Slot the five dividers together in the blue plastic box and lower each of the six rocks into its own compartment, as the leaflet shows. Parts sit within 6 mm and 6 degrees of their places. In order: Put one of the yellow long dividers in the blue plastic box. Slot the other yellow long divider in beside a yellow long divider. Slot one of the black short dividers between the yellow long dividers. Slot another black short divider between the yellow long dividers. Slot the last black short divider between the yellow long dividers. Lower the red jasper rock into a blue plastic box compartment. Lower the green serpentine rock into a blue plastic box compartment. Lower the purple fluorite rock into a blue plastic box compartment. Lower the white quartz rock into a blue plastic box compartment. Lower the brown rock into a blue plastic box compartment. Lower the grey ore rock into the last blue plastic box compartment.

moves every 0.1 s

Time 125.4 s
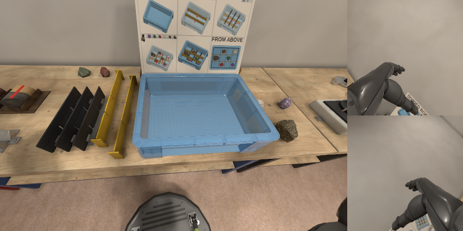C554 R546471316451499587579458545096t515488623i521606624m504606625r487607622l472604602e617520275 L459481320549500587584527452096t515512623i521394624m504394625r487393622l472396602e393534268 E488537

R499499499 L499499499
hold
Li501500500r500511501l500502501
L500499498i502500500m501500500r500542494l502524507
R500499498 Lm502500500r502564467l506554496
Lr503552448l507562468
Li501500500r502525456l504538454
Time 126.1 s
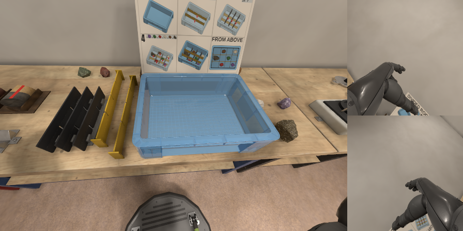C554 R546472316451499587579458545096t515488623i521606624m504606625r487607622l472604602e617520275 L459481320549500587584526452096t515512623i523394624m506394625r489457592l477449598e393534268 E488537

Ll502512462
Lr500500495l500500484
Li500502501r500499495l501500494
L499505499498498500500t500494501i500509501m500506500
L497513500493496500500t500489501i500514501m500512500
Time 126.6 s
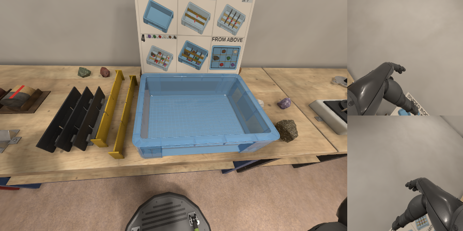C554 R546472316451499587579458545096t515488623i521606624m504606625r487607622l472604602e617520275 L459482320549501587584526453096t515511623i524398625m506395625r490460567l479461560e393534268 E488537

L496522500488494501500t500489501i500512500m500512500
L495528500485492501500t500487500i500510499m500512500
L495531500484491502500t500487500i500511500m500512500e506494503
L495532500484490502500t500487500i500512500m500512500e503488499
L495531500484490501500t500487500i500513500m500512500e500481494
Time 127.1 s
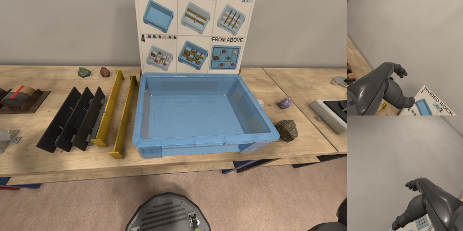C554 R546472316451499587579458545096t515488623i521606624m504606625r487607622l472604602e617520275 L456498321536524590590517460059t515491624i524418625m506415625r490460567l479461559e395531269 E488537

L495532501483490501500t500489500i500512500m500512500e498474489
L494532501483490501500t500490500i500512500m500512500e497469485
L494531501483491502500t500491500i500510500m500512500e499469484
L494531500483491501500t500491500i500505500m500505500e503472487
L494532501483491501500t500495500i500503500m500505500e506477491
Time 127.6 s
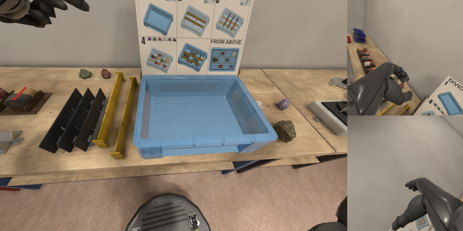C554 R545472316450499587579458545096t515488623i521606624m504606625r487607622l472604602e617520276 L453516323520550584596509472027t515476624i524435625m506432625r490460567l479461559e395518263 E488537

R499499500 L494533502483490501500t500497500m500503500e508481495
L494530502483491501500m500501500e510484498
L495531501483491502500t500494499i500504499m500503499r500500498l500500499e511487501
L495532502483491502500t500498500i501500500m500501500r500500499l500500501e513487502
L495532502483491501500t500496499i500502499m500503499l500499500e515487502
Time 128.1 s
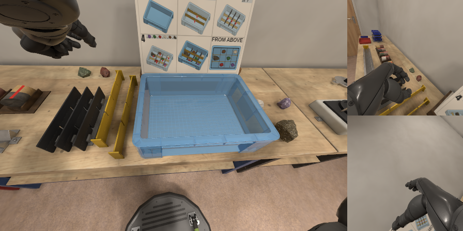C554 R546471316451499587579458545096t515488623i521606624m504606625r487607622l472604602e617520275 L450534323505573568599505487018t515470624i524438625m506436625r490460565l479461559e400509262 E488537

L494532502483490501500t500501500i500498500m501500500r500500501l500500501e515487502
L494533503483490501500e517488504
L494532503484491501500e519489505
L494534502484491501500e520492507
L494536503483491501500e522495510
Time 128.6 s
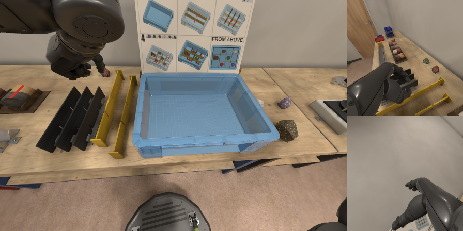C554 R546471316451499587579459545096t515488623i521606624m504606625r487607622l472604602e616520275 L446552324494590543600505502020t515471624i524436625m507436625r490460566l478461560e409503263 E488537

L495538503485492501500e524494510
L495542502488493501500e520501512
L496539500493496501500e512509513
L498531499497498500500
L499518499
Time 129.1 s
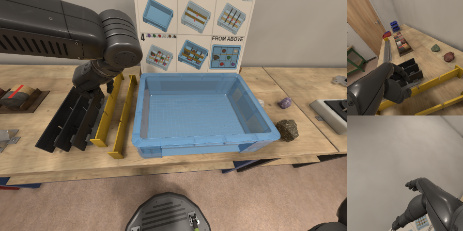C554 R546471315451499587579459545096t515488623i521606624m504606625r487607622l472604602e616519275 L444572324490596526599508511020t515471624i524436625m507436625r490460566l478461560e416504269 E488537

hold
hold
hold
hold
hold
hold
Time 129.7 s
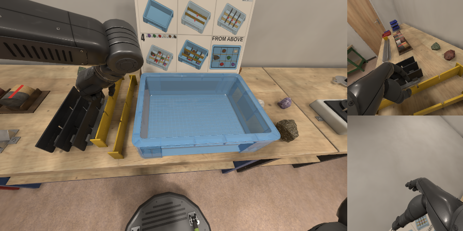C554 R546471315451499587579459545096t515488623i521606624m504606625r487607622l472604602e616519275 L445573324490596526599508511020t515471624i524436625m507436625r490460566l478461560e416505270 E488537

L498499498
L498498498
hold
hold
hold
L499508502
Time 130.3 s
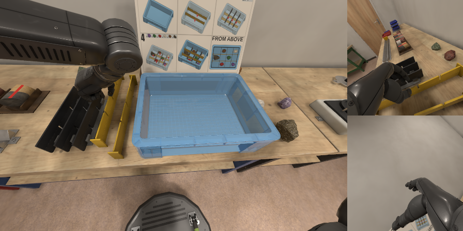C554 R546471315451499587579459545096t515488623i521606624m504606625r487607622l472604602e616519275 L444573324490596526599508511020t515471624i524436625m507436625r490460566l478461560e416505269 E488537

L498517504
L498522504499501500500
L498520503
L499517500500500500500
L500514499
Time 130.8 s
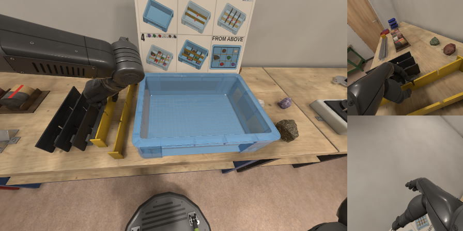C554 R546471315451499587579459545096t515488623i521606624m504606625r487607622l472604602e616519275 L444584326490596525599508511020t515471624i524436625m507436625r490460566l478461560e416511273 E488537

L500508499
hold
hold
Lt500498500i500501500m500502500
Lt500496500i500503500m500504500
Lm500504500
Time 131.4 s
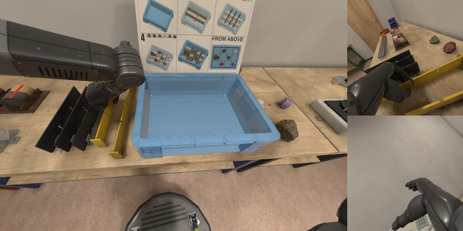C554 R546471315451499587579458545096t515488623i521606624m504606625r487607622l472604602e616519275 L444585326490596525599508511015t515468624i524437625m507439625r490460566l478461560e416512274 E488537

Lt500497500i500504500m500504500
Lt500497500i500504500m500504500
Lt500497500m500505500
Lt500497500i500504500m500505500
Lt500497500i500504500m500505500
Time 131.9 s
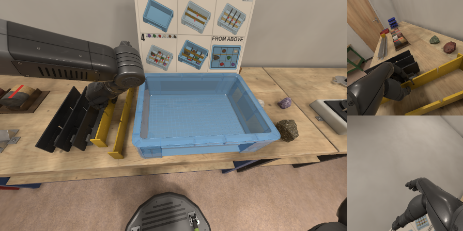C554 R546471315451499587579459545096t515488623i521606624m504606625r487607622l472604602e616519275 L444585326490596525599508511005t515464624i524443625m507445625r490460566l478461560e416512274 E488537

Lt500497500i500504500m500505500
Lt500496500i500504500
Lt500501500i500504500m499500500
Lt500498499i499500500m499503499
Lt501492497i499502498m499505497r500500498l501500498
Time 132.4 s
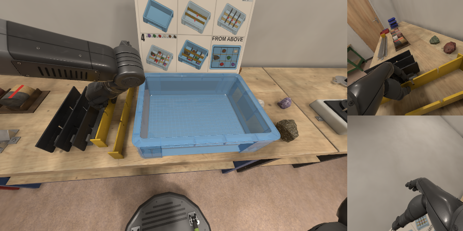C554 R546471315451499587579459545096t515488623i521606624m504606625r487607622l472604602e616519275 L444585326490596525599508511002t515464624i524447625m506447626r490460566l478461560e416512274 E488537

Lt501485495i498504498m499508496r500500497l501500497
Lt501484495i499505498m499508496
Lr500500497l501500497
Li499505498r500500497
Lm500509496l501500498
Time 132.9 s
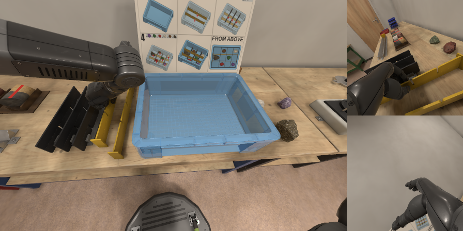C554 R546471315451499587579459545096t515488623i521606624m504606625r487607622l472604602e616519275 L444585326490596525599508511000t515462624i523447625m506448626r490460561l479461555e416512274 E488537

Lr500500497l500500498
hold
L499491499r500499497l500500498e502493497
L499475499
L500459499
L500450498m499508496r500499498l500499499
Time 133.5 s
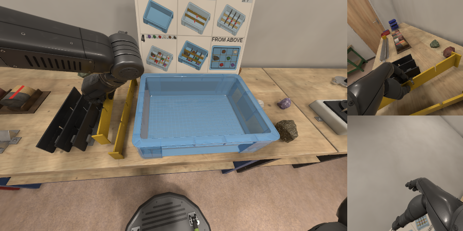C554 R546471316451499587579458545096t515488623i521606624m504606625r487607622l472604602e617520275 L444577326490596525599508511000t515462624i523447625m507448626r490460558l479461553e416508271 E488537

L499447499e505473482
L498449499e510469480
L499456499t500486495r499499499l500499499e509476483
L500467499e505487490
L500479499
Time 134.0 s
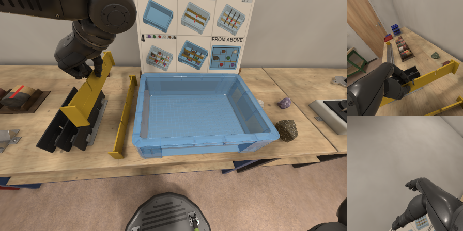C554 R546471316451499587579459545096t515488623i521606624m504606625r487607622l472604602e616520275 L444554326490596525599508511000t515462624i523447625m507448626r490458556l478459551e419496263 E488537

L499489499r500498499l500499499
hold
L499499499
hold
L500497499
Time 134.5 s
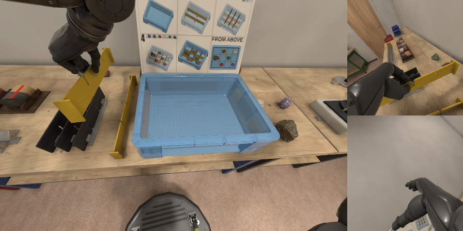C554 R546471316451499587579459545096t515488623i521606624m504606625r487607622l472604602e616520275 L444552326490596525599508511000t515462624i523447625m507448626r490457555l478458550e419495262 E488537

L499483499
L500468498500501500500
L503458494501505500500
L508460490501509500500e501485483
L512472486502514500500e496487482
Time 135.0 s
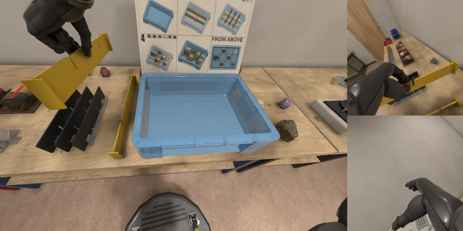C554 R546471316451499587579459545096t515488623i521606624m504606625r487607622l472604602e616520275 L445539325491596526599508506000t515462624i523447625m507448626r490457555l478458550e420490257 E488537

L514487484502517500500e491491484
L515497483502519500500
L515501483502519500500
L515502482502519500500
L515502482502519500500
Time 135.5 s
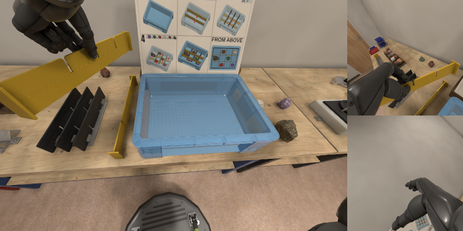C554 R545472316450499587579458545096t515488623i521606624m504606625r487607622l472604602e617520275 L454535317500595531596509473000t515462624i523447625m507448626r490457555l478458550e414488250 E488537

L516502483502518499500
L516502483502518499500
L516502484502519499500e482511499
L517502485502519499500e482513502
L518503488501519498500e485515506
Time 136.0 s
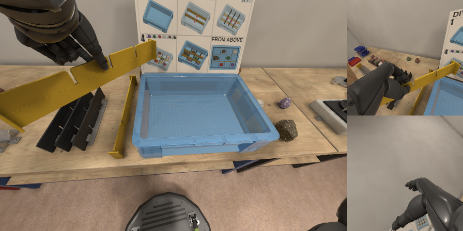C554 R546471316451499587579459545096t515488623i521606624m504606625r487607622l472604602e617520275 L463537309512594533582509443000t515462624i523447625m507448626r490457555l478458550e406491248 E488537

L520503489501519498500e487515508
L522504491502519498500e490514509
L523504494502518498500
L526505497502519499500
L530506502501519499500
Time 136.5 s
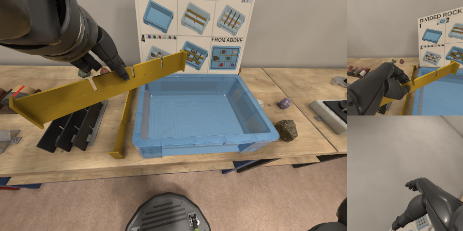C554 R546472316451499587579458545096t515488623i521606624m504606625r487607622l472604602e617520275 L475539306525592529559510420000t515462624i523447625m507448626r490457555l478458550e402497252 E488537

L535507509501519498500
L540508515501518498500e515509522
L544509521502518498500e520509524
L546510525502517498500t499486495i500504498m498509495e524511527
L545510527501516498500e525514528
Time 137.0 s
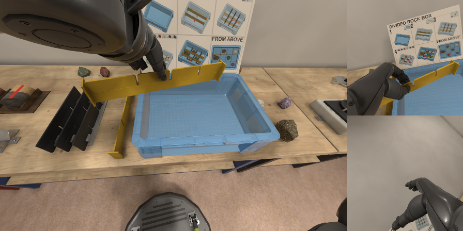C554 R546471316451499587579459545096t515488623i521606624m504606625r487607622l472604602e616520275 L494543313534591522533510406000t515462624i523447625m507448626r490457555l478458550e410501263 E488537

L545510527501516498500e526515527
L542509525501515497500e525516524
L538508523501513497500
L530506518501510498500
L521504513501507499500
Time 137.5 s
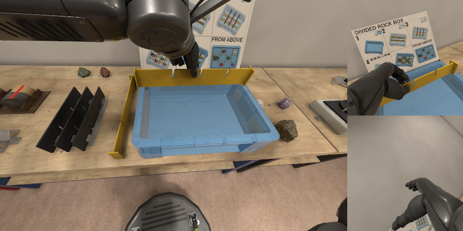C554 R545472316451499587579459545096t515488623i521606624m504606625r487607622l472604602e616520275 L518549326542590512507510401000t514462624i524446625m505448625r490457555l478458550e422509275 E488537

L511501507501504499500
hold
hold
hold
hold
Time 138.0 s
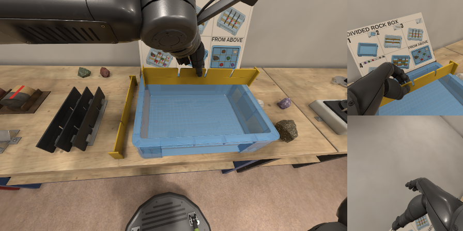C554 R545471316451499587579458545096t515488623i521606624m504606625r487607622l472604602e616520275 L521550328543590511503511401000t514462624i524446625m505448625r490457555l478458550e424511276 E488537

L499513497500500499500
L500527495501501498500
L500540496e497517508
L499544498e500518509
L499544498e501520509
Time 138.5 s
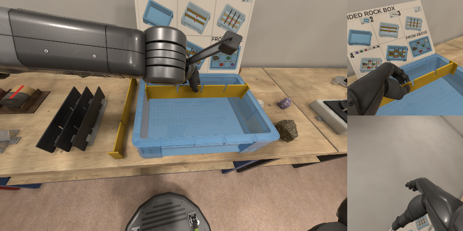C554 R545471316451499587579459545096t515488623i521606624m504606625r487607622l472604602e616519275 L521567327544589511502511401000t514462624i524446625m505448625r490457555l478458550e423516279 E488537

L499538498
L500529499
L499523498
L499515499
L499511499
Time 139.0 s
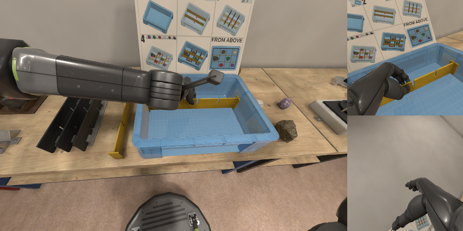C554 R545472316451499587579459545096t515488623i521606624m504606625r487607622l472604602e616520275 L521581327544589511502511401000t514462624i524446625m505448625r490457555l478458550e423526283 E488537

L499506499
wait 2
Li498506498
hold
Lt500493498i499503499m500504498
L500499499t501500500i501500500m500501500
Lt500501500i501499500m500499500
Lt500501500i501498500m500498500
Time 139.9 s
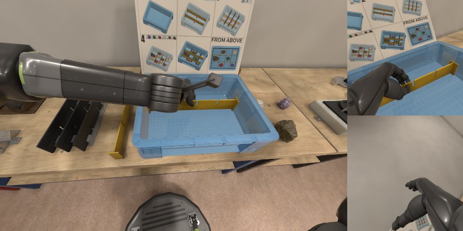C554 R545472316451499587579458545096t515488623i521606624m504606625r487607622l472604602e616520275 L521582327544589511502511401001t515463624i524446625m505448626r490457555l478458550e423527283 E488537

Lt500501500i500497500m500497500
L499499499t500502500i500497500m500497500
Lt500509500i500491501m500489500r500502504l501501503
Lt500508500l500501503
Lt500505500m501492500r500502507l501502506
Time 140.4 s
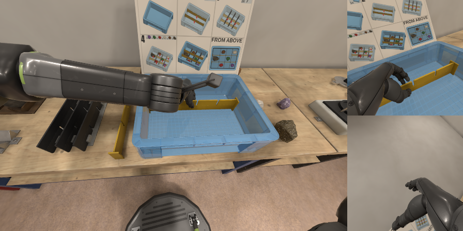C554 R545472316451499587579459545096t515488623i521606624m504606625r487607622l472604602e616520275 L521582327544589511502511401020t514471624i524436626m505437626r490459559l478459553e423527283 E488537

Lr500500504l500501503
Li499499500r500500504
Lr500500502l500500502
L499490499r500500502e501492498
L499475499r500500502e501484495
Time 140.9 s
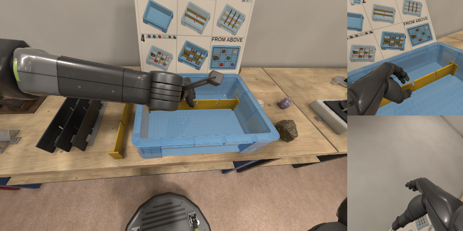C554 R545471315451499587579459545096t515488623i521606624m504606625r487607622l472604602e616519275 L521579327544589511502511401022t514471624i523435626m506435626r490459564l478460557e423526283 E488537

L498459499500501501500t501502500i500498500m500498500l501500502e499476491
L495449498500502501500r500501501e495474488
L488453496500506503500r500501501e487477485
L478467495500512506500t500501500
L470483494500516508500
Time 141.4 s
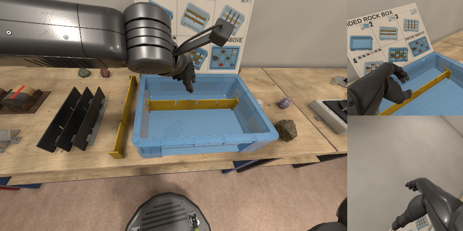C554 R545472316451499587579459545096t515488623i521606624m504606625r487607622l472604602e616520276 L515560326539592506490511401025t515473624i523433626m506433626r490460566l479460559e418515277 E488537

L468489495501517508500
L468495493501517509500
L469496492502517509500
L469496492503517509500e476504487
L469496493503517508500
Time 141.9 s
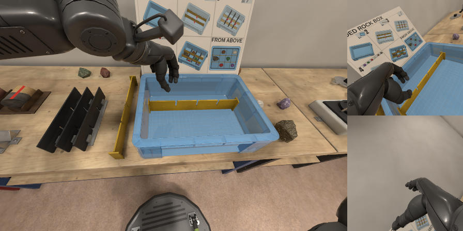C554 R545472316450499587579459545096t515488623i521606624m504606625r487607622l472604602e616520275 L498558323526597500460510409026t515474624i523433626m506433626r490460566l479460559e404518270 E488537

L469496492504517508500
L468498492504517508500
L468496493504517508500
L468496493505517508500
L469496492506517507500
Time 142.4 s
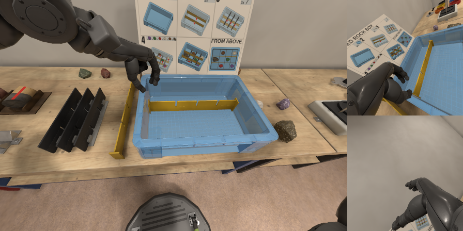C554 R545472316450499587579459545096t515488623i521606624m504606625r487607622l472604602e617520275 L482557320512599502433510426026t515474624i523433626m506433626r490460566l479460559e393523264 E488537

L468496491506517507500
L468497491506517506500
L469497492506517506500e483510485
L468497492507517506500e484509484
L468496492507516505500e484510483
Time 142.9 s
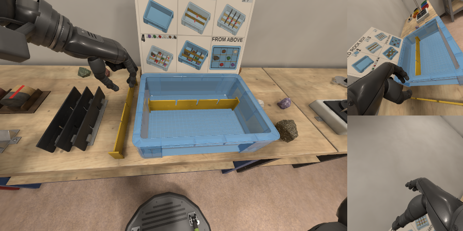C554 R546472316451499587579458545096t515488623i521606624m504606625r487607622l472604602e617520275 L465555316504599511414509451026t515474624i523433626m506433626r490460566l479460559e383528255 E488537

L468495491508517504500
L468497491508517504500
L470498492507516504500
L472497493507514503500
L477497494506512502500
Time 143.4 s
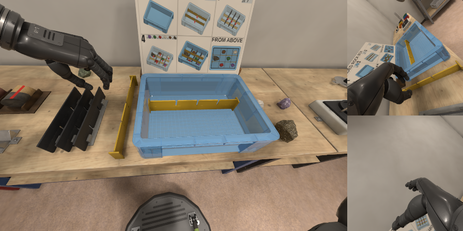C554 R546472316450499587579458545096t515488623i521606624m504606625r487607622l472604602e617520275 L450554313503597524403508477026t515474624i523433626m506433626r490460566l479460559e376535246 E488537

L482498495504509502500
L489498496503506501500
L496499498501503501500
hold
hold
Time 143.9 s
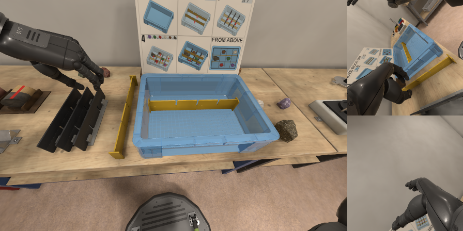C554 R546472316451499587579458545096t515488623i521606624m504606625r487607622l472604602e617520275 L446554312503596527401507485026t515474624i523433626m506433626r490460566l479460559e374537244 E488537

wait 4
L501498499
hold
hold
hold
B500500495
B500500481
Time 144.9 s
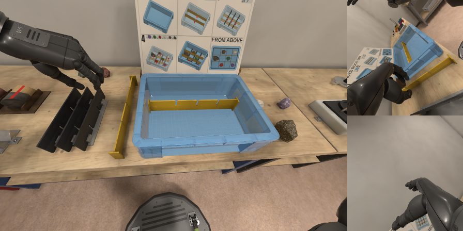C554 R546472316451499587579458545096t515488623i521606624m504606625r487607622l472604602e617520275 L446553312503596527401507485026t515474624i523433626m506433626r490460566l479460559e374536244 E489537

B500500465
B500500457
B500500462
B500500477
hold
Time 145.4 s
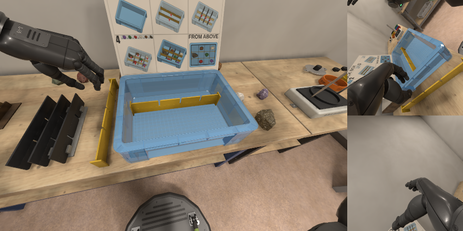C554 R546472316450499587579459545096t515488623i521606624m504606625r487607622l472604602e616520275 L446553312503596527401507485026t515474624i523433626m506433626r490460566l479460559e374536244 E488537

hold
hold
hold
hold
L500513498
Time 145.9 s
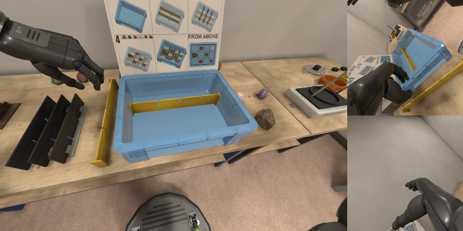C554 R546472316451499587579458545096t515488623i521606624m504606625r487607622l472604602e617520275 L446553312503596527401507485026t515474624i523433626m506433626r490460566l479460559e374536244 E488537

L499528498
L498538498500499500500
L499537498
L499530497
L500523497e497508495
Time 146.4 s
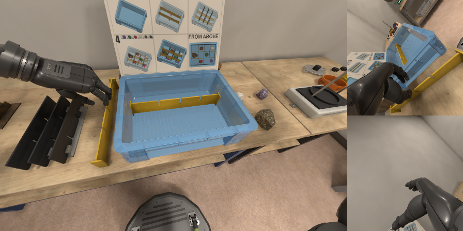C554 R546472316451499587579458545096t515488623i521606624m504606625r487607622l472604602e617520275 L446570311503596527402507484026t515474624i523433626m506433626r490460566l479460559e372544241 E488537

L500512498e498502496
L500503499
hold
hold
hold
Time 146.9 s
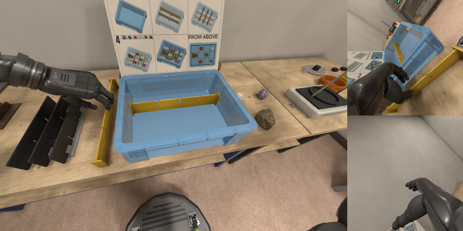C554 R545472316451499587579458545096t515488623i521606624m504606625r487607622l472604602e617520275 L446574311503596527402507484026t515474624i523433626m506433626r490460566l479460559e371544240 E488537

L501512499500500499500
L501524500
L501528499
L500522500
L500513499
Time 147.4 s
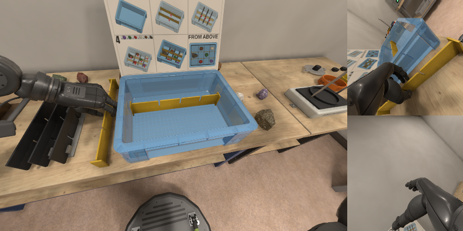C554 R546472316451499587579458545096t515488623i521606624m504606625r487607622l472604602e617520275 L446584311503596526402508484026t515474624i523433626m506433626r490460566l479460559e371549239 E488537

hold
hold
Lt500497500i500504500m500504500
Lt500494500i500506500m500506500
Li500506500m500506500
L500499499t500495500i500507500m500506500
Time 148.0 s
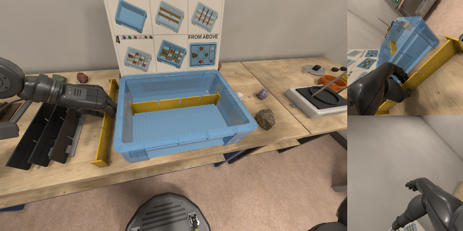C554 R546472316451499587579458545096t515488623i521606624m504606625r487607622l472604602e617520275 L446585311503596527402508484016t515469625i523438626m506438626r490460566l479460559e371549239 E488537

Lt500495500i500507500m500506500
Lt500495500i500507499m500506499
Lt500495500i500507499m500506499
Lt500495500i500505500m500506500
Li500501500
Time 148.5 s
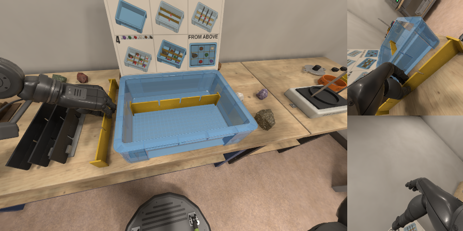C554 R545472316451499587579458545096t515488623i521606624m504606625r487607622l472604602e617520275 L446585311503596527402508484002t515463625i524447626m506446626r490460566l479460559e371549239 E488537

Lt500494498i499502499m500502499r500500499
Lt501488495i498505497m500504496r500500497l500500498
Lt502484493i498507496m500506495
Lr500500497l501500497
Lt501485495i499508497m499507497r500500497
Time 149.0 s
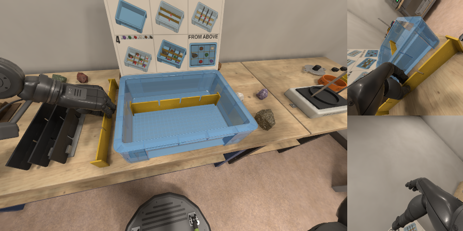C554 R545472316451499587579458545096t515488623i521606624m504606625r487607622l472604602e617520275 L446585311503596527402508484000t516461624i523447625m507447625r490460563l479460557e371549239 E488537

L500490499l501499498
L500475499r500500497l500500498
L501459499e503483505
L501449499m500508496r500499497l500500498e505479508
L500446499e506479509
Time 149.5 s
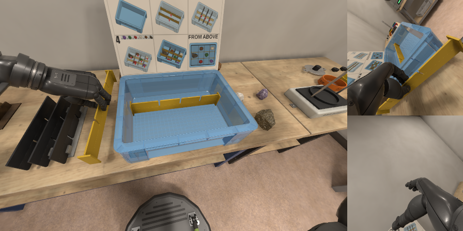C554 R546472316451499587579458545096t515488623i521606624m504606625r487607622l472604602e617520275 L446571311503596527402508484000t515461624i524447625m506447625r490460559l479460554e371544240 E488537

L500449499r500499498l500499498e506480508
L500457500
L500467499r500499498l500499498
L500479499
L500490499
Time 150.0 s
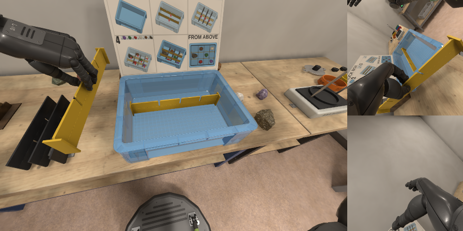C554 R545472316451499587579458545096t515488623i521606624m504606625r487607622l472604602e617520275 L446552311503596527402508484000t516461624i524447625m507447625r490458556l478459551e374536244 E488537

Lt502485494m498508496r499499499
hold
hold
L497488491500504500500
L494477482500509500500
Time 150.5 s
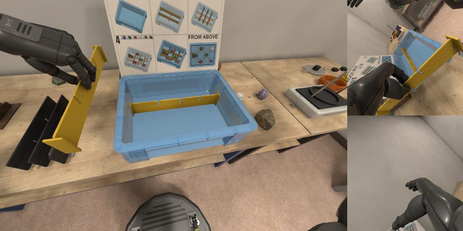C554 R546472316451499587579458545096t515488623i521606624m504606625r487607622l472604602e617520275 L446550310504596526401508486000t516461624i524447625m506447625r490458556l478459551e374536243 E488537

L491467474501513500500
L490463470501516500500
L490461468500517500500e501488497
L490461469500517500500e501486497
L490464471499515500500
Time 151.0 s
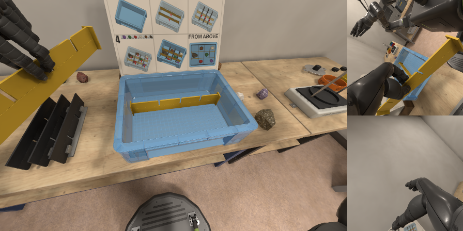C554 R546472316451499587579458545096t515488623i521606624m504606625r487607622l472604602e617520275 L441534297510596526401508509000t516461624i524447625m506447625r490458556l478459551e374531241 E488537

L491468474499513500500
L493475479500511500500
L496481485500508500500
L498490492
L500496497
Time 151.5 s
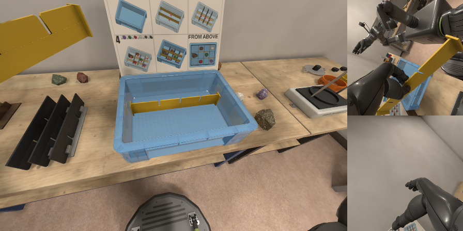C554 R545472316451499587579458545096t515488623i521606624m504606625r487607622l472604602e617520275 L438521287515596523404509528000t516461624i524447625m506447625r490458556l478459551e375528241 E488537

hold
hold
B498496500
L500499499500501500500 B493485500
B487472500
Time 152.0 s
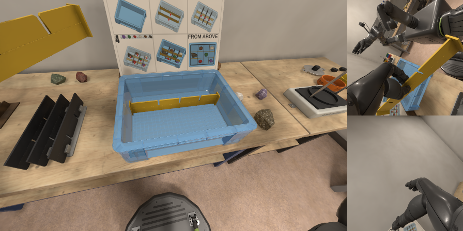C554 R545472316451500587579458545096t515488623i521606624m504606625r487607622l472604602e619520275 L438521287516596523404509528000t516461624i524447625m506447625r490458556l478459551e377527241 E489537

B484466500
B485469500
B491481500
hold
hold
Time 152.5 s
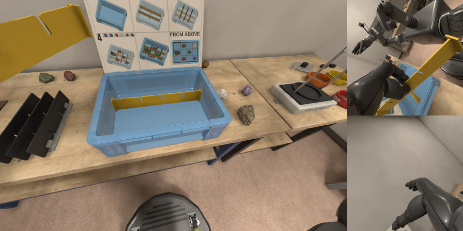C554 R545472316450499587579459545096t515488623i521606624m504606625r487607622l472604602e614520276 L437520287515596523405508529000t516461624i524447625m506447625r490458556l478459551e373528242 E488537

hold
hold
hold
hold
hold
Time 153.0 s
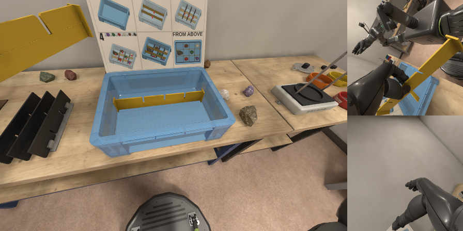C554 R546472316451499587579459545096t515488623i521606624m504606625r487607622l472604602e617520276 L438521287515596523405508529000t516461624i524447625m506447625r490458556l478459551e375528242 E488537

hold
L509504503500505500500
L520509507500511500500
L530514512500516500500
R501499499 L533516514501517500500
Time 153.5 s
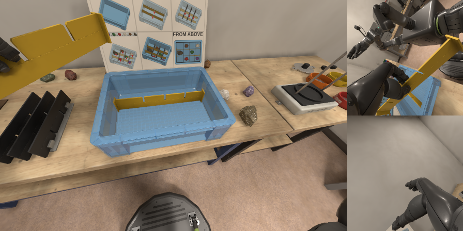C554 R545472316451499587579458545096t515488623i521606624m504606625r487607622l472604602e617520276 L445524290518596521409509541000t516461624i524447625m506447625r490458556l478459551e378528248 E488537

L535517515501519500500t502485495i497509497r500499500e521502532
L535517515501519500500e524501532
L535517514501519500500e527503533
L535518514501519500500e530504533
L535518515500518500500
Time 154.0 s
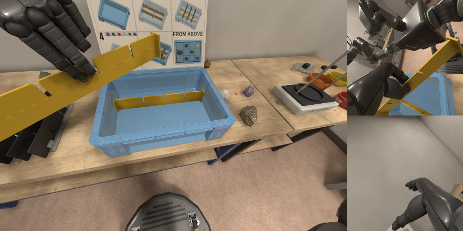C554 R545472316451499587579458545096t515488623i521606624m504606625r487607622l472604602e617520275 L463534297524596514428508569000t516462624i523448626m506448625r490457556l478459551e391530265 E488537

L535517515500518499500
L534517515501519499500
L534517515501519500500
L535517515501519500500e544502525
L534517514501518500500e544502521
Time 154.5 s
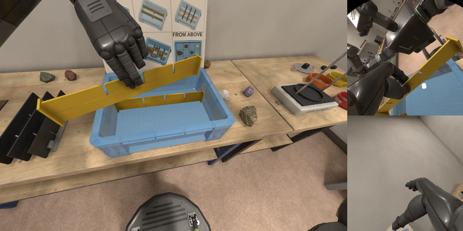C554 R545472316451499587579459545096t515488623i521606624m504606625r487607622l472604602e617520275 L481544306528596505455508589000t516462624i523448626m506448625r490457556l478459551e411533280 E488537

L531516513501517500500e544502518
L527514512501515500500e542503515
L522511509500512500500e535502510
L515507506500508500500
L507502502501504500500
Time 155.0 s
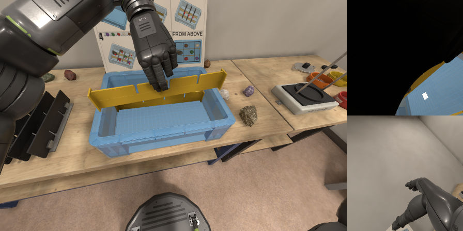C554 R545472316451499587579459545096t515488623i521606624m504606625r487607622l472604602e616520275 L494550311529596498478508597000t516462624i523448626m506448625r490457556l478459551e430534286 E488537

L502500500
hold
hold
hold
L497512499500503501500e500504501
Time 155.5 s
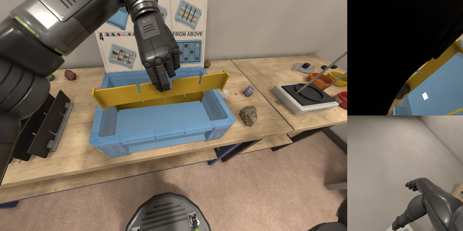C554 R545472316451499587579458545096t515488623i521606624m504606625r487607622l472604602e616520275 L495551312529596499479507598000t516462624i523448626m506448625r490457556l478459551e431534287 E488537

L495526499500505503500e497505500
L495540499e493513501
L497544499500501501500e491520501
L499544498e493525502
L499539498t501485494e495522502
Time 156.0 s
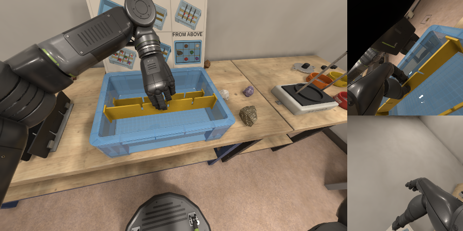C554 R545472316450499587579458545096t515488623i521606624m504606625r487607622l472604602e616520275 L493570312526597497483507598000t516462624i523448626m506448625r490457556l478459551e427542287 E488537

L499530499e497517501
L499522499e498512501
L499515499
L499512498
L499506499
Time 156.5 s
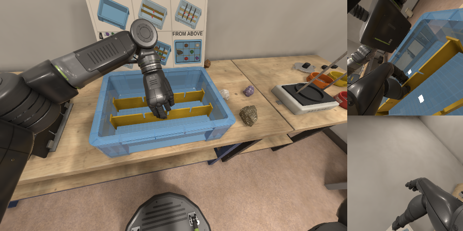C554 R545471315451499587579459545096t515488623i521606624m504606625r487607622l472604602e616520275 L493582311526597497483507598000t515462624i523448626m506448625r490457556l478459551e426548287 E488537

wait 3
Lt501488496i499506497m500505497
Lt500496499i500502499m500502499
Lt500501500i500499500m500499500
Lt500501500i500499500m500499500
Lt500502500i500498500m500498500
Lt500502500i500498500m500498500
Lt500506500i499493500m500493500r500501501l500501501
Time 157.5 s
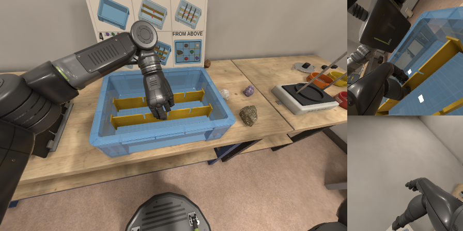C554 R545472316451499587579459545096t515488623i521606624m504606625r487607622l472604602e616520275 L493583312526597497483507598004t515465624i524445625m506445625r490457556l478459551e426548287 E488537

Lt500508500i500489500m500490500r500501502l501502503
Lt500506500m500491500r500502506l501502505
Lr500501504
Lr500501507
Lr500501505l500500502
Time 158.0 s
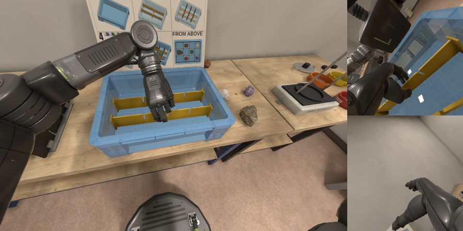C554 R545472316451499587579459545096t515488623i521606624m504606625r487607622l472604602e616520275 L493583311526597497483507598022t515472624i524435625m506435625r490459562l479461556e426548287 E488537

L500496499r500501503
L500482499r500500502l500500502
L499465499t500499500i500501500l500500503
L495451498500498500500m500501500l500500502e502474498
L489448497500495500500e496472496
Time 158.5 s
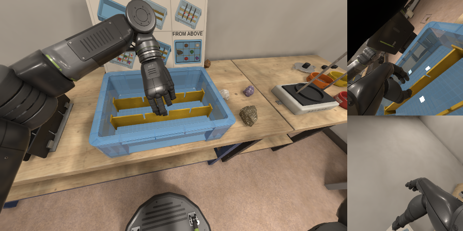C554 R545472315451499587579459545096t515488623i521606624m504606625r487607622l472604602e616520275 L493571311526597497482507598021t515471624i524435625m506435625r490460566l478461559e426542287 E488537

L477461496500489500500e478481491
L466480496499483500500e462494487
L459493496499480500500e453500482
L459498496500480500500
L460499495500481500500
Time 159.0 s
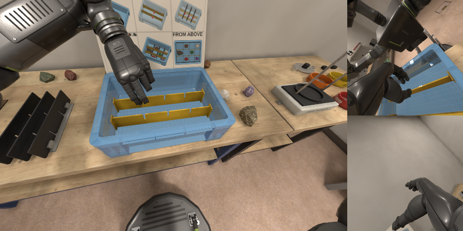C554 R545472316450499587579458545096t515488623i521606624m504606625r487607622l472604602e616520275 L479561311525597503459508591020t515471624i524435625m506436625r490460566l478461559e408538279 E488537

L460499495500480500500
L460499495500480500500e460504472
L460500495500480499500e462503470
L460500495500480499500e465503468
L460499496500480500500e469503468
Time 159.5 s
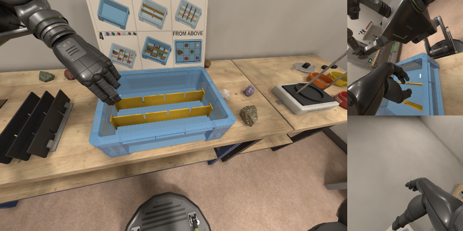C554 R546471316450499587579458545096t515488623i521606624m504606625r487607622l472604602e617520275 L457561309523597513427508568020t515471624i524435625m506436625r490460566l478461559e388540264 E488537

L460498496500480500500e472503467
L461499496500480500500e475504468
L461499496500480500500e477504467
L461500495500480500500e479503466
L461499495500480500500e482501467
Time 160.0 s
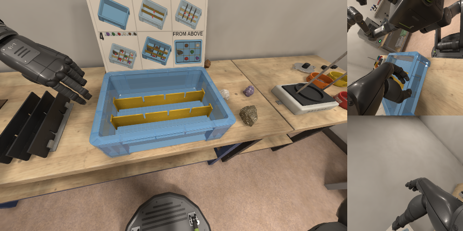C554 R546472316450499587579458545096t515488623i521606624m504606625r487607622l472604602e617520275 L436561307517597520408508538020t515471624i524435625m506436625r490460566l478461559e375542247 E488537

L462499496500481500500
L461500496500480500500
L461500496500480500500
L462499496500480500500
L462501496500481500500
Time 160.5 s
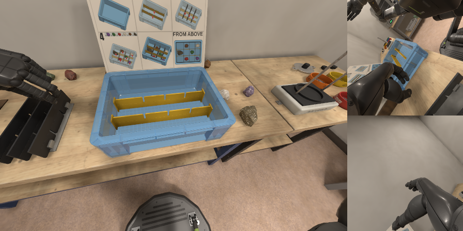C554 R545472316450499587579458545096t515488623i521606624m504606625r487607622l472604602e617520275 L416561306509597525400509503020t515471624i524435625m506436625r490460566l478461559e368544230 E488537

L466511496500483501500
L472522497500485501500
L484526498500491500500
L493523499500496500500
L499514499e499500494
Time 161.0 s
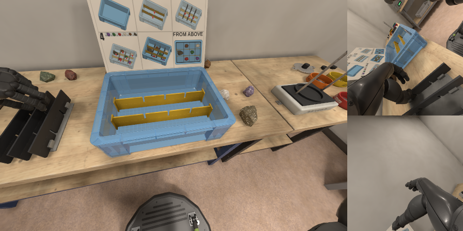C554 R545472316450499587579458545096t515488623i521606624m504606625r487607622l472604602e617520276 L404571305504597526402508482020t515471624i524435625m506436625r490460566l478461559e366548220 E488537

hold
hold
hold
hold
L502512500
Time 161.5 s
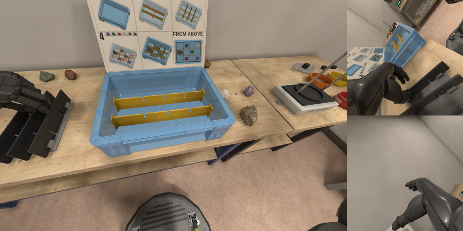C554 R545471316451499587579458545096t515488623i521606624m504606625r487607622l472604602e617520276 L404572305503597526402508482020t515471624i524435625m506436625r490460566l478461559e365547219 E488537

L503524500500499501500
L502528499
L501522498
L500512499
L501504499
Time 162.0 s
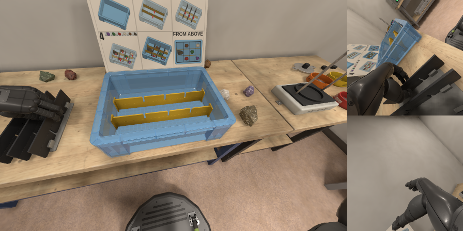C554 R545471316451499587579458545096t515488623i521606624m504606625r487607622l472604602e617520276 L404583305502597526402507482020t515471624i524435625m506436625r490460566l478461559e365549217 E488537

hold
L501499499t500497500i500503500m500502500
Lt500495500i500505500m500505500
Lt500495500i500505500
Lt500495500i500505500m500505500
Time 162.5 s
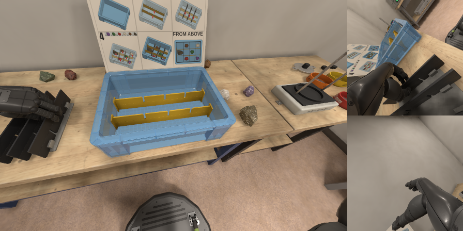C554 R545471316451499587579458545096t515488623i521606624m504606625r487607622l472604602e617520276 L404584305502597526402507482012t515467624i524440626m506440625r490460566l478461559e365549217 E488537

Lt500495500i500505500m500505500
Lt500495500i500506500m500505500
Lt500495500i500506500m500505500
Lt500495500i500506500m500505500
Lt500497499i500502499m500501499
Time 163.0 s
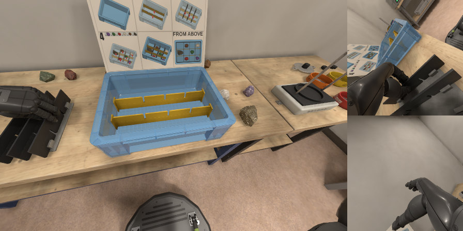C554 R545471316451499587579458545096t515488623i521606624m504606625r487607622l472604602e617520276 L404584305502597526402507482001t515462625i524446626m506446626r490460566l478461559e365549217 E488537

Lt501491497i499504498m500503498r500500498l501500499
Lt501485494i498507496m500505496r500500497l501499497
Lt502482493
Lt502481493i498509496m499507497r500500497l501500497
Lm499508497r500500497l500500498
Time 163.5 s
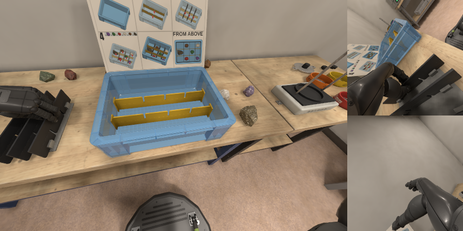C554 R545471316451499587579458545096t515488623i521606624m504606625r487607622l472604602e617520275 L404584305502597526402507482000t515460624i524446626m506446625r490460563l479460556e365549217 E488537

Lt502483494l500500498
Lr500500497l500500498
hold
Lr500499497l500499498
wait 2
L501498500i497510496r500499498l500499498
hold
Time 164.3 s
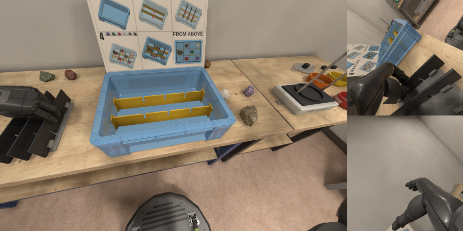C554 R545471316451499587579458545096t515488623i521606624m504606625r487607622l472604602e617520276 L404584305502597526402507482000t515461625i525447626m506447625r490459558l478459552e365549217 E488537

hold
Lr499499499
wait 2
L501485499
L501470499
L501456499
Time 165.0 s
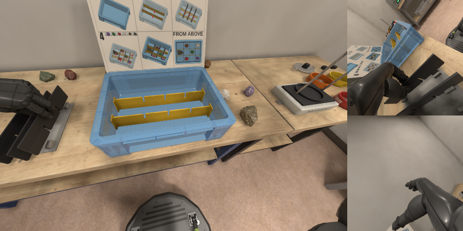C554 R545471316451499587579458545096t515488623i521606624m504606625r487607622l472604602e617520275 L405576305502597526402507482000t515461625i524447626m506447625r490458556l478458551e365548218 E488537

L501452499
L500452500e503485513
L501458499
L501466499
L501477499
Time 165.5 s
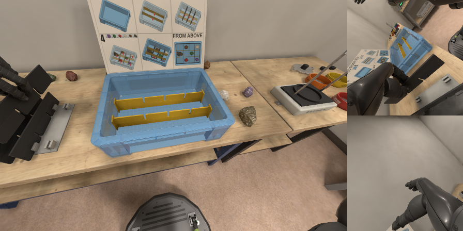C554 R545472316450499587579458545096t515488623i521606624m504606625r487607622l472604602e617520276 L404558306502597526402507482000t515461625i524447626m506447625r490458556l478458551e366544224 E488537

L500487500
hold
L501498499
hold
hold
L517499502501500500500
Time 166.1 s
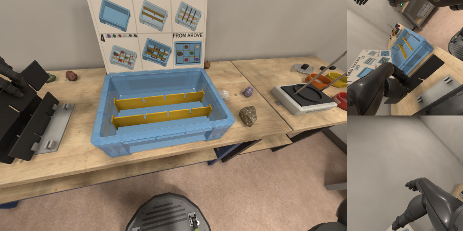C554 R545472316451499587579458545096t515488623i521606624m504606625r487607622l472604602e617520276 L405554306502597526402507481000t515461625i524447626m506447625r490458556l478458551e367543225 E488537

L534499505
L548499508501500500500
L555498509502500500500e506493520
L558499510e508492524
L557498509502500499500e511491528
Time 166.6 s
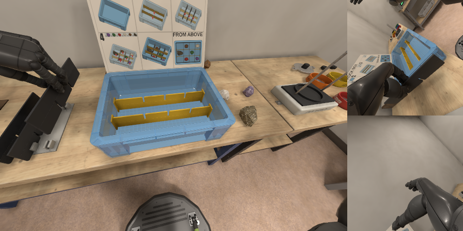C554 R545472316451499587579458545096t515488623i521606624m504606625r487607622l472604602e617520276 L430554310502596528402507482000t515461625i524447626m506447625r490458556l478458551e369540233 E488537

L557498509e513491530
L557498509e515490531
L557499509e519488534
L557499510501500500500e522488535
L557498510e525487535
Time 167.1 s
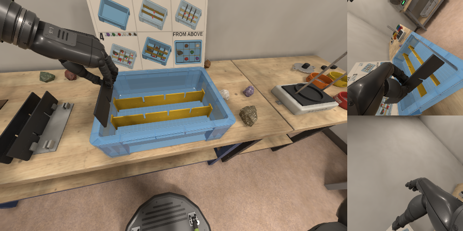C554 R545472316451499587579458545096t515488623i521606624m504606625r487607622l472604602e617520275 L460554316502596529402508482000t515461625i524447626m506447625r490458556l478458551e378534250 E488537

L558498509t503483493i497511495m500507497r500499500e529486535
L556499509e531486533
L556498509501500499500e534487532
L553499509e536488530
L549498508
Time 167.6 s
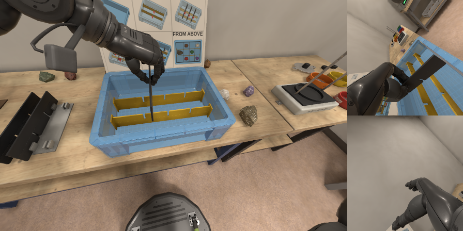C554 R546472316451499587579459545096t515488623i521606624m504606625r487607622l472604602e617520275 L488553321503596529402508482000t515461624i524448625m507446625r490457556l478458551e395526267 E488537

L537499506
L526499504
L513498502
L504498500501500500500
hold
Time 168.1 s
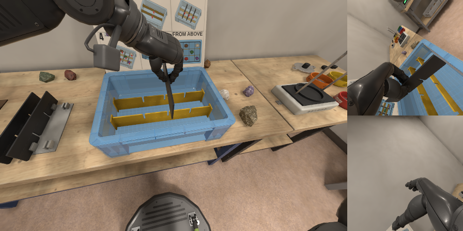C554 R545472316451499587579459545096t515488623i521606624m504606625r487607622l472604602e616520275 L498553323503595530402508482000t515461624i524448625m507446625r490457556l478458551e404524273 E488537

hold
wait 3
L498499498t504482494i497510496
hold
hold
L499499499
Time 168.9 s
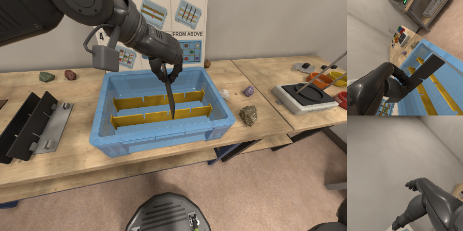C554 R545472316451499587579459545096t515488623i521606624m504606625r487607622l472604602e616520275 L497553323503595530402508482000t516461625i524447626m507446625r490457556l478458551e404524273 E488537

hold
hold
L499514499502499500500
L498530498503497501500e494508499
L498536498e494511500
L499531499e495512501
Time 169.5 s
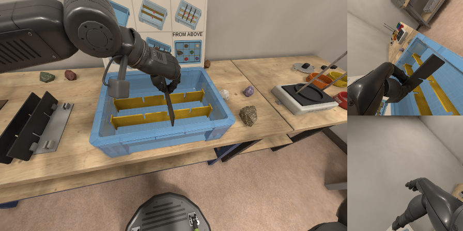C554 R545472316451499587579458545096t515488623i521606624m504606625r487607622l472604602e617520275 L497565323501595532402508479000t516461625i524447626m507446626r490457556l478458551e402527273 E488537

L500527499501500500500e497512502
L500522499
L499516499
L499512499
L499508499
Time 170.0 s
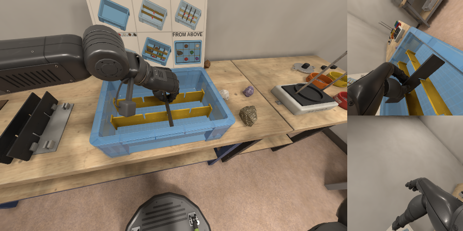C554 R545472316451499587579459545096t515488623i521606624m504606625r487607622l472604602e617520275 L497575323501594533402508480000t516461625i524447626m507446626r490457556l478458551e401532274 E488537

L499506499
L499505499
L499505499
L500508499
L500511499
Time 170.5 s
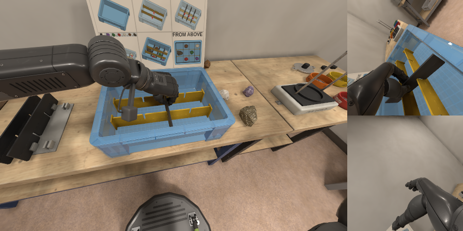C554 R545472316451499587579459545096t515488623i521606624m504606625r487607622l472604602e617520275 L497578323501594533402508479000t516461625i524447626m507446626r490457556l478458551e401534274 E488537

L499513498
L499512498
L499507498
L500502499
hold
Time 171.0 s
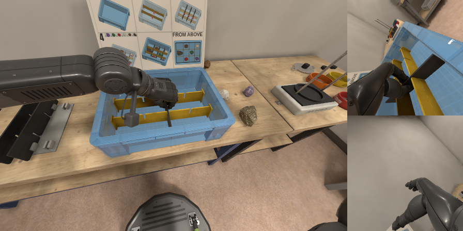C554 R545472316451499587579458545096t515488623i521606624m504606625r487607622l472604602e617520275 L497583323501594533402508480000t516461625i524447626m507446626r490457556l478458551e400537275 E488537

hold
hold
L499500499t502491497i498505498m499504498
Lt500501500i500501500m500501500
Li500499500m500499500
Lt500501500i500498500m500498500
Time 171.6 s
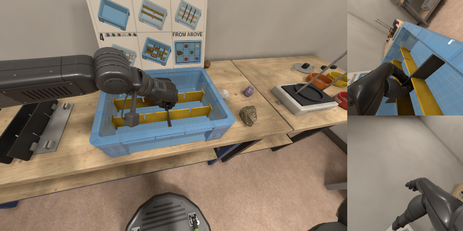C554 R545472316451499587579459545096t515488623i521606624m504606625r487607622l472604602e616520275 L497583323501594533402508480002t515463625i524446626m507445626r490457556l478458551e400537275 E488537

Lt500501500i500497500m500497500
Lt500502500i500497500m500497500
Lt500508500i500492500m500492500r500502503l500501503
Lt500509500i500490500m500491500r500501503
Lr500502507l501502506
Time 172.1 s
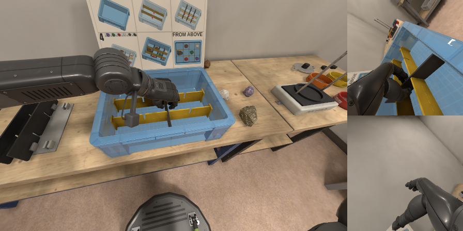C554 R546472316451499587579459545096t515488623i521606624m504606625r487607622l472604602e617520275 L497584323501594533402508480016t515469625i524438626m507438626r490458558l478459553e400537275 E488537

Li500496500
Lr500500504l500500503
Lt500500499r500500502l500500502
Lr500500502
Ll501500502
L499490499e500493499
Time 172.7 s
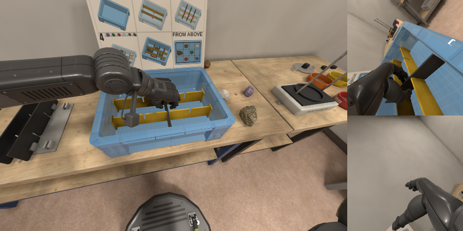C554 R545472316451499587579459545096t515488623i521606624m504606625r487607622l472604602e617520275 L497583323501594533402508480023t515472624i524434626m507434626r490459565l479461559e400537275 E488537

L499473499r500501501l501500501e502485498
L497456499t500499500i499502499m499502499e500480495
L494447498t500495499i499504499m499504499r500500499l500500499e499478493
L480454495t499500500i500501499m500501499r500500501l500501500e489485487
R499499499 L462470492499501500500t500497499i500502499m500502499r500500499l500500499e473497478
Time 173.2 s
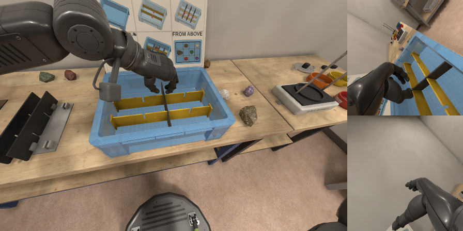C554 R546472316451499587579459545096t515488623i521606624m504606625r487607622l472604602e616520275 L491563322501594533402508480018t515470624i524437625m506437625r490460566l479461559e399528271 E488537

L447486490t500501501i500498501m500499501r500500501l500500501e465507472
L441497489498501500500t500501501i500499501m500499501e462514468
L440498489e463514464
L441500488498501500500e467517464
L442500488e471515463
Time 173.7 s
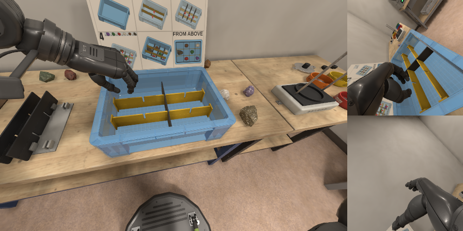C554 R546471316450499587579458545096t515488623i521606624m504606625r487607622l472604602e617520275 L462561316502595531402508481020t515471625i524436626m506436626r490460566l478461560e381534254 E488537

L441500488498500500500e474514462
L441500489e479512464
L442500490498501500500e482511465
L441500489
L441500488
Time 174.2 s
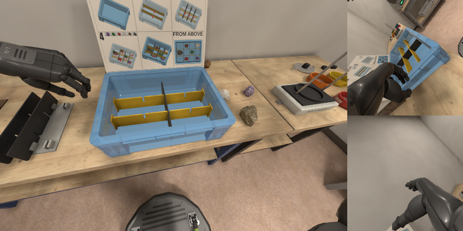C554 R546472316450499587579458545096t515488623i521606624m504606625r487607622l472604602e617520275 L435561311503596529402509482020t515471625i524436626m506436626r490460566l478461560e370540235 E488537

L442499489499500501500
L443500489498501501500
L442499489
L443500489498501500500e496502481
L447506490
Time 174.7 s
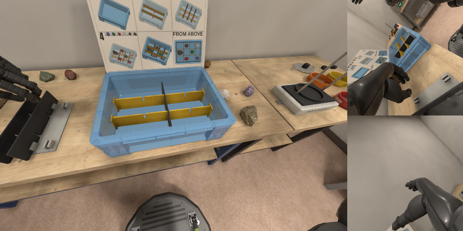C554 R546471316450499587579458545096t515488623i521606624m504606625r487607622l472604602e617520275 L402561305504596527402508483020t515471625i524436626m506436626r490460566l478461560e366544222 E488537

L456517492
L470525494499500501500
L486526497
L497518499
L501508499
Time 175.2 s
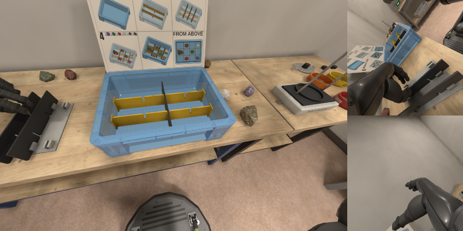C554 R546471316451499587579458545096t515488623i521606624m504606625r487607622l472604602e617520275 L392572303503596526402508483020t515471625i524436626m506436626r490460566l478461560e365547217 E488537

hold
L501499499
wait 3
L502498500
hold
L502498500
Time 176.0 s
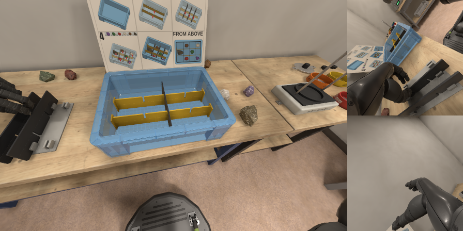C554 R546471316451499587579458545096t515488623i521606624m504606625r487607622l472604602e617520275 L392572303503596526402508483020t515471625i524436626m506436626r490460566l478461560e365547217 E488537

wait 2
L501499499
L501501499
L503511498500499500500
L505522497500498500500
L504526497
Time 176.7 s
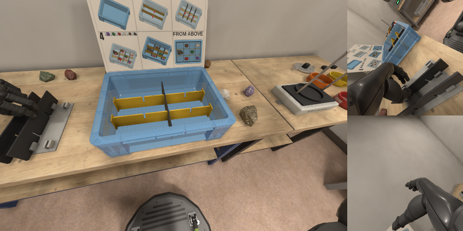C554 R546471316451499587579458545096t515488623i521606624m504606625r487607622l472604602e617520275 L393577303503597526402508482020t515471625i524436626m506436626r490460566l478461560e365548215 E488537

L502522498
L500513499
hold
hold
L501498499t500496500i500504500m500503500
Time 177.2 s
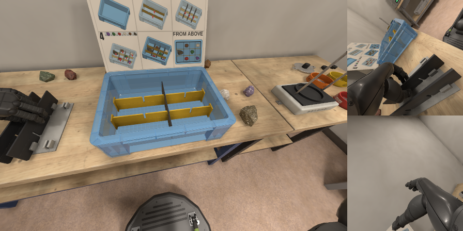C554 R546471316451499587579458545096t515488623i521606624m504606625r487607622l472604602e617520275 L393584303503596526402508482020t515471625i524436626m506436626r490460566l478461560e365549214 E488537

Lt500494500i500506500m500506500
Li500506500
Lt500495500i500506500m500506500
Lt500495500i500506500m500506500
Lt500495500i500506500m500506500
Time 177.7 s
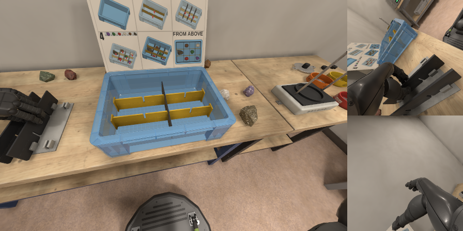C554 R546471316451499587579458545096t515488623i521606624m504606625r487607622l472604602e617520275 L393584303503596526402508482006t515464625i524443626m506443626r490460566l478461560e365549214 E488537

Lt500495500i500505500m500506500
Lt500497499i499503499m500502499
Lt501490496i498505497m499504497r500500498l501500498
Lt502484494i498507496m499506496r500500497
Lt502482493i498507496m499506496l501500497
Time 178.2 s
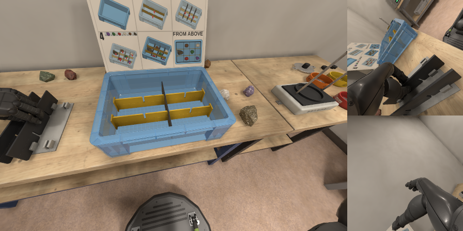C554 R546471316451499587579458545096t515488623i521606624m504606625r487607622l472604602e617520275 L393584303503596526402508482000t515462624i523447626m506447625r490460565l479461558e365549214 E488537

Li498508497m500507497r500500497
Lt502484494i498509497r500500497l501500497
hold
Lm499508496r500500497l500500498
Ll500500498
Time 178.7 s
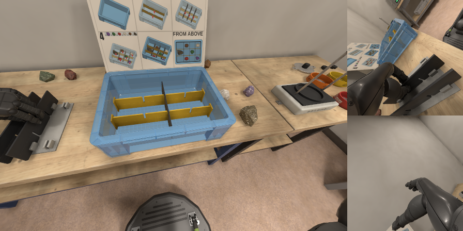C554 R546471316451499587579458545096t515488623i521606624m504606625r487607622l472604602e617520275 L393584303503596526402508482000t515461624i524447626m507447625r490460561l479461555e365549214 E488537

L501491499
L501478499r500499497l500499498
L501463500
L501454500e501487509
L501451500r500499499l500499499
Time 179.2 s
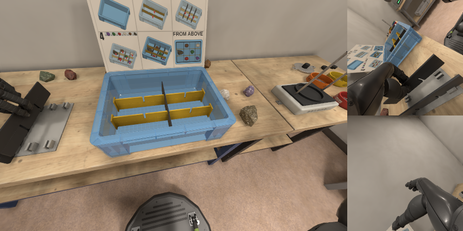C554 R546471316451499587579458545096t515488623i521606624m504606625r487607622l472604602e617520275 L393571303503596526402508482000t515461624i524447626m506447625r490459557l479460552e365547216 E488537

L501454499
L501463499
L500471499r499499499l500499499
L501481499
L501490499
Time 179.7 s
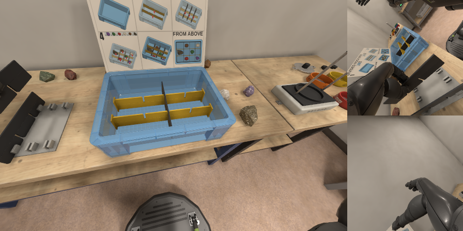C554 R546471316451499587579458545096t515488623i521606624m504606625r487607622l472604602e617520275 L393554303503596526402508482000t515461624i524447626m506447625r490458556l478458551e366542221 E488537

hold
hold
hold
L516499502
L533499506
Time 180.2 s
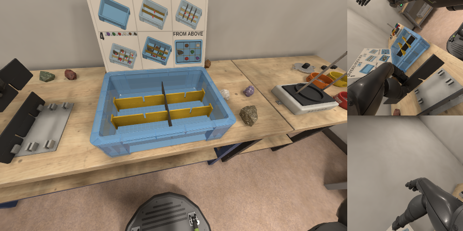C554 R546471316451499587579458545096t515488623i521606624m504606625r487607622l472604602e617520276 L397553303503596526402508482000t515461624i524447626m506447625r490458556l478458551e366542221 E488537

L547499508
L553498509e504494516
L556498510e505493518
L557498510501500500500e507492523
L556499510e508493524
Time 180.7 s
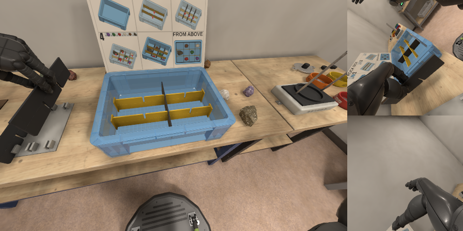C554 R546472316451499587579458545096t515488623i521606624m504606625r487607622l472604602e617520276 L424554309502596526402507481000t515461624i524447626m506447625r490458556l478458551e368539230 E488537

L556499510
L555499509
L555499509
L555498510501500499500e518488532
L555498510e521486532
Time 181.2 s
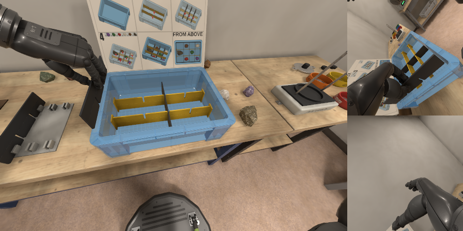C554 R546472316451499587579458545096t515488623i521606624m504606625r487607622l472604602e617520275 L452553314502596527402507482000t515461624i524447626m506447625r490458556l478458551e376534246 E488537

L555499509e524487533
L556498509e528487534
L555499509e530488533
L555498510e532487531
L555500510501500500500e535488530
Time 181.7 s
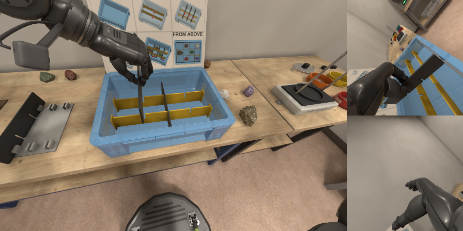C554 R546472316451499587579458545096t515488623i521606624m504606625r487607622l472604602e617520275 L481554320503596527402508482000t515461624i524447626m506447625r490458556l478458551e390527263 E488537

L555498510e539488529
L554498509e541488526
L554499509501500499500e542491524
L550499509e541494521
L546499508e541494518
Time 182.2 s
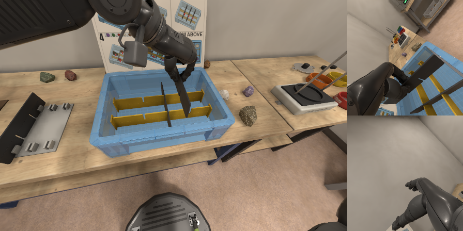C554 R546472316451499587579459545096t515488623i521606624m504606625r487607622l472604602e616520275 L508554325503596527402508482000t515461624i524447626m506447625r490458556l478458551e411522276 E488537

L536498506e533494512
L526498504
L512498501
hold
hold
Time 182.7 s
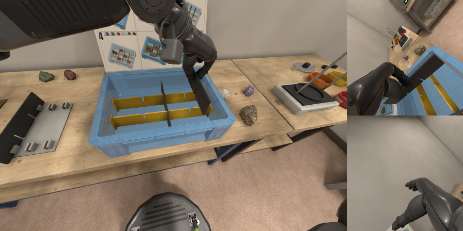C554 R545471315451499587579458545096t515488623i521606624m504606625r487607622l472604602e616519275 L518553327503596528402508482000t515461624i524447626m506447625r490458556l478458551e422520280 E488537

L499499499
hold
hold
hold
L498499499
hold
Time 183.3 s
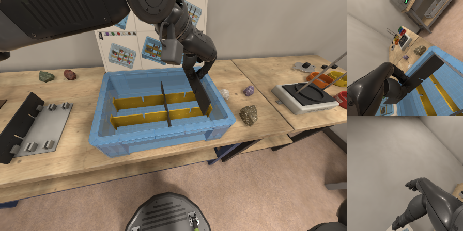C554 R545471315451499587579459545096t515488623i521606624m504606625r487607622l472604602e616519275 L518553327503596528402508482000t515461624i524447626m506447625r490458556l478458551e422520280 E488537

L498498498
L499498498
hold
hold
L499514499501501500500
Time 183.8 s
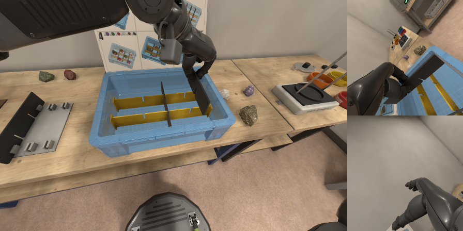C554 R545471315451499587579459545096t515488623i521606624m504606625r487607622l472604602e616520275 L517553327503596528402508482000t515461624i524447626m506447625r490458556l478458551e421520280 E488537

L499530499
L498537499
L499531499
L499526498e497510502
L499521498e499508502
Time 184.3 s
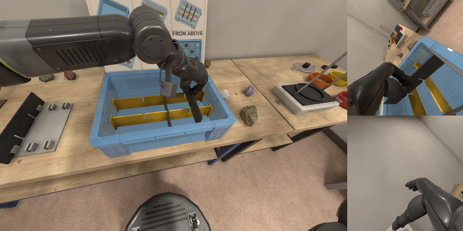C554 R545471315451499587579459545096t515488623i521606624m504606625r487607622l472604602e616520275 L517570327503596528402508483000t515461624i524447626m506447625r490458556l478458551e419527282 E488537

L499515499e499505501
L499512499
L499508499t501485495m499507497r500499500
L499506499
L500505499
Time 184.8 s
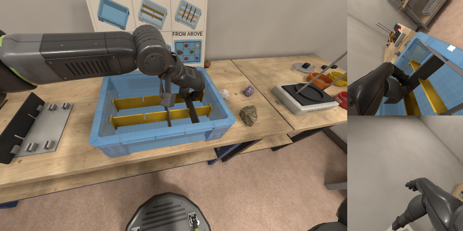C554 R545472316451499587579459545096t515488623i521606624m504606625r487607622l472604602e616520275 L517576327503596528402508483000t515461624i524447626m506447626r490457556l478458551e419529282 E488537

L500506499
L500508498
L499511498
L499513499
L499512499
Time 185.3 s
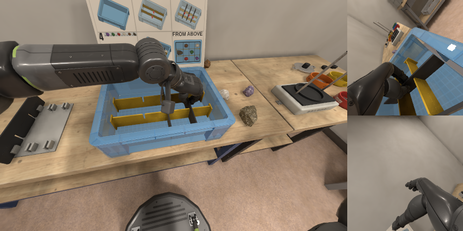C554 R545472316451499587579459545096t515488623i521606624m504606625r487607622l472604602e616520275 L517582327503596528402508483000t515461624i524447626m506447626r490457556l478458551e419532283 E488537

L499507499
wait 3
Lt501488496i498507497m500505497
Lt500496499i500502499m500502499
Lt500501500i500499500m500499500
Lt500501500i500499500m500499500
Lt500502500i500498500m500498500
Lt500502500i500498500m500498500
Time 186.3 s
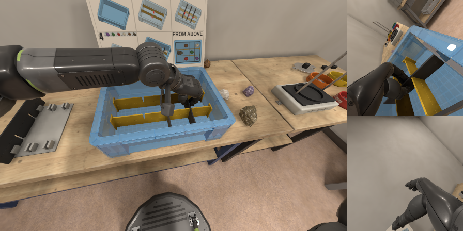C554 R545472316451499587579459545096t515488623i521606624m504606625r487607622l472604602e616520275 L517583327503596528402508483003t514463625i524445626m506445626r490457556l478458551e419533283 E488537

Lt500506500i500493500m500494500r500501501l500501501
Lt501509500i500489500m500490500r500500503
Lt501507500i500491500r500501504l501502505
Lr500501503l501501503
Lr500503504l501501506
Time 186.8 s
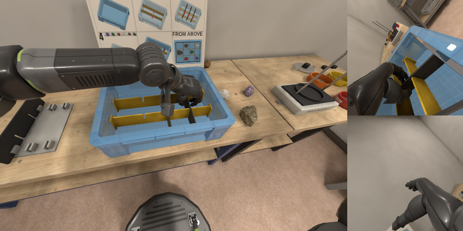C554 R545472316451499587579459545096t515488623i521606624m504606625r487607622l472604602e616520275 L517583327503596528402508483022t515471625i524435626m506435626r490458560l478460554e419533283 E488537

Lr500502504
L500496499l500501504
L500482499m501500500r500500502l500500502
L499466499t500499500i500501500m501501500r500500502l500500501e501483496
L496452498
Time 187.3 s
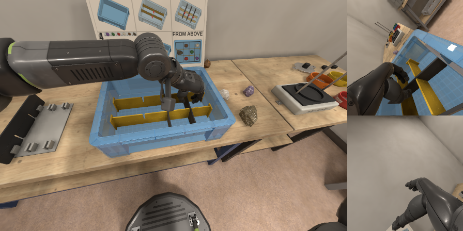C554 R545472316451499587579459545096t515488623i521606624m504606625r487607622l472604602e616520275 L517577327503596528402508483022t515472625i524434626m506434626r490460565l478461559e419530282 E488537

L490448497
L474460494
L457477491e465497483
L446491489e455504478
L443496488e454508475
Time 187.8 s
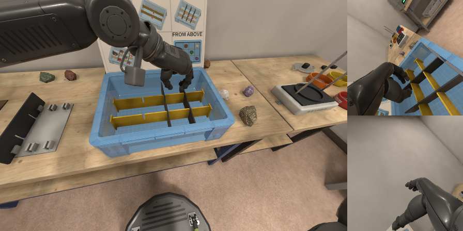C554 R545472316450499587579458545096t515488623i521606624m504606625r487607622l472604602e616520275 L502561324503596529402509483021t515471625i524435626m507435626r490460565l478461559e406525275 E488537

L444499488e457509473
L443500488
L442500488
L443500488
L443500488e468512465
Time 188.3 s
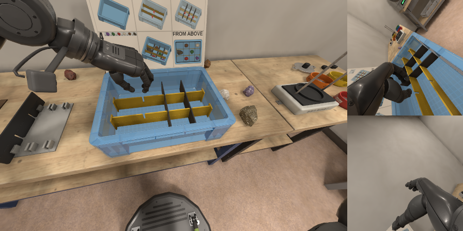C554 R546471316450499587579458545096t515488623i521606624m504606625r487607622l472604602e617520275 L473560318504596529402509483021t515471625i524435626m507435626r490460565l478461559e385532259 E488537

L443500488499500501500
L443499488
L443500488
L443500489499499500500e481511465
L443500489e484508465
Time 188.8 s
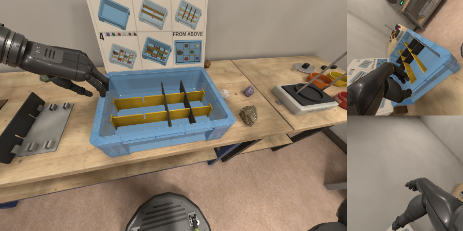C554 R546472316450499587579458545096t515488623i521606624m504606625r487607622l472604602e617520275 L447561313503596528402508483021t515471625i524435626m507435626r490460565l478461559e372539240 E488537

L444499489
L444499488
L444500488
L444499489499500501500
L444499489
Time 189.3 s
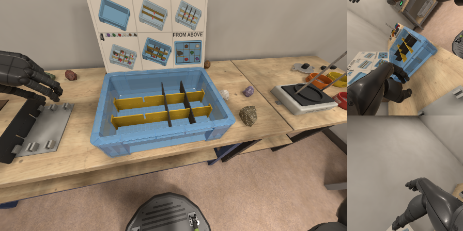C554 R545472316450499587579458545096t515488623i521606624m504606625r487607622l472604602e617520276 L414562307503596528402508482021t515471625i524435626m507435626r490460565l478461559e367544224 E488537

L445499489e496501481
L444500488
L445501489
L454511490
L465522492
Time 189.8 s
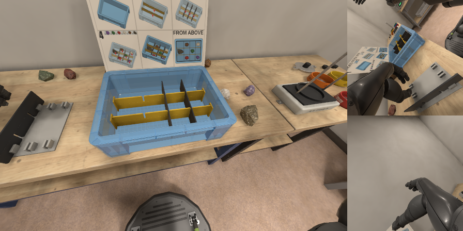C554 R546471315451499587579458545096t515488623i521606624m504606625r487607622l472604602e617519275 L389561301503596528402508482021t515471625i524435626m507435626r490460565l478461559e365544216 E488537

L481527495
L494523499
L501513500
hold
hold
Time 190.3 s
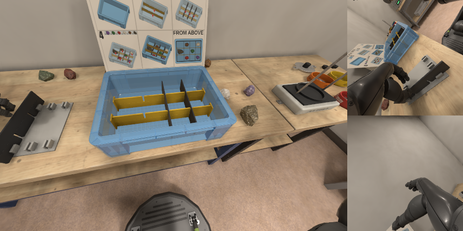C554 R546471315451499587579458545096t515488623i521606624m504606625r487607622l472604602e617519275 L382572300503596527402508482021t515471625i524435626m507435626r490460565l478461559e365547213 E488537

hold
hold
hold
L502498500
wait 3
L501511499
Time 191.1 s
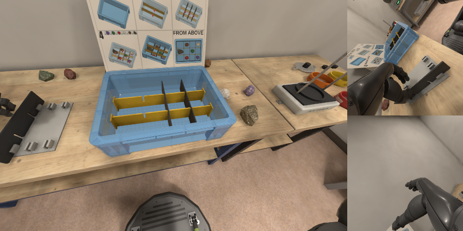C554 R546471315451499587579458545096t515488623i521606624m504606625r487607622l472604602e617519275 L382572300503596527402508482021t515471625i524435626m507435626r490460565l478461559e365547213 E488537

L501523499499500501500
L500528499
L500522500
L501513499
hold
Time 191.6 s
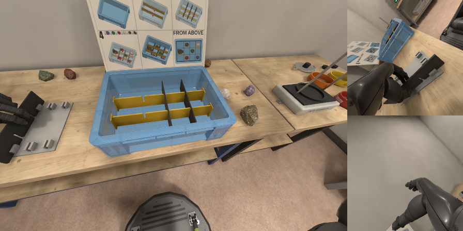C554 R546471315451499587579458545096t515488623i521606624m504606625r487607622l472604602e617519275 L382583300502597526402507482021t515471625i524435626m507435626r490460565l478461559e365549212 E488537

L501499499
Lt500497500i500504500m500504500
Lt500494500i500507500m500506500
Lm500506500
Lt500495500i500507500m500506500
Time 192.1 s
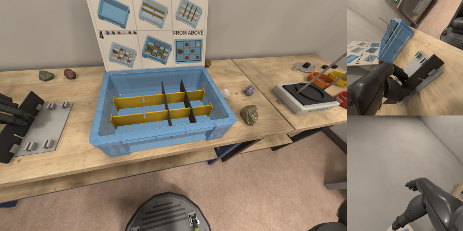C554 R546471315451499587579458545096t515488623i521606624m504606625r487607622l472604602e617519275 L382583300502597526402507482013t515467625i524440626m507439626r490460565l478461559e365549212 E488537

Lt500495500i500507500m500506500
Lt500495499i500507499m500506499
Lt500495499m500506499
Lm499502499
Lt501490497i498505498m499503498r500499499l501500499
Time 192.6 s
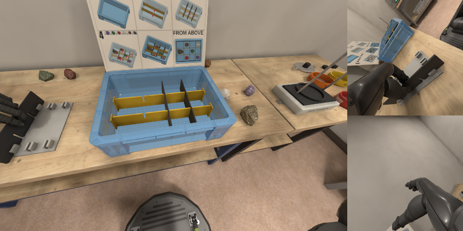C554 R546471315451499587579458545096t515488623i521606624m504606625r487607622l472604602e617519275 L382583300502597526402507482001t515463625i524447626m507447626r490460565l478461559e365549212 E488537

Lt501484494i498508497m499505497r500500497l501500497
Lt502483494i498509497m499507497
Lm500507497r500500497
L501491499r500500497l501500498
L501477499i497509496m500507496l501499498e500492503
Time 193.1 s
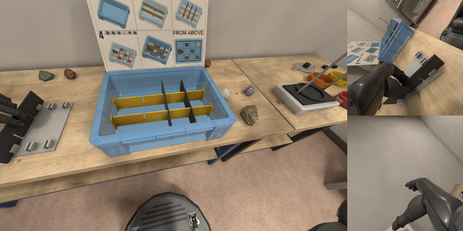C554 R546471315451499587579458545096t515488623i521606624m504606625r487607622l472604602e617519275 L382582300502597526402507482000t516461624i525447626m507447625r490460562l479460556e365549212 E488537

L501463500t501484494r500500497l500500498
L501452500r500499497l500500498
L501452499
L501455499r500499498l500499498
L501461499
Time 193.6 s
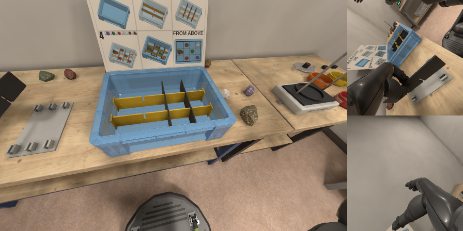C554 R546471315451499587579458545096t515488623i521606624m504606625r487607622l472604602e617520275 L382563300502596526402507482000t515461624i524448626m507447625r490460558l479460553e365544217 E488537

L501469499
L501481499r500499499l500499499
L501491499
hold
Lr499499499
hold
L503498500
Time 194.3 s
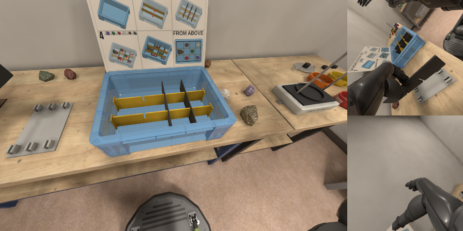C554 R546471315451499587579458545096t515488623i521606624m504606625r487607622l472604602e617520275 L382553300502597526402507482000t515461624i524448626m507447625r490458556l478458551e366541220 E488537

L517499503
L535499506
L549499508
L556498510e502495509
L559498510501499499500
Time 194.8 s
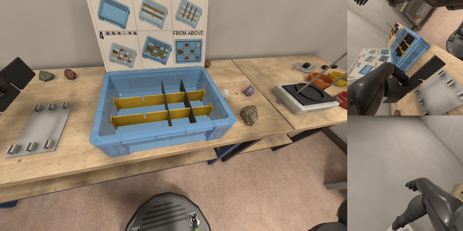C554 R546471315451499587579458545096t515488623i521606624m504606625r487607622l472604602e617520275 L400553304501597526402506482000t515461624i524448626m507447625r490458556l478458551e367541222 E488537

L559498510
L559499510
L558499511
L559499510e510491528
L559499510e513487530
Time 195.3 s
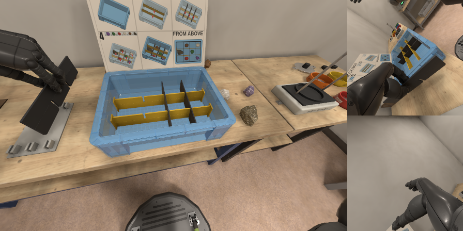C554 R546471316451499587579458545096t515488623i521606624m504606625r487607622l472604602e617520275 L430554310502596526402507481000t515461624i524448626m507447625r490458556l478458551e370538234 E488537

L558498510e515486531
L558499510
L557499510501499499500
L557498510
L555498509e526486533
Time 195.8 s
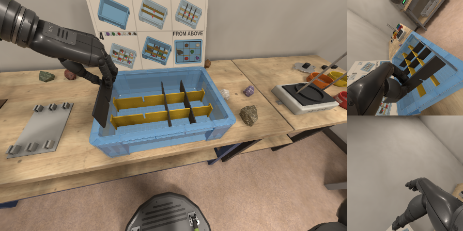C554 R546471316451499587579458545096t515488623i521606624m504606625r487607622l472604602e617520275 L459553315502596527402507480000t515461624i524448626m507447625r490458556l478458551e380532251 E488537

L550499508e527486530
L539499507e522488522
L528499505500499500500
L514498502
hold
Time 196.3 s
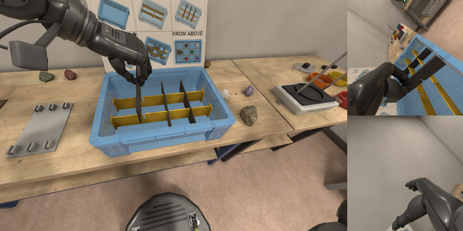C554 R546472316451499587579459545096t515488623i521606624m504606625r487607622l472604602e617520275 L477554319501596527402507479000t515461624i524448626m507447625r490458556l478458551e390526262 E488537

hold
Lt503484494r500499500
hold
hold
L499499499
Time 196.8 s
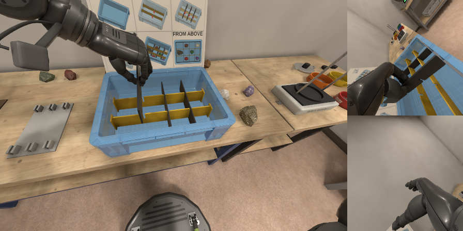C554 R546471316451499587579458545096t515488623i521606624m504606625r487607622l472604602e617520275 L478553319502596527402507479000t516461624i524448626m507447625r490457556l478458551e390526262 E488537

L498499499
hold
hold
hold
L499515498
L498530497500501500500
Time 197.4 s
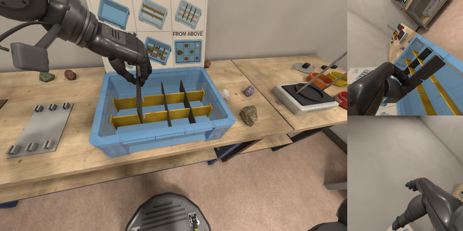C554 R546471316451499587579459545096t515488623i521606624m504606625r487607622l472604602e617520275 L477555319502596527402507479000t516461624i524448626m507447625r490457556l478458551e389527262 E488537

L498536497
L499531499
L500526499e497510500
L500522498e497507499
L499516499
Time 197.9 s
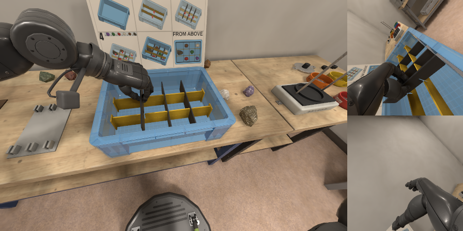C554 R546471316451499587579458545096t515488623i521606624m504606625r487607622l472604602e617520275 L477571318502596527402507480000t516461624i524448626m507447625r490457556l478458551e387534262 E488537

L499512499
L500508499
L500506499
L500505499
L500506499
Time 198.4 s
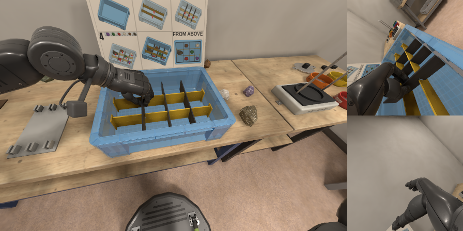C554 R546471316451499587579458545096t515488623i521606624m504606625r487607622l472604602e617520275 L477576319502596527402507480000t516461624i524448626m507447625r490457556l478458551e386537262 E488537

L500508499
L499511499
L499513499
L499513499
L500507498
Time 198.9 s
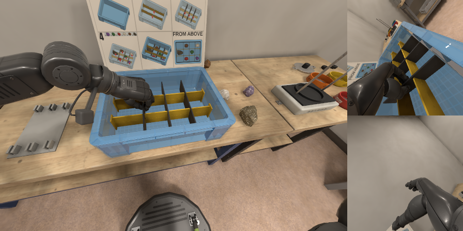C554 R546472316451499587579458545096t515488623i521606624m504606625r487607622l472604602e617520275 L477582319502596527402507480000t516461624i524448626m507447625r490457556l478458551e386540262 E488537

L500502498
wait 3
Lt501492497i499504498m499503498
Lt501500500i500501500m500501500
Lt500501500i500499500m500499500
Lt500502500i500498500m500498500
Lt500502500i500498500m500498500
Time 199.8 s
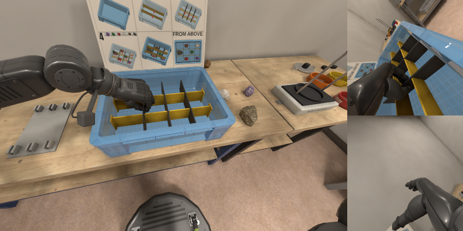C554 R546472316451499587579458545096t515488623i521606624m504606625r487607622l472604602e617520275 L477583318502596527402507480003t515463625i524446626m507446625r490457556l478458551e386540262 E488537

Lt500502500i500497500m500497500
Lt500508500i500490500m500491500r500502503l500501501
Li499489500m500491500r500503504l501503503
Li499492500m500493500r500502506l501502505
Ll500500504
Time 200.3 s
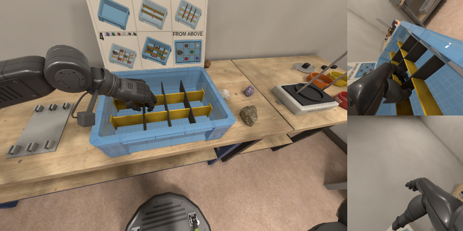C554 R546471316451499587579458545096t515488623i521606624m504606625r487607622l472604602e617520275 L477583318502596527402507480021t515471624i524435626m507436625r490460560l479461554e386540262 E488537

Ll500500503
Lr500500502
L499490500r500500502l501500502
L499475500r500500502e502486499
L499460500r500500502l501500502
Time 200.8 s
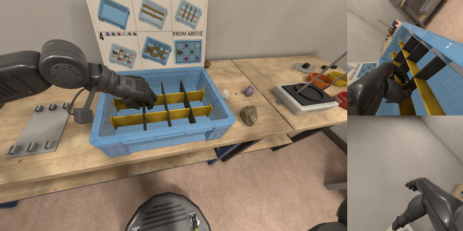C554 R546472316451499587579458545096t515488623i521606624m504606625r487607622l472604602e617520275 L477579319502596527402508480022t515472624i524435626m507435625r490460564l479461558e386538262 E488537

L497450499500499500500r500500502
L487454502499498500500
L470464506497496501500
L456478510495494501500e489497486
L448488511495493501500e487498483
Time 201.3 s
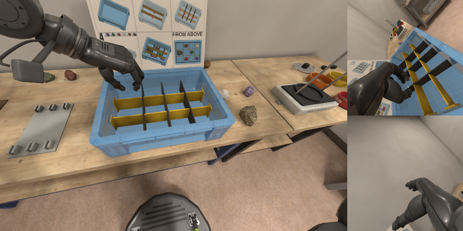C554 R546472316451499587579459545096t515488623i521606624m504606625r487607622l472604602e617520275 L466560321500597523403506475022t515472624i524435626m507435625r490460566l479461559e384531258 E488537

L446494511495492501500
L445494512495492501500
L447495512494493501500
L447495512494493501500
L446495512495492501500e496499494
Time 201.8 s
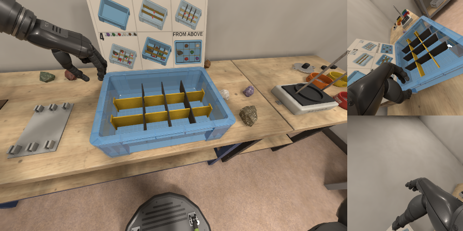C554 R546472316451499587579458545096t515488623i521606624m504606625r487607622l472604602e617520275 L439558327496599513407502462022t515472624i524435626m507435625r490460566l479461559e379533251 E488537

L446494512495492501500e498496495
L447494511495493501500
L446495511495493501500
L449496511495493501500
L453495511495493500500
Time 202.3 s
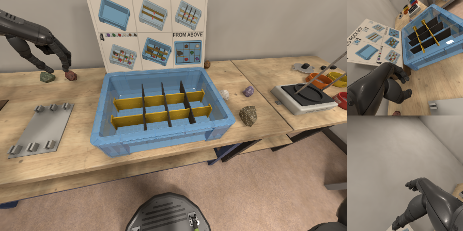C554 R546472316451499587579458545096t515488623i521606624m504606625r487607622l472604602e617520275 L411556333495600504413497450022t515472624i524435626m507435625r490460566l479461559e379533251 E488537

L461496509496494500500
L470497506497495501500
L481497503
L492497501
L499498500500500500500
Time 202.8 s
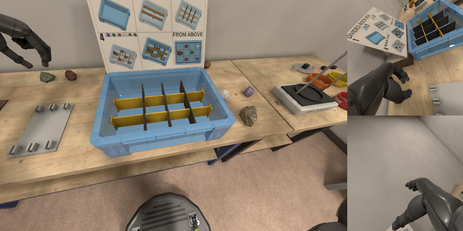C554 R546472316451499587579458545096t515488623i521606624m504606625r487607622l472604602e617520275 L397555336495600498417495445022t515472624i524435626m507435625r490460566l479461559e382532255 E488537

hold
hold
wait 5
Lt500501500i500498500
Lt499509502i499488502m499508494
Lt499523502i497474502m498519477
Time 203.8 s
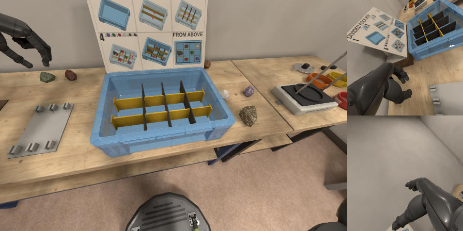C554 R546472316451499587579458545096t515488623i521606624m504606625r487607622l472604602e617520275 L397555336495600498417495445025t515474625i523431626m507437624r490460566l479461559e382532255 E488537

Lt500534500i494470500m499520461
Lt501530497i495472496m500512463
Lt501520496m500503477
Li496492497m501500488
Lm501500493
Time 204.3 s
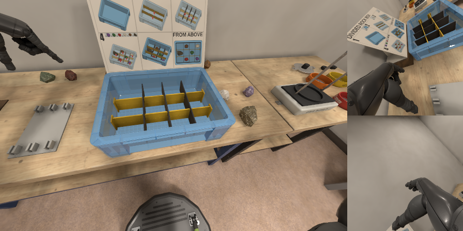C554 R546472316451499587579458545096t515488623i521606624m504606625r487607622l472604602e617520275 L397555336495600498417495445070t515511623i517396625m505456579r490460566l479461559e382532255 E488537

Li498498499
Lm500500498
hold
hold
B500504497
B502515490
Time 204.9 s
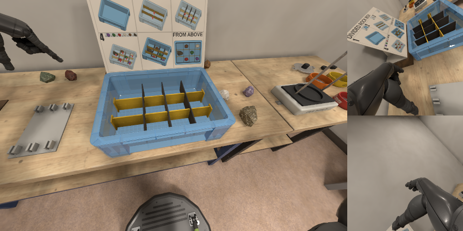C554 R546472316451499587579459545096t515488623i521606624m504606625r487607622l472604602e617520275 L397554336495600498417495445071t515513623i515396624m506456575r490460566l479461559e381532255 E488537

L500499499 B504530480
B506544471
B507554464
B508558461
B509558460
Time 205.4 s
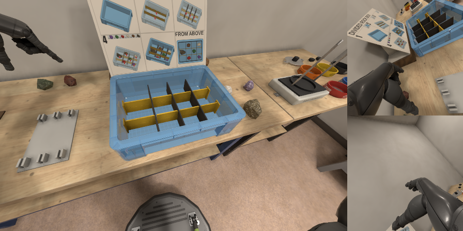C554 R545472316450499587579458545096t515488623i521606624m504606625r487607622l472604602e617520276 L397555336495600498417495444071t515513623i515396624m506456575r490460566l479461559e382532255 E489537

B508554463
B507547468
B505536476
B503521486
hold
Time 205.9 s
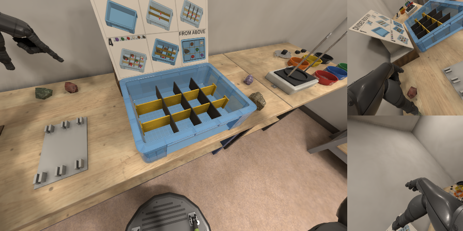C554 R546472316451499587579458545096t515488623i521606624m504606625r487607622l472604602e619520275 L398555336495600498417495445071t515513623i515396624m506456575r490460566l479461559e384532255 E489537

hold
hold
hold
hold
hold
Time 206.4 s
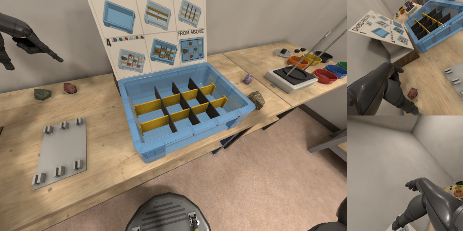C554 R545472316450499587579458545096t515488623i521606624m504606625r487607622l472604602e617520275 L397555336495600498417495445071t515513623i515396624m506456575r490460566l479461559e382532255 E488537

hold
hold
hold
hold
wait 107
L498509504t500489501i500505501
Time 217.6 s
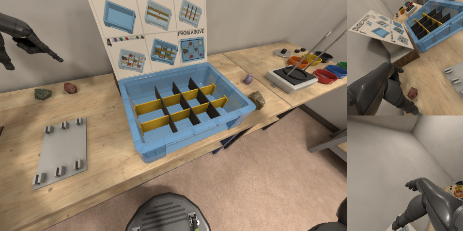C554 R546472316451499587579458545096t515488623i521606624m504606625r487607622l472604602e617520275 L397555336495600498417495445071t515513623i515396624m506456575r490460566l479461559e382532255 E488537

L496520510t500484501i500511501
L494530516500501500500t500484501i500512501
L493534518t500487500
L494533517t500493500i500508499
L495528514501501501500t500498500i500499500
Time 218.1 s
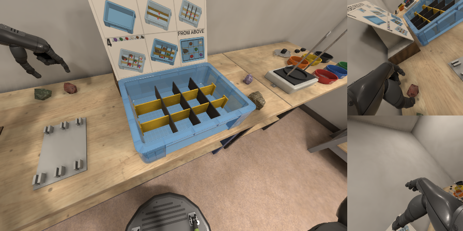C554 R546472316451499587579458545096t515488623i521606624m504606625r487607622l472604602e617520275 L394569344495600498416495445044t515492624i515411626m506456575r490460566l479461559e385538261 E488537

L496520511t500494500i500504500m500500499r500500499l500500499
L497515508t500498500i500502500r501500500l500500501
L499508504500501500500i500503499r500500501l500500501
Li500504500r500500501l500500501
Lt500495500i500504500r500500499l500500499
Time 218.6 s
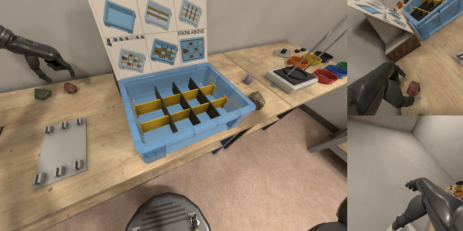C554 R546472316451499587579458545096t515488623i521606624m504606625r487607622l472604602e617520275 L393576348495600499415495447039t515489624i515415625m506456574r490460566l479461560e389541265 E488537

Lt499500500i500502500m500500501r500500499l500500499
Lt500501500
hold
L500501499500499500500r500500501
L500510499500498500500
L500520499500498500500e496508496
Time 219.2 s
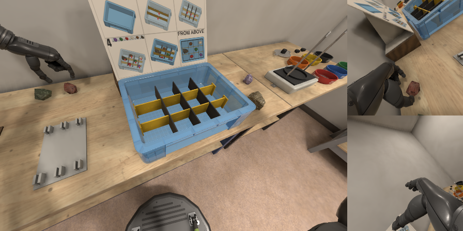C554 R546472316451499587579458545096t515488623i521606624m504606625r487607622l472604602e617520275 L393578348495600498416495446038t515490624i515417625m506456575r490460566l479461559e388542265 E488537

L500525499
L500523499501499500500
L500521499
L500516499
L501509499
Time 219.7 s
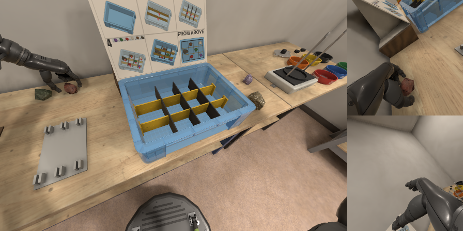C554 R546472316451499587579458545096t515488623i521606624m504606625r487607622l472604602e617520275 L393590348495600499417495445038t515490624i515417625m506456575r490460566l479461559e386547263 E488537

L501502499
hold
Lt500497500i500503500
Lt500495500i500505500
Lt500495500i500505500
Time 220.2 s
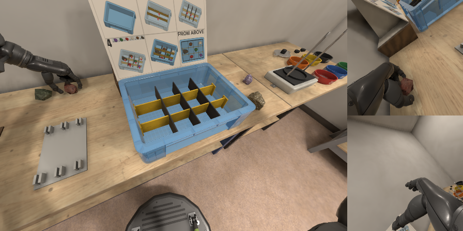C554 R546472316451499587579458545096t515488623i521606624m504606625r487607622l472604602e617520275 L393591348495600499417495445033t515487624i515420625m506456575r490460566l479461559e386548263 E488537

Lt500496500i500505500
Lt500496500i500505500
Li500505500
Lt500496500i500505500
Lt500496500i500505500
Lt500501500i500501500
Lt500495499i500505499m500500499r500500499
Lt500490498i501511498m500500497r500500497l500500498
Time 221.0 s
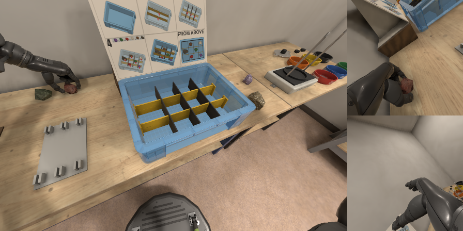C554 R546472316451499587579458545096t515488623i521606624m504606625r487607622l472604602e617520275 L393591348495600499417495445026t515482624i515426625m506456574r490460566l479461559e386548263 E488537

Lt501485498i502514497l501500497
Lm500500497r500500497
Lt501485498i501514497m500500497r500500497l501499497
Lm500500497r500500497
Lm500500497r500500497l500500498
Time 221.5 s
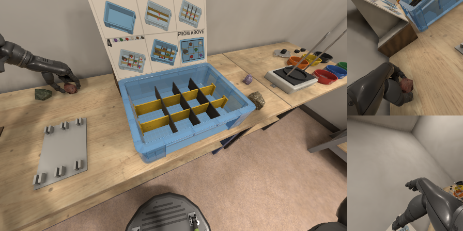C554 R546472316451499587579458545096t515488623i521606624m504606625r487607622l472604602e617520275 L393591348495600499417495445024t515480624i515427625m506456569r490460561l479460555e386548263 E488537

Lm500500497r500500497l500500498
hold
L500490499m500500497r500499497l500499498
L500473499
L501455499i502514497m500500497l500499498
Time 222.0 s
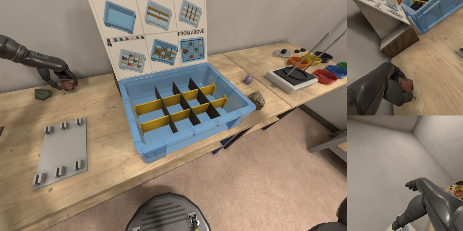C554 R546472316451499587579458545096t515488623i521606624m504606625r487607622l472604602e617520275 L393584348495600499417495445024t515481624i515428625m506456565r490459557l479459552e386546263 E488537

L501444498
L506443497500499500500m500499498r499499499l500499499e511470506
L514445494500497500500
L527457490499494500500
L539475485500491500500r500498499
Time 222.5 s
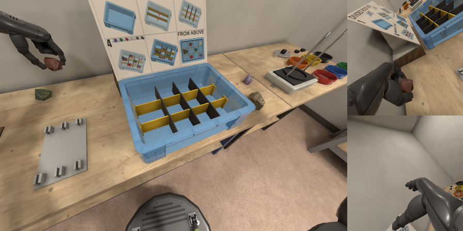C554 R546472316451499587579458545096t515488623i521606624m504606625r487607622l472604602e617520275 L400560346495600498420495440024t515481624i515427625m506455563r490458556l478458551e388533263 E488537

L548490482500490500500
L552496480500489500500e485497479
L555496480500488500500e491493485
L557496479500487499500e495490489
L557496479500487499500
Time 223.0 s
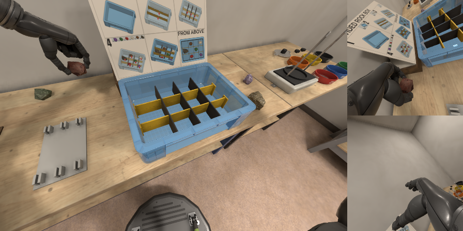C554 R546472316451499587579458545096t515488623i521606624m504606625r487607622l472604602e617520275 L428558336495600498435495424024t515481624i515427625m506455563r490457556l478458551e381530253 E488537

L555497479500488499500
L556496479500488499500
L556496479500488500500e513482508
L555496480500488500500e518479512
L556496480499488499500e521479514
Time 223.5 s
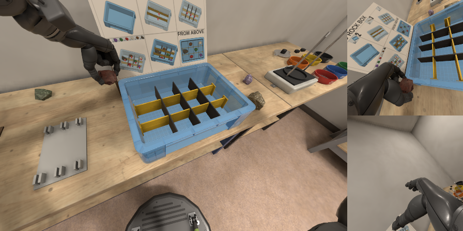C554 R545472316451499587579458545096t515488623i521606624m504606625r487607622l472604602e617520275 L456557326495600497452495412024t515481624i515427625m506455563r490457556l478458551e386523256 E488537

L556497480499487499500e528476517
L555497480500487500500
L555495479500488500500
L555496479500488499500
L555496479500487499500e546475516
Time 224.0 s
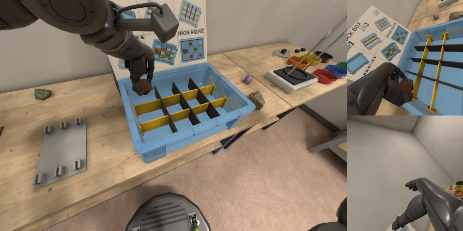C554 R546472316451499587579459545096t515488623i521606624m504606625r487607622l472604602e617520275 L485556316497600495472495404024t515481624i515427625m506455563r490457556l478458551e403510265 E488537

L555496479500487500500e552473513
L553496480500488500500
L551496481500489500500
L544497483500490499500
L533497486500492499500
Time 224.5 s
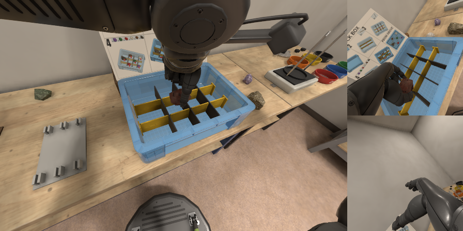C554 R545472316451499587579459545096t515488623i521606624m504606625r487607622l472604602e616520275 L509554307498600495491494401024t515481624i515427625m506455563r490457556l478458551e429499270 E488537

L521498490500495500500
L510498495
hold
hold
hold
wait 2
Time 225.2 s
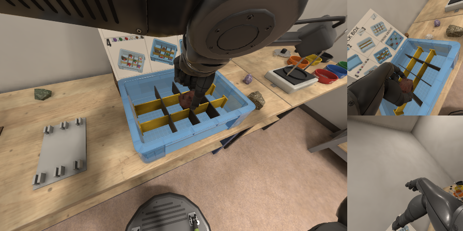C554 R545472316451499587579459545096t515488623i521606624m504606625r487607622l472604602e616520275 L515554305498600494495494400024t515481624i515427625m506455563r490457556l478458551e435498270 E488537

L498498498
hold
hold
hold
R499496497 L499496499501499500500
R500488495501500500500e496498507 L500488498e499509510
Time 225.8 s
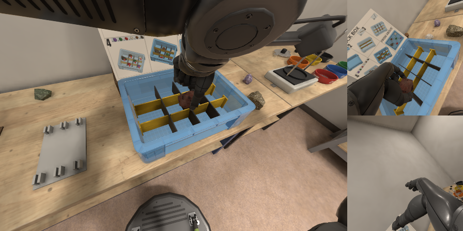C554 R545472316451499587579459545096t515488623i521606624m504606625r487607622l472604602e616520275 L514554305498600495495495400024t515481624i515427625m506455563r490457556l478458551e435498270 E488537

R500479493e493493510 L500479496501500500500e499516517
R499474495e492488509 L499474497e500518518
R499476498e493488506 L499477498e503517514
R499481502e495491505 L499482501e505519512
R498490505e497495503 L499491502499500500500e506523511
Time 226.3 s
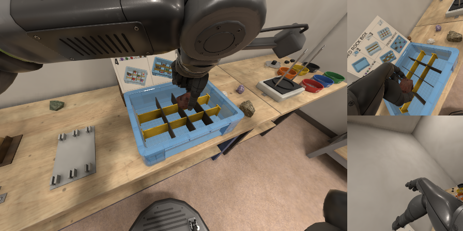C550 R544473323450499587579458545096t515488623i521606624m504606625r487607622l472604602e611527288 L513556312498600496496496400024t515481624i515427625m506455563r490457556l478458551e434519285 E489537

R497498504499500500500e498500503 L499498502e505523509
hold
L499500499
hold
hold
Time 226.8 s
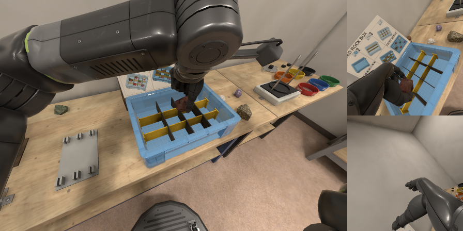C550 R543477326450500587579459545096t515488623i521606624m504606625r487607622l472604602e609530291 L512559315498600495496494400024t515481624i515427625m506455563r490457556l478458551e435528289 E488537

L500510497e498498499
L501522498e498498499
L501529499e498504501
L501528499
L501525498
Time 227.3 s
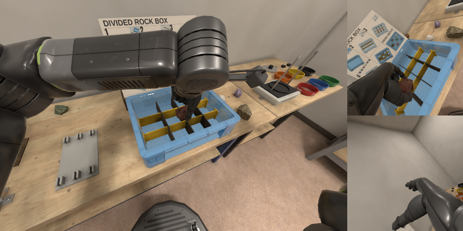C549 R543477326450500587579459545096t515488623i521606624m504606625r487607622l472604602e609530291 L513570315498600495496495400024t515481624i515427625m506455563r490457556l478458551e434529290 E488537

L500518498
L500509498501501500500
R499499498
hold
hold
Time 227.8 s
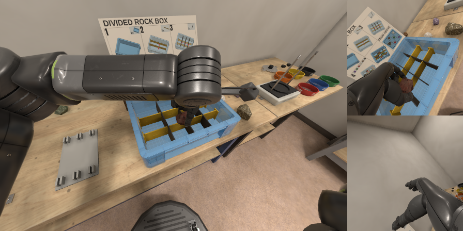C549 R543477326450499587579459545096t515488623i521606624m504606625r487607622l472604602e609530291 L513575314498600496495495400024t515481624i515427625m506455563r490457556l478458551e433532291 E488537

L499512499
L499527498499499500500
L498536498
L499535499
L499530499t500485497e499515502
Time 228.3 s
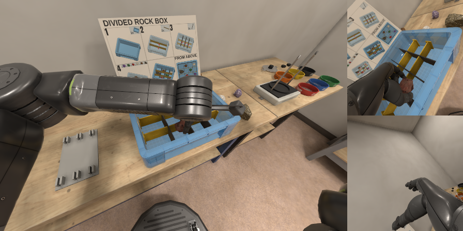C549 R543477326450500587579459545096t515488623i521606624m504606625r487607622l472604602e609530291 L513588314498600494496494400024t515481624i515427625m506455563r490457556l478458551e433540292 E488537

L499524498e500510501
L499520499
L499519499
L500517499
L500515498
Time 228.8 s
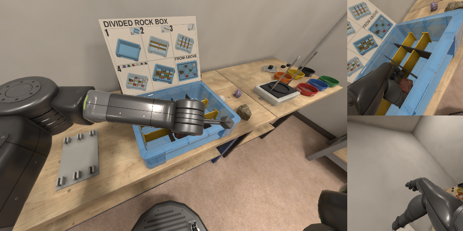C549 R543477326450499587579459545096t515488623i521606624m504606625r487607622l472604602e610530291 L513600315498600494496494400024t514480624i515427625m506455563r490457556l478458551e433546293 E488537

L500512498
L499510498
hold
hold
L500499498
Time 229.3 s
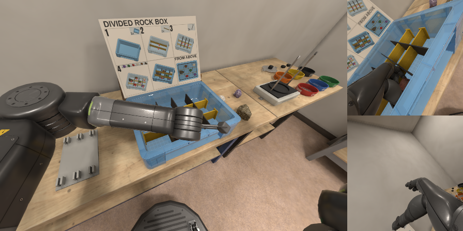C549 R543477326450499587579459545096t515488623i521606624m504606625r487607622l472604602e610530291 L513605314498600494496494400024t514480624i515427625m506455563r490457556l478458551e433549293 E488537

hold
hold
Lt503485497
Lt502493499i501507499
Lt499500500i500501500
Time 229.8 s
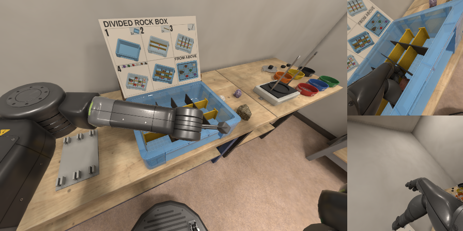C549 R543477326450499587579459545096t515488623i521606624m504606625r487607622l472604602e610530291 L513605314498600494496494400025t514481624i515427625m506455563r490457556l478458551e433549293 E488537

Lt499501500i500499500
Lt500502500i500499500
Lt500502500i500498500
hold
Lt501502500i500498500
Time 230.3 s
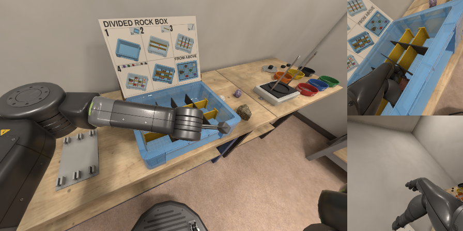C549 R543477326450499587579459545096t515488623i521606624m504606625r487607622l472604602e610530291 L513605314498600494496494400027t513482625i515425625m506455563r490457556l478458551e433549293 E488537

hold
Lt501503499i500498499
hold
Li499497499
Li499496500
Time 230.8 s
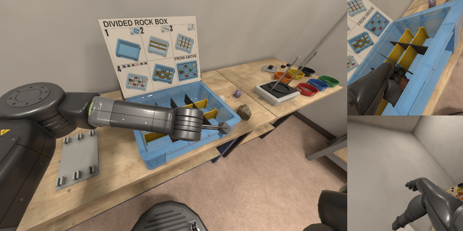C549 R543477326450499587579459545096t515488623i521606624m504606625r487607622l472604602e609530291 L513605314498600494495494400027t513482624i516426625m506455563r490457556l478458551e433549293 E488537

L499490499t502504500i499495500
L499473500
L499455500t502509500i498490500m500501503r500501502l500501501e500475498
L499446499t502512500i499487500m500501507r500504504l501503503e500470497
L490448501501499500500t501507500i500492500m500502507r500501505l500501504e492473495
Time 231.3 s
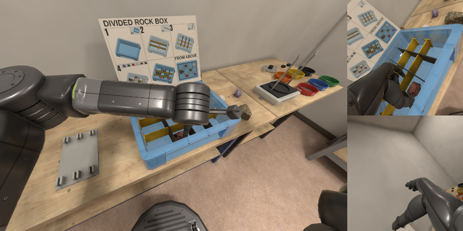C549 R543477326450499587579459545096t515488623i521606624m504606625r487607622l472604602e609530291 L513589314498600495496495400040t515491624i514416625m506456566r490458557l478460552e433540292 E488537

L475457505501498500500t500502500i501498500m500501507r500501503l500501503e479478492
L459471508501496500500m500500505r500499505l500499504
L448486510502495500500l501501504
L443497511502495500500m500499502l501501504
L442501512502495500500r500500502
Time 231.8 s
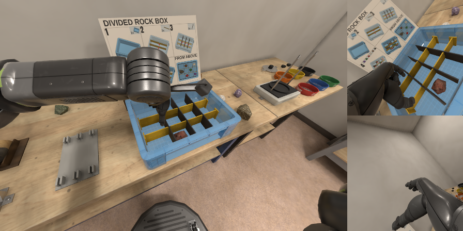C549 R543477326450499587579459545096t515488623i521606624m504606625r487607622l472604602e610530291 L490577320499600498503498400043t515493624i515414625m506456574r490459564l479461559e415535286 E488537

L442501512502495500500e452506477
L442501512502495500500r500501501e455504474
L443500512502496500500r500501501
L442501512501497501500
L442500512501498501500
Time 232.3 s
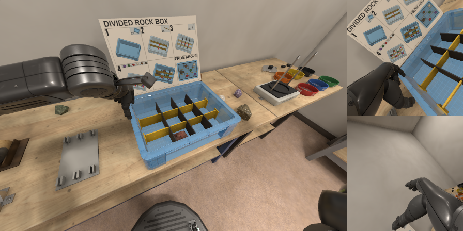C549 R543477326450499587579459545096t515488623i521606624m504606625r487607622l472604602e610531291 L463578326499600500510500400043t515493624i515414625m506456574r490460566l479461559e392539273 E488537

L443501512501498500500
L442501512501498500500e469508467
L442500512e473507468
L442500512501499500500e477506469
L443501512501499500500
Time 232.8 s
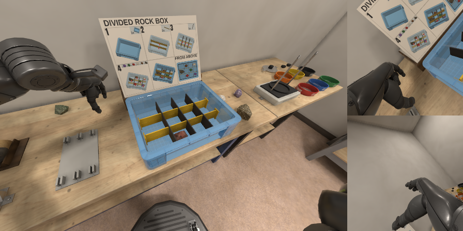C549 R543477326450499587579459545096t515488623i521606624m504606625r487607622l472604602e610530291 L431579333499600501512502401043t515493624i515414625m506456574r490460566l479461559e378544257 E488537

L442501512501498500500
L443501512
L442500513501498501500
L443500513
L443500512501499500500e494502487
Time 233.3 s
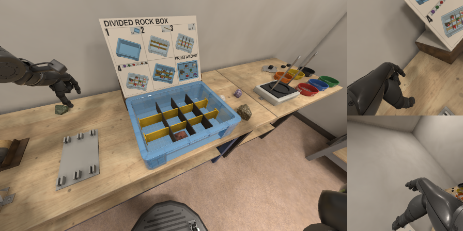C549 R543477326450499587579459545096t515488623i521606624m504606625r487607622l472604602e610530291 L401580340498600502515502401043t515493624i515414625m506456574r490460566l479461559e371547246 E488537

L443500512501499500500e496501491
L443500512501498500500e498501495
L443501512e500502500
R501499499 L449507511501499501500
L458518509502499501500
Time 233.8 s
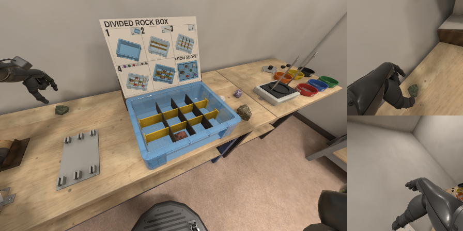C549 R543477326450499587579459545096t515488623i521606624m504606625r487607622l472604602e610531291 L375582346498600502517503401043t515493624i515414625m506456574r490460566l479461559e371549244 E488537

L473525506
L486525502
L497518500
L500508499
L501501499
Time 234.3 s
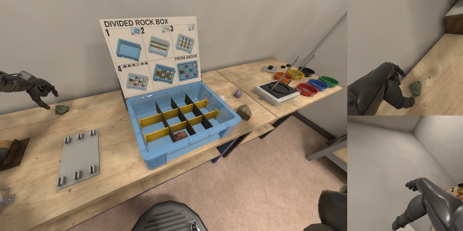C549 R543477326450499587579459545096t515488623i521606624m504606625r487607622l472604602e610531291 L367592348498600504517504402043t515493624i515414625m506456574r490460566l479461559e370553244 E488537

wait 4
L502498500
hold
hold
L501499499
hold
hold
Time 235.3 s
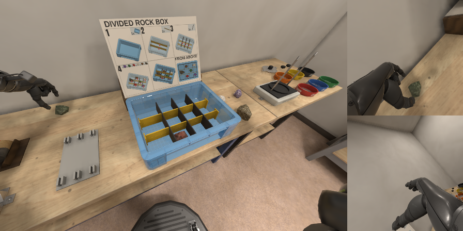C549 R543477326450499587579459545096t515488623i521606624m504606625r487607622l472604602e610531291 L368592348498600504517504402043t515493624i515414625m506456574r490460566l479461559e370553244 E488537

L500510499499500500500
L500522499
L500529500
L500527500
L501523499e500505500
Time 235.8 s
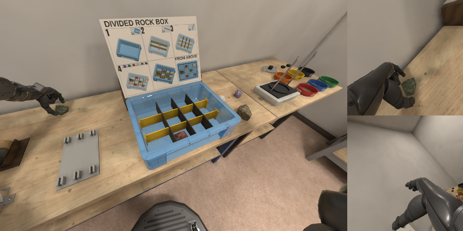C549 R543477326450500587579459545096t515488623i521606624m504606625r487607622l472604602e611531291 L368604348498600503517503402043t515493624i515414625m506456574r490460566l479461559e371557244 E488537

L501519499
L501511499
hold
hold
Lt500497500i500504500
L500499499t500495500i500506500
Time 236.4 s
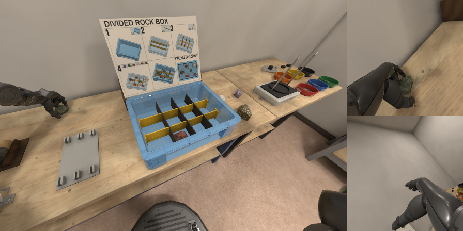C549 R543477326450499587579459545096t515488623i521606624m504606625r487607622l472604602e610530291 L368608348498600503517503402041t515492624i515416625m506456574r490460566l479461559e371558244 E488537

Lt500495500i500506500
Lt500495500i500505500
Lt500496500i500505500
Lt500496500i500505500
Lt500497500i500499500
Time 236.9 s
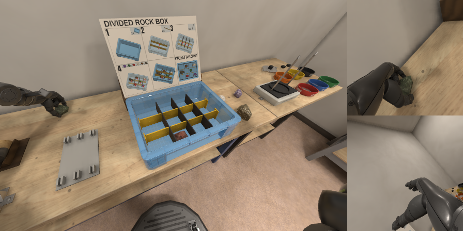C549 R543477326450499587579459545096t515488623i521606624m504606625r487607622l472604602e610531291 L368608348498600503517503402031t515485624i515421625m506456574r490460566l479461559e371558244 E488537

Lt500496500i500499500
Lt500496500
Lt500496500
Li500505500
Lt501491499i501511499m500500497r500500497l500499498
Lt501487498i501515498l501500497
Lm500500497r500500497
Lt501485498i501515498m500500497r500500497l501499497
Lm500500497r500500497l501500498
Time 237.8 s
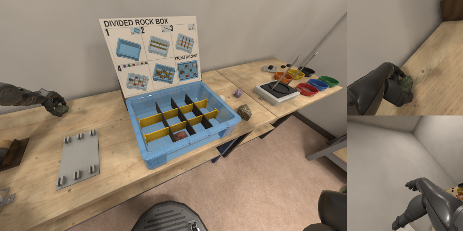C549 R543477326450499587579459545096t515488623i521606624m504606625r487607622l472604602e610530291 L368608348498600503517503402027t515482624i515423625m506456571r490460563l479461557e371558244 E488537

Lm500500497r500500497l500500498
Lm500500497r500500497l500500498
hold
Lm500500497r500499497l500499498
hold
Lm500500497
L500499499t500485497m500499498r499499499l500499499
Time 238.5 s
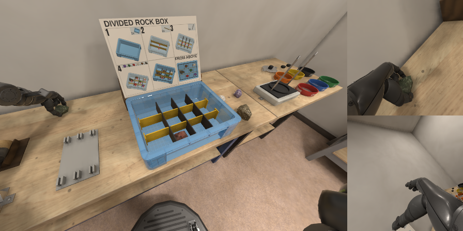C549 R543477326450499587579459545096t515488623i521606624m504606625r487607622l472604602e610530291 L368608348498600503517503402027t515481625i515423625m506456565r491459557l479460552e371558244 E488537

hold
hold
L500482499r500498499l500499499
L500464499
L501447500
L502443499500501500500
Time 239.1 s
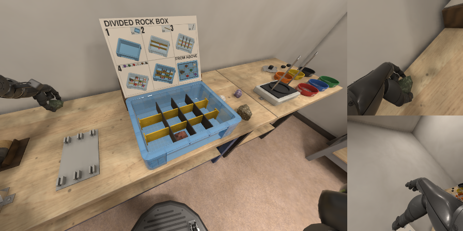C549 R543477326450499587579459545096t515488623i521606624m504606625r487607622l472604602e611530291 L368597348498600503517503402027t515481624i515422625m506455563r490457556l478458551e371554244 E488537

L504445496500506500500
L505455492500511500500e500484499
L506470488500516500500
L508482486500518500500
L509491486500520500500
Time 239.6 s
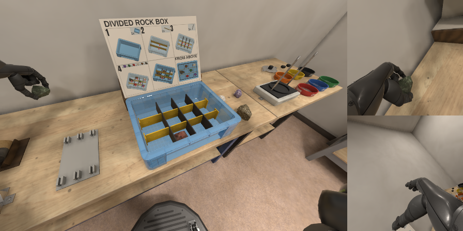C549 R543477326450499587579459545096t515488623i521606624m504606625r487607622l472604602e610531291 L370578344498600503497503400027t515481624i515422625m506455563r490457556l478458551e370548242 E488537

L509495486500520500500
L508496486500520500500
L508497486500520500500
L508498486500519500500
L509498486500519500500
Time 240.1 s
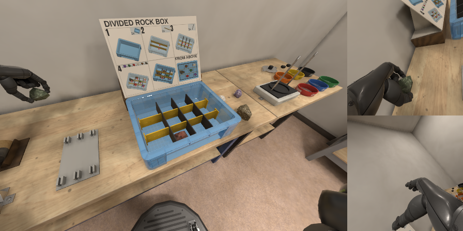C549 R543477326450499587579459545096t515488623i521606624m504606625r487607622l472604602e611531291 L374577337499600504462503408027t515481624i515422625m506455563r490457556l478458551e369550240 E488537

L509497486500520500500
L508497486500520500500
L508497486499520500500
L509497486499519500500
L509497486500520499500e501498503
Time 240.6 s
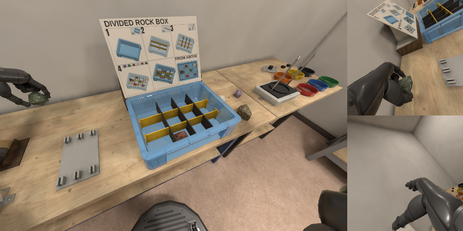C549 R543477326450499587579459545096t515488623i521606624m504606625r487607622l472604602e611531291 L378576330500600504432503426027t515481624i515422625m506455563r490457556l478458551e369551240 E488537

L508498486500520499500
L508497486500520500500
L509497486500520500500
L509497486500520500500
L509498486499520500500
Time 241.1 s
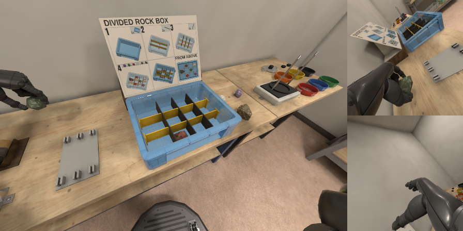C549 R543476326450499587579459545096t515488623i521606624m504606625r487607622l472604602e610530291 L382575323502600504411504455027t515481624i515422625m506455563r490457556l478458551e370550242 E488537

L509498486499520500500
L509497486500519500500
L509497486500519500500
L508497487500518500500
L505498492500512500500
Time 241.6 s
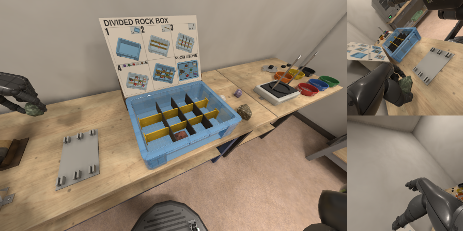C549 R543476326450499587579459545096t515488623i521606624m504606625r487607622l472604602e610530291 L386575316503600502401503488027t515481624i515422625m506455563r490457556l478458551e371551245 E488537

L503498496
Le500495501
hold
L500498499500500500500
hold
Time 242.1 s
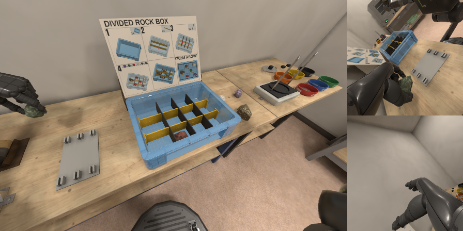C549 R543477326450499587579459545096t515488623i521606624m504606625r487607622l472604602e610530291 L387575316503600502400504492027t515481624i515422625m506455563r490457556l478458551e371550245 E488537

hold
L504498494500508500500t502486497
L507497489500516500500
L509497486500520500500
L509497486500520500500
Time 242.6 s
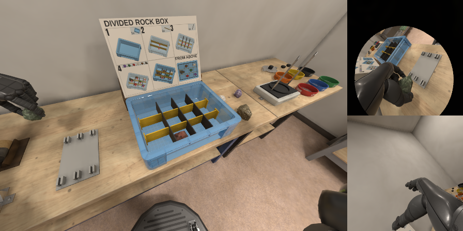C549 R543477326450499587579459545096t515488623i521606624m504606625r487607622l472604602e610530291 L389574312504600502401504510027t516481624i515422625m506455563r490457556l478458551e372550246 E488537

L509498486500520500500
L509497486500520500500e501490502
L509497486500519500500e500481498
L508497485500519500500e500476496
L508497485500520500500e502475498
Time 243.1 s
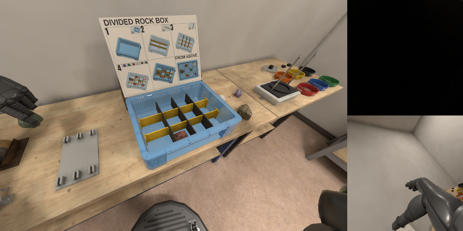C550 R543476326450499587579459545096t515488623i521606624m504606625r487607622l472604602e610530291 L393574305504600501410503544027t516481624i515423625m506455563r490457556l478458551e372544246 E488537

L508497486499520500500e504474499
L509497487500520500500e504474498
Re498502502 L509498486500519500500e505476499
L509497486500519500500e506476499
L508496486500520500500e507476500
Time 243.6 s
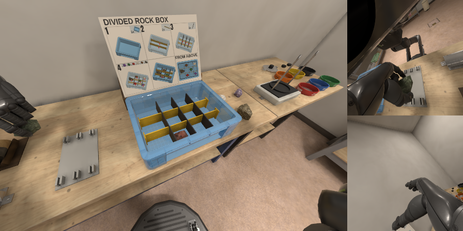C550 R543476326450500587579459545096t515488623i521606624m504606625r487607622l472604602e610530291 L397573298504600499431503572027t516481624i515422625m506455563r490457556l478458551e374531244 E488537

L508498486500520500500e507479500
L509498486500520500500e507481500
L509497486500520501500t500486498e507482500
L508497486500520501500e507482499
L508497486499519500500e507484500
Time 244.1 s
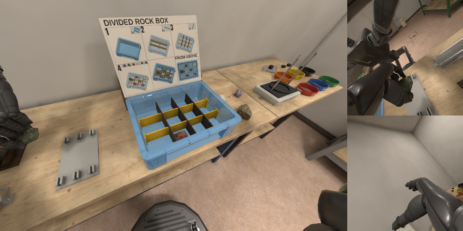C549 R543476326450499587579459545096t515488623i521606624m504606625r487607622l472604602e610531291 L401573291503600498461503592027t515481624i515423625m506455563r490457556l478458551e377521244 E488537

L508497486499519500500e506486499
L509498486500520500500e506487498
L509498486500520500500e505488497
L508498486500519500500e504490497
L508497486500519500500e504490497
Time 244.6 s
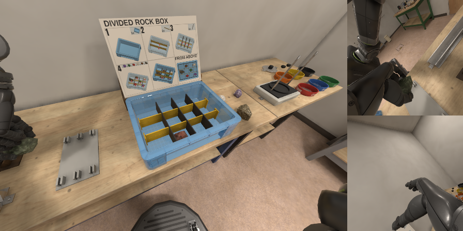C549 R543477326450499587579459545096t515488623i521606624m504606625r487607622l472604602e610531291 L405573285502600497492503600027t515481624i515423625m506455563r490457556l478458551e379515242 E488537

L508497487500518500500e504492498
L507497489500516500500e503494498
L505498491499513500500e502495498
L504498493499509500500e502496499
L503499495500505500500
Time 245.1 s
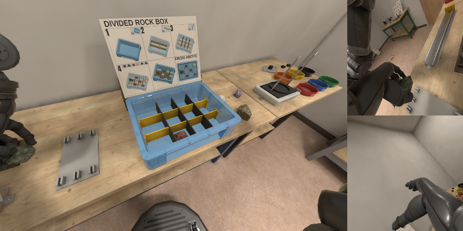C549 R543477326450499587579459545096t515488623i521606624m504606625r487607622l472604602e610531291 L408572280501600496520504598027t515481624i515423625m506455563r490457556l478458551e381512241 E488537

L501499498
hold
hold
hold
B501498499
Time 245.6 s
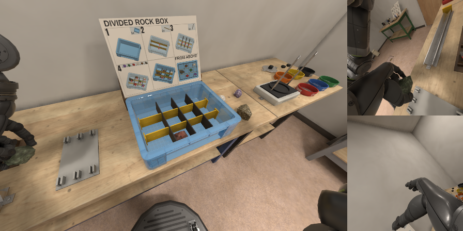C549 R543477326450499587579459545096t515488623i521606624m504606625r487607622l472604602e610531291 L408572280501600496523503597027t515481624i515423625m506455563r490457556l478458551e381512240 E488537

B503492497
B506483495
B509473492
B512464489
B515456486
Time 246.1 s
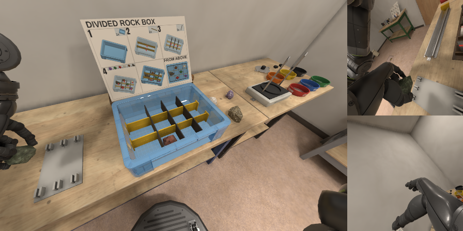C549 R544477326450499587579459545096t515488623i521606624m504606625r487607622l472604602e609531290 L409572280501600496523503597027t515481624i515423625m506455563r490457556l478458551e379512239 E489537

B517449483
B519443481
B520440481
B521435480
B521434479
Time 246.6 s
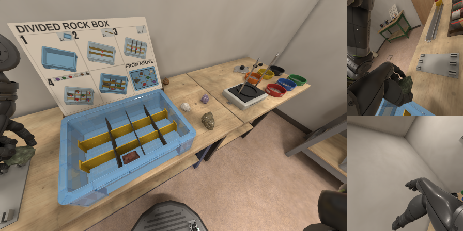C549 R543477326450500587579459545096t515488623i521606624m504606625r487607622l472604602e606531290 L408572280501600496523504597027t515481624i515423625m506455563r490457556l478458551e377512238 E489537

B522433478
B522434478
B521437480
B520440481
B519445482
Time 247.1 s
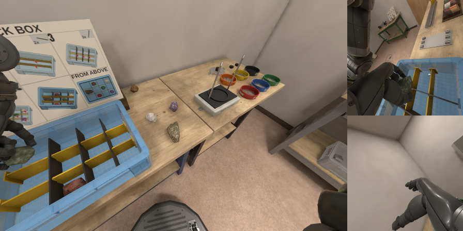C549 R543476326450499587579458545096t515488623i521606624m504606625r487607622l472604602e607531291 L408572280501600497523503597027t515481624i515423625m506455563r490457556l478458551e378512239 E488537

B517450483
B514457486
B512466489
B509475492
B505483495
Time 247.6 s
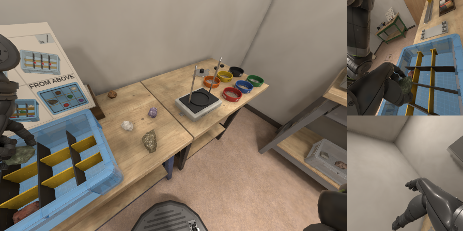C549 R543476326450499587579458545096t515488623i521606624m504606625r487607622l472604602e609531292 L408572280501600497522503597028t515481625i515423625m506455563r490457556l478458551e380512241 E488537

hold
hold
hold
hold
hold
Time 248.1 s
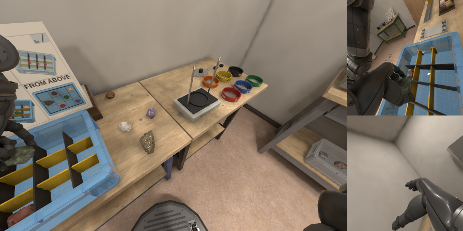C549 R543476326450499587579458545096t515488623i521606624m504606625r487607622l472604602e611531292 L408572280501600496523503597028t515481625i515423625m506455563r490457556l478458551e381512241 E489537

hold
hold
hold
hold
L501514500e495513506
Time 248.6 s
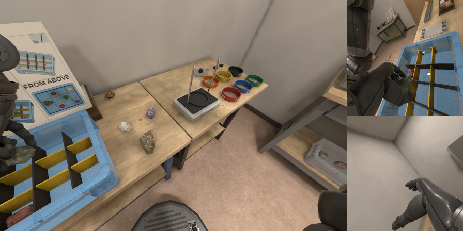C549 R543477326450499587579459545096t515488623i521606624m504606625r487607622l472604602e610531291 L408572280501600496523503597028t515481625i515423625m506455563r490457556l478458551e381512241 E489537

L503531501
L504542502
L503543502
L502538500500501500500e499513511
L501530499
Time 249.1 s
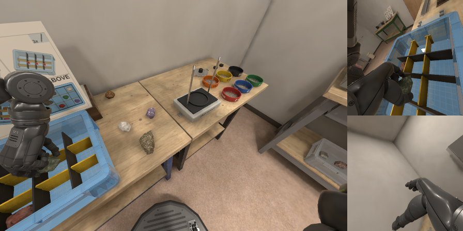C549 R543476326450500587579459545096t515488623i521606624m504606625r487607622l472604602e610531291 L410593280501600496523504597027t515481625i515423625m506455563r490457556l478458551e379521247 E488537

L501523499e496514505
L501521499e495520506
L500519499e496515504
L500516499
L500513499
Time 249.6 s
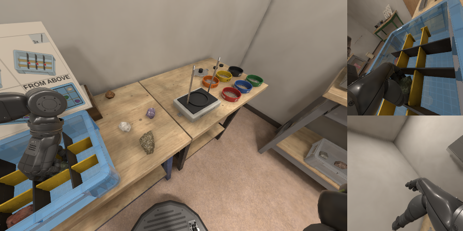C549 R543477326450499587579459545096t515488623i521606624m504606625r487607622l472604602e610531291 L410604280501600496523504597027t515481625i515423625m506455563r490457556l478458551e377528250 E488537

L500510499
L500506500
hold
hold
Lt499486497
hold
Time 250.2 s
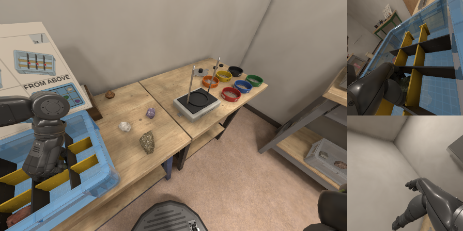C549 R543477326450499587579459545096t515488623i521606624m504606625r487607622l472604602e610531291 L410606281501600496523504597027t515481625i515423625m506455563r490457556l478458551e377530251 E488537

E509500
E532500
E564500
R500499499 E592500
E603500
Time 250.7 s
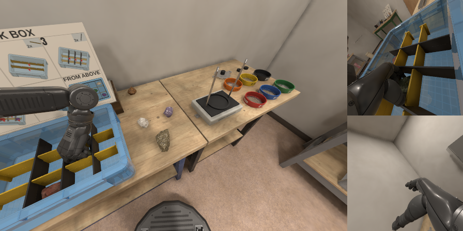C550 R562477315469499595587459528096t515488623i521606624m504606625r487607622l472604602e620531267 L422606298500600496543504590027t514481624i515423626m506455563r490457556l478458550e384530275 E501537

E593500
E564500
hold
hold
hold
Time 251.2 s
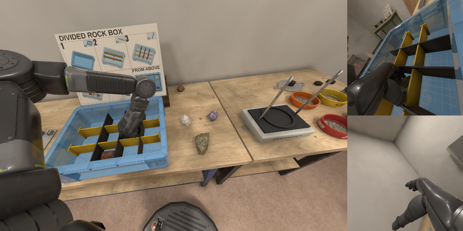C549 R586477290501499600591459498096t515488623i521606624m504606625r487607622l472604602e626531226 L448606319499600496570504572027t514481624i515423626m506455563r490457556l478458550e405530310 E520537

hold
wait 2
L500500499t501488498i502513498
Lt501495499i501505499
Lt500501500i500499500
hold
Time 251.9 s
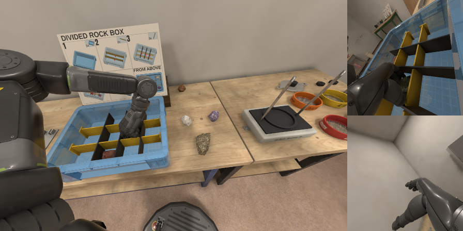C549 R587477290502499600591459498096t515488623i521606624m504606625r487607622l472604602e626531225 L449606320499600496570504571029t515482625i515421626m506455563r490457556l478458550e405530310 E520537

Lt499502500i500498500
Lt499503500i500498500
Lt499504500i500497500
hold
Lt499504500i500497500
Lt499505499
Li500497499
Lt499506499i501496499
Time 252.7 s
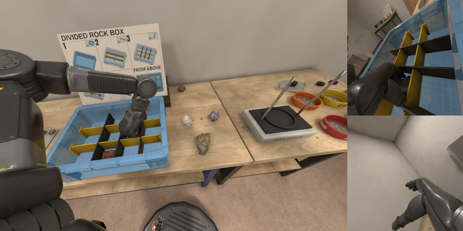C549 R587477290502499600591459498096t515488623i521606624m504606625r487607622l472604602e626531225 L449606319499600496570504571029t515482624i514420626m506455563r490457556l478458550e405530310 E520537

L500499500
L500486500t498508500
L500470500t498509500i501495500
L500454499e496480490
L501446498t498509499i500496500m500500501r500501501l500500501e497478489
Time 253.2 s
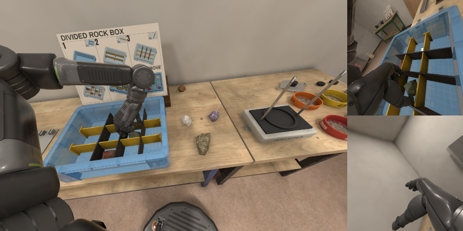C549 R587477290502499600591459498096t515488623i521606624m504606625r487607622l472604602e626531225 L449593319499600496570503572039t514490624i515416625m506455563r490457556l478458551e404526308 E520537

L507447500500496500500t500506500i500498500m500501505r500502504l500502504e503478492
L514455502500491500500t501501500i499500500m500500506r500501503l501503504e510482497
L521471505500486500500i500501500m500500506r500502506l500501503e515486502
L525487506500483500500m500500506r500501504l501502503e518492506
L528496506500481499500t501498500m500501505r500500504l501502503e518496508
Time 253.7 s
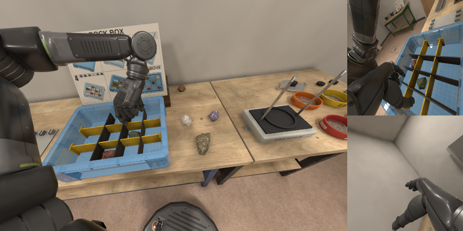C549 R587477290502500600591459498096t515488623i521606624m504606625r487607622l472604602e626531225 L458577322500600496553503585042t514492624i515415625m506456571r490460562l478461556e408517307 E520537

L528500505500480499500r500499503l501501503e518498508
L528500506500480499500r500500502e517498507
L527500506500481499500m500500501r500500502
L527500506501481499500r500501501l500500501
L528500505501481498500r500501501e509510509
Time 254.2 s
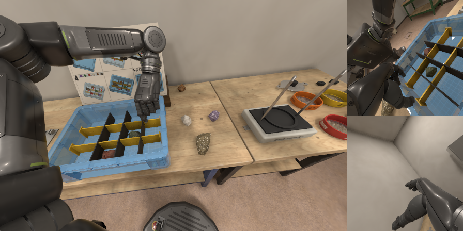C549 R587477290502499600591459498096t515488623i521606624m504606625r487607622l472604602e626531225 L473578325502600497521502598040t515491624i515415625m506456574r490459565l479462558e417517310 E520537

L528500506501481498500l500500501e507515510
L527500506500481499500l500499501e507514509
L527501506501481499500
L528500505501481499500
L528501505501481499500e506511506
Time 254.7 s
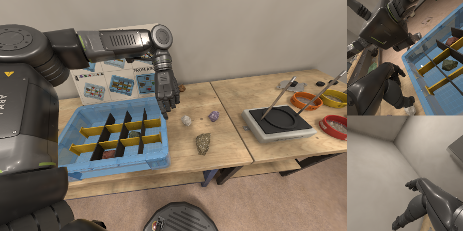C549 R587477290502499600591459498096t515488623i521606624m504606625r487607622l472604602e626531225 L486579328504600499491501600040t515491624i515415625m506456574r490460566l479461560e421522315 E520537

L527500506501481499500e505514507
L527500506501481499500e505512506
L527499505501481499500e506509506
L528500505501481499500e507511505
L528501506501481499500e508509505
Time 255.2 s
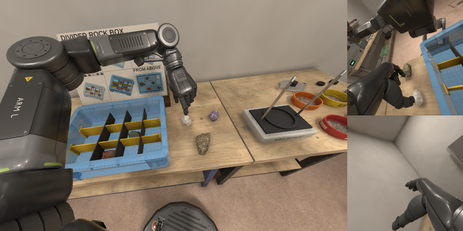C549 R587477290502499600591459498096t515488623i521606624m504606625r487607622l472604602e626531225 L502579332504600502455500589040t515491624i515415625m506456574r490460566l479461560e425528318 E520537

L528500506501481499500e508504503
L527500506501481499500e509506504
L528499505501481499500
L527500505501481499500
L527501505502481499500
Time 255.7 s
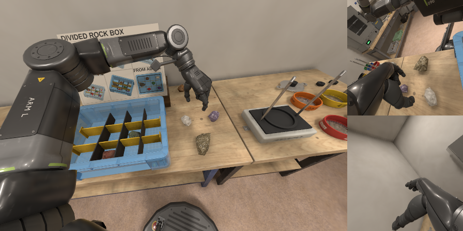C549 R587477290502499600591459498096t515488623i521606624m504606625r487607622l472604602e626531225 L516580336504600504427500569040t515491624i515415625m506456574r490460566l479461560e430529319 E520537

L528500506502481499500
L528500505501481500500
L528500506501481500500e516491499
L527501506501481500500e517488498
L527502505502481500500
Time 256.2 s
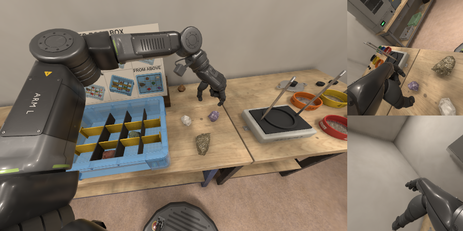C549 R587477290502499600591459498096t515488623i521606624m504606625r487607622l472604602e626531225 L531580339501600507409498541040t515491624i515415625m506456574r490460566l479461560e437525319 E520537

L525511505502482500500
L522520504501485499500
L513525503501491499500
L505524501501496500500e507506502
L500516499
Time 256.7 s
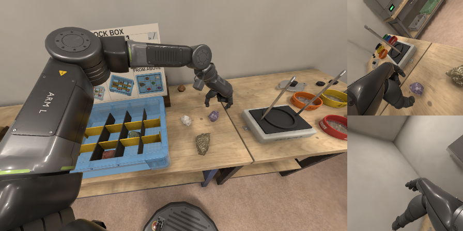C549 R587477290502499600591459498096t515488623i521606624m504606625r487607622l472604602e626531225 L539591341499600508403497523040t515491624i515415625m506456574r490460566l479461560e445526320 E520537

hold
L499500499
hold
hold
L497511500500501499500
L495522500
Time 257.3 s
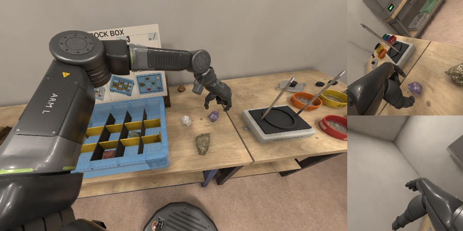C549 R587477290502499600591459498096t515488623i521606624m504606625r487607622l472604602e626531225 L538595341500600509403498524040t515491624i515415625m506456574r490460566l479461560e445527320 E520537

L495529500
L498525500500500499500e502513504
L499523500e503511503
L499519499e503508502
L499511499e502505501
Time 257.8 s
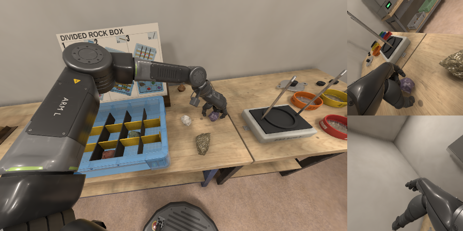C549 R587477290502499600591459498096t515488623i521606624m504606625r487607622l472604602e626531225 L538607341501600508403499524040t515491624i515415625m506456574r490460566l479461560e445533322 E520537

Le501504501
hold
Lt500497500i500504500
Lt500495500i500506500
hold
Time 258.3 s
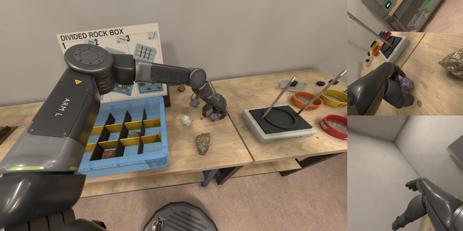C549 R587477290502499600591459498096t515488623i521606624m504606625r487607622l472604602e626531225 L538607341501600509403499524035t515488624i515419625m506456574r490460566l479461560e445534322 E520537

Lt500496500i500505500
Lt500497500i500505500
Lt500497500i500505500
Lt500496500i500501500
Lt500496500i500499500
Lt500500501i500501500
Lt500495500i500507500m500500499r500500499l500500499
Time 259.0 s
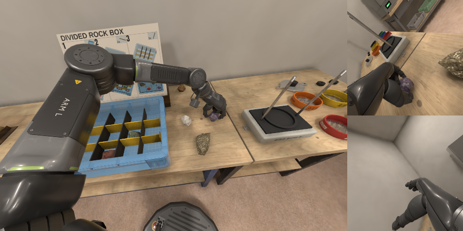C549 R587477290502499600591459498096t515488623i521606624m504606625r487607622l472604602e626531225 L538607341501600509403499524028t515483625i515424625m506456574r490460566l479461559e445534322 E520537

Lt501490498i501512498m500500497r500500497l500500497
Lt501486497i502515497l501500497
Li501514497m500500497r500500497
Lt501485498i501514498m500500497r500500497l501499498
Lm500500497l501500498
Lm500500497r500500497l500500498
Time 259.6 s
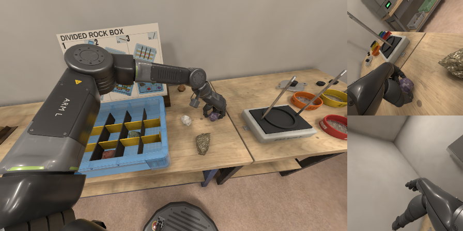C549 R587477290502499600591459498096t515488623i521606624m504606625r487607622l472604602e626531225 L538608341501600509403499524026t515482624i515426625m506456569r490460561l479460555e445534322 E520537

Lm500500497r500500497l500500498
hold
L499490500i502515497m500500497r500499498l500499498
L499474500
L500456499e497478494
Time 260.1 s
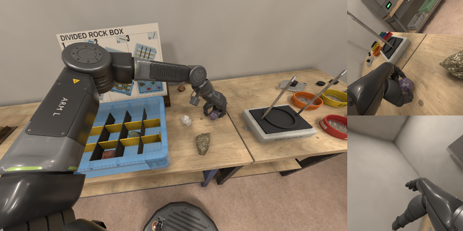C549 R587477290502499600591459498096t515488623i521606624m504606625r487607622l472604602e626531225 L538603341501600508403499524026t515482624i516426626m506456565r491460558l479460552e444532321 E520537

L500446499t500485497m500499498r499499499l500499499e497474492
L496443496500501500500e493475492
L488445493500503500500e486478491
L475458486500506500500r500499499l500499499e475484492
L462478478500510500500e463493493
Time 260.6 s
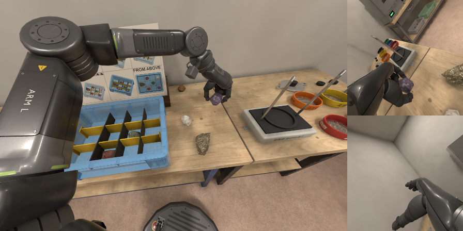C549 R587477290502499600591459498096t515488623i521606624m504606625r487607622l472604602e626531225 L535579339501600509404499527026t515482624i516426626m506455563r490459557l478459552e438520317 E520537

L453491473500513500500e454499492
L448497469500514501500e452504491
L449499469500514501500e454506489
L449499469499514501500e454509487
L449500470499514500500t502485498i501515497r500499499e455512485
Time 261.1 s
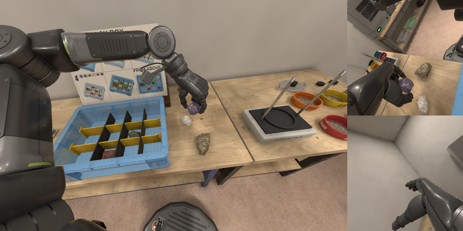C549 R587477290502499600591459498096t515488623i521606624m504606625r487607622l472604602e626531225 L508576323503600509413498550026t515482624i516426626m506455563r490458556l478458551e414522312 E520537

L450499470499513500500e458513483
L449499469500513501500e458514480
L449499469500514501500e460515478
L451499471500514501500e463515477
L454499472499513501500e467516477
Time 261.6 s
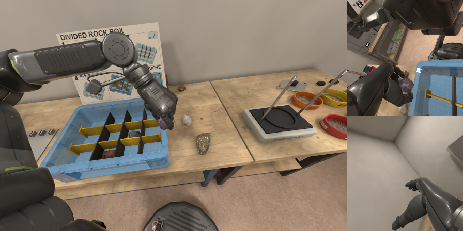C549 R587476290502499600591459498096t515488623i521606624m504606625r487607622l472604602e626531225 L483576308505600508427498569026t515482625i515426626m506455563r490457556l478458551e392529301 E520537

L461499476499511501500e473514479
L470500482499508501500
L481500488499505501500
hold
hold
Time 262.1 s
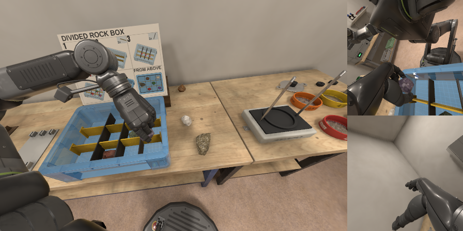C549 R587477290502499600591459498096t515488623i521606624m504606625r487607622l472604602e626531225 L470576301506600507436498577026t516482625i515426626m506455563r490457556l478458551e383535294 E520537

L500498499500500500500
hold
hold
L500513499
L500528499
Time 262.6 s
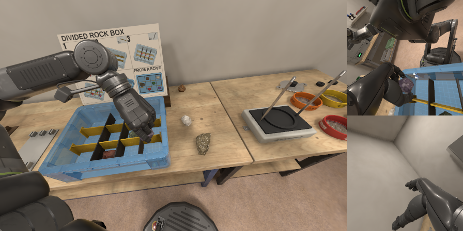C549 R587477290502499600591459498096t515488623i521606624m504606625r487607622l472604602e626531225 L470578301506600507436498577026t515482625i515426626m506455563r490457555l478458551e383536294 E520537

L499536499
L499535499
L500531499
L500524499501499500500e500504499
L500521499
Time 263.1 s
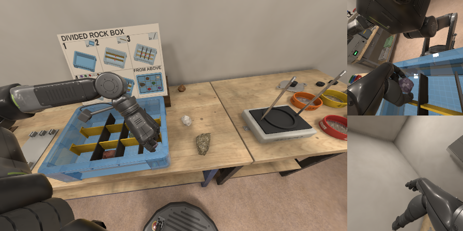C549 R587477290502500600591459498096t515488623i521606624m504606625r487607622l472604602e626531225 L470595301505600507436498577026t516482625i515426626m506455563r490457555l478458551e382541294 E520537

L500519499
L499517499
L499514499
L500511499
L500509499
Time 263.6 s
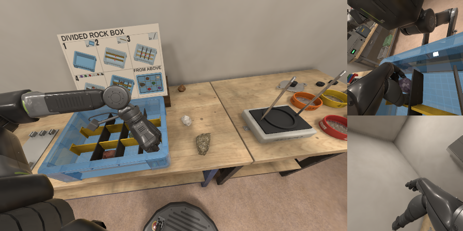C549 R587477290502499600591459498096t515488623i521606624m504606625r487607622l472604602e626531225 L470604301505600507436498577026t515482625i515426626m506455563r490457555l478458551e383543295 E520537

L500505499
hold
hold
Lt500489498i501511498
Lt500496500i500504500
Lt500501500i500499500
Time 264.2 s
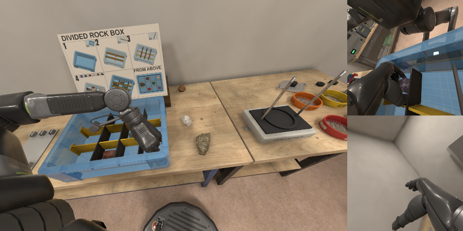C549 R587477290502499600591459498096t515488623i521606624m504606625r487607622l472604602e626531225 L470606301506600507436498577028t515483625i515425626m506455563r490457555l478458551e382544295 E520537

Lt500501500i500499500
Lt500502500i500498500
Lt500502500i500497500
Lt500503500i500496500
Lt500504500
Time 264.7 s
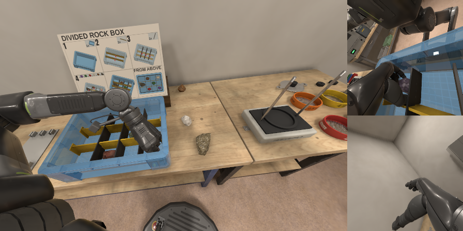C549 R587477290502499600591459498096t515488623i521606624m504606625r487607622l472604602e626531225 L470606301506600507436498577029t516484625i515424626m506455563r490457555l478458551e383544295 E520537

Li501496500
Lt500505499i501495499
hold
Lt499506499
Li500493500
Lt498508500
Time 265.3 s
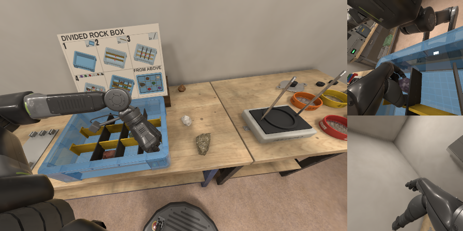C549 R587477290502499600591459498096t515488623i521606624m504606625r487607622l472604602e626531225 L470606301506600507436498576029t516483624i515423626m506455563r490457555l478458551e382544295 E520537

Lt498509500i500493500
Lt498510500i501493499
Lt498511500
Li501492499
Lt497512500
Li500490500
Lt497513500
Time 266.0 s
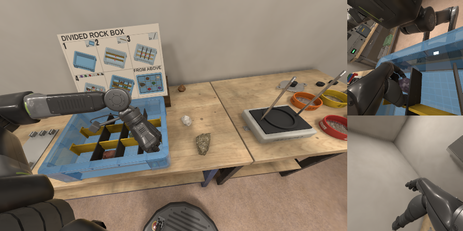C549 R587477290502499600591459498096t515488623i521606624m504606625r487607622l472604602e626531225 L470606301506600507435498576029t516484625i515424625m506455563r490457555l478458551e382544295 E520537

Lt497513499i500490499
Lt497514499i500490499
hold
L501497498t497515499i501489500
L501483498500501500500t497516499
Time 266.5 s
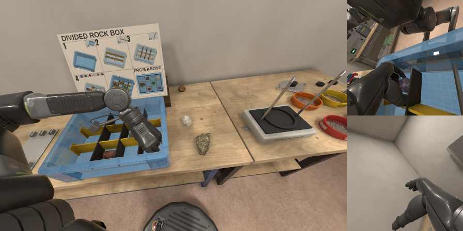C549 R587477290502499600591459498096t515488623i521606624m504606625r487607622l472604602e626531225 L470605301506600507435498576030t516484625i515423625m506455563r490457555l478458551e382544295 E520537

L500465498i501489500
Re500500499 L500449499e500484496
L500442500t494516498i502489499m500501503r500501502l500501501e501481497
L501441500500500501500t495511498i501494499m500500506r500502506l501503503e504482500
L503443502500497500500t500495500i499503500m500500506r500501504l501502506e505482500
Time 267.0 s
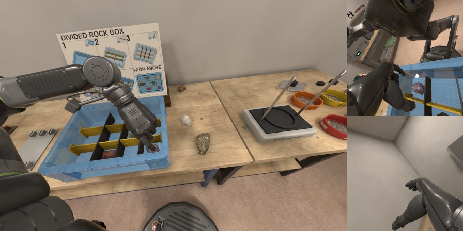C549 R587477290502499600591459498096t515488623i521606624m504606625r487607622l472604602e626530225 L470581301506600508435498576055t513502623i516409625m506456566r490458558l478459552e382537293 E520537

L507458506500490500500t502488501i499507500m500500506r500502504l500501504
L511474510500484500500t503488501i499507500m500501505r500501505l500501502
L513488513500480499500m500501504l500500502
L513495513501480499500t501497500m500500503r500499503
L514499512501480499500r500500502l500500503
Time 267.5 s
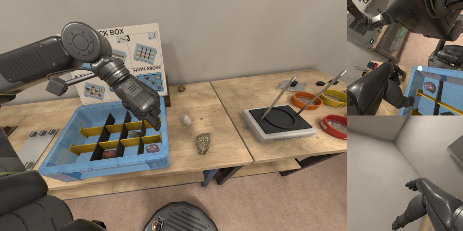C549 R587477290502499600591459498096t515488623i521606624m504606625r487607622l472604602e626531225 L475569306504599509417498556038t515490624i515417625m506457573r490460565l478460557e384532293 E520537

L514500512501480499500
L514500512501480499500e503492500
L513500512501480499500
L513500512502480499500
L513501512502480499500
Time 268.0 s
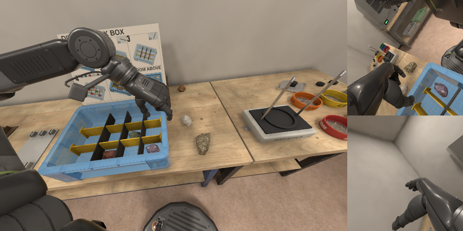C549 R587477290502499600591459498096t515488623i521606624m504606625r487607622l472604602e626531225 L482569313501599512403499524038t515489624i515417625m506456574r490460566l478461559e385529294 E520537

L514500512501480499500
L514500512501480500500
L514500512502481500500e511483503
L514500512502481500500
L513500512502480499500e514488506
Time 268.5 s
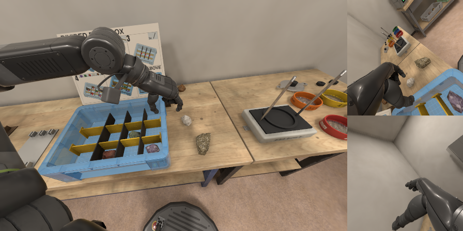C549 R587477290502500600591459498096t515488623i521606624m504606625r487607622l472604602e626531225 L489570320497599514401498489038t515489624i515417625m506456574r490460566l478461559e391522296 E520537

L513500512501479499500e515492509
L513500512501480500500e518488509
L514500513502480500500e521483508
L514500513502480500500e523480506
L514500512501480500500
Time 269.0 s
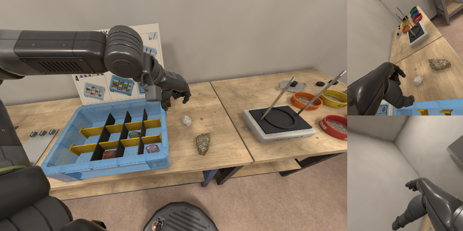C549 R587477290502499600591459498096t515488623i521606624m504606625r487607622l472604602e626531225 L496571327492599514411499455038t515489624i515417625m506456574r490460566l478461559e400515300 E520537

L514500512501480500500
L513501513502480500500
L513502513502480501500
L514504512501480501500
L514509512501480500500
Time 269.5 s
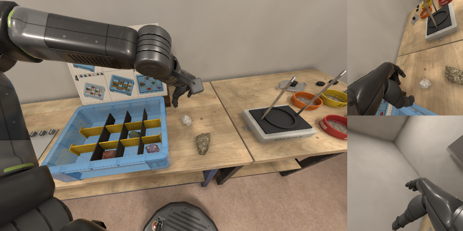C549 R587477290502499600591459498096t515488623i521606624m504606625r487607622l472604602e626531225 L503572334487598512432499427038t515489624i515417625m506456574r490460566l478461559e415507304 E520537

L513518512501481500500e536493509
L508531509501487501500e530501511
L504541504501493500500e521511514
L500539500e513515513
L499528499
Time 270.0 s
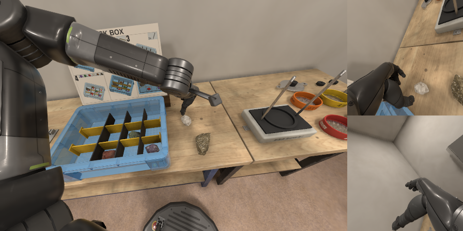C549 R587477290502500600591459498096t515488623i521606624m504606625r487607622l472604602e626531225 L507586338484598510448500415038t515489624i515417625m506456574r490460566l478461559e428509310 E520537

L499514499500500500500
hold
hold
hold
hold
hold
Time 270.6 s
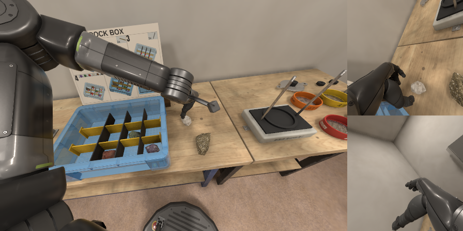C549 R587477290502499600591459498096t515488623i521606624m504606625r487607622l472604602e626530225 L507592337484598509448500414038t515489624i515417625m506456574r490460566l478461559e429511311 E520537

L498511500500499500500
L497523501e504517510
L498530500500499500500e503525514
L499527500e502525513
L499525499e503520510
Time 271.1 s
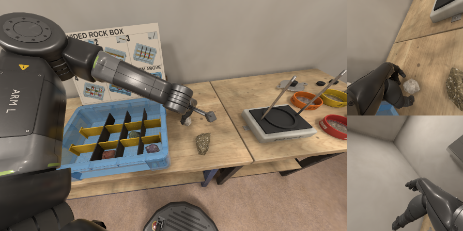C549 R587477290502499600591459498096t515488623i521606624m504606625r487607622l472604602e626531225 L506604338484598509449500414038t515489624i515417625m506456574r490460566l478461559e430519315 E520537

L499520499e504514507
L499512499e504506503
Le502502501
hold
Lt500498500i500504500
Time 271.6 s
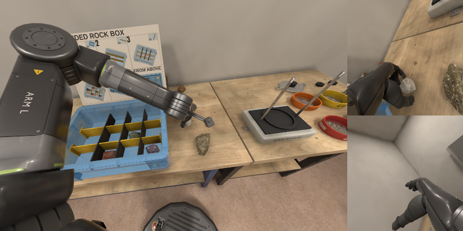C549 R587477290502499600591459498096t515488623i521606624m504606625r487607622l472604602e626531225 L506609338484598509449500414038t515489624i515417625m506456574r490460566l478461559e432523318 E520537

Lt500495500i500506500
hold
Lt500496500i500505500
Lt500496500i500505500
hold
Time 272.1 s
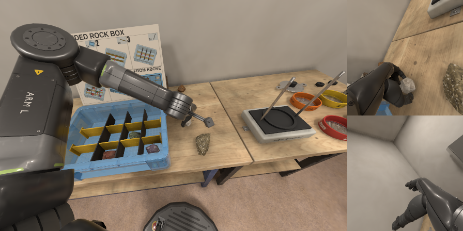C549 R587477290502499600591459498096t515488623i521606624m504606625r487607622l472604602e626531225 L506609338484598509449500414027t515483624i515425625m506456574r490460566l478461559e432523318 E520537

Lt500496500i500504500
Lt500496500i500499500
Lt500501500i500499500
Lt500496500i500505500m500500499l501500500
Lt501490498i501511498m500500497r500500497l501500498
Lt501486497i502515497
Lm500500497r500500497l501500497
Lt500486497i501514497m500500497r500500497
Lm500500497r500500497l500500498
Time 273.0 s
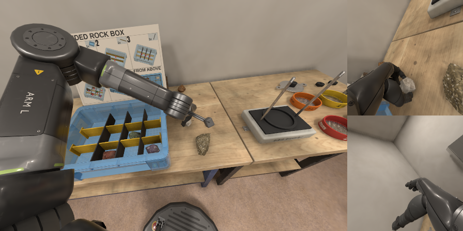C549 R587477290502499600591459498096t515488623i521606624m504606625r487607622l472604602e626531225 L506609338484598509449500414023t515480624i516428625m506456570r490460562l479461556e432523318 E520537

Lt501486498m500500497r500500497l500500498
Lm500500497r500500497l500500498
hold
L500490499m500500497r500499498l500499498
L500475499
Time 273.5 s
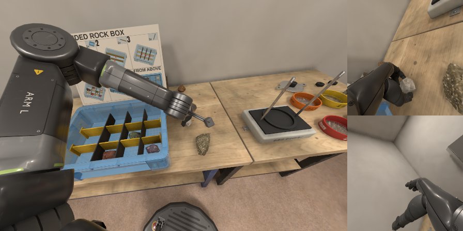C549 R587477290502499600591459498096t515488623i521606624m504606625r487607622l472604602e626531225 L506608338484598509449500414023t515480624i515428625m506456566r491460559l479460553e431522317 E520537

L499460499
L499449499t500486497m500499498r499499499l500499499e490475485
L498446500500498500500e490473483
L494447500500494500500e490474482
L487458500500490500500r500499499l500499499
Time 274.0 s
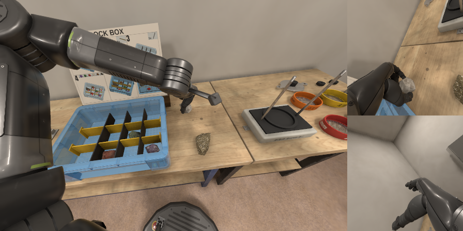C549 R587477290502499600591459498096t515488623i521606624m504606625r487607622l472604602e626530225 L505584338484598509452500412024t515480624i515428625m506455563r490459557l478459552e426510310 E520537

L482473501500486500500
L479487502500482501500
L477495502500481501500r500499499
L477498501500481500500
L477499501500481500500e498495496
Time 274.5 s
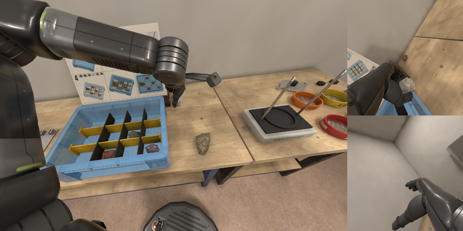C549 R587477290502499600591459498096t515488623i521606624m504606625r487607622l472604602e626530225 L495577339482598504480500402024t515480624i515428625m506455563r490458556l478458551e422506306 E520537

L478498501501481501500e498497498
L478498500500482501500e496505502
L478499501500482500500e494509504
L477499502500481500500
L477498501500481500500
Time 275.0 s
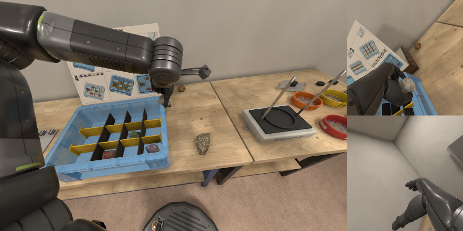C549 R587477290502499600591459498096t515488623i521606624m504606625r487607622l472604602e626531225 L484577339481598498514500401024t515480624i515428625m506455563r490458556l478458551e420508306 E520537

L477499500500482501500
L478498501500482501500
L477499501500481501500
L478499501500482500500
L480499501500484500500e496500498
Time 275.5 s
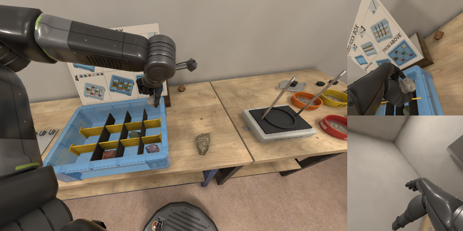C549 R587477290502499600591459498096t515488623i521606624m504606625r487607622l472604602e626531225 L472577340483598491545500411024t515480624i515428625m506455563r490458556l478458551e417509306 E520537

L484498501500487500500e498499498
L488498500500490501500e500499499
L493498499500494501500
L496499499
hold
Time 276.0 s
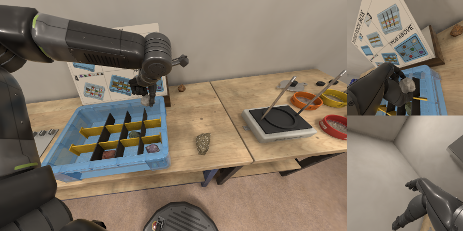C549 R587477290502499600591459498096t515488623i521606624m504606625r487607622l472604602e626531225 L467576340484598489558501419024t515480624i515428625m506455563r490458556l478458551e416508305 E520537

hold
hold
L500513499500500499500
L500527500
L499537500
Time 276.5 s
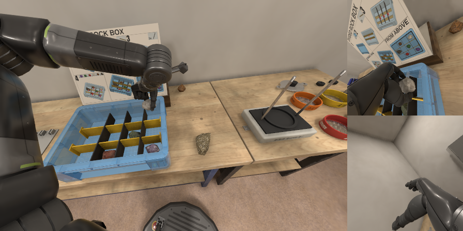C549 R587477290502499600591459498096t515488623i521606624m504606625r487607622l472604602e626531225 L467582340484598489558500419024t515480624i515428625m506455563r490458556l478458551e416511307 E520537

L500536499e506514511
L500530498e506511509
L500524499e504511508
L499520499e501514508
L499521500e500518509
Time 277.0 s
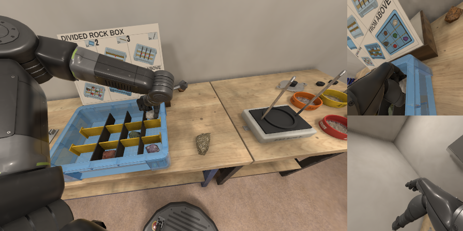C549 R587477290502499600591459498096t515488623i521606624m504606625r487607622l472604602e626531225 L467599340484598489558500419024t515480624i514428625m506455563r490458556l478458551e419518312 E520537

L499517500e500515507
L499515500e499511505
L500512500t499486497
L501510500
L501505500
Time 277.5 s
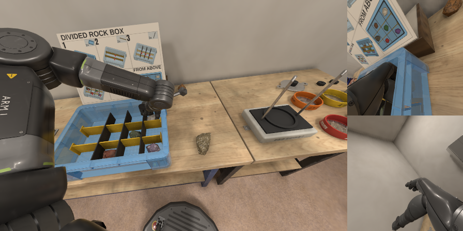C549 R587476290502499600591459498096t515488623i521606624m504606625r487607622l472604602e626530225 L467605340485598489558500419024t514480624i514428625m506455563r490458556l478458551e419523314 E520537

hold
hold
L500499500t501489498i502510498
Lt500496500i500503500
Lt500501500i500499500
Lt500501500i500499500
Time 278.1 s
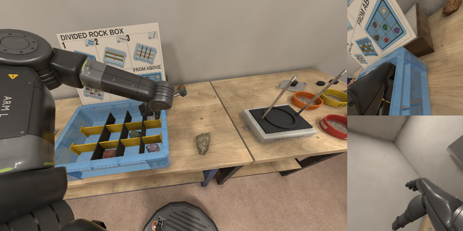C549 R587476290502499600591459498096t515488623i521606624m504606625r487607622l472604602e626530225 L467606340485598489558500419025t513481624i514427625m506455563r490458556l478458551e419524314 E520537

Lt500502500i500498500
hold
Lt500502500
hold
Li500498499
Lt500503499i500497499
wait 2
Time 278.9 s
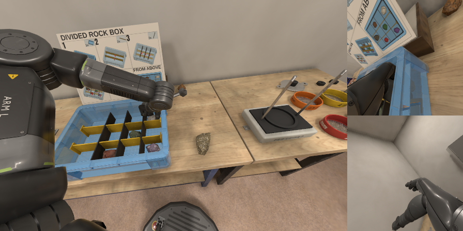C549 R587476290502499600591459498096t515488623i521606624m504606625r487607622l472604602e626530225 L467606340485598489558500419025t514481624i514427625m506455563r490458556l478458551e419524314 E520537

L501496500t500505500i501496500
L501483500t499505500
L501466501t499506500i501496500
L500450500t498505500
L501445500500501500500t498506500i500494500e493475485
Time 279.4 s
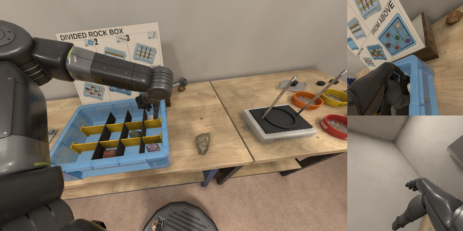C549 R587476290502499600591459498096t515488623i521606624m504606625r487607622l472604602e626530225 L467592340485598489558500419032t514486624i515423625m506455563r490458556l478458551e416519312 E520537

L509447501500503500500t500508501i500489500m500501505r500500503l501502502e500475487
L519453503501506500500t501505500i500492500m500500506r500501503l500501502e510479492
L534471505501511500500t502502500i500496500m500500506r500502507l501502506e523486500
L547486508501515499500m500500506r500500504l500501503
L554496509502517499500m500501505r500501503l501502504
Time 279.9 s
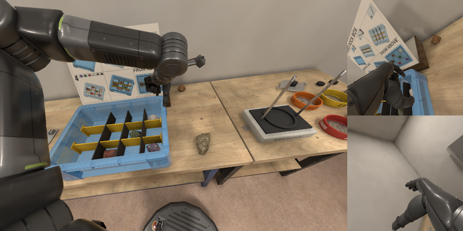C549 R587477290502499600591459498096t515488623i521606624m504606625r487607622l472604602e626530225 L483577343484598493543501410041t515491624i515415625m506456571r490459562l479460556e424510309 E520537

L553498510502517499500m500501504r500500502l500501503
L551500516502516499500e536501507
L545501525502515499500r500500502
L533502537502513498500r500500502l500500501
L520503546501510498500
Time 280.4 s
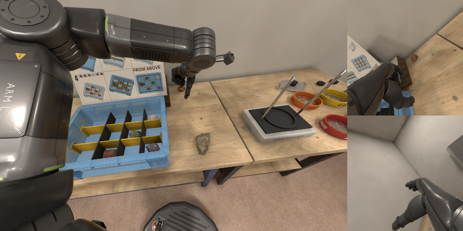C549 R587477290502499600591459498096t515488623i521606624m504606625r487607622l472604602e625530225 L505577357484599500519503402040t515491624i515415625m506457574r490459565l478461559e441512314 E520537

L506504552501507499500r500500502e510516509
L497505554501504499500e507514507
L493504555502503499500
L492505555501502499500
L492505555501502499500
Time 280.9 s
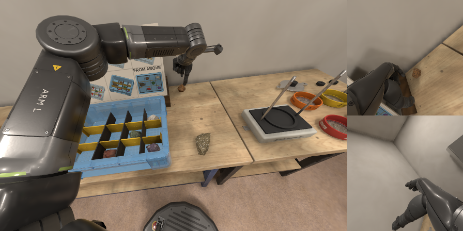C549 R587477290502499600591459498096t515488623i521606624m504606625r487607622l472604602e626530225 L505580384485599500512502401040t515491624i515415625m506457574r490459566l478461559e446521318 E520537

L492508553501502499500
L492516544502502500500
L494526533
L496528518e510519503
L497524507501500499500
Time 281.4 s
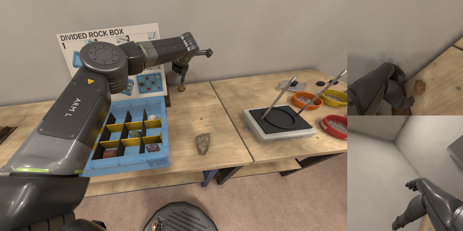C549 R587477290502500600591459498096t515488623i521606624m504606625r487607622l472604602e626530224 L503591401485599502509503401040t515491624i515415625m506457574r490459566l478461559e454533321 E520537

L497512501
L498505499
hold
hold
hold
hold
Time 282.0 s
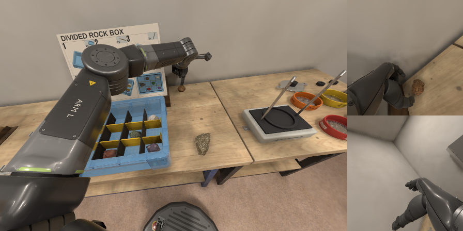C549 R587477290502499600591459498096t515488623i521606624m504606625r487607622l472604602e626531225 L503593401486599502510504401040t515491624i515415625m506457574r490459566l478461559e454535321 E520537

L498509499
L498519499
L498525499
L498524499
L498520499
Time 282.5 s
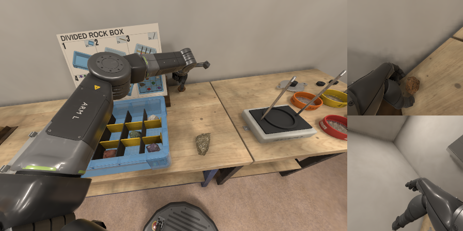C549 R587477290502499600591459498096t515488623i521606624m504606625r487607622l472604602e626531224 L502603401486599502510504401040t515491624i515415625m506457574r490459566l478461559e454539322 E520537

L499516499
L499508499
L499503499
hold
Lt500497501i500504501
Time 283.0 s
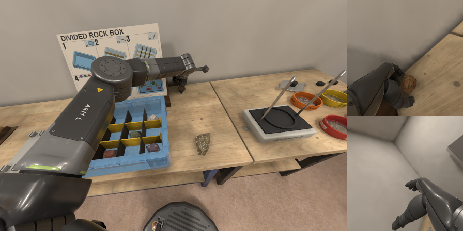C549 R587477290502499600591459498096t515488623i521606624m504606625r487607622l472604602e626530225 L502607401486599502510504401040t515491624i515415625m506457574r490459566l478461559e454542323 E520537

Lt500495501i500506501
Lt500495500
Li500504500
Lt500498500i500506500
Lt500497500
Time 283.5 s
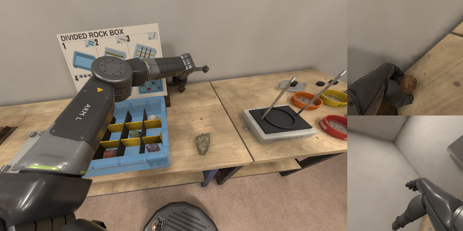C549 R587477290502499600591459498096t515488623i521606624m504606625r487607622l472604602e626530225 L502607401486599502510504401031t515486624i515422626m506457574r490459566l478461559e454542323 E520537

Lt500496500i500506500
Lt500496500i500501500
Lt500499500i500503499
Lt500495499i501508498m500500499r500500499
Lt501489498i502514497m500500497r500500497l501499498
Lt501485498i502516497
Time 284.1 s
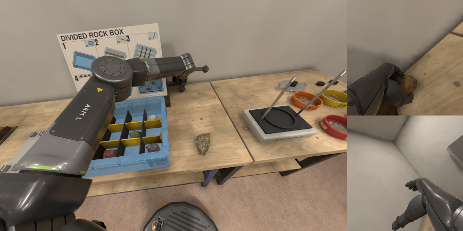C549 R587477290502499600591459498096t515488623i521606624m504606625r487607622l472604602e626530225 L502607401486599502510504401027t515484624i515426625m506457573r490459566l478461559e454542323 E520537

Lt501485498m500500497r500500497l501499497
Lm500500497r500500497
Lm500500497l500500498
Lm500500497r500500497l500500498
hold
Lm500500497r500500497l500499498
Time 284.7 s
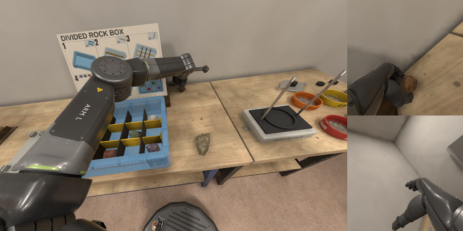C549 R587477290502499600591459498096t515488623i521606624m504606625r487607622l472604602e626530225 L502607401486599502510504401026t515483624i515427625m506457567r490459560l479460554e454542323 E520537

L500490499e503494499
L500474499m500500497r500499497l500499498e502486498
L500457499e500480497
L499446499e499477495
L499444495m500499499r499499499l500499499e499474494
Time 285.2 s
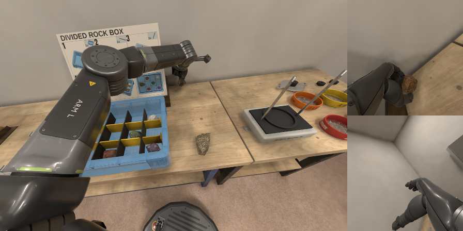C549 R587477289502499600591459498096t515488623i521606624m504606625r487607622l472604602e626530224 L502593401486599502510504401026t515483624i515427625m506457564r491459557l479459552e453534321 E520537

L500443488500501500500
L502455475499503500500
L504471459499505500500
L504484447500507500500
L504489442500508500500e471477490
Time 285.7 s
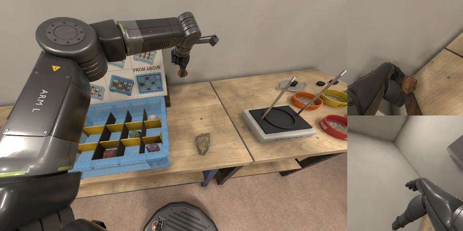C549 R587477290502499600591459498096t515488623i521606624m504606625r487607622l472604602e626530224 L504573386486599503503504400027t515483624i515427625m506456563r490458556l478458551e443521317 E520537

L501491445500510500500e473481490
L496493450499514500500e469486490
L490494460499517500500
L485496470499519500500
L482497480499519500500
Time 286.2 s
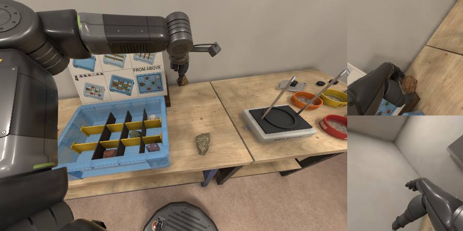C549 R587477290502499600591459498096t515488623i521606624m504606625r487607622l472604602e626530225 L502570365487599507481504402027t515483624i515427625m506456563r490458556l478458551e426514312 E520537

L481498486499519500500
L480498490499520500500
L479498492499520500500
L478498495500519499500e466512489
L478499496500519499500e468512488
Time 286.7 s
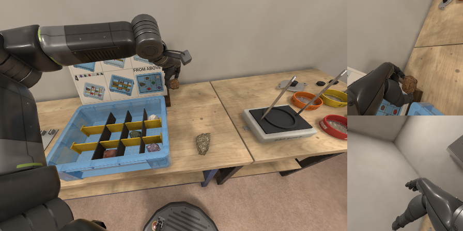C549 R587477290502499600591459498096t515488623i521606624m504606625r487607622l472604602e626531225 L491570359490599511446504416027t515483624i515427625m506456563r490458556l478458551e408520308 E520537

L478499497499519500500
L478499497499520501500t502485497i501514497r500499499
L478499498500520500500
L479499498500519500500
L479498498500518500500
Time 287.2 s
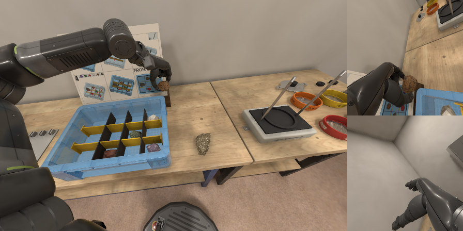C549 R587477290502499600591459498096t515488623i521606624m504606625r487607622l472604602e626531225 L482570359493599513423503436027t516483624i515427625m506456563r490457556l478458551e394528302 E520537

L481498498500517500500
L484498498500514500500
L488498498500511500500
L493498499500507500500
L497499499
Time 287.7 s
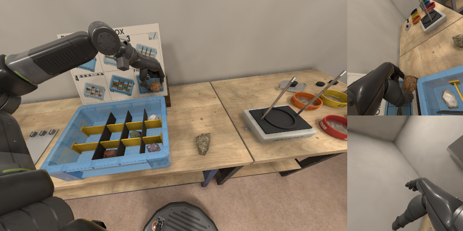C549 R587477290502499600591459498096t515488623i521606624m504606625r487607622l472604602e626531225 L473570358497599514409503458027t516483624i515427625m506456563r490457556l478458551e389533299 E520537

hold
hold
B500499504
B501496515
B502493530
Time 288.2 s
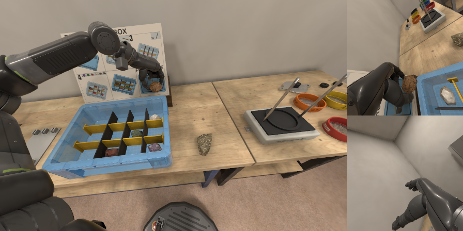C549 R587477290502500600591459498096t515488623i521606624m504606625r487607622l472604602e626531223 L473570358497599514409503459027t516483624i515427625m506456563r490457556l478458551e390533300 E520537

B503489546
B504486558
B505483566
B505482571
Lt500485498 B505482573
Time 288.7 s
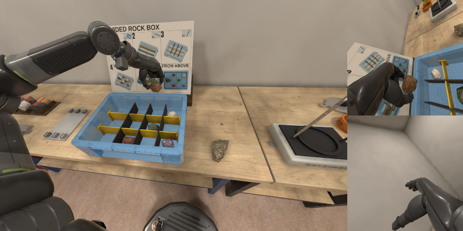C549 R587477290502499600591459498096t515488623i521606624m504606625r487607622l472604602e625531222 L473570358497599514409503459027t516483624i515427625m506456563r490457556l478458551e390533303 E520537

B505484568
B505485562
B504488551
B502491536
B501495521
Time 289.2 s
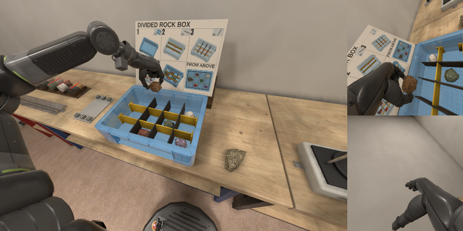C549 R587477289502499600591459498096t515488623i521606624m504606625r487607622l472604602e625531224 L473570358497599514409503459027t515483624i515427625m506456563r490457556l478458551e389533301 E520537

hold
hold
hold
hold
hold
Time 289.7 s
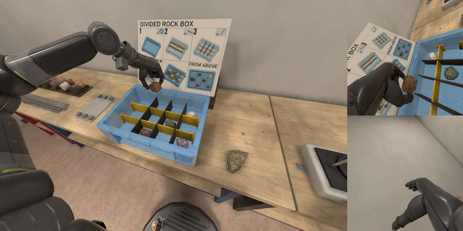C549 R587477290502499600591459498096t515488623i521606624m504606625r487607622l472604602e626531225 L473570358497599514409503459027t515483624i515427625m506456563r490457556l478458551e389533299 E520537

hold
hold
L500514499
L501531499
L501544499
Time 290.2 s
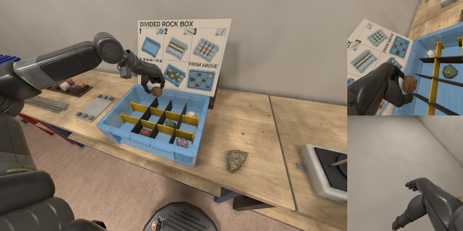C549 R587477290502499600591459498096t515488623i521606624m504606625r487607622l472604602e626531225 L474578358497599514409503459027t515483624i515427625m506456563r490457556l478458551e388535299 E520537

L501545499
L501539498e498510501
L500530498e501506502
L500524499e500505501
L500522499
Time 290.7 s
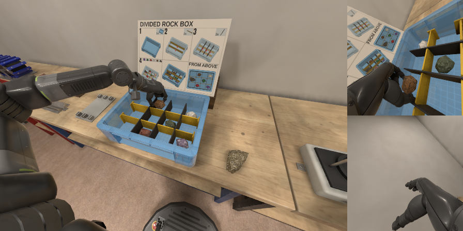C549 R587477290502499600591459498096t515488623i521606624m504606625r487607622l472604602e626531225 L474597358497599514409503459027t515483624i515427625m506456563r490457556l478458551e388541300 E520537

L500519499
L500517499
L500513499
L500510499
L500506499
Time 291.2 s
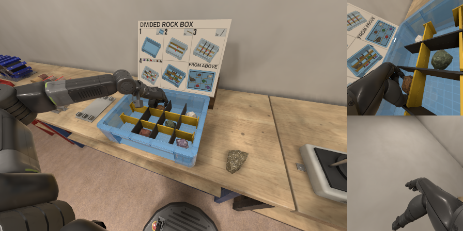C549 R587477290502500600591459498096t515488623i521606624m504606625r487607622l472604602e626531225 L474604358497599514409503459027t515483624i515427625m506456563r490457556l478458551e388544301 E520537

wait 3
Lt501489498i502510498
Lt500496500i500503500
Lt500501500i500499500
hold
Lt500502500i500498500
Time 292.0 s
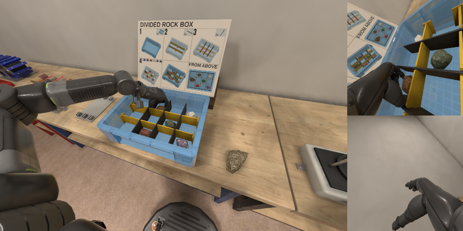C549 R587477290502499600591459498096t515488623i521606624m504606625r487607622l472604602e626531225 L474605358497599514409503459029t514485624i515426625m506456563r490457556l478458551e389544301 E520537

Lt500502500i500498500
Lt500503500i500498500
hold
L499496499
L499483499
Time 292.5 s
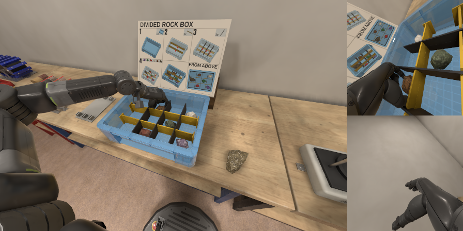C549 R587477290502499600591459498096t515488623i521606624m504606625r487607622l472604602e626531225 L474605358497599514409503459032t515487624i515423625m506456563r490457556l478458551e388544301 E520537

L500466499t500502500
L500452499e499485497
L501446498500501500500t499500500i500499500m500500502r500501501l500501501e501484497
L506449492500506499500t500498500m500501506r500501502l500500503e502486498
L512459484499512499500t500497500i500499500m500502507r500502506l500501504e504489501
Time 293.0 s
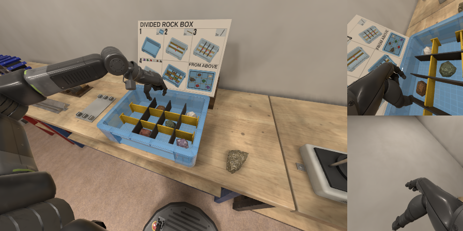C549 R587477290502499600591459498096t515488623i521606624m504606625r487607622l472604602e626531225 L475583357498599514408504462033t515488624i515423625m506456565r490458557l478459552e388538300 E520537

L516475478499516499500m500501507r500501504l501503504e505494503
L518487476499519499500m500500505r500502504l501502505e505497504
L519496475499519499500m500499504r500502503
L519497475498519499500t500499500r500501503
L519497475498519499500l500500502
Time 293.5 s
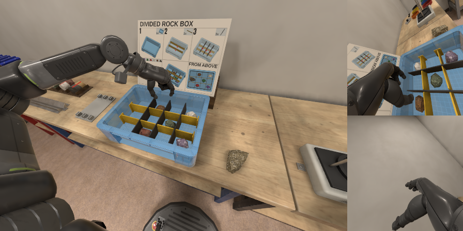C549 R587477290502499600591459498096t515488623i521606624m504606625r487607622l472604602e626531225 L484576345504599512400505492031t515485624i515422625m506457574r490461563l479461558e391536302 E520537

L519497475498519498500r500500502
L519497475498519498500r500499502
L519498475498519499500
L518498476498519499500e515498511
L519497475498519499500e516498511
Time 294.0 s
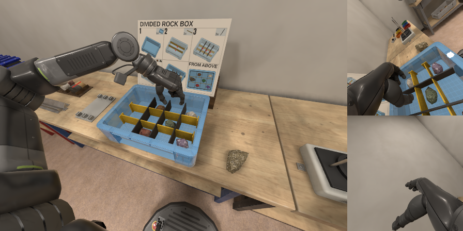C549 R587477290502499600591459498096t515488623i521606624m504606625r487607622l472604602e626531225 L494575333509599507404507526031t515485625i515422625m506456574r490460566l478461560e397536307 E520537

L519497475498519499500e518499512
L519497475498519500500e521499513
L519497475498519500500e522499513
L519497475498519500500e524499513
L519498476498519500500e526500513
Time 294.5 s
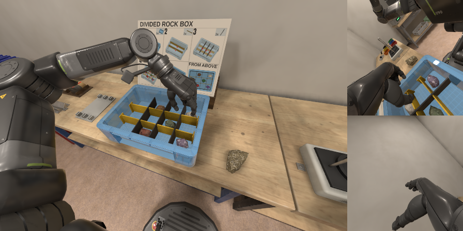C549 R587477290502500600591459498096t515488623i521606624m504606625r487607622l472604602e626531225 L504574320511599500418509557031t515485625i515422625m506456574r490460566l478461560e408535313 E520537

L519497476498519500500e527499512
L519497475498519500500e530499512
L519498475498519500500
L520497475498519500500
L519497475499519500500
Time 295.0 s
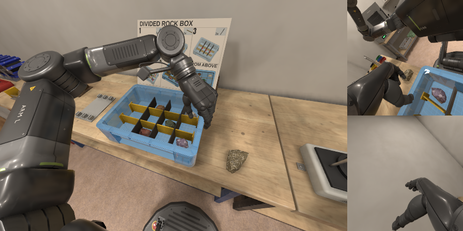C549 R587477290502500600591459498096t515488623i521606624m504606625r487607622l472604602e626530225 L513573309510599494439511579031t515485625i515422625m506456574r490460566l478461560e423535319 E520537

L519497475499519500500
L519497475498519501500e539499506
L519498475498519501500e540498504
L519498476498519501500e540498502
L519497476498519501500
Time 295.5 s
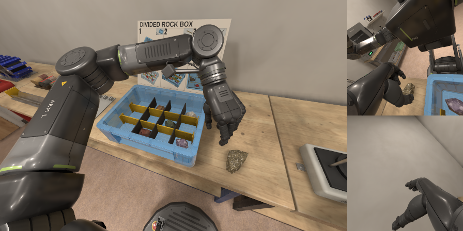C549 R587477290502499600591459498096t515488623i521606624m504606625r487607622l472604602e626531225 L524572295505599488472513595031t515485625i515422625m506456574r490460566l478461560e442535322 E520537

L519497475499519501500
L519497475499519501500e543509497
L518498475499518501500e544512495
L517498477499517501500e540509493
L515498480499515501500e535503491
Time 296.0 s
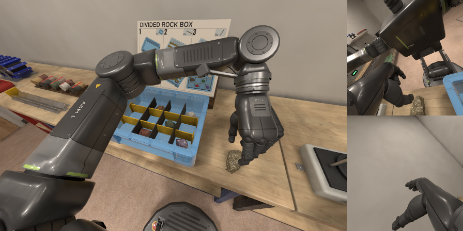C549 R587477290502499600591459498096t515488623i521606624m504606625r487607622l472604602e625531225 L534571282498599485505515599031t515485625i515422625m506456574r490460566l478461560e464538320 E520537

L511498484499512501500e528499491
L508497489500508500500
L503498494500504500500
hold
hold
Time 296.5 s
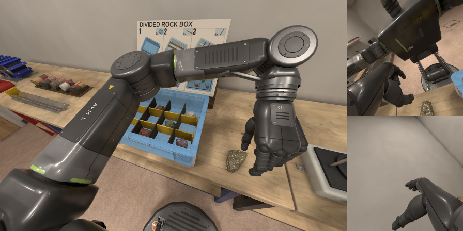C549 R586477290502499600591459498096t515488623i521606624m504606625r487607622l472604602e625530225 L538571278495599484517516597031t515485625i515422625m506456574r490460566l478461560e473538317 E520537

hold
L499499499
Lt500501500i501498500m500500501
Lt500506501i502491502m499499512
Lt500516501i504483501m498491532
Lt500523499i507477499m499462546
Lt500521497i506485498m501441537
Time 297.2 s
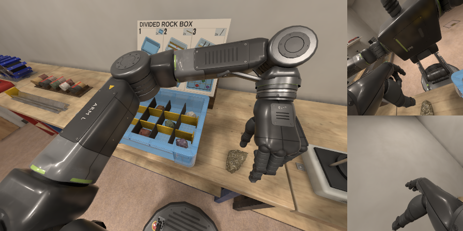C549 R587477290502499600591459498096t515488623i521606624m504606625r487607622l472604602e625530225 L538571278495599484517516597058t515500626i519405627m505447607r490460566l478461560e473538317 E520537

Li505489498m502455520
Lt500506499m502474503
Lm500488499
Lm500492499
hold
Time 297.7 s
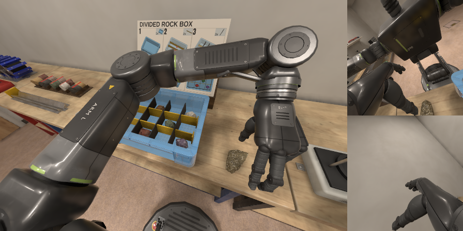C549 R587477290502499600591459498096t515488623i521606624m504606625r487607622l472604602e625530225 L538571278495599484517516597096t515512623i524394624m506395625r490460566l478461560e473538317 E520537

hold
hold
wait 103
L502513508t500490502i500508501m500505500
L505527517501501499500
L506536522t500492501i500507501m500505500
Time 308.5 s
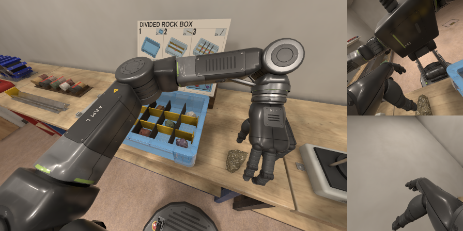C549 R587477290502499600591459498096t515488623i521606624m504606625r487607622l472604602e625530225 L539578282496599485518516597089t515504625i524402625m506398625r490460566l478461560e474541318 E520537

L506536522i500503500m500505500e506517500
L505530519m500505500
L503521514t500496501i500503500m500502500l501500499
L501511507t500501500i501500500m500502500l501500500
Lt500501500i500499500
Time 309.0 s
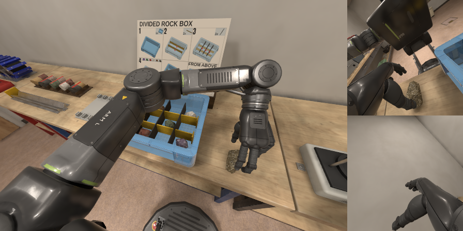C549 R586477290502499600591459498096t515488623i521606624m504606625r487607622l472604602e625530225 L541590289496599485518516597083t515502625i524405626m506403625r490460566l479461559e476548318 E520537

hold
L499499499
hold
L499505499500501500500
L499516499500502500500
L498524499500503500500
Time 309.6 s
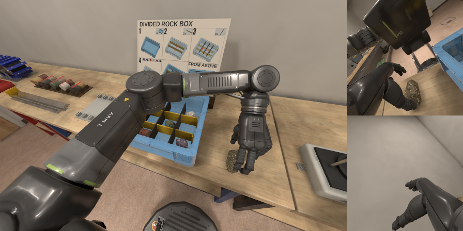C549 R586477290502499600591459498096t515488623i521606624m504606625r487607622l472604602e625530225 L542594289495599485520516597084t515503625i524404625m506403625r490460566l479461560e476550317 E520537

L498525499e503512499
L499523499e502509499
L499520499
L499514499
L499506500
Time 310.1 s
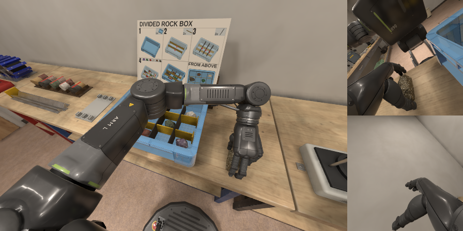C549 R586477290502499600591459498096t515488623i521606624m504606625r487607622l472604602e625530225 L541605289495599485521516597084t515503625i524404625m506403625r490460566l479461560e477556317 E520537

hold
hold
L498499499t500496500i500505500m500505500
hold
Lt500496500m500505500
Lt500496500i500505500m500505500
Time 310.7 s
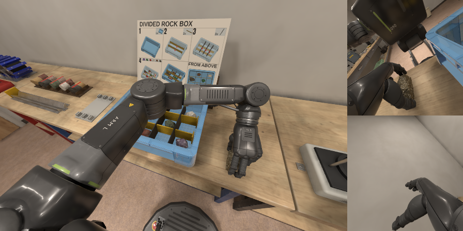C549 R586477290502499600591459498096t515488623i521606624m504606625r487607622l472604602e625530225 L541605289495599485521515597075t515499625i523408625m506409625r490460566l479461560e477556317 E520537

Lt500496500m500505500
Lt500496500i500505500m500505500
Lt500501500i500499500m500505500
Lm500505500
Lt499500500i500501500m501500500
Lt500494500i500504500m500502500l500500499
Lt500489500i500506500m500504499r500500497l500500497
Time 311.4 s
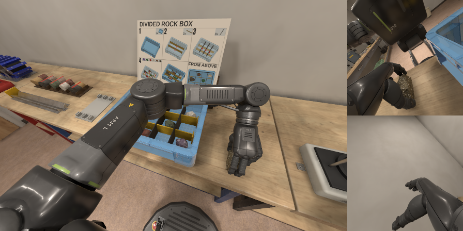C549 R586477290502499600591459498096t515488623i521606624m504606625r487607622l472604602e625530225 L541605289495599485521515597069t515496624i524410625m506414625r490460566l479461559e477556317 E520537

Lt501486500i499507500m500507499
Lt500487500r500500497
Lt500487500i499508500m500508499r500500497l501499498
Ll501499498
Lr500500497l501499498
Lt500486500r500500497l500500498
hold
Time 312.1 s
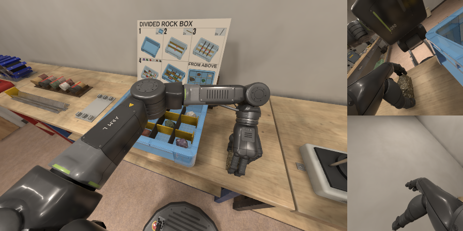C549 R586477290502499600591459498096t515488623i521606624m504606625r487607622l472604602e625530225 L541605289495599485521515597067t515495625i524411625m506415625r490460560l479460554e477556317 E520537

Lr500499497l500500498
L499498500
hold
Lr499499499l500499499
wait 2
Lt501478498i499512500m500511498r500498500
Lt502467496i499517499m500516497
L499495500r500499499
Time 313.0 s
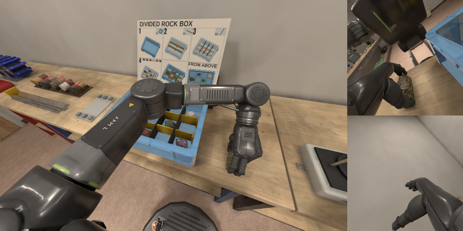C549 R586477290502499600591459498096t515488623i521606624m504606625r487607622l472604602e625530225 L541605289495599485521515597066t515495624i524412625m506416625r490457557l478459552e477556317 E520537

L499491499t502466495i498518499m500517497
L498487499l500499499
L498486499
L499484500
L499483500
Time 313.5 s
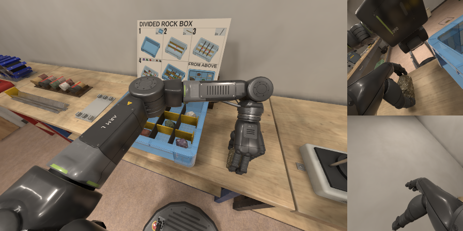C549 R586477290502499600591459498096t515488623i521606624m504606625r487607622l472604602e625530225 L541600289495599485521515597065t515494625i524413625m506416626r490457556l478458551e477554317 E520537

L499487499
L499493499
hold
hold
L499481500e501488499
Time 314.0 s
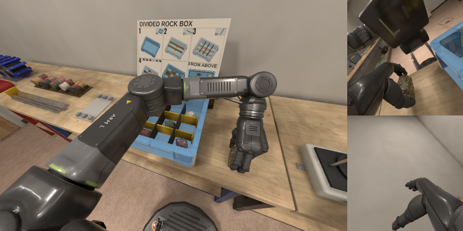C549 R586477290502499600591459498096t515488623i521606624m504606625r487607622l472604602e625530225 L541597289495599485521516597065t515494625i524413625m506416626r490457556l478458551e477552317 E520537

L498464500e501479499
L497449500500499499500e499473499
L493448502500497500500e494474500
L483457508500491500500e478479506
L473473514500485500500e460489512
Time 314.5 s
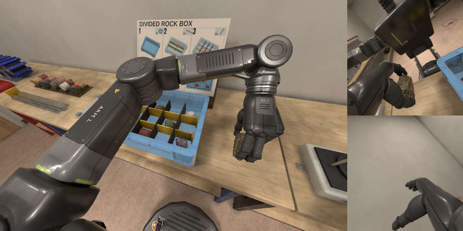C549 R586477290502499600591459498096t515488623i521606624m504606625r487607622l472604602e625530225 L538576291496599485515515598065t515494625i524413625m506416626r490457556l478458551e472541318 E520537

L466487519500481500500e450496514
L465494519500480500500e447499511
L466497518500481499500e447499507
L467498517500481499500
L467498518500481500500
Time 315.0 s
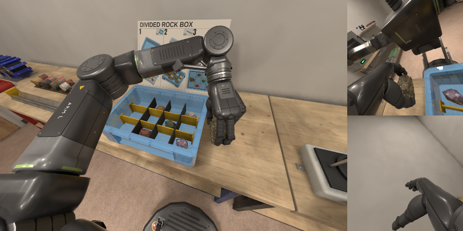C549 R587477290502499600591459498096t515488623i521606624m504606625r487607622l472604602e626531225 L522574300501599485482515597065t515494625i524413625m506416626r490457556l478458551e446540323 E520537

L466498519500481500500
L466497519500480500500e449500494
L465497518500480500500e450500491
L466497517500481500500e454502489
L467498517500482500500e455502486
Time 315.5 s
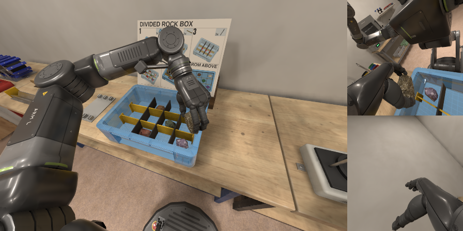C549 R587477290502499600591459498096t515488623i521606624m504606625r487607622l472604602e626531224 L507573309506599486453515587065t516494625i524413625m506416626r490457556l478458551e421541320 E520537

L467498518500481500500e457502484
L467497518500481500500e459502482
L467497518500481500500e461503480
L466497518500480500500e464503479
L466498517500481500500e466504478
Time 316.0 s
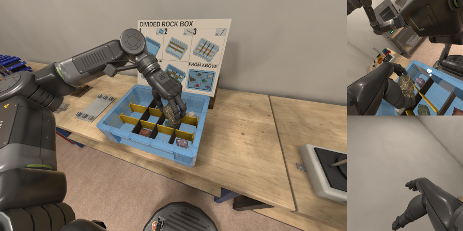C549 R587477290502499600591459498096t515488623i521606624m504606625r487607622l472604602e626531225 L489573320511599488424516563065t515494625i525413625m506416626r490457556l478458551e400543310 E520537

L467498518501481500500e468504477
L467498518501481500500e470505476
L467497517501481500500t500466495i497517499m501517496e473504476
L468497517500481500500e475505476
L468497518500480500500e478504477
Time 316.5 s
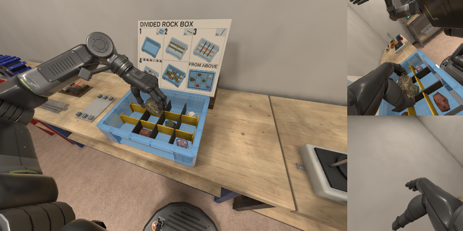C549 R587477290502499600591459498096t515488623i521606624m504606625r487607622l472604602e626531225 L474573328514599493408516537065t515494625i525413625m506416626r490457556l478458551e385545298 E520537

L468498518500480501500
L467497517501481501500
L467497517501481500500
L468497517501481500500
L471498515500482500500
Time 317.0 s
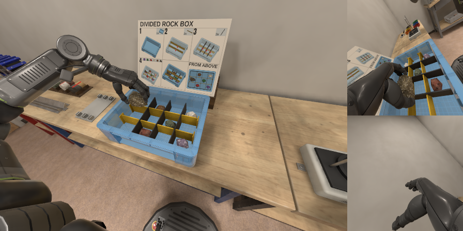C549 R587477290502499600591459498096t515488623i521606624m504606625r487607622l472604602e626531225 L456573339515599498401515500065t515494625i525413625m506416626r490457556l478458551e376548286 E520537

L475498514500484500500
L480497511501488500500
L486497507501492501500
L493497502
L498497500500498500500t502466495
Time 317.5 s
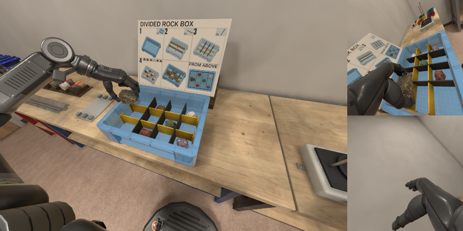C549 R587477290502499600591459498096t515488623i521606624m504606625r487607622l472604602e626531225 L446573344515599501403515481065t514494625i525413625m506416626r490457556l478458551e373549281 E520537

hold
hold
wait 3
L502497498
hold
L502497498
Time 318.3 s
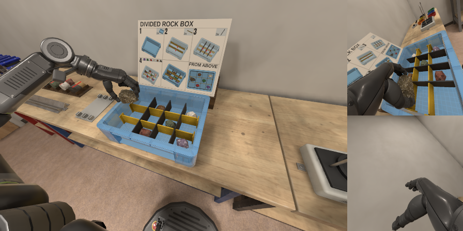C549 R587477290502499600591459498096t515488623i521606624m504606625r487607622l472604602e626531225 L446573344516599501403516480065t515494625i525413625m506416626r490457556l478458551e373549281 E520537

hold
hold
hold
L499512499500499500500
L498527500499498500500t503466495i496518499m501518495
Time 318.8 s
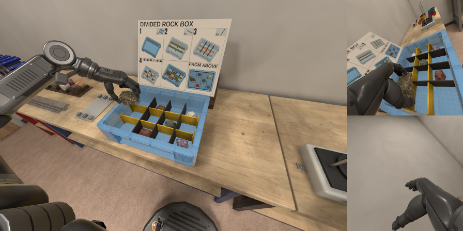C549 R587477290502499600591459498096t515488623i521606624m504606625r487607622l472604602e626531225 L446577344516599501403515479065t515494625i525413625m506416626r490457556l478458551e372550281 E520537

L497536500
L498535500499499500500
L499529499
L500520499
L501514499
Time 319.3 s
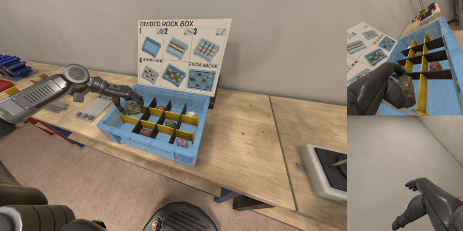C549 R587477290502500600591459498096t515488623i521606624m504606625r487607622l472604602e626531225 L446593345516599499404515478065t516494625i524413625m506416625r490457556l478458551e371552279 E520537

L500512499
L500510498
L501509498
L501509498
L502508499
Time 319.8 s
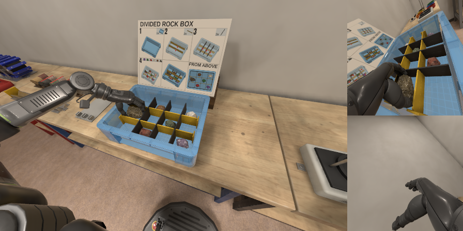C549 R587477290502499600591459498096t515488623i521606624m504606625r487607622l472604602e626531225 L446599344516599499404515478065t516495625i524413625m506416625r490457556l478458551e371553279 E520537

L502507499t500466495m501517496
L501506499
hold
hold
L501498498
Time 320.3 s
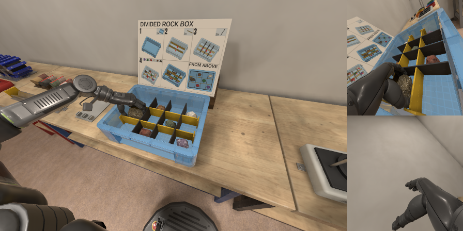C549 R587477290502500600591459498096t515488623i521606624m504606625r487607622l472604602e626531225 L446602345516599499404515478065t516495625i523413626m506417625r490457556l478458551e372553279 E520537

hold
hold
Lt499466495i498517499
L500499499
L500500499501500500500
L501501499t499482499i498509500m501509499
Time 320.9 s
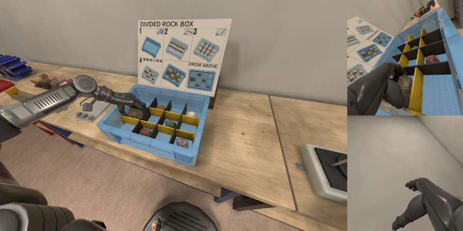C549 R587477290502499600591459498096t515488623i521606624m504606625r487607622l472604602e626531225 L446602345516599499404515478065t516495625i524413626m507416625r490457556l478458551e371553279 E520537

Lt501500500i499500500m499500500
Lt500501500i500499500m500499500
Lt500501500i500498500m500498500
L500498499
L500495499
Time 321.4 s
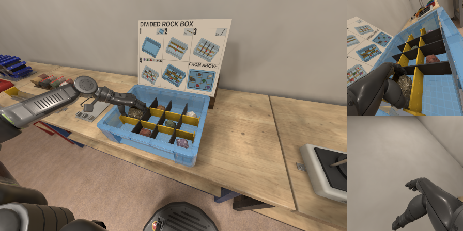C549 R587477290502500600591459498096t515488623i521606624m504606625r487607622l472604602e626531225 L446603345516599500404515478069t517497625i524412626m506414625r490457556l478458551e371553279 E520537

L500493499t498499500m500501500r500502510l501503509
L500491499t499495500i500502500m500503499r500502509l501503508
L500493499t499490500i500504500m500506499r500501504l501501504
L500495499t500488500i500504500r500500497l501500498
Lr500500497
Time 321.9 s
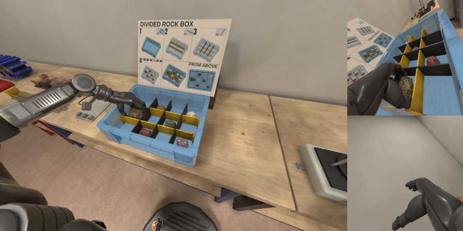C549 R587477290502499600591459498096t515488623i521606624m504606625r487607622l472604602e626531225 L446600345516599500404515478066t516495625i524414626m506415625r490459562l479460557e371553279 E520537

L501498499t499493500r500500497l500500498
Lt499495500i499500500m500504500r500499497l500500498
Lm500505500r500499498l500499498
L501498499500500499500t499490500i500502500m500506499
Lr500499498l500499498
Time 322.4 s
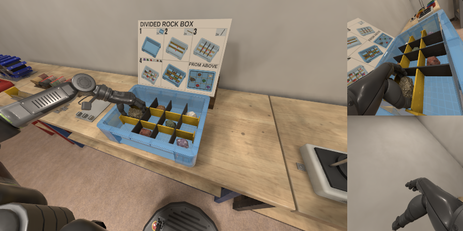C549 R587477290502499600591459498096t515488623i521606624m504606625r487607622l472604602e626531225 L446600345516599500404516478065t516495624i523415626m506416625r490459559l479460553e371553279 E520537

L501498499t500489500i500503500m500507499
L501498499500501500500t500489500
Lr499499499l500499499
hold
hold
L501498499500501499500
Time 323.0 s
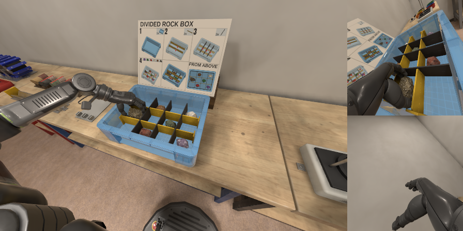C549 R587477290502499600591459498096t515488623i521606624m504606625r487607622l472604602e626531225 L446600345516599499404516478064t517495624i523417626m506416626r489457556l478458551e372553279 E520537

L501498498500503499500
L501499498500505500500
L501499498500506500500
L500499498500507500500
L500499497500507500500
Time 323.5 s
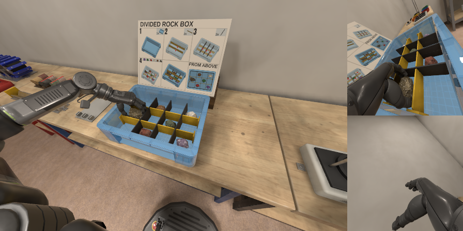C549 R587477290502499600591459498096t515488623i521606624m504606625r487607622l472604602e626531225 L446600344516599498402516486063t517494625i523417626m506416626r489457556l478458551e372553281 E520537

L501499497500506500500
L501499498500505500500
L500499498500504499500
hold
L501499499501501500500t497490500m501507499r500500499
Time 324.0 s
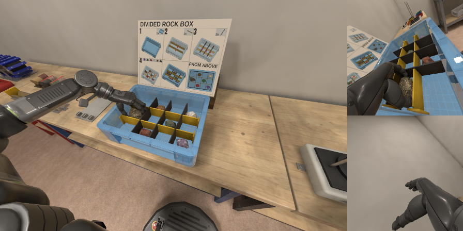C549 R587477290502499600591459498096t515488623i521606624m504606625r487607622l472604602e626531225 L446600343516599496402516494062t517494625i523417626m505416626r489457556l478458551e373553283 E520537

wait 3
Lt498495500m500503499
Lt501500500m499500500
Lt500501500i500499500m500499500
Lt500502500i500498500m500498500
Li500497500m501497500
hold
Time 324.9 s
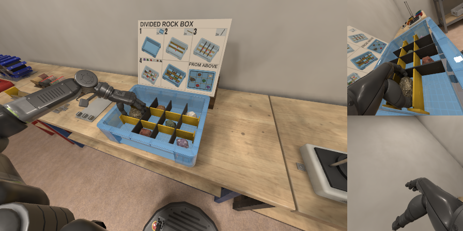C549 R587477290502499600591459498096t515488623i521606624m504606625r487607622l472604602e626531225 L447600344516599497401516494063t518495625i523417626m505416626r490457556l478458551e373553283 E520537

Lt499502500i500496500
Lm501497500
L501491498t499503500i500496500m501496500
L501475498i500496500
L501458499
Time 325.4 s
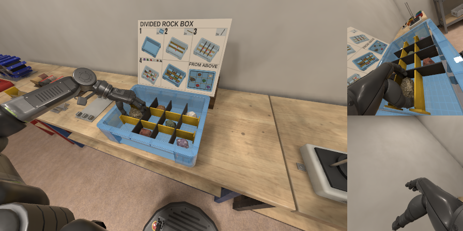C549 R587477290502500600591459498096t515488623i521606624m504606625r487607622l472604602e626531225 L447598343516599497401516494067t518496625i523415626m506413626r490457556l478458551e373552282 E520537

L502448499500499499500t499499500i500497500r500501502l500501501
L505447498500494498500t499498500r501503503l500500503
L509451498501488497500i500499499m500500499r500502506l501502505
L513459497502484496500t499498499r500501504l501501503
L514466498503482495500r500500503l501502504
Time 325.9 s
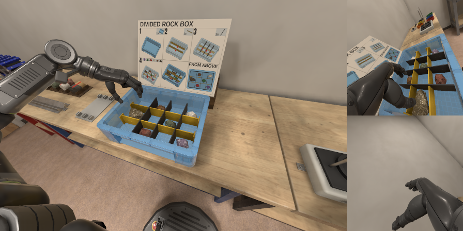C549 R587477290502499600591459498096t515488623i521606624m504606625r487607622l472604602e626531225 L450572343520598501404520480069t516495625i523412625m506412625r490460561l478460555e373550282 E520537

L514472498503481496500t499499500i501500500r500500502
L515474497503481496500t499500500r500500502l501501503
L515475497503482496500r500500502l500500502
L514477497503484496500r500500502
L511481498503487496500r500500502l500500501
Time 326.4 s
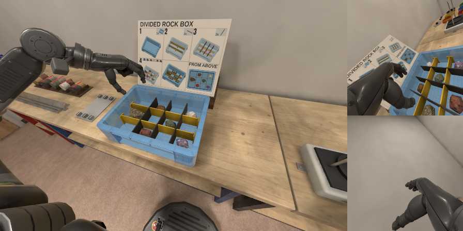C549 R587477290502499600591459498096t515488623i521606624m504606625r487607622l472604602e626531225 L458559343525596513417528452068t515495624i524412625m506411625r490460564l479461559e372549279 E520537

L508485498503490497500r500500502
L505491499502493499500
L503495499
hold
hold
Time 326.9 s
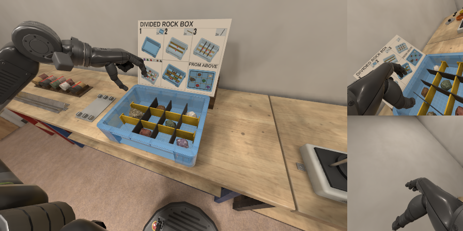C549 R587477290502499600591459498096t515488623i521606624m504606625r487607622l472604602e626531225 L460555343525595518423531445068t515495624i524412625m506411625r490460566l479461560e372549280 E520537

hold
hold
hold
L499500499
hold
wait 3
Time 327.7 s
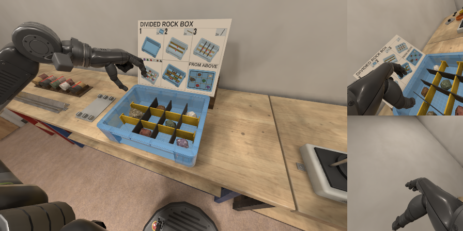C549 R587477290502499600591459498096t515488623i521606624m504606625r487607622l472604602e626531225 L460555343525595518423531445068t515495624i524412625m506411625r490460566l479461560e372549280 E520537

hold
hold
hold
hold
hold
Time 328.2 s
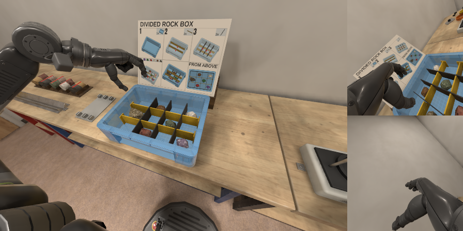C549 R587477290502499600591459498096t515488623i521606624m504606625r487607622l472604602e626531225 L460555343525595518423531445068t515495624i524412625m506411625r490460566l479461560e372549280 E520537

done
